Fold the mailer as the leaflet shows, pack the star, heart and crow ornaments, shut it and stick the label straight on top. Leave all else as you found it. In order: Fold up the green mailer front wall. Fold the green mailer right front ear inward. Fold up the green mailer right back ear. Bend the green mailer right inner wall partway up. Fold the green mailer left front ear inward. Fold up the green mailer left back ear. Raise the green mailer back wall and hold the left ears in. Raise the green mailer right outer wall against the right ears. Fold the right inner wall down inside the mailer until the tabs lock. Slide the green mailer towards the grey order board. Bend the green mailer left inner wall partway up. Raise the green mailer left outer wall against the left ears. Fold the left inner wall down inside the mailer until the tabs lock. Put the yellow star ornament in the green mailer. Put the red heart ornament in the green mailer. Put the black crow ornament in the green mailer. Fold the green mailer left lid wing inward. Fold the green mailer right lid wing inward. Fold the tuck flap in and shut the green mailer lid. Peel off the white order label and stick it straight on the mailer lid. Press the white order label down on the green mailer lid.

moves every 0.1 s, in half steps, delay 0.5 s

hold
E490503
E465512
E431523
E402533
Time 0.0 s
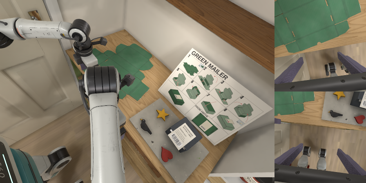C558 R492625286500600500563500423128e502570213 L461648355500600500563500423128e387593352

E388538
E394536
E419527
hold
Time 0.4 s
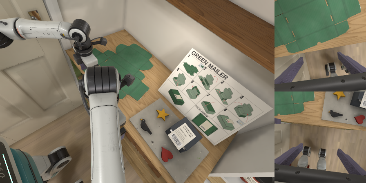C558 R492625286500600500563500423128e502570213 L461648355500600500563500423128e387593352

hold
hold
hold
hold
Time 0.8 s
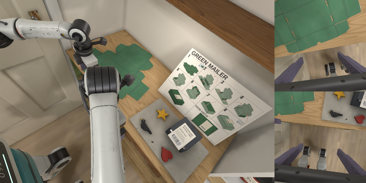C558 R492625286500600500563500423128e502570213 L461648355500600500563500423128e387593352

hold
hold
R500498500 L500498500
R500492500e500492500 L500492500e500492500
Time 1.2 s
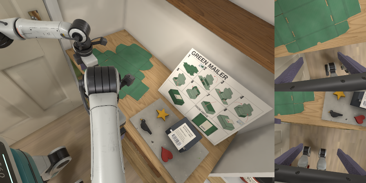C558 R492625286500600500563500423128e502570213 L461648355500600500563500423128e387593352

R500480500e500480500 L500480500e500480500
R500468500e500466500 L500468500e500466500
R500458500e500460500 L500458500e500460500
R500450500e497456501 L500450500e501456498
R500452500e497458501 L500452500e501456498
R500458500e500460500 L500458500e500458500
R500460500e502460501 L500460500e500460500
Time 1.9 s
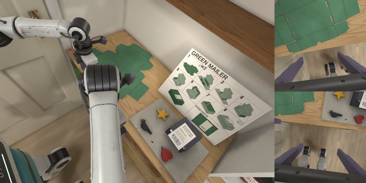C558 R492622286500600500563500423128e502568213 L461646355500600500563500423128e387591352

R500460500e500458500 L500460500e500460500
R500458500e500458500 L500458500e500460500
R500458500e500458500 L500458500e500458500
R500458500e500458500 L500458500e500458500
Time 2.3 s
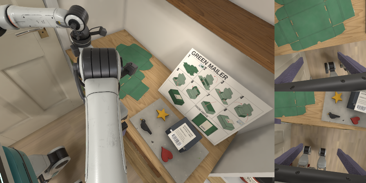C558 R492612286500600500563500423128e502559213 L461636355500600500563500423128e387581352

R500460500e500458500 L500460500e500458500
R500460500e500458500 L500460500e500458500
R500458500e500458500 L500458500e500458500
R500456500e500458500 L500456500e500458500
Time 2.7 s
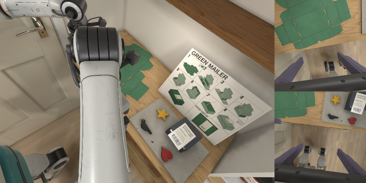C558 R492603286500600500563500423128e502550213 L461627355500600500563500423128e387572352

R500458500e500458500 L500460500e500458500
R500460500e500460500 L500460500e500458500
R500462500e500460500 L500462500e500460500
R500468500e503462499 L500466500e499464502
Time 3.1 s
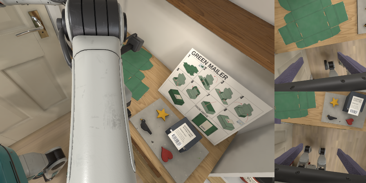C558 R492594286500600500563500423128e502540213 L461618355500600500563500423128e387563352

R500476500e504466498 L500476500e498468503
R500488500 L500488500
hold
hold
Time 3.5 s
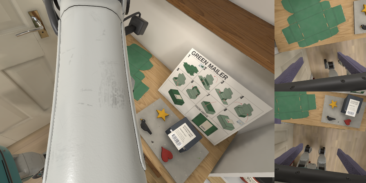C558 R492585286500600500563500423128e502531213 L461608355500600500563500423128e387554352

hold
hold
L500498500
B500500496
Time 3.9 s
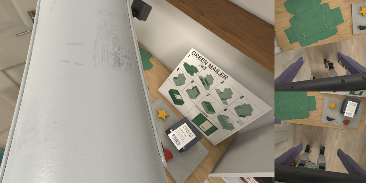C558 R492579286500600500563500423128e502524213 L461603355500600500563500423128e387547352

B500500488
B500500484
B500500489
hold
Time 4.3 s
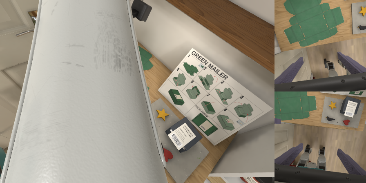C558 R492579286500600500563500423128e502525213 L461603355500600500563500423128e387547352

hold
hold
hold
hold
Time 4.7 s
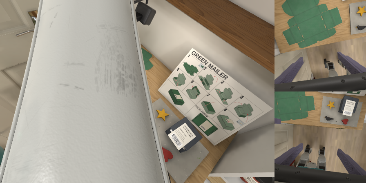C558 R494579284500600500561500421128e502525210 L465603353500600500561500421128e391547353

hold
R422524489510514544500
R349544476517528585500e572566428
R356540467506534588500e567574427
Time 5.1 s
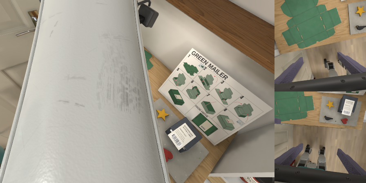C558 R494579283500600500561500420128e502525210 L466603353500600500561500421128e392547353

R390528467494532577500e550570446
R405524473489532569500
R415522476486534567500
R439522491477542572500
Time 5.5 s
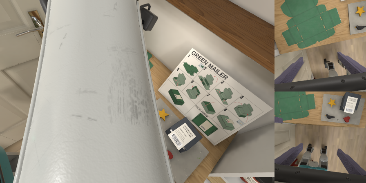C558 R487581283488599503557509418128e505527207 L465603353500600500561500421128e392547353

R461522508467548576500e527586460
R475522521464552578500e519584458
R487522527463556576500
R530526544461562570500
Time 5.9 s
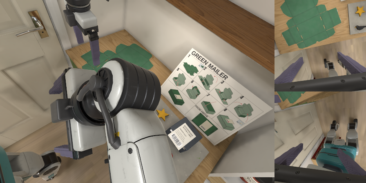C558 R461589276438577513521533408128e517543193 L466603353500600500561500421128e391547353

R576530560462566566500 L500500488494502499500
R598534570462568561500 L503508429465506492500
R607536568461568558500e492544461 L505514366433512484500
R623532550464568553500e489524450 L503510337419514478500
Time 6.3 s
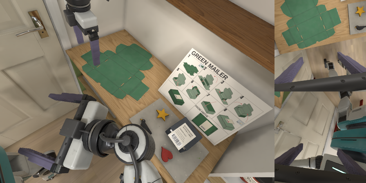C558 R451594277412538528474511404128e523560184 L466603353500600500561500421128e391547353

R641528530468566546500 L504506335413512480500
R650528518467566543500 L509504347408500488500
R651528512469564544500 L515500365400488500500e485590510
R641526493472562542500 L517500377397482505500
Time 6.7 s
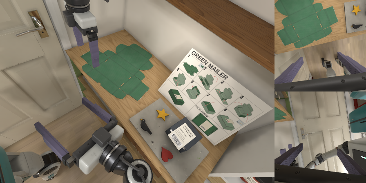C558 R464600289423508564438463431128e523577173 L466604346502599489559490420128e390550354

R633526470473558540500 L527500394400476507500
R631524458474556538500 L561506451411462513500
R621528459472556542500 L600516518419446522500
R575538471465558556500 L617524553426438528500e501586478
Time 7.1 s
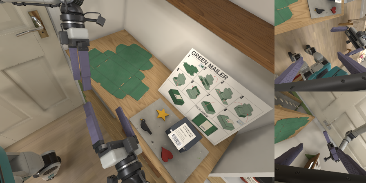C558 R493607297461507592437425479128e520581163 L467606312512573433550437440128e385566358

R524548477460560569500 L616526564430438528500e497578473
R487554465454560571500 L599522577441444529500e490562476
R472556448450562566500 L581518593450448529500e485546482
R455556428445564559500 L574514602454450530500e484534487
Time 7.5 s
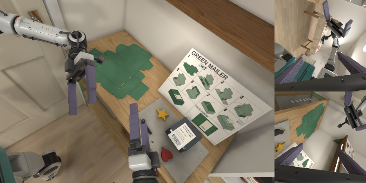C558 R523613292499521598463409519128e516580154 L475606292526513404559420506128e382588358

R444556407442566552500 L567516606452450533500e484530487
R434554379436566542500 L558520614441450545500e475522491
R431550368433560531500 L543524617428452556500e468510496
R454530413454538518500 L517526585422464562500e465492506
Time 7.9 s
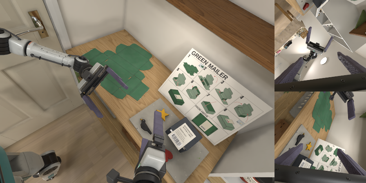C558 R532623285522554581523416550128e518575156 L498611305565478428557451566128e382604353

R485510469 L494528545421476564500
L476526523425476562500
L465524517429472559500
L460528503432468556500
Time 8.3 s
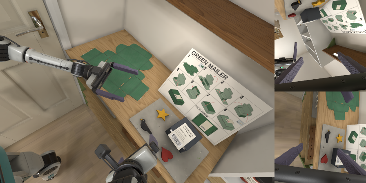C558 R520635265523590538576460551128e521569166 L513614328592479466534495594128e378610350

L461526488436462554500
L464528482443452551500
L463526489448440545500
L453528502453428536500
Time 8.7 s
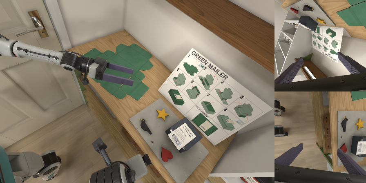C558 R514639254520597515587476544128e522567172 L513620341599513491500557582128e371608352

L444526515459416530500
L435526523462404523500
L432524524469404515500
L453516515484438507500
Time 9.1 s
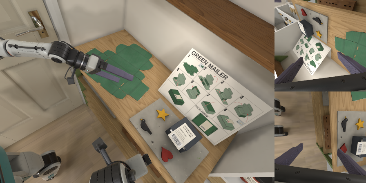C558 R514639254520597515586476544128e522567172 L505625339587550503454579540128e374610350

L483506506495476504500
hold
hold
L500502500
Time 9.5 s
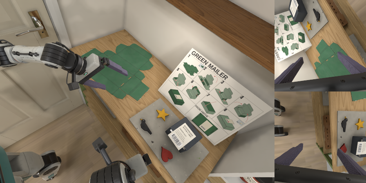C558 R514639254520597515586476544128e522567172 L493631341563572528432569477128e387615347

hold
Le505518487
L502500501e513542464
Le517556448
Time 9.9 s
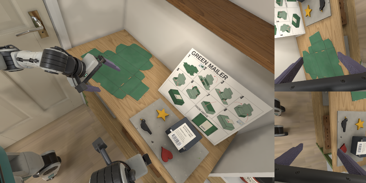C558 R514639254520597515586476544128e522567172 L487632343551577539439564453128e392616344

Le521556441
Le523552437
Le526548432
Le528542429
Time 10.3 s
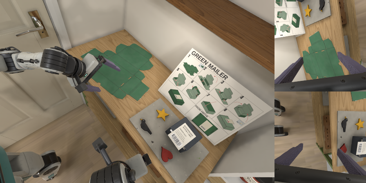C558 R514639254520597515586476544128e522567172 L487633343551577539439564454128e392618343

Le527536430
Le517520452
hold
hold
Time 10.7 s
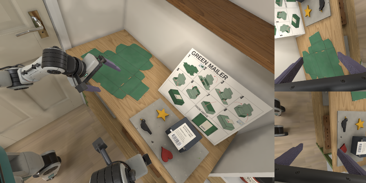C558 R514639254520597515586476544128e522567172 L487633343551577538439564453128e397629331

hold
hold
B501500500
B509500500
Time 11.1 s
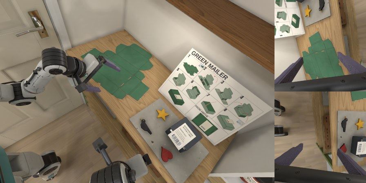C558 R514639254520597515586476544128e522567172 L487633343551577539439564453128e402637317

B524500500
B539500499
B550500499
L502504501 B556500499
B557500499
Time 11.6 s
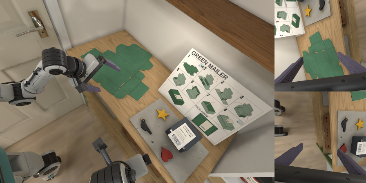C558 R514639254520597515586476544128e522567172 L487633343551577539439564454128e402636317

R500500500 B552500498
B543500499
B530500499
B514500500
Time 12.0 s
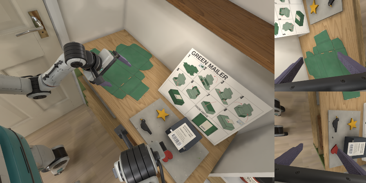C558 R529639265520597515586475544128e534567181 L501633354551577539439564454128e414637326

B502500506
B498500519
R497498501 L497498501 B499500536
B500500551
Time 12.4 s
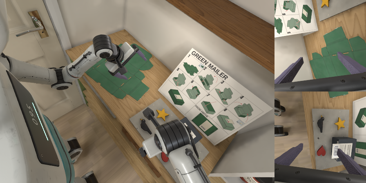C558 R546639277519597515587476544128e552567194 L519633367551577539439564454128e432637340

L498502503 B500500561
R499500502 B500500566
B501500566
B501500561
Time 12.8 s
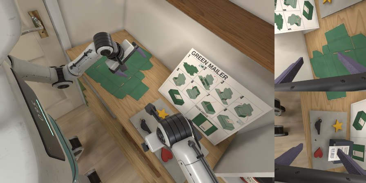C558 R546638282519597516585476547128e556567199 L516632370550577541441564452128e433636342

B500500551
B500500537
R500498497500500500500 B500500520
L503500500
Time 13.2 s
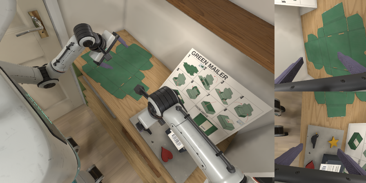C558 R538639303516597519575476562128e563567221 L492633384542577549451564441128e417637341

R502500499 L504500499
hold
hold
hold
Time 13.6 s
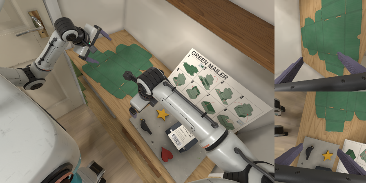C558 R530639317513597521565476572128e566567243 L473633391534577554459564435128e403637337

R471516525497498503460 L518534506481504506460
R444532551494498502460 L535568510462510514460
R433540563493498504460 L541582515455512515460
R433538560493498504500 L539580514455512515500
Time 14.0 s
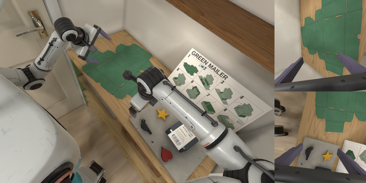C558 R530639317513597521565476572128e566567244 L473633391534577554459564435128e402637337

R433534557495498504467e459512585 L538574510456510514500
R437532556495496504500 L538568510461510513460
R448528547495498504500 L532558510467508510462
R459522538497498503500 L523544509472506508500
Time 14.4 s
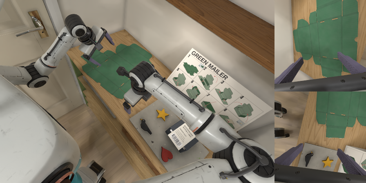C558 R522643324512598518565479573124e564568253 L478642393530587538452548427128e407634339

R464518531498498501500 L521538506477506507500
R462520533498498504500 L519536507480506507500
R451526544495498504500 L511534504487504503500
R439534555495498504500 L502532499
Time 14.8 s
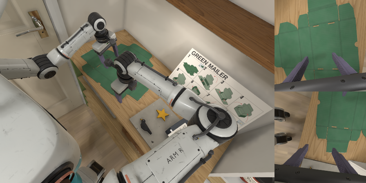C558 R508651337509599513564485576088e555571273 L486658395522597506443518420088e418624345

R433536560495498504500 L492536491
R433536560495496504500e422526554 L488540486
R434538562493496504500e411522553 L488544486
R439538558494498502500 L488544486
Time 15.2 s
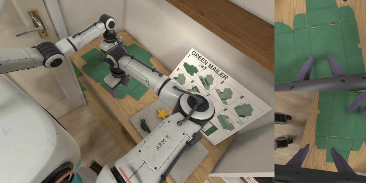C558 R500655344506599510563488576080e547575282 L490667397516598487439500421050e427611350

R463524537
R489506515501500502500
hold
hold
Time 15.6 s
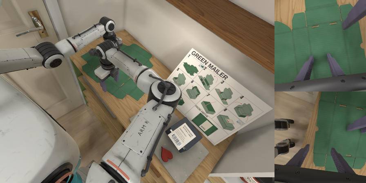C558 R485663357503600505562494578080e532581295 L490669396518598489438502421049e427610350

hold
hold
R502502506
R504502507
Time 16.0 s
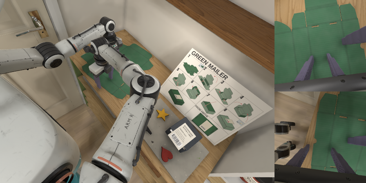C558 R478667363502600503562496579080e519585301 L490669396518598488438502421049e427611350

hold
hold
hold
R500518503
R502530506
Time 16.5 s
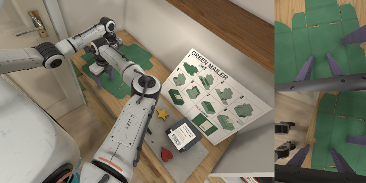C558 R478667363502600503562496579080e520585301 L490669396518598488438502421049e427611350

R509524516
R518512527
R517510523
R513506515
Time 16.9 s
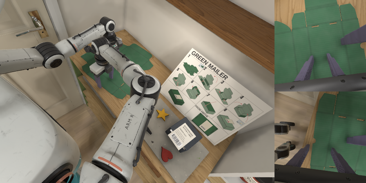C558 R478667363502600503562496579080e519585301 L490669396518598488438502421049e427611350

R513498515
R512490514
R513480515
R516476518
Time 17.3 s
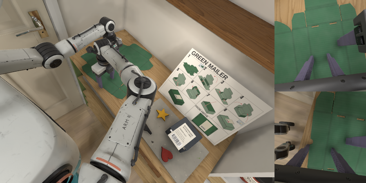C558 R480670365502600502561497579080e517587302 L490669396518598489438502421048e427611350

R517476520505500496500
R520476523506500495500
R522474526510502494500
R526474530513502491500
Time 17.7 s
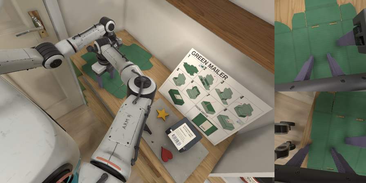C558 R480668366501600502561498579082e517587302 L490669396518598488438502421049e427611350

R530472535521502490500e522470495
R535472541529502488500
R540476547538502486500
R547486555544502486500
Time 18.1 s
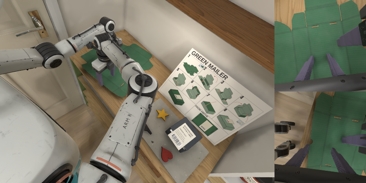C558 R480663367502600502561497580082e517584302 L490669396518598489438502421049e427611350

R551502559544502484500
R548524556538502483500
R539548546528500484500
R529554528517500486462
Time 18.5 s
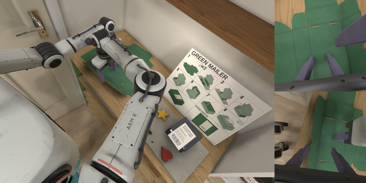C558 R483656370507599515560484578083e521579301 L490669396518598489438502421048e427611350

R517500496505502493500
R511450454491502502500e533456483 Le491522489
R514446425487500503500
R516466408487500503500
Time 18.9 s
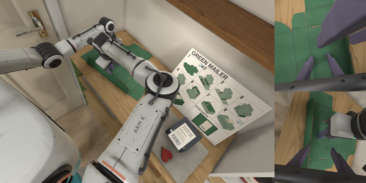C558 R492650381516590541558458569078e528575298 L490669396518598489438502421049e427611350

R515486398489500502500
R514498396490500501500
R505522401490502501500e537494466
R494544407
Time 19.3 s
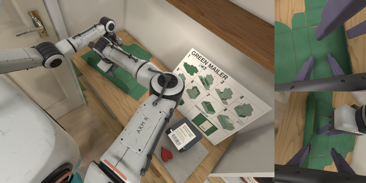C558 R494649375518590540557457570070e531574296 L490669396517598488438502421049e427610350

R487558414493500501500
R485560424493500501500
R489540454
hold
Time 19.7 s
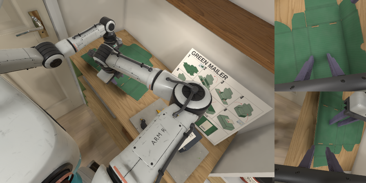C558 R497647353517592534558462572040e543569287 L490669396517598488438501421049e427610350

hold
hold
R516530518
R530552538499498498500
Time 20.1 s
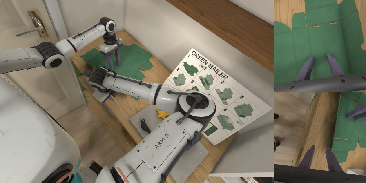C558 R494658336517594531558466574040e547573283 L490669396517598488438501421049e427610350

R541526554
R539484567e500482503
R519476568 Le492524488
R488486566
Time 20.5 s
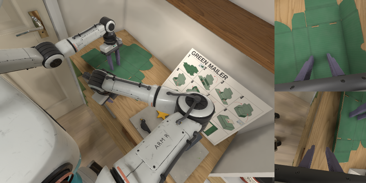C558 R494659335517594531558466574040e547574283 L490669396517598488438502421049e427610350

R451496560
R432504550
R449506533
hold
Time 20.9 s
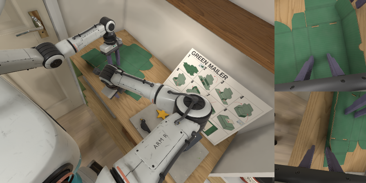C558 R502663347517594530558466574040e547576283 L490669396517598488438502421049e427611350

hold
R501502502501500502468
hold
hold
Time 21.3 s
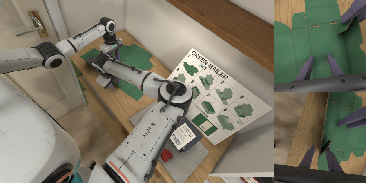C558 R492662358517594530558466574040e537576292 L490669396517598488438501421049e427610350

hold
R501504502
hold
R499506498497498500515
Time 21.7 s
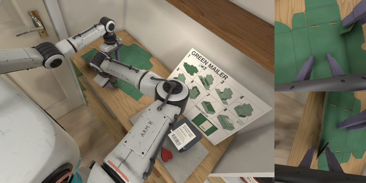C558 R491662359517594530558465574040e535577293 L490669396517598488438501421049e427610350

hold
hold
hold
hold
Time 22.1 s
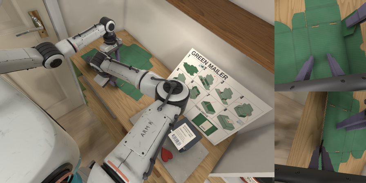C558 R492661359517593531558465573009e536577293 L490669396517598488438501421049e427610350

R501504502498500501500
R500496500
R495464488
R495434478500500500486
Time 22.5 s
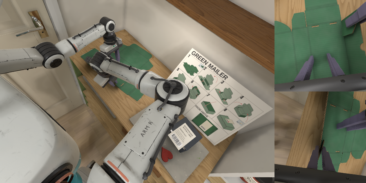C558 R491662359517593531557465574022e536577293 L490669396517598488438501421049e427610350

R529440488500500497500
R568464505498502494500
R589484518498502494500
R596494526499502493500e528488474
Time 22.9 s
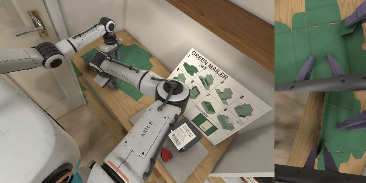C558 R491661358517594530557465574024e536577293 L490669396517598488438501421049e427610350

R594508533e521496479
R590518541499500498500
R584526546497500500500
R581530549496500501500
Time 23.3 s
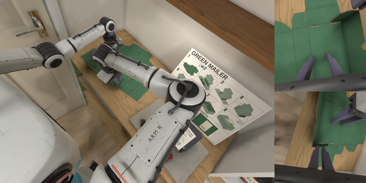C558 R500649356520593530557464574010e541570289 L490669396517598488438501421049e427610350

R578530551
R577534550498500501500
R563552543
R546564535e477538520
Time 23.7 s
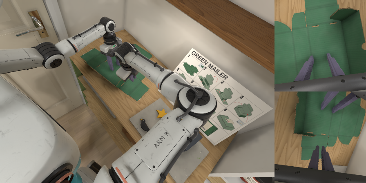C558 R520651364522593529556463574010e546570284 L490669396517598488438501421049e427611350

R524546522e484520511
Re494506505
hold
hold
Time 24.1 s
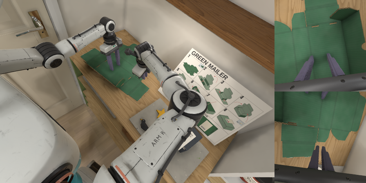C558 R536658374521594527557466575010e544576286 L490669396517598488438501421049e427611350

hold
hold
R500504503
R500506503
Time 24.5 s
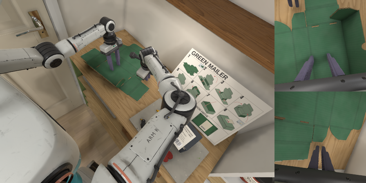C558 R541665377521594527557466575010e541581288 L490669396517598488438501421049e427610350

hold
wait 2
R498522504
R494536505498502501500
R485528513
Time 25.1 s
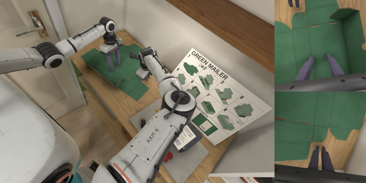C558 R540665377521594528557465575010e541581288 L490669396517598488438501421049e427610350

R480512520
R480510520
R485506513
R486498512
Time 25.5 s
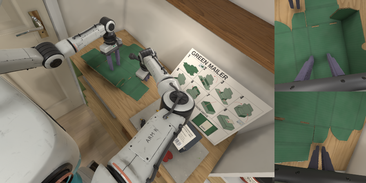C558 R540668377521594527557466575010e541582288 L490669396517598488438501421049e427610350

R484490511
R482480513
R479476515
R474472519504498505500
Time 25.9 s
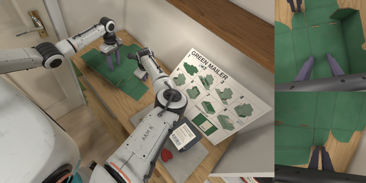C558 R539669379522594526558466574009e537584291 L490669396517598488438501421049e427610350

R470470523505498506500
R462472530508496512500
R453476535510496515500
R447486540511496516500
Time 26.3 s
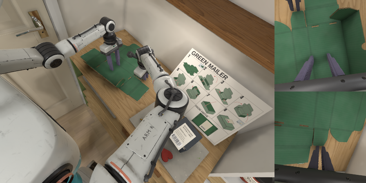C558 R538666379523594526558466574010e537583291 L490669396517598488438501421049e427610350

R441500542511494516500e486502512
R444520542509494516500
R452538536506496513500
R462556527503498510500
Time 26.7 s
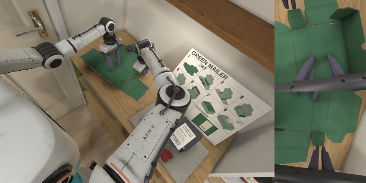C558 R535658382519594529558465573009e537579292 L490669396517598488438501421049e427610350

R476560521504500507500
R481546521505500506500
R485534516
R487486509497500497500
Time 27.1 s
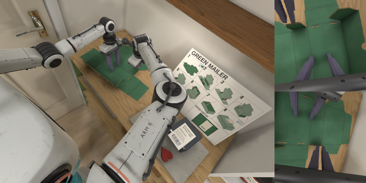C558 R523654391508592538560465572009e535579293 L490669396517598488438501421049e427610350

R486436499494502490500
R499424480493504482500
R517442459493504482500e529442491
R536468438493504482500
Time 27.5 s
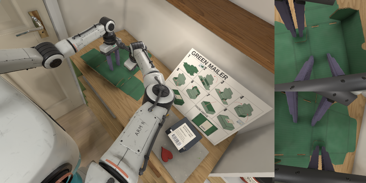C558 R518665395503591540561466572010e529586296 L490669396517598488438501421049e427610350

R550488423494504484500
R556504418494502487500
R556512418495502491500
R556520421496502495500e557488443
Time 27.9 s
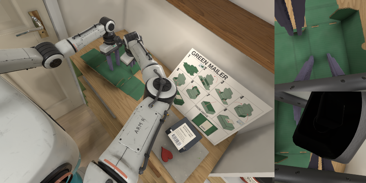C558 R516653392512592537559463572010e529580297 L490669396517598488438501421049e427610350

R557526422
R557530425
R552534429
R540554445
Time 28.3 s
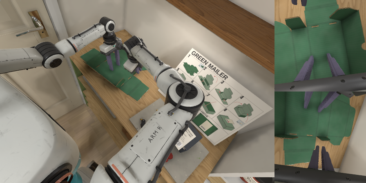C558 R526650375524591534556459572010e541572289 L490669396517598488438501421049e427610350

R527566467
R514550485
hold
hold
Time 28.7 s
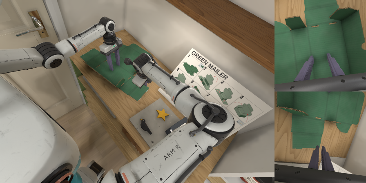C558 R538655358525591533556458572010e554571274 L490669396517598488438501421049e427611350

R501502502
R500506503
R498520507e495504510
R492534512e490510516
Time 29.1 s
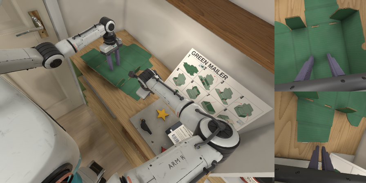C558 R543665351525591533556459572010e558576267 L490669396517598488438501421049e427611350

R483526517500498500500
R479512521
R479510521
R485508516
R483500514501498504500
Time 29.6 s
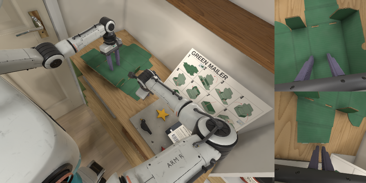C558 R542667351525591533556459572010e558577268 L490669396517598488438501421049e427611350

R483492514
R482484516
R480478517
R477478520
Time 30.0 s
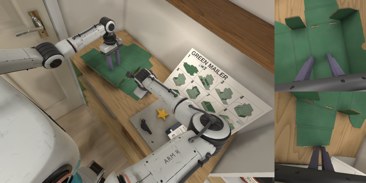C558 R541668353527591531556459572009e556578271 L490669396517598488438501421049e427611350

R476476521
R473476523
R468478524
R465480527
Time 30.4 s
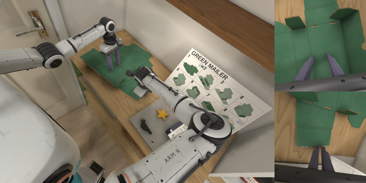C558 R541666353527591530556459572009e556577272 L490669396517598488438501421049e427611350

R465484530
R464492528
R462492530501498504540
R463478537498504507540e475486532
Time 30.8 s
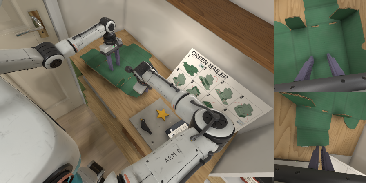C558 R539660354527591530556459572009e555574272 L490669396517598488438501421049e427611350

R462462548496510511540
R450474561499520514530
R436500570503532516500
R430514578507536515500
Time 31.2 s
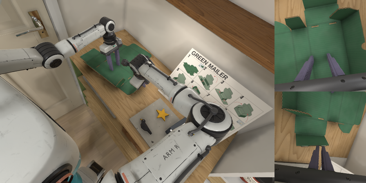C558 R534654359526591532556458572009e553572275 L490669396517598488438501421049e427611350

R435516572506534513500e423518561
R461512544504522507500
hold
hold
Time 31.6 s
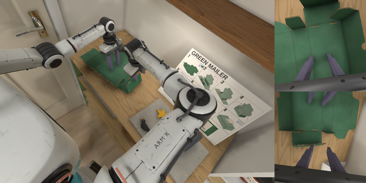C558 R524649369522593528566464566050e546570284 L489669396517598488438501421049e427611350

R503504503
R498506507501504502500 L491536492500498500500
R484518521502520509500 L482504500506498495500
R469530534505540515500 L468464509514496488491
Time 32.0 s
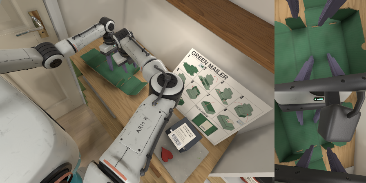C558 R513651381521594527581468549050e531574296 L489669396517598488438501421049e427611350

R463534534506550516500 L462426520521496482500
R468530527507552515500 L457408518524496482500
R483526517509554513500 L440428504525496486500
R489520509510554515500 L418454491525496489500
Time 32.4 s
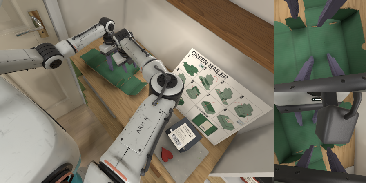C558 R513652381521594527583468546050e531574296 L489669396517598489438502421049e427611350

R493518504509552516500 L406470483523498490500
R494516502507552515500 L404474480523498490500
R496518501507554515500e484506503 L404492471522496495500e383538471
R497518500509554513500 L409514462517496498500e359522476
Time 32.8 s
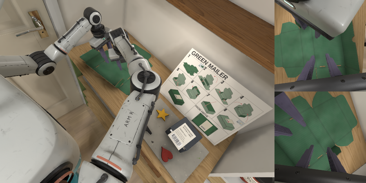C558 R506659388519595523597478511050e519581302 L480654399529596505442521421040e416622348

R497520503508548512500 L417534452511498501500e362512465
R496528501505542512500 L425548446508498503500
R497540500504526507500 L426554445508498503500
R500550500 L430550446508500503500
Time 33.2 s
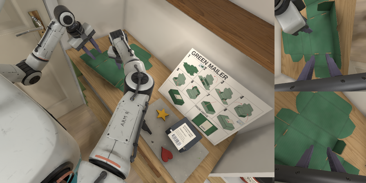C558 R504662389517596522595490471050e514584303 L461647395536590523446540426040e398634342

R500538500 L456532467
L485516492
hold
hold
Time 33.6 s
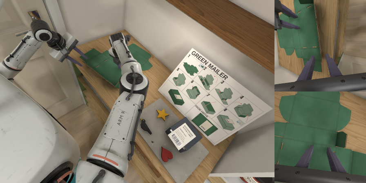C558 R504667389516597520580500440050e511586304 L443655384535588533448547429040e370638333

hold
hold
L504504505
L505508509
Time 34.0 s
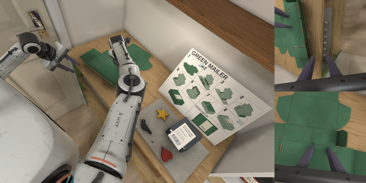C558 R504669389516596521579500439049e509588304 L435660378534587536447549431040e357639321

hold
hold
hold
L515530521500498500500
L530550538
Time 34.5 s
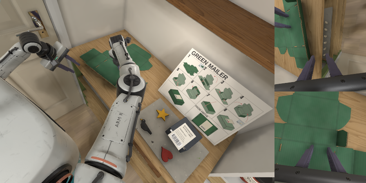C558 R504669389516596521579500439049e509588304 L435660378534587536447549430040e357639322

L544524552e549506529
L555484558e567500551
L561476537
L565488508
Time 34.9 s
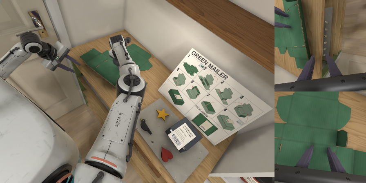C558 R504669389516596521579500439049e509588304 L436660379534587536447549430040e358639322

L567498471
L566506451
L547506463
hold
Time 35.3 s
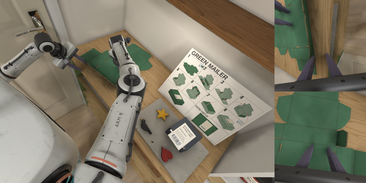C558 R504669389516596521579500439049e509588304 L444664388533587536448549430040e367640327

hold
L500506503497500500468
hold
L501506504498500501500
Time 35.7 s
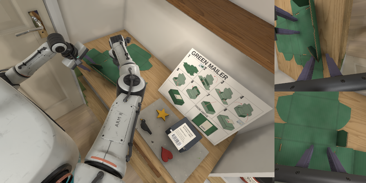C558 R504669389516596521579500439049e509588304 L458662384533587536448549430040e378641330

hold
hold
hold
L501504504498500501516
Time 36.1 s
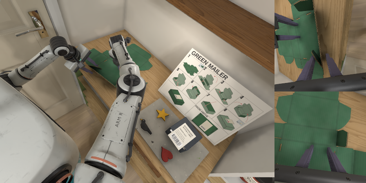C558 R504669389516596521579500439049e509588304 L460662382534587536448549430040e379642330

hold
hold
hold
L498498501
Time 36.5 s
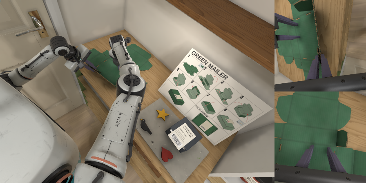C558 R504669389516596521579500439049e509588304 L460662382533587536448549430008e379642330

L488468492
L478436490500500500485e506492516
L477442525500500503500e515484532
L483466570498500507500
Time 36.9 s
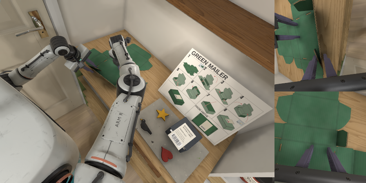C558 R504669389516596521579500439049e509588304 L460662382533587536448549430024e379642330

L488484597497498508500
L493490603497498508500
L502502604498498507500
L512514600497498505500
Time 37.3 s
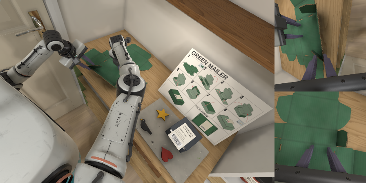C558 R504669389516596521579500439049e509588304 L456653380533587536448549430024e380641332

L524526598494500505500
L532534593494500505500
L534538592494500505500
L534540589494500505500
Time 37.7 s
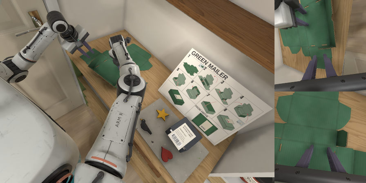C558 R504669389516596521579500439049e509588304 L454648400527590534445544429024e384634343

L532556578
L529570559500500503500
L517554535
hold
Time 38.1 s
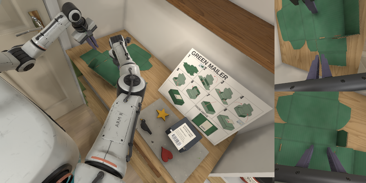C558 R504669389516596521579500439049e509588304 L458653420523593529444538426008e392625353

hold
L503508503
hold
hold
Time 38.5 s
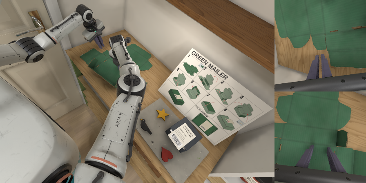C558 R504669389516596521579500439049e509588304 L464664434521594526443533425008e404615358

L504508505
hold
hold
hold
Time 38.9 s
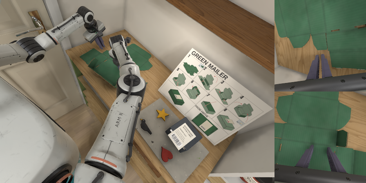C558 R504669389516596521579500439049e509588304 L464665434521594527443534425008e405614358

L504524502
L507540499
L516534491
L524514488
L525514486
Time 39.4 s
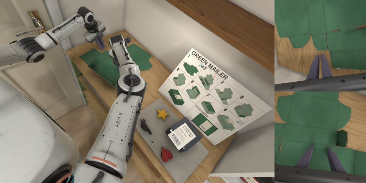C558 R504669389516596521579500439049e509588304 L465665434521594527443534426008e405614358

L518510493
L515502495
L516494494
L519484492
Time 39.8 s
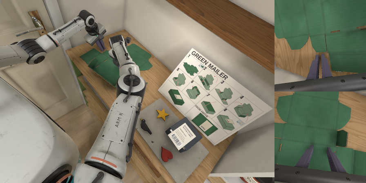C558 R504669389516596521579500439049e509588304 L465669433520594528443535426008e406615357

L521480490
L525476486496504495500
L530474482494504492500
L539476477491504489500
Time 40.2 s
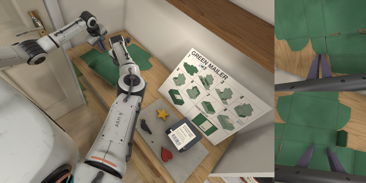C558 R504669389516596521579500439049e510588304 L467669432519594528443534425008e407616357

L546482471488504489500
L554490464485504486500
L557504459484504485500
L556524460487504488500
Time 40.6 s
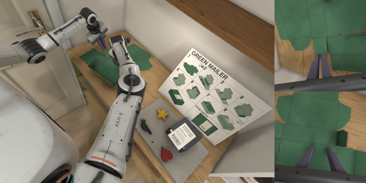C558 R504669389516596521579500439049e510588304 L468663432520594529443535426008e407615357

L551542464488502489500
L540560473489502493500e519520479
L528566484490502495500e516520479
L524548488495502494500e508514485
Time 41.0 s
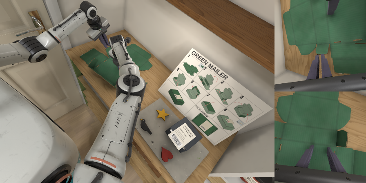C558 R504669389516596521579500439049e509589304 L475655427527593523444535425008e409613358

L515536490496500498540
L508484488494500508540
L498432489492500518540
L465428509493500529540
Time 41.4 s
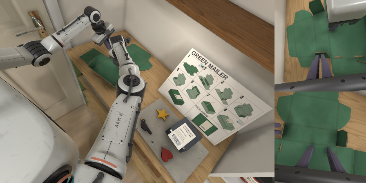C558 R504669389516596521579500439049e509588304 L485660418535592515445534424008e413616354

L434458530494498536540
L448484529497498527540
L483498514498500510540
L500506506498500501523
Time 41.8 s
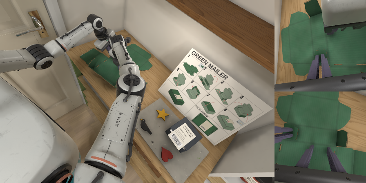C558 R504669389516596521579500439049e509588304 L488664415536593511445531423010e415616353

L502504506500500500500
hold
hold
hold
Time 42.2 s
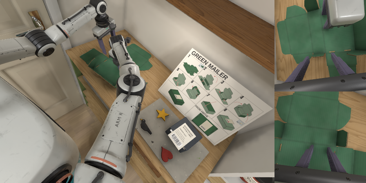C558 R504669389516596521579500439049e509588304 L479652418516598508440516421089e419603359

L500554500495500504500
L495592494491502508500
L487562485487502509500
L483502480488500508500
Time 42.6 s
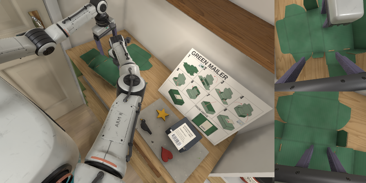C558 R504669389516596521579500439049e509588304 L478652418515598508440516421112e419603359

L481470474484500509500
L474468470478502511500
L470472468472502511500
L469478464468500509500
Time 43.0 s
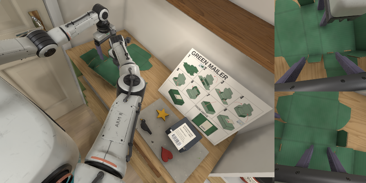C558 R504669389516596521579500439049e509588304 L477663417511599504439510421112e421603358

L468490459473500502500
L467504462484500493479
L472522474500498487500
L483532483511496485460
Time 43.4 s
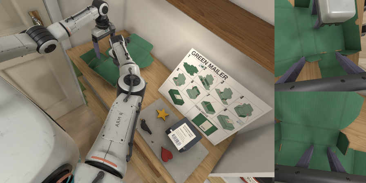C558 R504669389516596521579500439049e509588304 L473656411506600493438498421113e422599359

L490536488509498492460
L493546492500500500460
L495548497497500503460
L494542500498500504460
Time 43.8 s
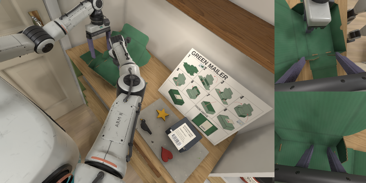C558 R504669389516596521579500439049e509588304 L468652404511598481438492422113e418601360

L494536500498500504478
L497528500
L496530501
L494532500
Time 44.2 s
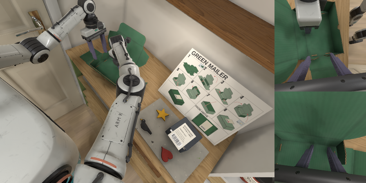C558 R504669389516596522579500439049e509588304 L467654402518598488438502421061e410613357

L494534500
hold
hold
R493496485498500501460
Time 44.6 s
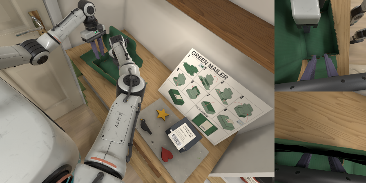C558 R504669389516596522579500439049e509588304 L467656402518598488439502421029e409615356

R487456469497500503460
R492418462498500501460
R502412453e573440474 L495530497
R526432438499500498461
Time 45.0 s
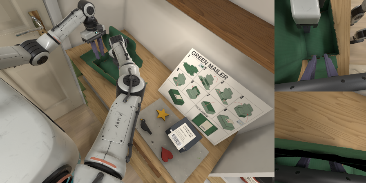C558 R504669389516596522579500439049e509588304 L467656402518598489439502421029e409615356

R550456426497500500500
R568478426
R578496428e583486434
R582506433
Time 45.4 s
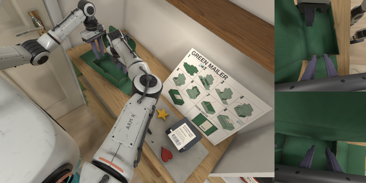C558 R502657382516596521579501438028e520583301 L467656402518598488438502421028e409615356

R584514436
R584524438
R577538442
R559564458e531520450
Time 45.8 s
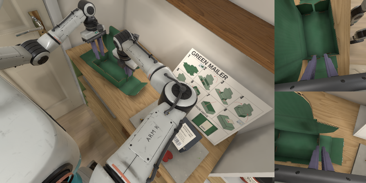C558 R513648367516596521579501438001e538575291 L467656402518598488438502421028e409615356

R539584475
R519576492
R504554502
R489528512
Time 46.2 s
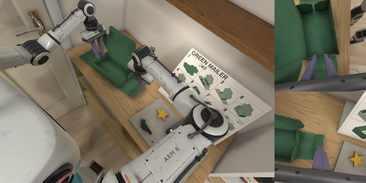C558 R531652352516596521579501438000e553575275 L467656402518598488438502421028e409616356

R483508517501500502500
R476488521510500512500
R474472522518500524500
R483466517524500532500
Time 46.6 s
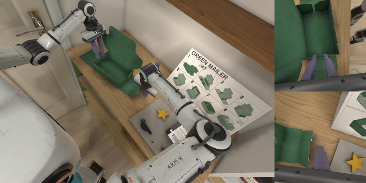C558 R538667347516597521579500438000e558581268 L467656402518598488438502421028e409615356

R491468511526500533540
R497482505515500521540
R498494504505500509540e507492486
R498502504501498502540
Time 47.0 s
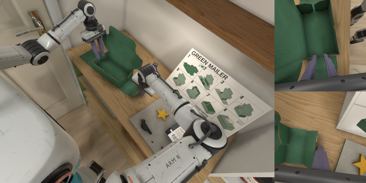C558 R533666351510596525579508439000e557583269 L467656402518598488438502421028e409615356

R503502503500500500540
R500504503497500500540
R500504503497500500524
hold
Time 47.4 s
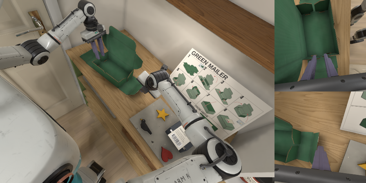C558 R532660352493592539575531441000e562585257 L467656402518598488438502421028e409615356

R497500505503500503500
R476484521513500515500
R456466538522500529500
R442468547524500532500
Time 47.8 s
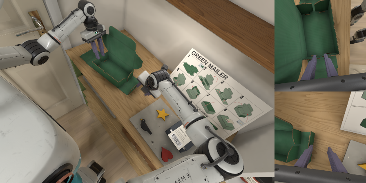C558 R532660352492592539575531442060e562584257 L467656402518598488438502421028e409615356

R441482551522500529500
R445498547515500521500
R454510539508500512500
R459510535499498498500
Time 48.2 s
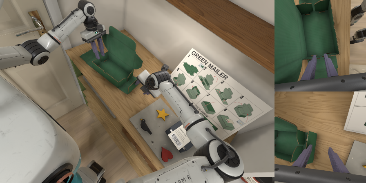C558 R528658355486588545572540444060e563584256 L467656402518598488438502421028e409615356

R459504535491498487500
R454500539483500477500e461472586
R460502537479502473483e452464591
R482504518484504469500e459464569
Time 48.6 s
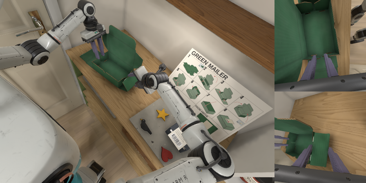C558 R516654364470577556563560451060e562590256 L467656403518598489439502421028e409615356

R504510502491506468474
R510508497497504479500
hold
R503504503499500498500
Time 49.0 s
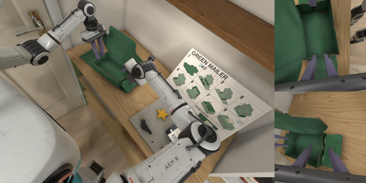C558 R507654371479585549570548446060e556588269 L467656402518598489439502421028e409615356

R501504504499500498500
R500508506502502487500
R500510506505504475500
R498512504505506469500
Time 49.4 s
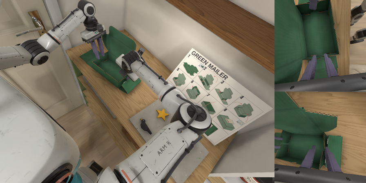C558 R507655371497590544575531442034e549582280 L467656402518598488438502421028e409615356

R500512506507506468500
R501516504507506462500
R501520504509504458500
R502526506514504461500e452514536
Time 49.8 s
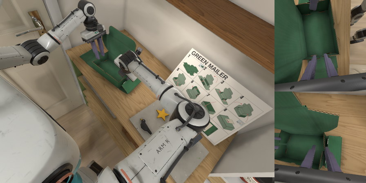C558 R507656371504589545576527441034e548582281 L467656402518598489438502421028e409615356

R508534509517502470500
R511544509508500485500
R512556508
R517558504
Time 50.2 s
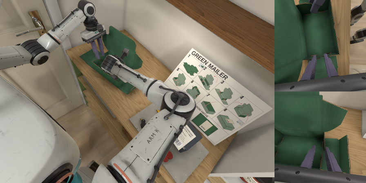C558 R506658372529582549579509439034e541582288 L467656402518598488438502421028e409615356

R517558496492498507474
R517558496
hold
hold
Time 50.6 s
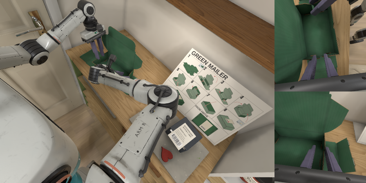C558 R507659373546568558579500438035e533585294 L466656402518598489439502421028e409615356

hold
hold
hold
hold
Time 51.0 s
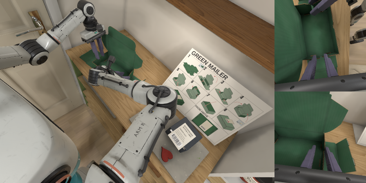C558 R508660372548565559579498438025e532586294 L466656402518598489439502421028e409615356

R501522504e512494492
R500490500486496515490e521472490
R505454493477498522500e534450481
R507432478465500530500e543436474
R529448460458500534500
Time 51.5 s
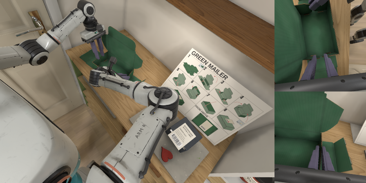C558 R509660371548565558578499437010e533586293 L466656402518598489439502421028e409615356

R550476447459498535500
R565496447473498536500
R568512450487498537500
R571528457501498538500e569524399
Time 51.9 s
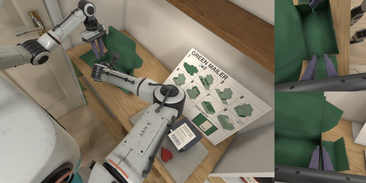C558 R509655370542574553579499438008e537580292 L466656403518598488439502421028e409615356

R569534467510498536500
R544526481510500521500
hold
R500504506500500500500
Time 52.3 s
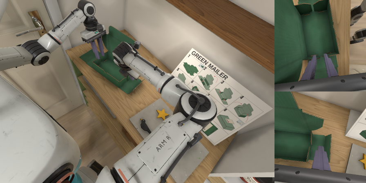C558 R518647360521593531579503439000e550574280 L466656403518598488439502421028e409616356

hold
R501504502
R500508503500500503500
R498538513506498510500
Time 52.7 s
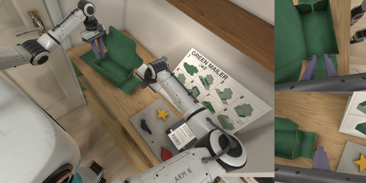C558 R532653352498594535576524440000e562579260 L466656403518598489439502421028e409615356

R493566522515496521500
R481564530522496529500
R472538535523496530500
R475504526518498524500
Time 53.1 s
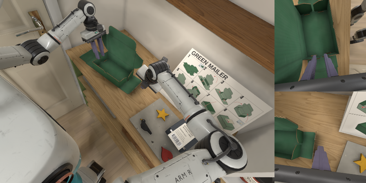C558 R531653352498593535577525440000e562579260 L466656403518598488439502421028e409615356

R483476517511500516500
R483464517509500511500e503494495
R485468516508500509540e503492497
R489482512505500506540
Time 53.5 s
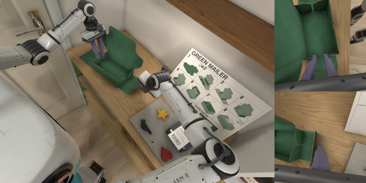C558 R529663356484588544573541445000e562588256 L466656403518598488439502421028e409615356

R497496505501500504540
R498502504500500503540
R500504503500500500540
R500502503500500500539
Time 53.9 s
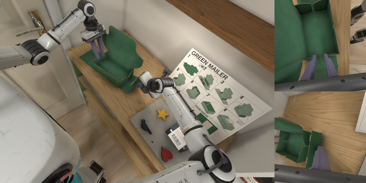C558 R525660360472580553567556451000e562591253 L466656403518598489439502421029e409615356

hold
hold
R500504503
hold
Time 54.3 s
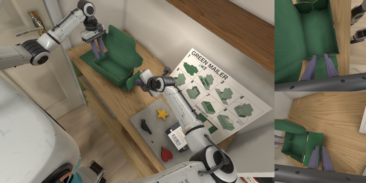C558 R523657361469578555565559452021e562590253 L466656403518598489439502421029e409615356

hold
R500504503500500500536
hold
hold
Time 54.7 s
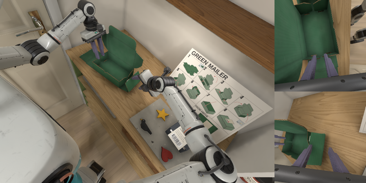C558 R523657361469578555565559452060e562590253 L466656403518598489439502421028e409615356

hold
hold
hold
R498504504
R485510516505500509500
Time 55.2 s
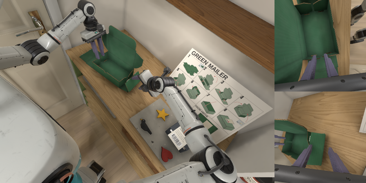C558 R523657361470578555565559453060e562590253 L466656403518598489439502421028e409615356

R474516525511500516500
R483514520509500513500
hold
hold
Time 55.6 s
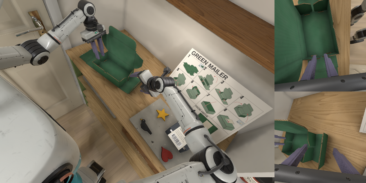C558 R523657361470578555565559453096e562590253 L467656402518598489439502421028e409615356

hold
R491506508
R482508513
R482508516
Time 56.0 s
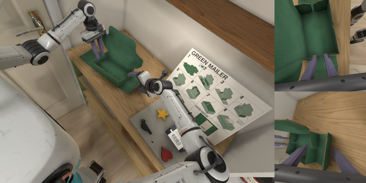C558 R519659364463572559560567456096e561595253 L467656402518598488439502421028e409615356

R488504513
R491500511
R494494508
R494484508
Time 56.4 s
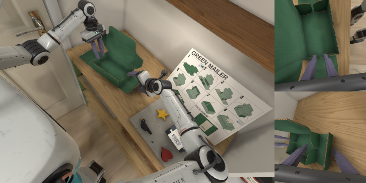C558 R518659365463572559560567456096e561595254 L467656402518598488438502421028e409615356

R492476509
R488470513
R480464517501500502500e500480513
R473462523503500503500
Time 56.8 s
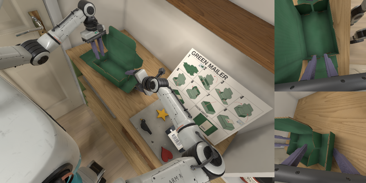C558 R516659367464572559560566456096e560595256 L467656402518598488438502421028e409615356

R465466527504500505500
R462474530504500507500
R465480527505500509500
R479490518
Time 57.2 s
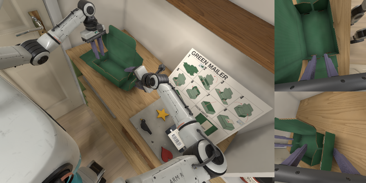C558 R514654368464572559560566456096e560593257 L466656403518598489439502421029e409615356

R492500509
hold
hold
R500504506508498512500
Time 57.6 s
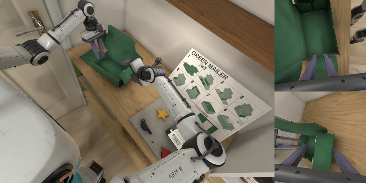C558 R507647373462570561558569457096e559591262 L466656403518598489439502421028e409615356

R501506507515496521500
R514520501515498521500
R519528494510500515464
R512522495
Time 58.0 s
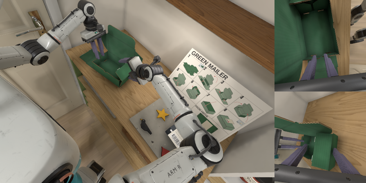C558 R505646374461569561557570458096e558591263 L466656403518598489439502421028e409615356

hold
R501504504501500502500
hold
hold
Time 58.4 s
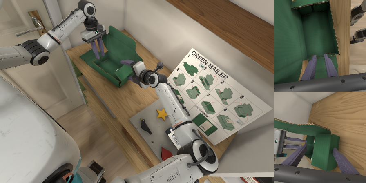C558 R507648374452557566548580465096e558598259 L467656402518598488438502421028e409615356

R498502504
hold
R498502504500500500500
hold
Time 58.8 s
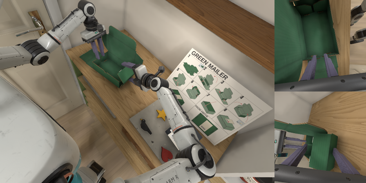C558 R508650373451555567547582467096e558601256 L467656402518598488438502421028e409615356

R498504504499500498500
R494506505491500489500
R492510507483500477500e501450538
R494510508479500473500e496444548
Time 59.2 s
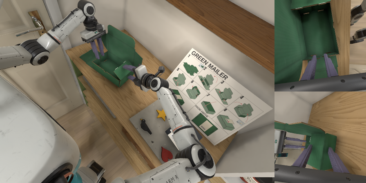C558 R508650374451555567547582467060e558602256 L466656403518598489439502421028e409615356

R498512507479500473500e491450548
R500514506479500473500e483460551
R500514506478500471500
R498514504478500471500
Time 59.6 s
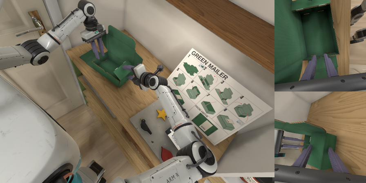C558 R507650374454561565551578463060e558600258 L466656403518598489439502421028e409615356

R500514503481500472484
R507514499487504469500
R513512494491506468474
R510510497496504480500
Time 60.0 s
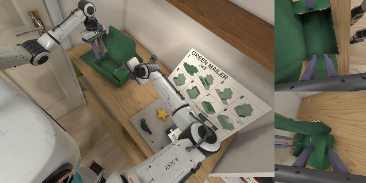C558 R506652374469578554566559453060e556589268 L467656402518598489438502421028e409615356

hold
R500502503499500498500
R500502503500500497497
R500508503502502487500
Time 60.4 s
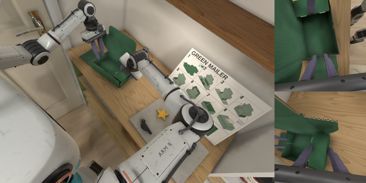C558 R507655374489589544576536446060e550582279 L467656402518598488438502421028e409615356

R500512506506504476500
R498512507508506469500
R500514506507506468500e468490533
R498520504507504462500
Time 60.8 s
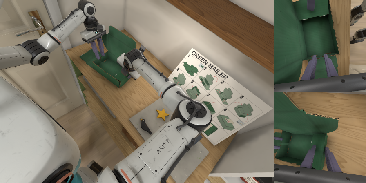C558 R508655373496590543577530444032e548580281 L467656402518598488438502421028e409615356

R498524504509504458503
R502530506514504461500
R507534508518502472500
R508538509511500485500
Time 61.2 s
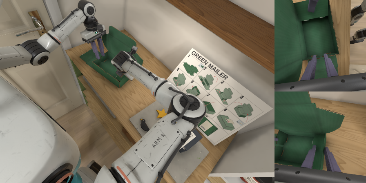C558 R508656374514587548580519443032e545579285 L467656402518598488438502421028e409615356

R511536507
R511526501
R513512497498500501474
R512506495e507492496
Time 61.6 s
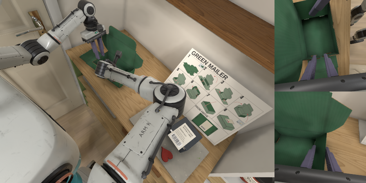C558 R508661374539574555581501441035e535581293 L467656402518598488438502421028e409615356

hold
hold
hold
R497500505498498501494
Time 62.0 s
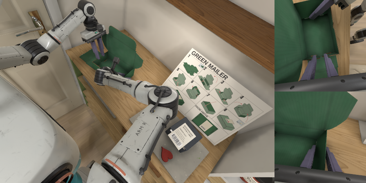C558 R509666375541570558581500442036e533586294 L467656402518598488438502421028e409615356

hold
hold
hold
hold
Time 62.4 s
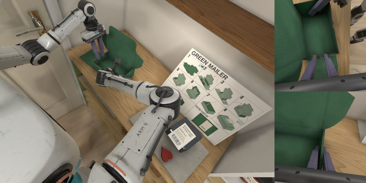C558 R511666374542570558581500441013e534585293 L467656402518598488438502421028e409615356

hold
hold
hold
hold
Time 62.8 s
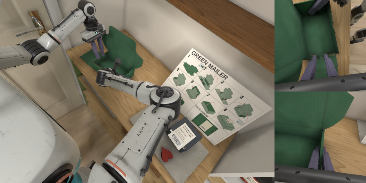C558 R511666374542570557581500441010e534585293 L467656403518598489438502421028e409615356

hold
hold
hold
R492502507 L498504491508486493472
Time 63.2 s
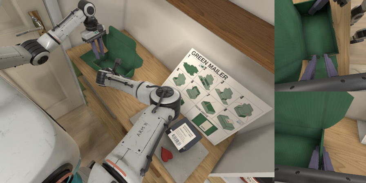C558 R511666374542570557581499441009e534585293 L467656403518598489439502421028e409615356

L500476487521472485500
L509464479517462483500e461546476
L520466477502454487500e476516494
R502500499500502500500 L532480476489448493500e493498504
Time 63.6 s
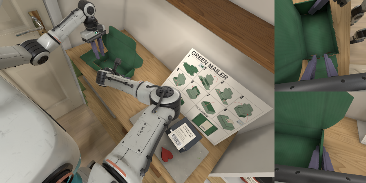C558 R511666374542570557581499441009e534585293 L467656403518598489439502421028e409615356

L536490474486446496500e499488508
L538492473486446496500e498486510
L538492473485446495500e510494502
L539494475482444494500e529504491
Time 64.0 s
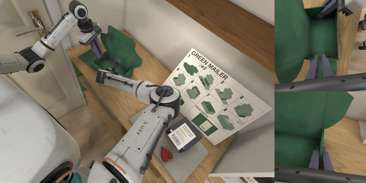C558 R510666375541571558582500442009e534585293 L468651400528596504459516410002e403624352

L540496476483444496500
L553498473483446499500
L572500467483448502500
L587506463481448503500
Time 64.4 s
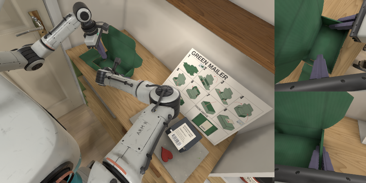C558 R510666375542571557581500442009e534585293 L476648394529595507498508400000e402622353

L592510463480446504500
L595510463481446506500
L596508465481448506500
L567520474487464503500
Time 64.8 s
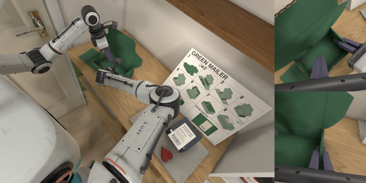C558 R510666374542571557581500442009e534585293 L486647388529596506538495408000e411623350

L526534491494484500500
R498500501 L503544500
L498550504
L498556504
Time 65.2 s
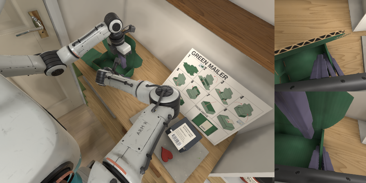C558 R510667375542571557581500442009e534585293 L506649380523597502571485432000e430616344

hold
L498556504
hold
hold
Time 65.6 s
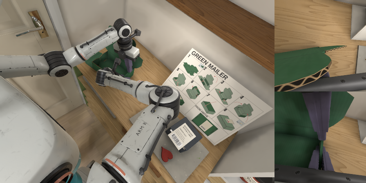C558 R510667374542570557581500441009e534585293 L513652377523597501579482441000e437612341

R503506503
hold
hold
hold
R504506505
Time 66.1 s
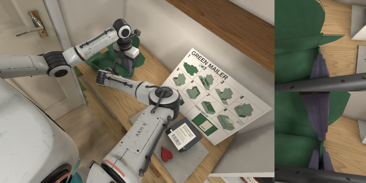C558 R510667374541570558581500441009e534585293 L513653377523597501579482441000e437612341

hold
hold
hold
R504506505498500501503
hold
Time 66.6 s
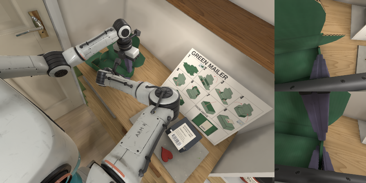C558 R510667374541570558581500442009e534585293 L513653377523597501579482441000e437612341

hold
hold
hold
hold
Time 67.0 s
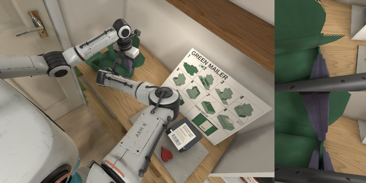C558 R510667374541570558581500442009e534585293 L513653377523597501579482441000e437612341

hold
R504504505500500500500
R505506506
hold
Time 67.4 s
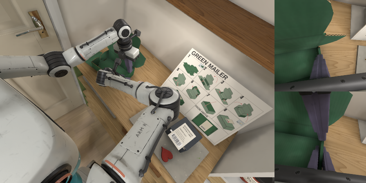C558 R511667374541571558581500442012e534585293 L513653377523597501579482441000e437612341

hold
hold
hold
hold
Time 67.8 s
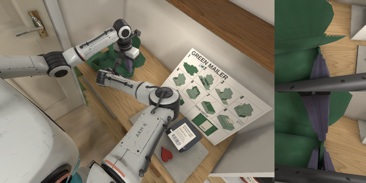C558 R511667375541570558581500442012e534585293 L513653377523597501579481441000e437612341

hold
hold
R503506503500500500497 L482512513499500498500
L467478517500502494500
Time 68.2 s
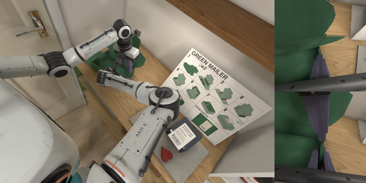C558 R511667375541570558581500442012e534586293 L513653377523597501579481441000e437612341

R504504502 L452462509516510494500
R506504495 L448464495533520495500
R515500466497506500500 L445484492541524499500
R528498437497510500497 L443496501541524502500
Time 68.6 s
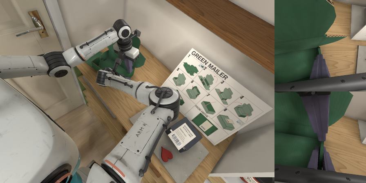C558 R511667375541570558581500442012e534586293 L513653377523597501579481441000e437612341

R533498425500512500500e538494470 L436506523528516499500
R536500425500512500500e536494469 L428514551515506495500
R535502428500512500500e534496469 L428520570508502493500
R537502426500512500500e532498467 L431522573505500493500
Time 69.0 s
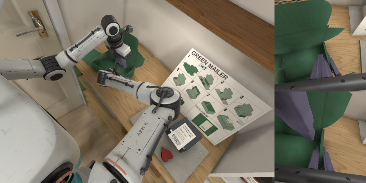C558 R512667374541570558581500441010e535586293 L503647378528595513572488432000e429620341

R537500423500514500500e533500464 L437534567505500493500
R537500426500514500500e533496464 L443548562505500496500
R537502426499512498500 L454568550
R534502432499512498500 L466578534502500499500
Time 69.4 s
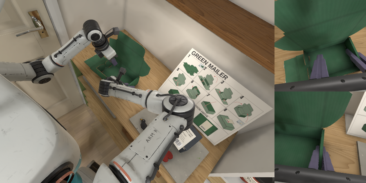C558 R519667358546571554576500435009e543584286 L489648386532591528565500424000e413629342

R520502456 L483554517
R507502484 L494520505
hold
hold
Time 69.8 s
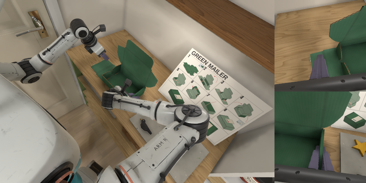C558 R527667341551571549569501428009e550584278 L475657400535589530565500424000e398633343

hold
hold
L500498497
R499498498 L499496496
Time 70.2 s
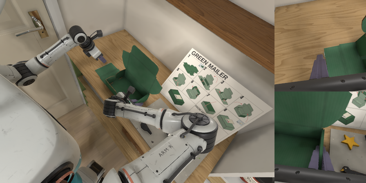C558 R530667334553571547566500425009e554584273 L472666403536588531565500424000e393636341

R497498497 L497496497
L499498498
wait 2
L497510497500498500500
L493518495
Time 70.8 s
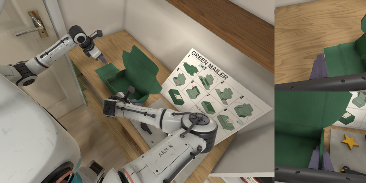C558 R530667334553571547566500425009e554584273 L472665403536588531565500424000e393636341

L492522494500498500500
L493520492500496500500
L505512485
L516508476
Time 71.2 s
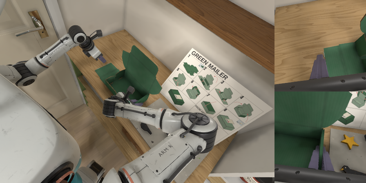C558 R530667333553571547566500425009e554584273 L472665402536588531565500424000e393636341

L517506477
R500500500 L513504484
L509498489
L508490491
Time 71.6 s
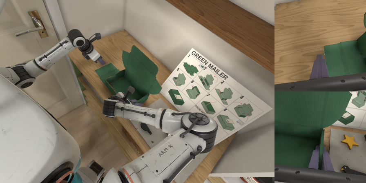C558 R530667333553571547566500425009e554584273 L471669401535588532567500426000e391638338

L509482492
L509478489
L511476488
L512476487
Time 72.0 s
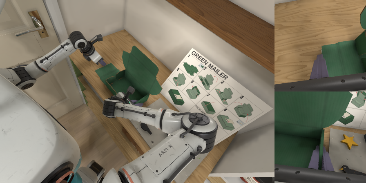C558 R530667333554571546566499425009e554584273 L472669399534588533568501426000e392638337

L515476484
L518476482
L520476477
L523478475
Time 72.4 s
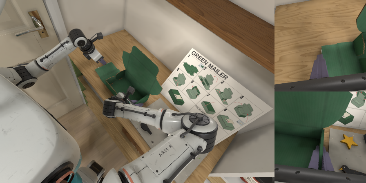C558 R531667333554571546566499425009e554584273 L473665398534588533568501426000e393637338

L526484472
L528488468
L534496463
L537502458
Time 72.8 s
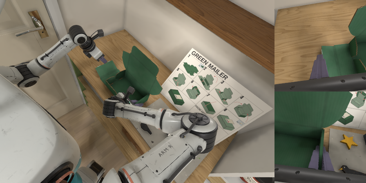C558 R531667333554570546566499425009e554584273 L475659397534588533568501426000e395636340

L537508460
L534516463
L526518472
L517510480497502500540
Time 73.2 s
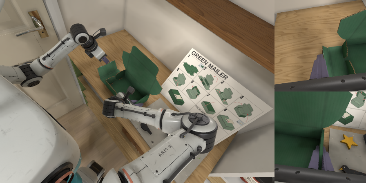C558 R530667333554570546566499425009e554584273 L479655391534588533568501426000e399635340

L503476495496502501540
L491444505491500502540
L487448509479500491540
L484472509467502480540
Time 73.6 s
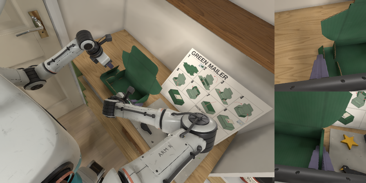C558 R530667333554570546566499425009e554584273 L486656383535588532567500426000e404637337

L481486511462502474540
L482490513462502474527
L482490513462502474500e473492518
L482488513466502476500e461488525
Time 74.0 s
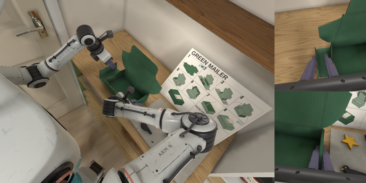C558 R530667333553571547566500425009e554584273 L486650383535590527567497426041e407634339

L487490509480500486500e472490519
hold
hold
L500502500500500500500
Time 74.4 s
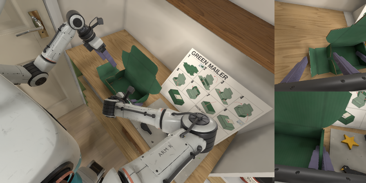C558 R530667333553571547566500425009e554584273 L483647385552586501562464430096e406633341

L500502500
L502506499497500497500
L508528491485498486500
L516554481472498477500
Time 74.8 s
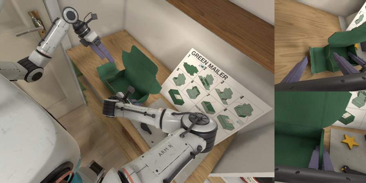C558 R530667333553571547566500425009e554584273 L480645386559580491558450435096e400632344

L527566467477500480500
L536560459489500491500
L531536466
L517512480
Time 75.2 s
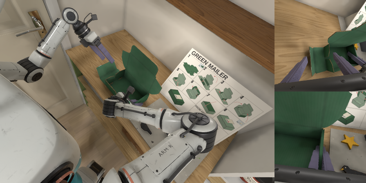C558 R530667333553571547566500425009e554584273 L481646386561579489557447437096e400632344

L511500488
L508492491
L509484489
L510474487
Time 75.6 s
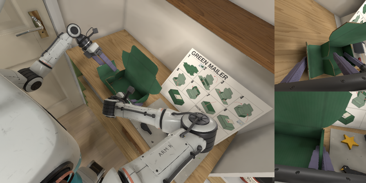C558 R530667333553571546566500425009e554584273 L486659379569569479550433445096e400638336

L513466484495502494500
L517460480492502491500
L523458475488500489500
L525460474484500487500
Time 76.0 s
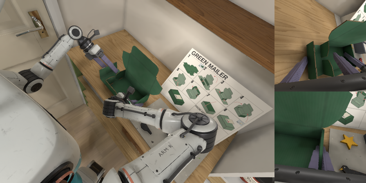C558 R531667333554570546566499425009e554584273 L488658378569570480551434445096e401639334

L525468471481500484500
L525476474482500482500
L516488481487500488500
hold
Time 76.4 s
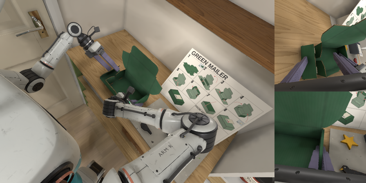C558 R530667333554570546566499425009e554584273 L490651375571567478548431446096e402638335

L502500499
L502500499
L500494500500502500524
L495472507508502506500
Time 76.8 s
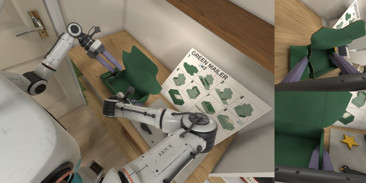C558 R530667333553571546566500425009e554584273 L495645370578555471540420456096e406639332

L490452516517502514500
L479462531525502523500
L465492543533500530500e476466555
L456522551539500533500e462472548
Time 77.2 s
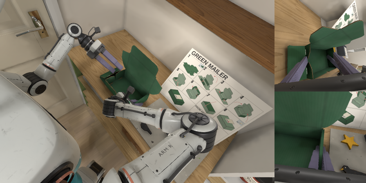C558 R530667333553571547566500425009e554584273 L495645369578555470540419457096e406639332

L454544550536500533500
L474564528526500525500
L498580501519500516500
L519588479509500508500
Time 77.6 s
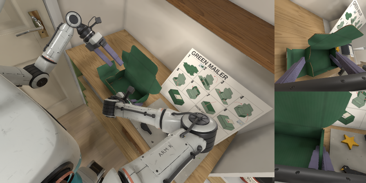C558 R530667333553571547566500425009e554584273 L492637374570568478549432445120e407634339

L526580469503500503500
L519550479501500502500
L508516491
L502500499
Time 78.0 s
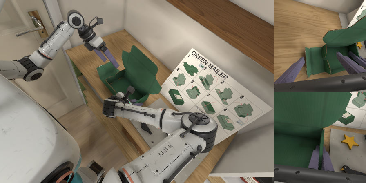C558 R530667333553571547566500425009e554584273 L485649382553585496560459432120e400631345

hold
hold
hold
L498500501
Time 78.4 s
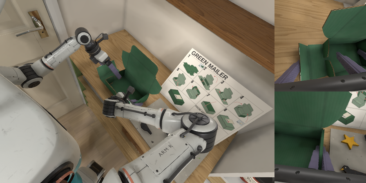C558 R530667333553571547566500425009e554584273 L489662377551586499562463431120e399636339

hold
L498500501
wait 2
L505508490508498506500
L510516481515496511500
L513514478512498511500
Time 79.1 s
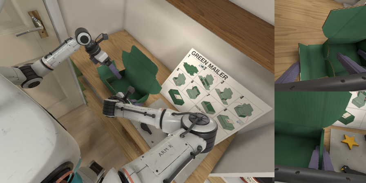C558 R530667333553571547566500425009e554584273 L489662377551586499562463431120e399636339

L513510481507500508500
L512506487
L511504488
L509498489
L508492491493502495500
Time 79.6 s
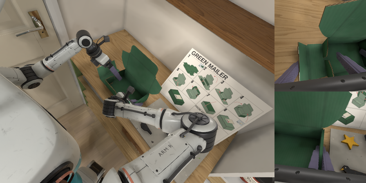C558 R530667333553571547566500425009e554584273 L490664376547588505564469430120e400637338

L508484493489502491500
L506478495487502488500
L503470495479502481500
L503460495474500475500
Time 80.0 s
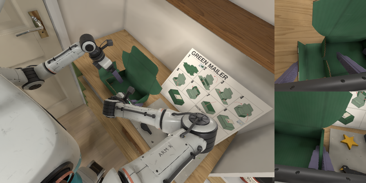C558 R530667333554571546566499425009e554584273 L491665374543590509566476429121e402637337

L506454492471500472500
L511450488471502472487
L514454485468502472500
L515460484466500469475
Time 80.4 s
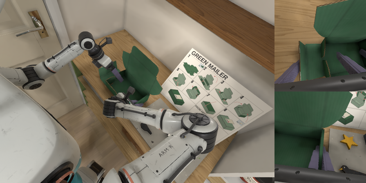C558 R531667333554571546566499425009e554584273 L492662373547588504564470430121e402636338

L517470480466500469500
L520484477468502472500
L514496483473502478500
L508506491480500483500
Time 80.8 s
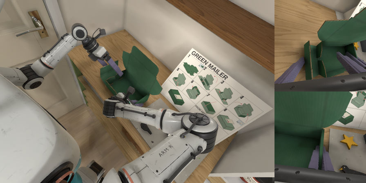C558 R531667333554571546566499425009e554584273 L492653373561578489557447438121e401636338

hold
L505514496
hold
hold
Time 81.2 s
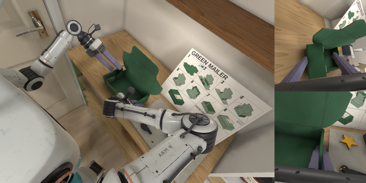C558 R531667333554570546566499425009e554584273 L494644371575560474544424451095e402637336

L483520520512500514505
L464530541525500526500
L464554538522500523500
L477572525513500512500
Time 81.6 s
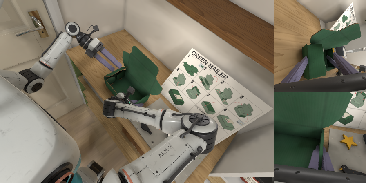C558 R531667332554570546566499425009e554584273 L494643370579553470538418457094e402638335

L489556512507500505500
hold
hold
hold
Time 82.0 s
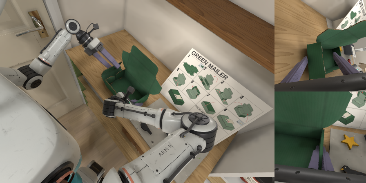C558 R530667333553571547566500425009e554584273 L490647376572565477548429448096e400637338

L500500500
hold
hold
L520480480488502489497
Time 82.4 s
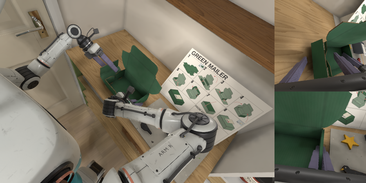C558 R530667333553571547566500425009e554584273 L487657378570569480550433445099e397638337

L537462463475502477500e528508481
L537462463468502472500
L525470471469500474500
L513482484480500483462
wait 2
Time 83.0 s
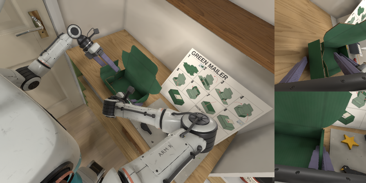C558 R530667333553571547566500425009e554584273 L490654375573564475546427449099e397638337

L502500499504500502500
L503504497515500511500
L505510496524500522500
L505512496529500528500
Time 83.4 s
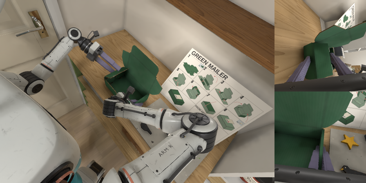C558 R530667333553571547566500425009e554584273 L495649370581546465534413463065e402639333

L505512496531500526500
L503514495531500526500
L502514496528500526500
L503514497528500526500
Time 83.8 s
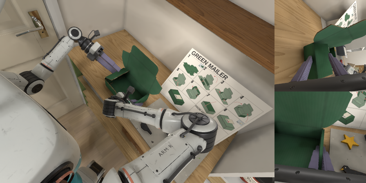C558 R530667333553571547566500425009e554584273 L495649370579553469538418457061e402639333

L502514499529500525484
L495512504531498518500
L489510512530494511474
L491508508520496504500
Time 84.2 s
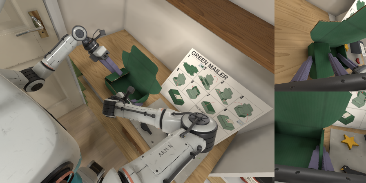C558 R530667333553571547566500425009e554584273 L496652369565574484553440441060e402638336

L498500501507500502500
L500500500501500502497
hold
hold
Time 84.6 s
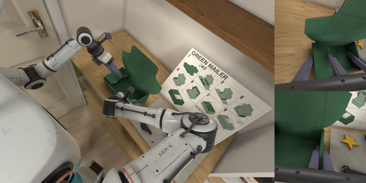C558 R530667333553571547566500425009e554584273 L495654370552585503562464431046e404636338

L502502499501500502500
L502510499516498507500
L504518499535496510500
L504524499544496505500
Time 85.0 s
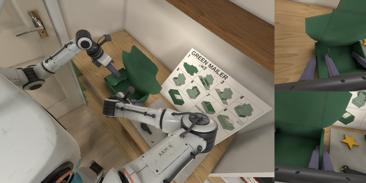C558 R530667333553571547566500425009e554584273 L495655370551586509564470429032e402637337

L503526500546496498500
L498530501540498492500
L497530500531500487503
L497534503518500490500
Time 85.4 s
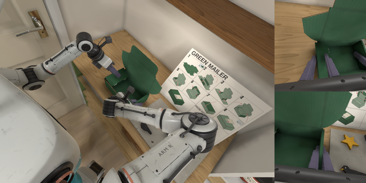C558 R530667333553570547566500425009e554584273 L495656370548586517565478428032e402637337

L500534506
L493524511
L490512513498500501473
L491504511
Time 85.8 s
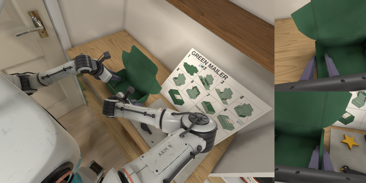C558 R530667333553570547566500425009e554584273 L496661370550575543567498426032e396642331

L494502508501498502500
hold
L495502507
hold
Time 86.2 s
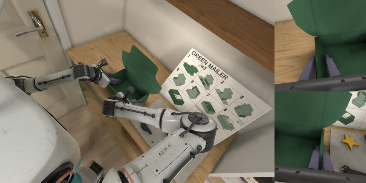C558 R530667334553570547566500425009e554584273 L495666371553571547566499425036e390644327

hold
hold
hold
hold
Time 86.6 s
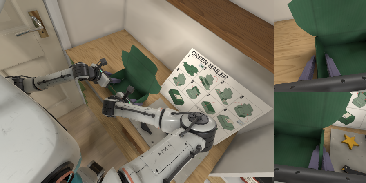C558 R530667334553571547566500425009e554584273 L495666371553571546566499425036e389644328

hold
L500498503501498502497
hold
hold
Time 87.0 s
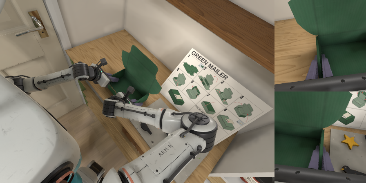C558 R530667334553571547566500425009e554584273 L495666371553571546566499425011e389644328

L498500501502498499500
hold
L500500503
hold
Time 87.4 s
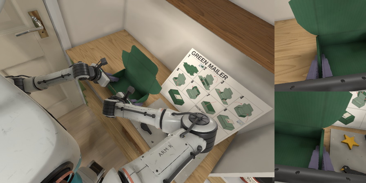C558 R530667333553571547566500425009e554584273 L495666371553571547566500425010e389644328

hold
hold
R499500498498500501500
R499500498498500501519
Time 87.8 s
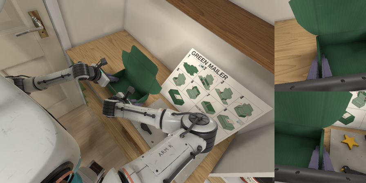C558 R530667333553570547566500425009e554584273 L494666371553571547567500425009e389644328

hold
hold
R500500500
hold
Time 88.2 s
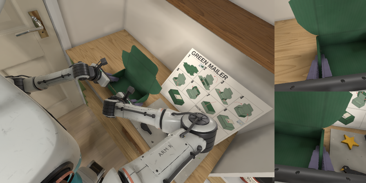C558 R530667334553570547566500425009e554584273 L494666372553571547566500425009e389644328

L500500497
R499488498498500501500
R492450491492500509500e512460487
R485416486486498517500e523428472
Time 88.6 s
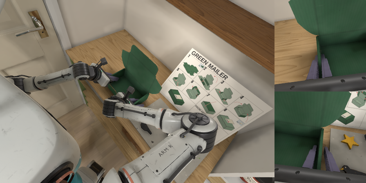C558 R530667333553571547566500425028e554584273 L494666372552571547567500426009e389644328

R484402485483498520500e524422464 Le499500498
R478412495484498521500e513436473
R459452529487496525500
R446486562487496527500
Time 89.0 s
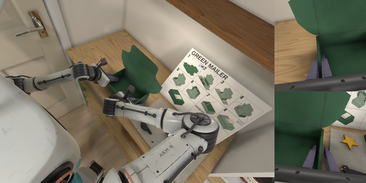C558 R530664333552572546566500425028e554583273 L494666372552571548567500426009e389644328

R437502577485496529500
R437500577488496529472
R442502576491498526500e465510548
R447506580491498523500e461510549
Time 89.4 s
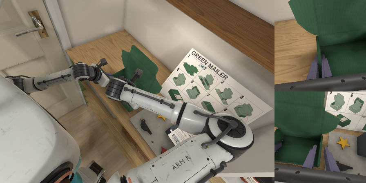C558 R525645332539584538567502426028e559568266 L494666372552571548567500426009e389643327

R452510586494496521500
R455512586496498520500
R457514585494498518500
R463518574495498515500
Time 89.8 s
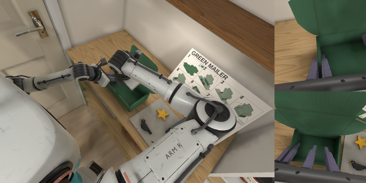C558 R512645348519594529568509427028e553569275 L494666372552571548567500426009e389643327

R481530543499498508500
R498542513
R504546499
R504544499
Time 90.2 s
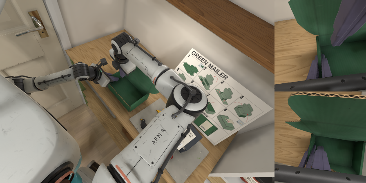C558 R501647366504597524567515428000e543573287 L494666372552571548567500426009e389644327

R504546499e497514500
R504546499
hold
hold
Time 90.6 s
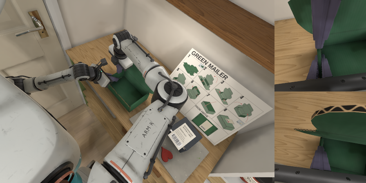C558 R497652374497597523567518428000e535579294 L494667372552571547567500426009e389644327

L500504503500500500500
R504542499
hold
hold
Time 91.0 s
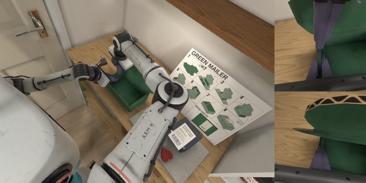C558 R497653374497597523567520429000e535579293 L494667372552571547567500426009e389643327

L501504504500500500500
hold
hold
hold
R509500495 L501504504500500500519
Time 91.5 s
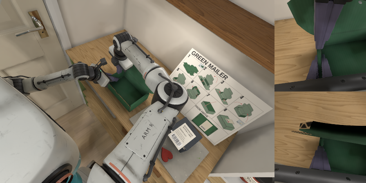C558 R497653374497597524567520429000e535579293 L494667372553571547567499426009e389644328

R511458491 L500496503500500503500
R515422484 L493458495495500510500
R524416469499500496500 L489414484489500515500
R543450445496498495500e546464461 L486396480484500519500e538486523
R557486428496496495500e560478444 L483408486484504519528e569458546
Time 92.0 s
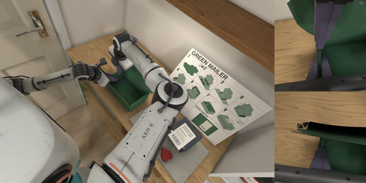C558 R497653374497597524567520429000e535579293 L494667372553571547567499426009e389644328

R564502418496494495500e563490433 L487440503494520521500
R563504417495494494500e556496433 L491476523506540519500
R566500420495496494500e552496429 L490494535510550518500
R570502422495496494540e548494424 L489496536511550516500
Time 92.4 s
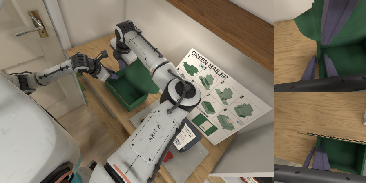C558 R501639369499598522568517429000e539572290 L492655370547577543567500426028e394642331

R577504427495496494540 L490496535510550515500
R580502434495496494540 L490494535510550515500
R583500440495494494540 L489496536511550516500
R585500443495494494540 L489496533513550515500
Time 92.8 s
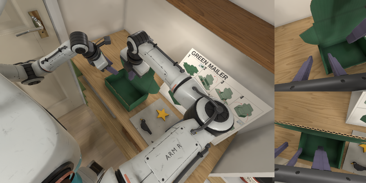C558 R515638352502598520571513431000e552569277 L490644372543584533550508414056e401634341

R587502444495496494540e520494431 L489496533513550515500
R586506447495496494531 L488496532510546515500
R579522454496496495500 L493498519505530509500
R564546461496498495500 L498500507
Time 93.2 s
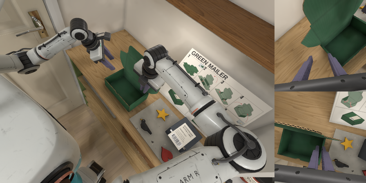C558 R532639336506598517574508433021e562569260 L487643380544587523513519403056e396626350

R536574477
R512586492
R500558500
R498520501 L500500500
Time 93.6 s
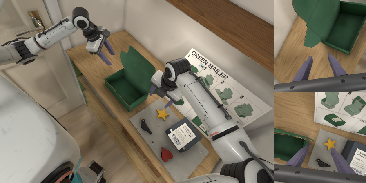C558 R550640324509598515577503436081e566568244 L485642387540590515477526406056e395618357

hold
hold
hold
hold
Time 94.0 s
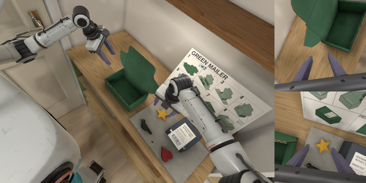C558 R557655320510599513577501436081e567574239 L485643387541590514475526407056e394618358

hold
R500498500 L502502499
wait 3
R506528500500496500500
R511556501500492500500e500512503
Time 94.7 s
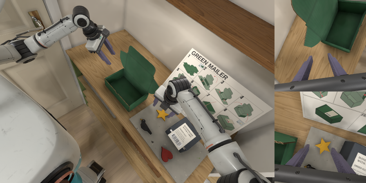C558 R557656320511599514577501436081e567575239 L485643387541590514475526407056e394618358

R508558501500494500500e498514510
R501538502
R498520501
hold
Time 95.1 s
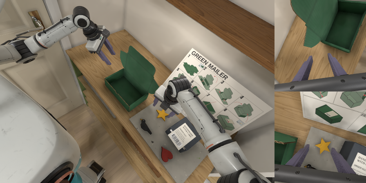C558 R557656320511598514577501436081e567575239 L485643387541590514475526407056e395618358

hold
R500500497500500500460
R500500497500500500460
R500500500500500500460
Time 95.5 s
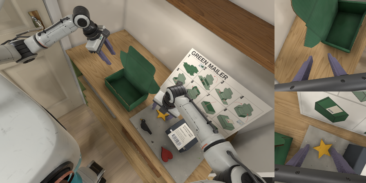C558 R558666320510599514579501439081e567578241 L485643387541590514475526407056e395617358

R500500500500500500460
R500500500500500500490
R500500500500500500490
R500500500500500500490
hold
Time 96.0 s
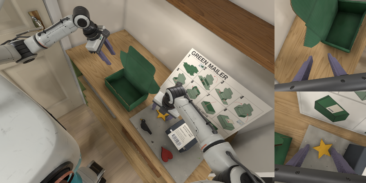C558 R558667320510598514579501439075e567579240 L485643387541590514475526407056e395618358

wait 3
R500456500
R496416501
R474412506
R447436511498498501500
R422464519
R406488522500496500500e490490550
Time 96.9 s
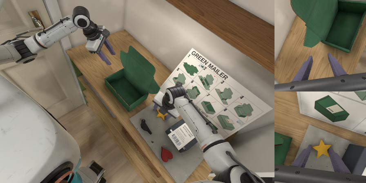C558 R558667320510598514579501439064e567579240 L485643387541590514475526407056e394618358

R400498525e487494561
R400500528500496500500e482498568
R404502535e474498577
R407502545500496500500e465498585
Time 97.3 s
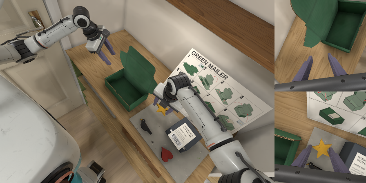C558 R553650322510598514580501440064e567573241 L485643387541590514475526407056e394618358

R417500560501496502500
R428498572501496502500
R437498580501496502500
R444500585500496500500
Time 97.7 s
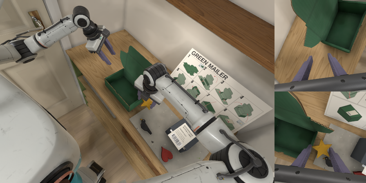C558 R531649327510598515581500442064e564572254 L485642387541590514475526407056e394617358

R451510584500496500500
R459524578503496500500e440514559
R486552557e462528533
R514576535e482540513
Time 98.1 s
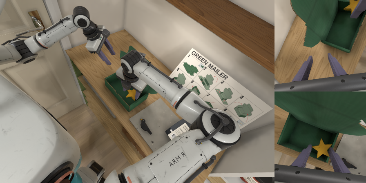C558 R513649339510598514583500444064e555572273 L485643387541590514475526407056e395618358

R523580520e493540501
R515562511501500502512
R508532503
R503512500502500499500
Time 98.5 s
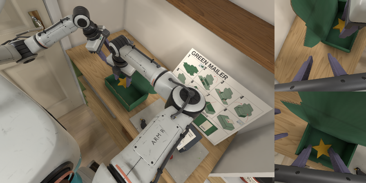C558 R502651357509599514584500446064e541575288 L485643387541590514475526407056e395618358

hold
hold
hold
R502454499
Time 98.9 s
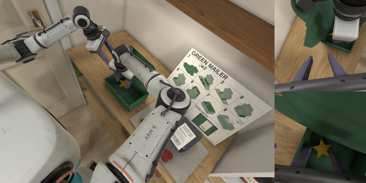C558 R504666363508599515584501446064e538583291 L485643387541590514475526407056e394617358

R505412496500500500505
R515408477500504500500
R525432452498508501500e541456468
R541464431498510501500
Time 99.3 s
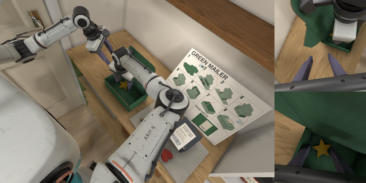C558 R505668363509598515584501446076e538584290 L485643387541590514475526407056e394617357

R551488415500514500500
R554500406499516498500
R554502406497514500500
R553502408497514500500e549496416
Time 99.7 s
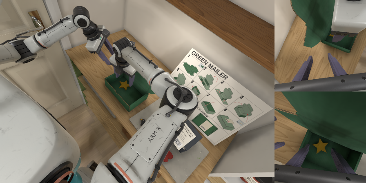C558 R506654361509598516584501445081e541577288 L485643387541590514475526407056e394617357

R554502406498516501500e542492411 L500500500
R554502406498516501500e535496409
R553502408497514500500e532498402
R553502408497514500500e523496401
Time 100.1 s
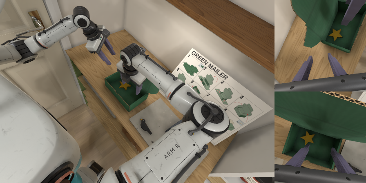C558 R516649343511598515578501437081e554573274 L485643387541590514475526407056e395618358

R553502408497514500500
R554500406499514498500
R554502406499516498500 L500500500501500502500
R553502408498516501500
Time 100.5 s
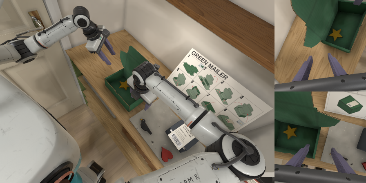C558 R528649323512598514570501429081e564572254 L485643387541590514475526407056e394618358

R553500408498514501500 L500500500
R553500408499514498500
R550504410499514498500
R544526425497512500500
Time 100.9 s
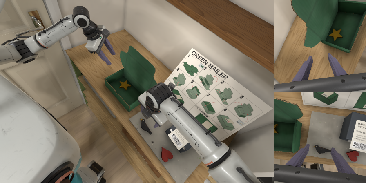C558 R540649303513598512563501422081e568572230 L485643387541590514475526407056e395618358

R534544444497510500500
R517534470
R505512490
hold
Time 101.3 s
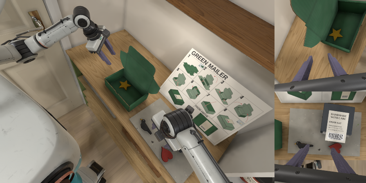C558 R551649283514598510554501416081e563574204 L485643387540590515475526407056e395618358

hold
R505528503500508500500
R511554504500514500500
R510556502500510500500
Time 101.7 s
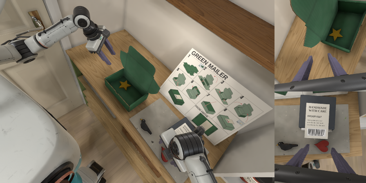C558 R558656270515599509548500412081e557575191 L485643387540590515475526407056e395618358

R503540500
R500520500
hold
hold
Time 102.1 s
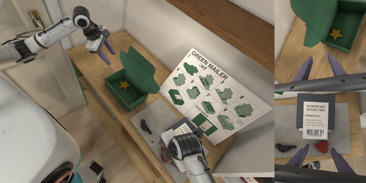C558 R559660270515599508544500410081e558575192 L485643387540590515475527407056e395618358

R500500500500500500460
R500500500500500500460
R500500500500500500460
hold
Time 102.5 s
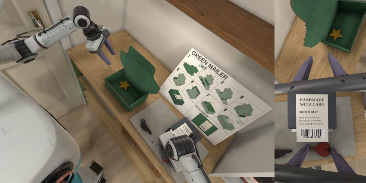C558 R560667271516599507541500409081e560576195 L485643387540590515475527407056e395618358

R500500500500500500460
R500500500500500500490
R500500500500500500490
R500500500500500500490
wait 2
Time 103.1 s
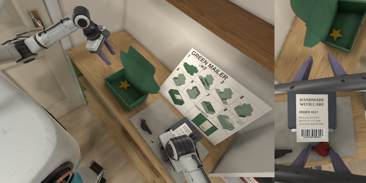C558 R560667271516599507541500409065e560576195 L485643387540590515475527407056e395618358

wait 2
R500454500
R497412505
R477412522500496500500
R455436543500488500500
R438466563500484500500e534490576
R426490574498482501500e537488602 Le499494498
R422500578500480500500e534492616
R422500578500480500500e522494618 Le501502502
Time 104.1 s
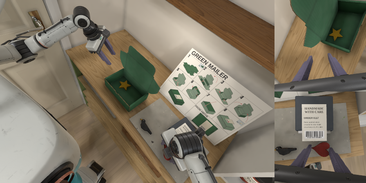C558 R559655272516598508542501409065e558575193 L485643387540590515475527407056e395618358

R424500581501480502500e512494619
R427500581501480502500e502496616
R432498587501480502500e493500614
R438498590501480502500e481498613
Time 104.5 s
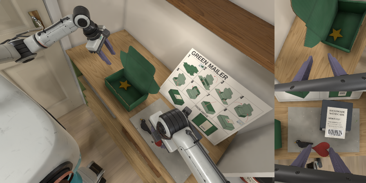C558 R545649285515598509553500415065e565573208 L485643387540590515475527407056e395617358

R443500593501482502500e473498607
R447500595503482500500
R449500597503480500500
R451500597501480502500
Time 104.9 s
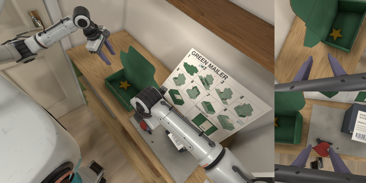C558 R529649303514598511565500424065e568572235 L485643387540590515475527407056e395618358

R451504597500480500500
R455512592502482499500e450506577
R468546564503488500500e462522551 Le497496500
R485580531503494500500e478542524
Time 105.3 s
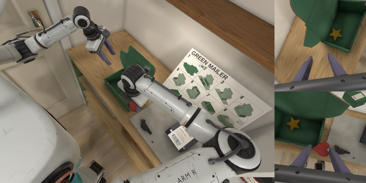C558 R516649323511599513575500434065e562572259 L485643387540590515475527407056e395618358

R496588511e488544510
R501568502503500500512
R502538499
R502512499500500500500
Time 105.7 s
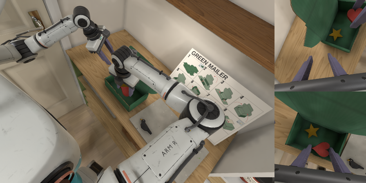C558 R506651344510599514583499445065e551573278 L485642387540590515475527407056e395617358

hold
hold
hold
hold
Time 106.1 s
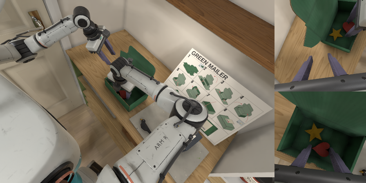C558 R505667346509598515584500446065e547581282 L485643387540590515475526407056e395617358

hold
R500458500
R502418499500498500472
R508410488500492500500
R516428473500484500500
R529458454500468500500
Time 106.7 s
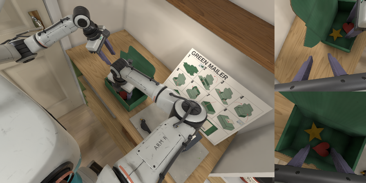C558 R505668346509598515584500446077e547582282 L485643387540590515475527407056e395617358

R539486438498454501500e547484428
R544500431497450500500 Le502504496
R545500430499450498500
R544502428500448500500
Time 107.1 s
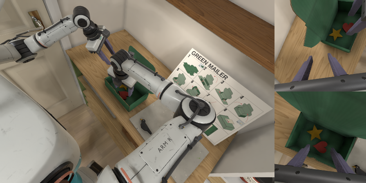C558 R506654345509598515585500448077e550576280 L485643387540590515475527407056e395617358

R545500427500448500500
R545502427497448500500
R544502428497448500500
R544502428500448500500
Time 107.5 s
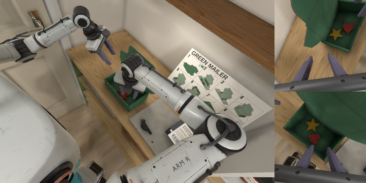C558 R513649333504598517597500476049e560572265 L485642387540590515475527407056e395617358

R542504430500450500500
R536524443499460498500
R524544461499472498500e497508460
R513536481499486498500e500500482
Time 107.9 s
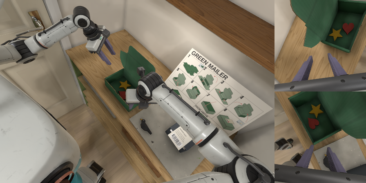C558 R523649317497598518599500515049e567573243 L485643387540590515475527407056e395618357

Re500498497
R500500500
hold
R500504500
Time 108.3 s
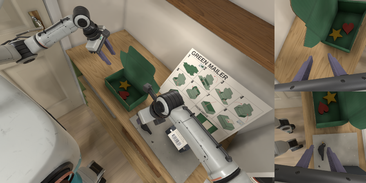C558 R532651303491598516588500548049e568574224 L485643387540590515475527407056e395618357

R506528500500504500500
R510552499500506500500
R507554499
R503540500500502500500
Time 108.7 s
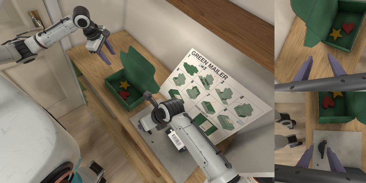C558 R534656300491598515585500553049e567574221 L485643387540590515475527407056e395618358

R500520500
R500506500
hold
R500500500500500500460
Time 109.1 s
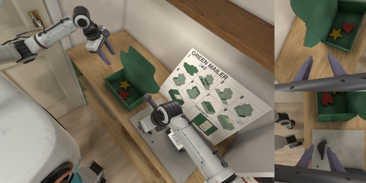C558 R535661300491598515586500551049e567576222 L485643387540590515475527407056e395618358

R500500500500500500460
R500500500500500500460
hold
hold
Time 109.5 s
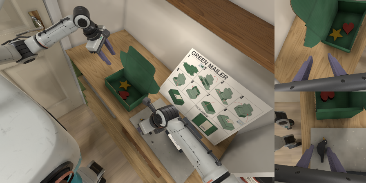C558 R535667300491598515586500551049e567578223 L485643387540590515475527407056e395618358

R500500500500500500469
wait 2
R500454500
R500410503500502500500
R493412514500514500500
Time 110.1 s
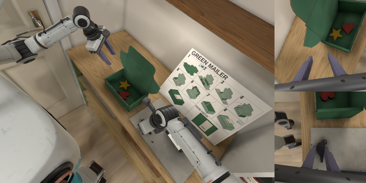C558 R535667300491598515586500551030e567578223 L485643387540590515475527407056e395618358

R488440526498530501500
R484468540498542501500e502486546
R482488547500552500500e503490558
R482498550500556500500e499496567
R482500550500556500500e498498565
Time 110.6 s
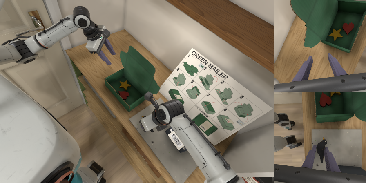C558 R535655301492598516587499549030e567575221 L485643387540590515475527407056e395618358

R480502551501556502500e493496566
R480500551503558500500
R480500551502558499500
R481500548500556500500
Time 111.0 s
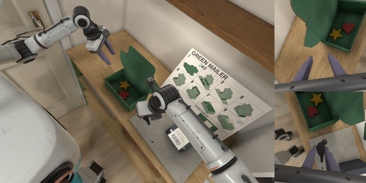C558 R531649309497599517599500517030e568572230 L485643387540590515475527407056e395618358

R481500548500556500500
R481500548501556502500
R479500549501556502500
R479498547500558500500e467496565
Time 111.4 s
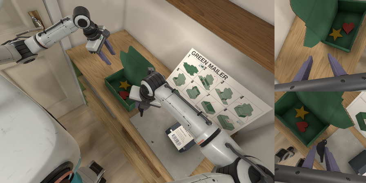C558 R527649320504598517597500475030e566572245 L485643387540590515475527407056e395618357

R481502545502556499500
R484512543502552499500
R496548535501532502500
R511582525
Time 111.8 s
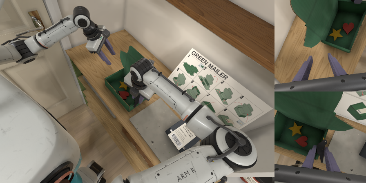C558 R523649331510599513578500437030e562573261 L485643387540590515475527407056e395618357

R515586514
R509568508502500499512e491528508
R504536505
R501512502
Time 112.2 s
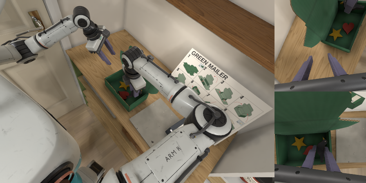C558 R519651341515598508547500412030e554573274 L485643387540590515475527407056e395618358

hold
hold
hold
R496454495 L509492511502514496500
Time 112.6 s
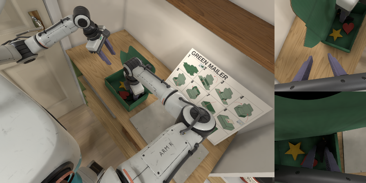C558 R521668344515599508545500411030e551582277 L485642387540590515475527407056e395618358

R493410492 L517482520502526493500
R494396487500496500503 L520476523500530494500
R497412481500490500500e516452479 L520478523500532494500e509484508
R509442477507474499500e526466459 L522480523502532493500e516476513
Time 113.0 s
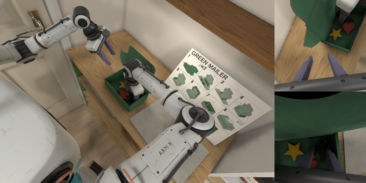C558 R521668344515598508546500411042e551582277 L485643387540590515475526407056e395618358

R518474469511456498500e539484435 L520480523503530495500
R524490464511448498503 L520478523503530495500
R524494464513446497500 L520478523502530493500
R524494464514446498500 L518480524502530493500
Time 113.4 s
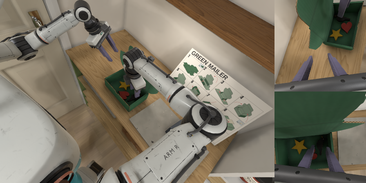C558 R520651342515598509548501412042e553576275 L488639391545589507459528413056e396615359

R523494462514448498500 L517482523502528496500
R524492464513448497500 L510488512502518499500
R523494465513448497500 L504496505502506499500
R525494474514448498500
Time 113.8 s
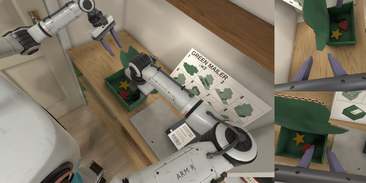C558 R524644335512597522573507432045e561571263 L493635396550587497441532426056e400609362

R528492484516448500500 L498500501
R533492498518448500500
R535494510524448500500
R537494516524450500500
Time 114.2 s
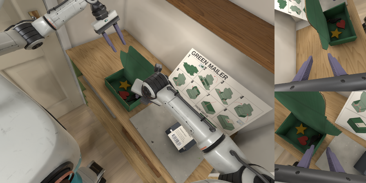C558 R529643327502593536594511467045e567572242 L496632400551585489430533437056e406602364

R540494519524450500500
R538492520526450499500
R537492518527450501500
R533492520527450501500
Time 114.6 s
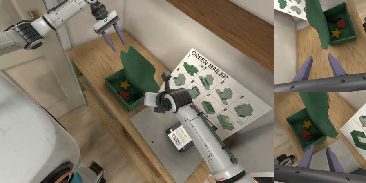C558 R536641324486588546599512507045e568574224 L495632400551585490431534437056e406602364

R524494525524454500500e504512539
R488500544516470500500
R452508567507488499500
R432512577
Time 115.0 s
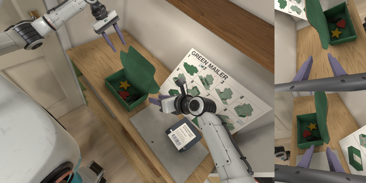C558 R544640328467578553589508544045e567577218 L495632400551585490431534436056e406602364

R433512573502500499460
R458508546502500499460
R486502515500502500460
R500498500500502500467
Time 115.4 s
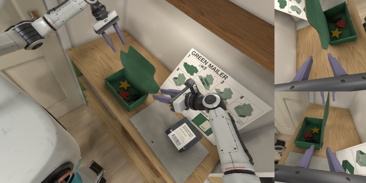C558 R545639336451570552574501567045e567580226 L496632400551585490431534436056e406602364

hold
R500500500
hold
hold
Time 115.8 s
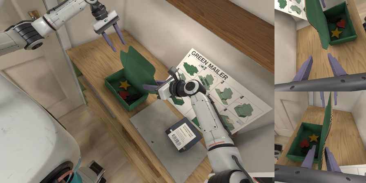C558 R534641349451570552573500568022e567582239 L495632400551585490431534436056e406602364

R500500497502500496500
R495504494513500484500e503488473
R491506489523500472500e505486456
R488508486528500465500e504488452
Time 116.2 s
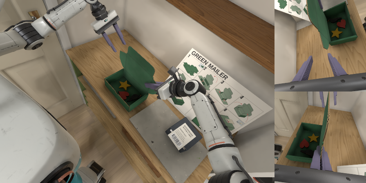C558 R534641348452570552574501567002e567582239 L495632400551585490431534436056e406602364

R488506486528498468500e502488459
R492504491517498480500e500492476
Re501498492
R498502501
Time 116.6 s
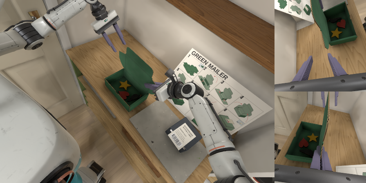C558 R533641348457570557574490567002e567581236 L495632400551585490431534436056e406602364

hold
hold
hold
L503500497500502500500
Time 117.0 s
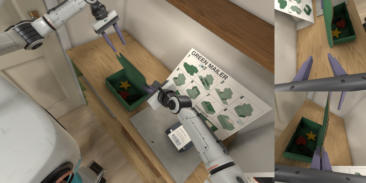C558 R531642345470566569570466563002e568579228 L495632400551585490431534436056e406602364

L511500491
L535504464
L553510439
L519518436
L474526446
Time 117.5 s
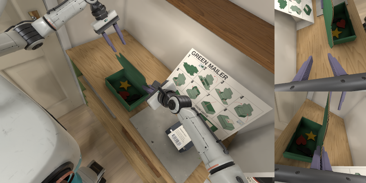C558 R531642346469566568570467563002e568579228 L495632400551585490431534436056e406602364

L467530446
R503502500 L489534435
L521534435
R503502503497504500500 L539532441497502503460
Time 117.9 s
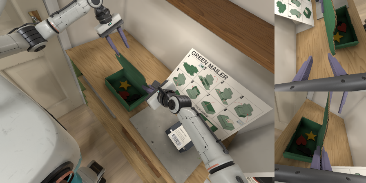C558 R531642346469566568570467564002e568579228 L502632393551585489430534437056e409604362

L534510466500502500460
R500502503 L514502485500502500460
L503500497499500498460
hold
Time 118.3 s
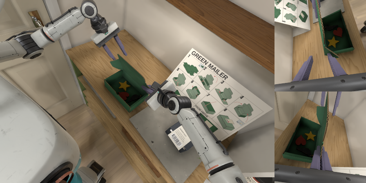C558 R531642345469565569568465564002e568579228 L499636381553585491431536437055e402613360

L501498504500500500467
L500498503
hold
hold
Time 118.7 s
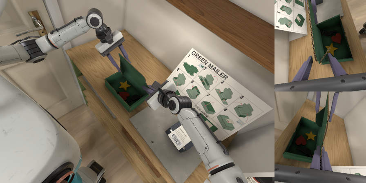C558 R531642345469566568569466564002e568579228 L504640373551585490430534438056e406615358

hold
hold
L500502500500500500497
hold
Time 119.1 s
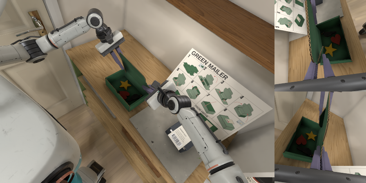C558 R531642346470566569570466563002e568579228 L504640373551585489430534438017e406615358

hold
R501502502500500500540 L500502500499498498507
R503502500500500500540
R502502499500500500540
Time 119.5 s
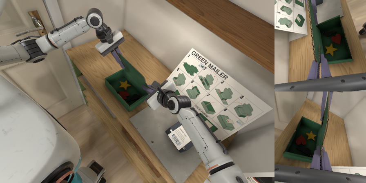C558 R531642345470566569569466564002e568579228 L504640373551585489430534438006e406615358

R500502500500500500540 L501500502500500500500
R500500500500500500540
R501498502500500500524
hold
hold
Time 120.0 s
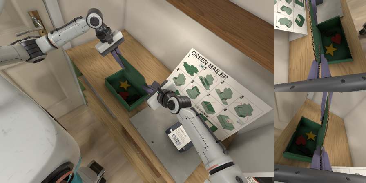C558 R531642346469566569569466564002e568579228 L504640373551585489430534437006e406615358

R516496481
R544492447500502500500
R567488422 L502502499
R573486416500502500500
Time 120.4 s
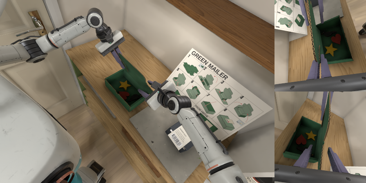C558 R531642345470566568569466564056e568579228 L504640373551585489430534437006e406615358

R575478452
R577466507
R548470553e512494548
R486490575e514496572
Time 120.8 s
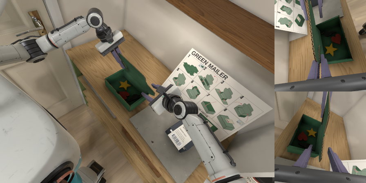C558 R538641338470566569570466563056e567579222 L504640373551585489430534437006e406615358

R446510551
R442522500
R444528474
R434532485
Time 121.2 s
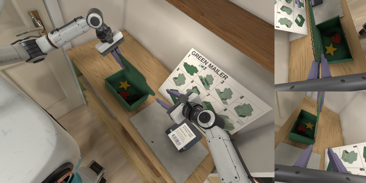C558 R554635332471566569570465562056e565578211 L504640373551585489430534437006e406615358

R432534513 L501500502
R436532539 L503500500499498498505
R456518543500498500460
R480502525500500500460
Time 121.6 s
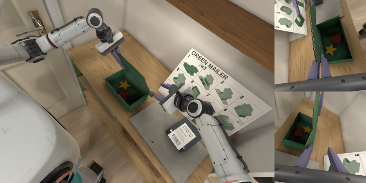C558 R545637339471566569570465562056e567578219 L504640373551585489429534438006e406615358

R495500507500500500460
hold
R500500503501500502460
R501498502500502500474
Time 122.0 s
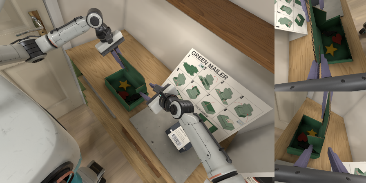C558 R532642343471566569570466563056e567579223 L504640373551585489430534438006e406615358

hold
R497506497500500500497
hold
hold
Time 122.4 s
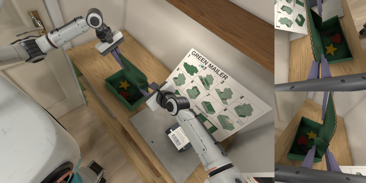C558 R531642345471566569570466563023e568580227 L504640373551585489430534437006e406615358

R497506500498502501506
hold
hold
R500506500
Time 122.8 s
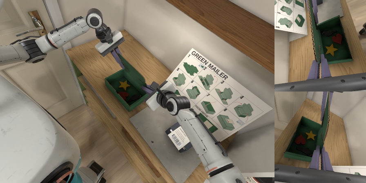C558 R531642345471566569569465563006e568580227 L504640373551585489430534438006e406615357

Re501492502
hold
hold
hold
L502500499500498500540
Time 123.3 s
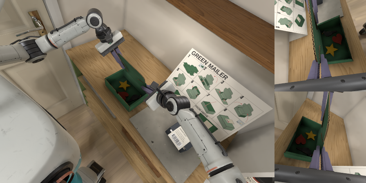C558 R531642345471566569569465563006e568580227 L504640373551585489430534438006e406615357

L502500499500498500540
L502500499500500500540
L501500502500500500532
hold
hold
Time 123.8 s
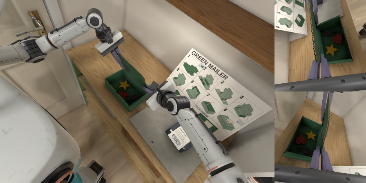C558 R531642345471566569569465563006e568578227 L504640373551585489430534438006e406615358

L499492498
L492456488504498502500
L485416476508496506500
R497506497500500500500 L480396470508496509500
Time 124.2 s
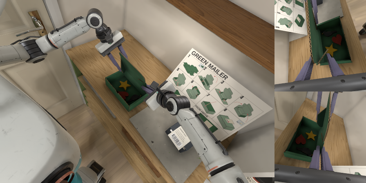C558 R531642345471566569570465563006e568578228 L504640373551585489430534438048e406615358

L481396469507496508500e518436524
L491400471507496508500e513414531
L507410471508496509500e519396531
L546436471509496511500e550398512
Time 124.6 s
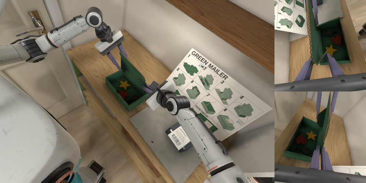C558 R531642345471566569570466562006e568578227 L504636372551586490430534438048e406614358

L581464475511494509500
L590502479511494509500
L570534477509496508500
L518552469507498505500
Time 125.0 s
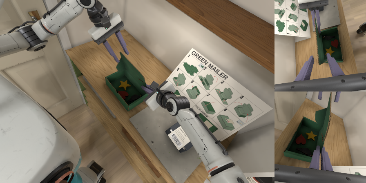C558 R530642345471566569570465562005e568578228 L500614365546589497430535437048e410600364

L471568459
L450582485
L455592515
L471570525
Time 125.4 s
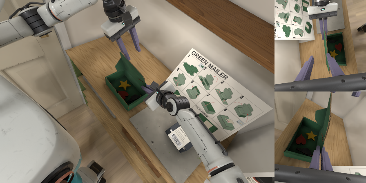C558 R530642345471566570570465562005e568578228 L514605359539592506430534437048e424583362

L486532515
hold
L498508504501500502500
R504502499
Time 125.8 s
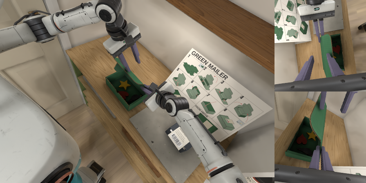C558 R530642344471566570569464563006e568578227 L512617353538592509430535438048e422591362

R504502499498500501540
R504502499498500501540
R504502499498502501540
R504502499498502501540
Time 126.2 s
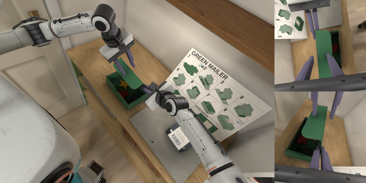C558 R530642345471566570570465563006e568578228 L509625355537592509430534437048e417596363

R500498500500500500529
hold
hold
hold
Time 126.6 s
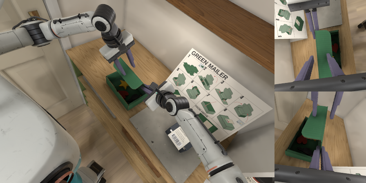C558 R530642345471566569569465563006e568578228 L509625355537592509430534437048e417595362

hold
hold
R503498495497502500500
R513484466489512493500
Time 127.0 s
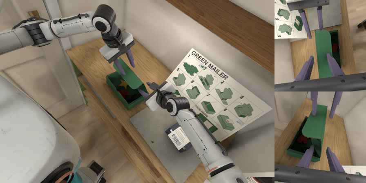C558 R531642344471566569570465563046e568578227 L509625356537593509430534437048e417596363

R522474439483522486500
R518484438475522480500
R507504452463516479500
R491522474456510485500 L500506503
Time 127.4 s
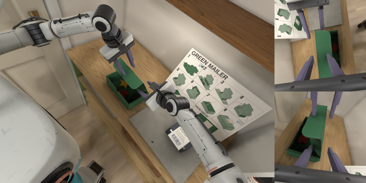C558 R531642345471566569570465563056e568578227 L509625356537593509430534437048e417595363

R477534485454508495500
R470538489452508499500
R468538490450506500500
R467536492450506500500
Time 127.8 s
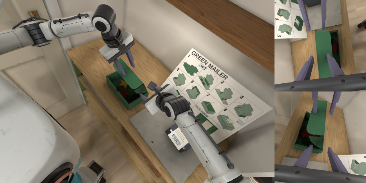C558 R534639334486576563574466558056e567574222 L509625355537593509430534437048e417595363

R468532493456506498500
R480518496475504498500
hold
hold
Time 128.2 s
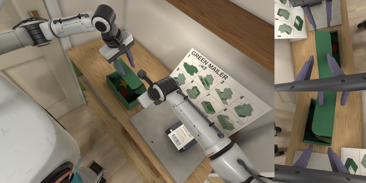C558 R530645330494593535577481562056e567571240 L509625355537593509430534437048e417596363

hold
R502510506500498500500
R504520507
R504526505
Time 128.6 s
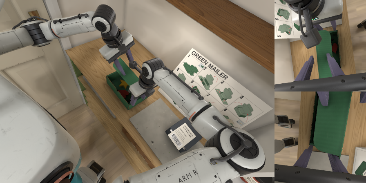C558 R524651328496600506579500561056e562570259 L509626356537593509430534437048e417596363

R503526503 L498510501501500502500
R503522500 L485534497507502505500
L472562495511502507500
L472564498518500500500
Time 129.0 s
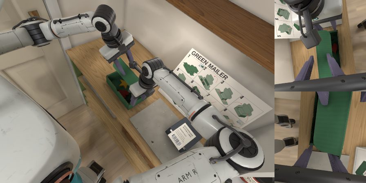C558 R524651329496600506579500562056e562570260 L509626356537593509430534437048e417596363

L477548498525498492500
L482540497526496488500
L486538496526496488500
L494544500519498489500
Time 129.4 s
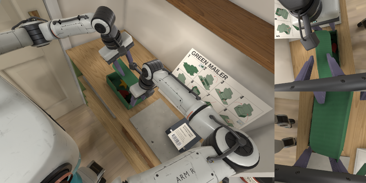C558 R524654329495600506579500562056e562572260 L507628354535593511429534439048e417596362

L500550503509500492500
L502544506502500499500
L502532506497500505497
L502526506483500520496
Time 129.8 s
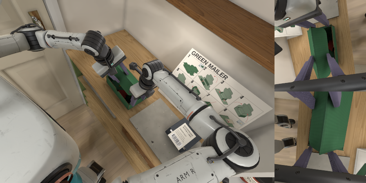C558 R524654329495600506579500562056e562572260 L502638352539588526431547444048e410603362

L501520504473500533508
L501512504480500525500
hold
hold
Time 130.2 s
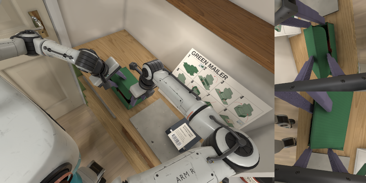C558 R524654329495600506579500562056e562572260 L501646351543583535435555448049e407608361

hold
L504506505500500500503
hold
R503522497499498498500 L503504503
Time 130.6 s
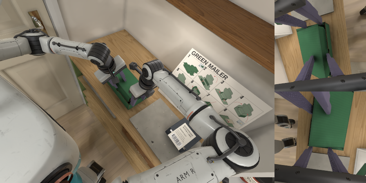C558 R524654329495600506579500562056e562572260 L500649351529593523427537442046e413606360

hold
hold
L486504493498500501500
L473506484497500503500
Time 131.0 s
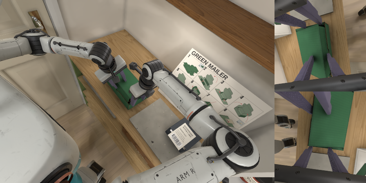C558 R524654329495600506579500562056e562572260 L500649351528593522427536442049e413606360

L472522479495500507500
L477536483493500511500
L489540491491500511500
L497536497492500509500
L501522502
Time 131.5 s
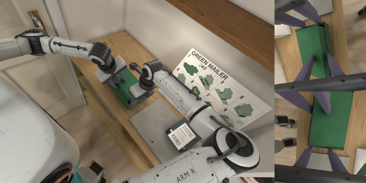C558 R524654329495600507579500562056e562572260 L500649351528593522427536442049e412606360

L500512500
hold
hold
R503492497 L500482500
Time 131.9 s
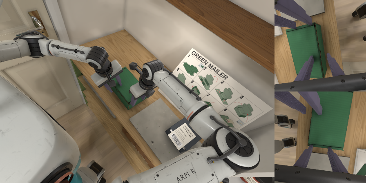C558 R524654329495600507578500562056e562572260 L495655347523596518425529440049e411609360

R503464497e500476497 L500454500
R501438502e499466498 L503430500
R499432498e499466496 L499432498e513454515
R500458500 L500460500e506464513
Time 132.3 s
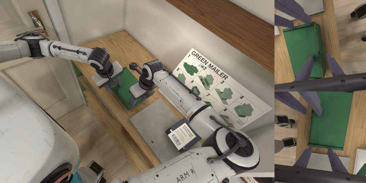C558 R524654329495600507578500562056e562572260 L495656347522596518425528440049e411609359

L500488503
hold
hold
B500500499
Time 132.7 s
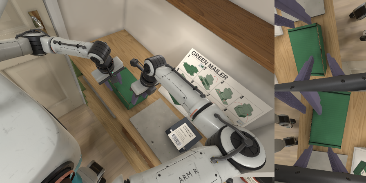C558 R524647329495600506578500562056e562568259 L495648347521596517425527440049e413605360

B496500490
B490500475
L502500496 B483501458
R500498494 B478501444
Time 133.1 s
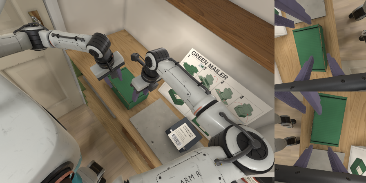C558 R524641329496600506578500562056e562566259 L495643347521596517425526440049e414601362

B475501437
R501500499 B475501437
L500500500 B478501442
B482501453
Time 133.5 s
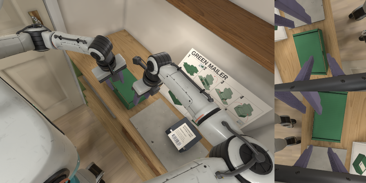C558 R527642322496600506581500558056e561566253 L498643342521596515422526444049e417601361

B488501468
B495501486
R500500504 L500500504
R500502504 L500502504
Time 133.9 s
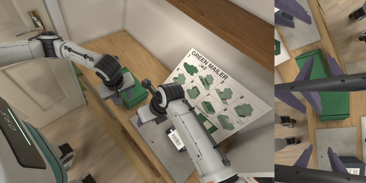C558 R532641295497600507591500542056e553566221 L507643319524596512413526459049e431601354

hold
hold
R500500500
hold
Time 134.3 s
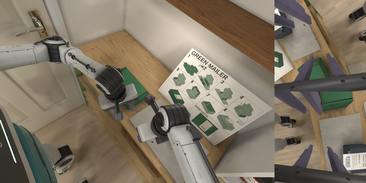C558 R532641283498600507594500535056e546566204 L510643309525596510410527467049e438601349

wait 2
R560466544535498481470
R618438584567496463500
R625450572571496464500e498520412
R606480546562492468500e493532411
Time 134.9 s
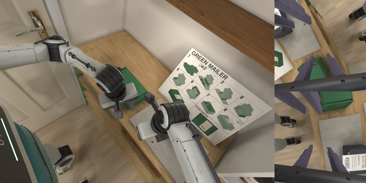C558 R532642284498600507594500535056e546566206 L510643310525596510410527466049e438601349

R589496526556490469500
R580498511551488470500
R572500497547486470500
R565500486545486469500
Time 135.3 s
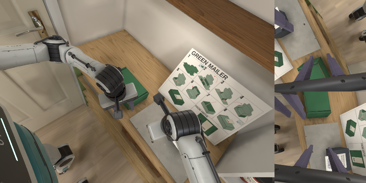C558 R548634295513592536591474533043e546566198 L510643310525596510410527466049e438601349

R552500476540482468500
R539498467535478465500
R525498459529474464500
R511502451525472463500
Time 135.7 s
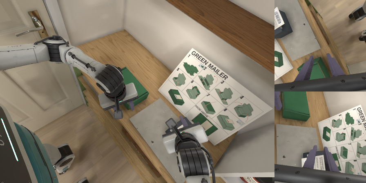C558 R567632299526566570580444523026e544574180 L510643310525596509410527466049e438601349

R503498445522470460500
R492500441517466457500
R480498436513462456500
R468502429509460459500
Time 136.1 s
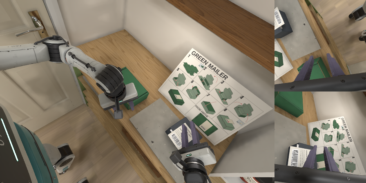C558 R577633294527537589560421514026e539583167 L510643310525596509410527466049e438601349

R459520421502456462500
R456536419496456467500
R470530446495472481500
R488512481
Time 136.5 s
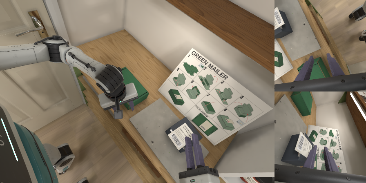C558 R577633281513518598529405513026e533588158 L510643310525596509410527466049e438601349

hold
hold
hold
hold
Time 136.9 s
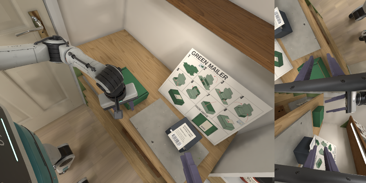C558 R569638264487517598499401517026e531587155 L510643310525596510410527466049e438601349

R501498503
hold
R501500503
hold
hold
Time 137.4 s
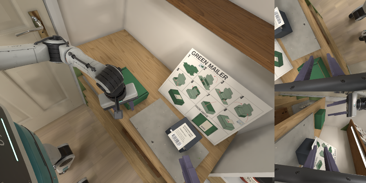C558 R568638264486517597498402517026e531587155 L510643310525596510410527466049e438601349

hold
R493530503
R488558509
R488550528
R492524547
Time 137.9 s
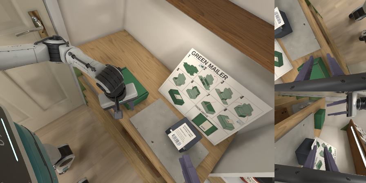C558 R568638264486517597498402517026e531587155 L510643310525596510410527466049e438601349

R492512556
R491512553
R495508532
R501502510
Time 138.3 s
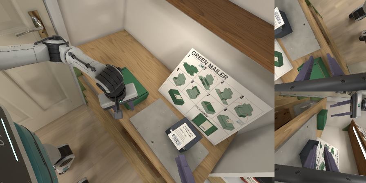C558 R566646266485517597498402517026e532590157 L510643310525596510410527466049e438601349

hold
R500500500500500500474
hold
hold
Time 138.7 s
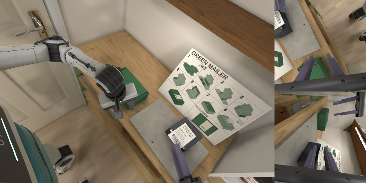C558 R564649277485517597498401517026e534595163 L510643310525596510410527466049e438601349

hold
hold
hold
hold
hold
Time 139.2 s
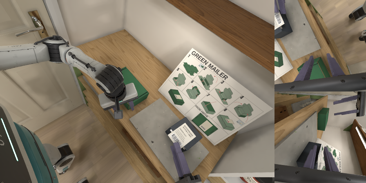C558 R565649277486517597498401517015e534595164 L510643310525596510410527466049e438601349

R498484499
R498462499
R500436500
R502424501
R500448500
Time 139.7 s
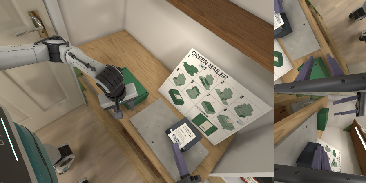C558 R565649277485517598498401517000e534595164 L510643310525596510410527466049e438601349

hold
hold
hold
R500498500
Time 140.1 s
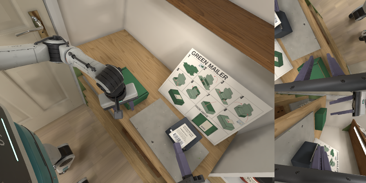C558 R565641277486517597498401517000e534591161 L510643310525596510410527466049e438601349

hold
R486492519506500501500 L501480503500498500460e502476508
R458478554517500503500 L501446510498496499460e506434520
R440476576522500506500 L503438523494486499460e502426524
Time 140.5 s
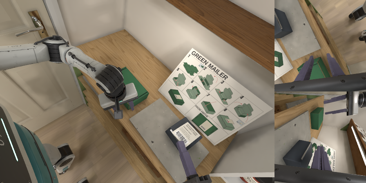C558 R565635277486518597498402517000e533588159 L510643310525596510410527466049e438601349

R441486581521502508500 L504462535489468498460
R449496579516506508500 L507484546486456496477
R450500577512506507500e504546540 L508494552484452495500
R450500577509506505500 L509498555484450495500
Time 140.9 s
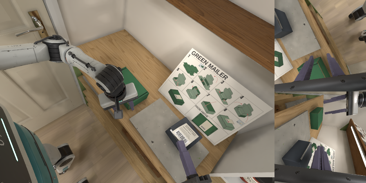C558 R564634279485516598498401515000e533589159 L510641310525596510410527466049e438599350

R450500577505506503500 L509500555483452497500
R450500575501506503500 L510498557486452496500
R451500576497506501500 L509496555486452496500
R447500575 L509496555484452495500
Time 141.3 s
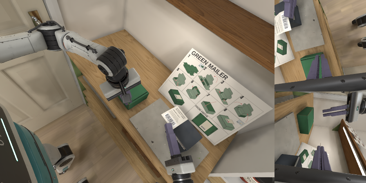C558 R551631296487500599503400501000e534598166 L511632317525597508420525446008e436590354

R442502575498502503500 L510498557484452495500
R410500571493488500500 L511498556486452496500
R358498563482466491500 L509496555486452496500
R360514557476466485500 L508496556486452496500
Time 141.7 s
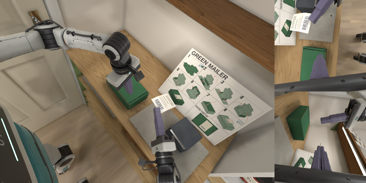C558 R541630313491496600507400496000e534609175 L513632330525597506446519418000e432592357

R407546560474484484500 L508498556486452496500
R453562551481496489500 L511498556484452495500
R483558525491500495500 L511498556484452495500
R498554503 L507498542490464496500
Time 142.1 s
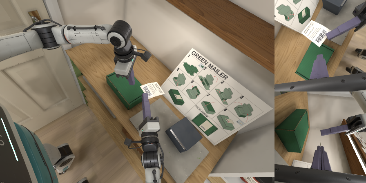C558 R526631329489499599507400499000e532618188 L515631342526596503479509403000e430593358

R501550498 L505498519497484498500
R500538500
hold
R503504499
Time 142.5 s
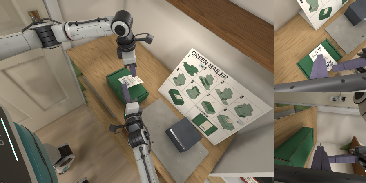C558 R504638342475516595496401516000e536613205 L517630354528596502516497401000e428593358

hold
hold
hold
hold
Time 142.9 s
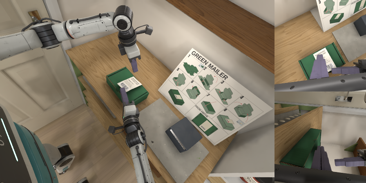C558 R503648342475517595496401517000e532618206 L518630360529596502532492406000e428593359

R498500499
hold
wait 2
R493492500 L501542498
R486484503 L503582499500502500500e486534496
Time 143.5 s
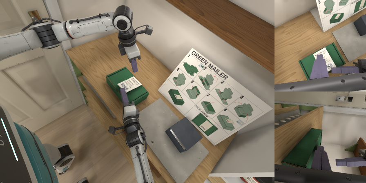C558 R503649342475517595496402517000e532618206 L518630360529596502532492405000e428593359

R488496504 L502594501e484536495
R491512504 L501582503
R496514500 L500566500
L500548500
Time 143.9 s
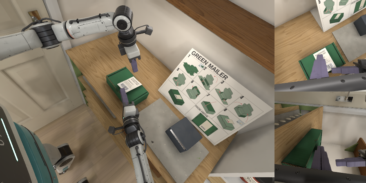C558 R503649342475517595496402517000e532618206 L518631360529596502532492405000e428593359

R500500500 L500526500
hold
R497500501500500500500
hold
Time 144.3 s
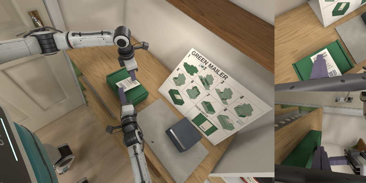C558 R501649343475517595496402517000e531620206 L518650360529596502531492405000e425600357

hold
R499500502500500500514
hold
hold
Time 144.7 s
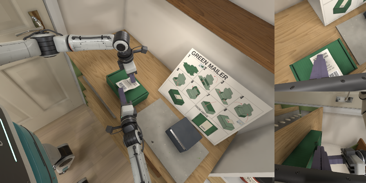C558 R501649343476517595496402517000e531620206 L518653359530595502531492405000e425603357

hold
R500500500
hold
R502500497
R510494469
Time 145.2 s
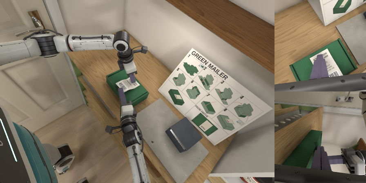C558 R501649343476518596496402517000e531621206 L518653359530596502531492405000e425603357

R518486440
R521472431
R518460436 L498510499
R517452442 L497492498
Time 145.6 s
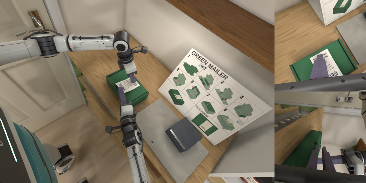C558 R500649342476517596496402517014e531621206 L518653360530595502531492405000e425603357

R513450447 L491474495
R508468467 L471476478
R502488489 L451496461
L463522473
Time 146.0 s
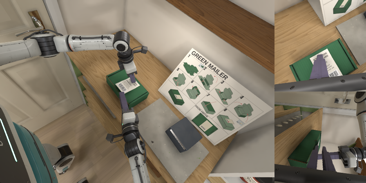C558 R503645332476518596496402517014e533617195 L518653360530595502531493405000e425603357

L486534492
L499526497
hold
L501512498499502502500
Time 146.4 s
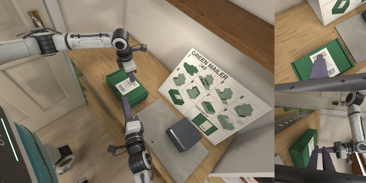C558 R506636321476518596496402517014e536609184 L515650357529596502531493405000e423603358

L501508498
L499490497
L494472491
L472474476
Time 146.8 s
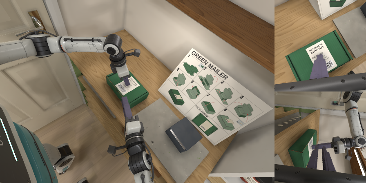C558 R506636321476518595496402517014e537609184 L511653354530595502531493405000e418606358

L452496464
L463524473
L487536490e483510501
L499526497
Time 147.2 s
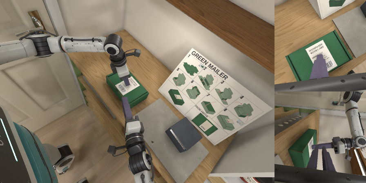C558 R506636321476518595496402517014e537609184 L510653354529596502530493405000e418605358

hold
hold
hold
hold
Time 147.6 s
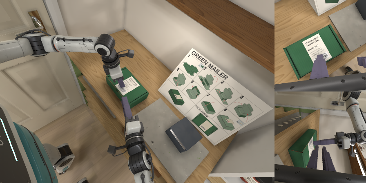C558 R506636321476518595496402517014e537609185 L503651348529596502530493405000e412607360

R502502501
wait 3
L500470500
L495434504500500500540
R500500500 L482422522500500500540
L463436538500500500540
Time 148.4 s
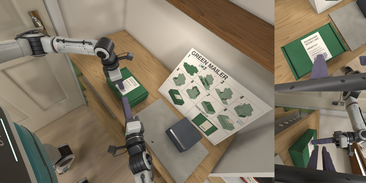C558 R506636321476518595496402517014e537609185 L503654348529596502530493405000e412607360

L450448551498500499540
L445456555500500500540
L444458557500500500535
L444460557
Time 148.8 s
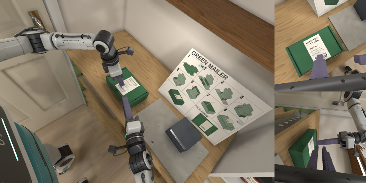C558 R506636321476517595496402517014e537609185 L502645348529596502530493405000e413605361

L444460557
L447462552
L467476531
hold
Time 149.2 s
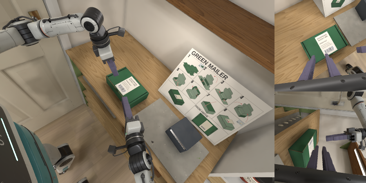C558 R506636321476518595496402517014e537609185 L491634360530595502530492405047e404599365

L500500500
hold
L505504499500500500460
L535522481500500500460
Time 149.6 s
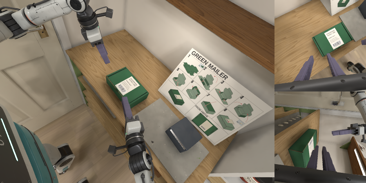C558 R506636321476518595496402517014e537609185 L480625371530595502530492405050e393594368

L565544462499500502460
L580552453
L582552454501500498469
L579552455
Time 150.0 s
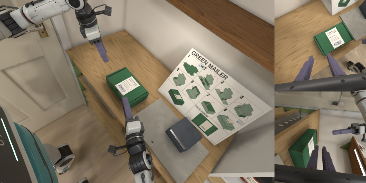C558 R506636321476518595496402517014e537609185 L480625372530595502530492405050e392593368

L578554456
L567562463e552520476
L547572473e534522479
L524566487
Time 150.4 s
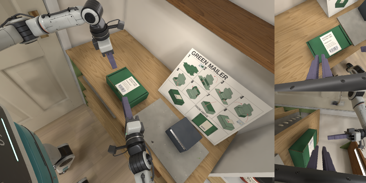C558 R506636321476518595496402517014e537609185 L493634364529596501530492405009e403597366

L508552495
L500528500500500500500
L498518499
L495498497
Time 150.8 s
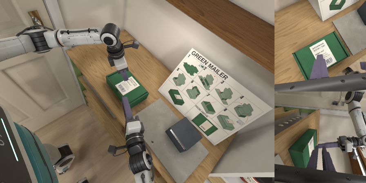C558 R506636321476518595496402517014e537609185 L509647355529596501530492405000e416602361

L487480490
L466480475
L450494463
L463524473
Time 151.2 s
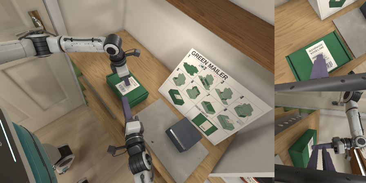C558 R506636321476517595496402517014e537609185 L511653354530595502530492405000e418606358

L487540490
L498530499
hold
hold
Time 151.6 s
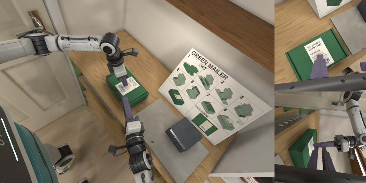C558 R506636321476517595496402517014e537609185 L506651350529596502530492405000e416605359

hold
hold
L500484500
L496446502499500502540
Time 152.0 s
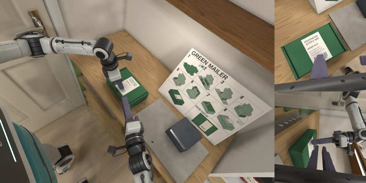C558 R506636321476517595496402517014e537609185 L503654348530595502530492405000e411608359

L486420519501500498540
L465426535500500500540
L454442549500500500540
L447452557500500500540
L442458561499500502529e445468521
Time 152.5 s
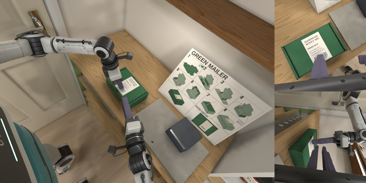C558 R506637321476518595496402517014e537609185 L503651348529596501530492405000e412608360

L442458561
L442456561
L446460554
L468476534
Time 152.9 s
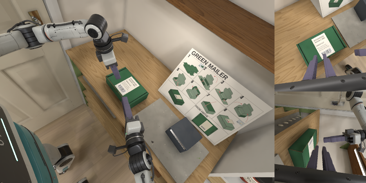C558 R506636321476518595496402517014e537609185 L495636356530596502530493405032e407601364

L490492513
hold
hold
hold
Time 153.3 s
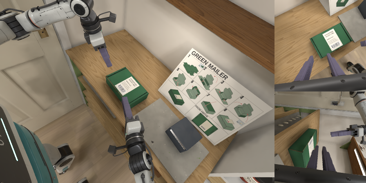C558 R506636321476518595496402517014e537609185 L482627369529596501530492405050e396595367

hold
hold
hold
hold
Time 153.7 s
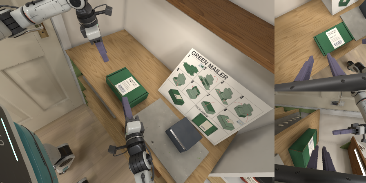C558 R506636321476518595496402517014e537609185 L480625372529596501530492405050e392593368

hold
hold
hold
hold
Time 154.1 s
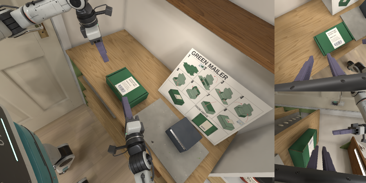C558 R506636321476518595496402517014e537609185 L480625372529596501530492405050e392593368

hold
hold
hold
hold
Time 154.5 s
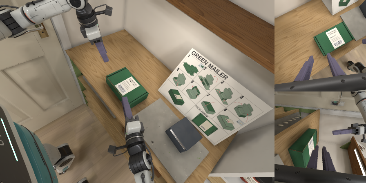C558 R506636321476518595496402517014e537609185 L480625372529596501530492405050e392593368

done
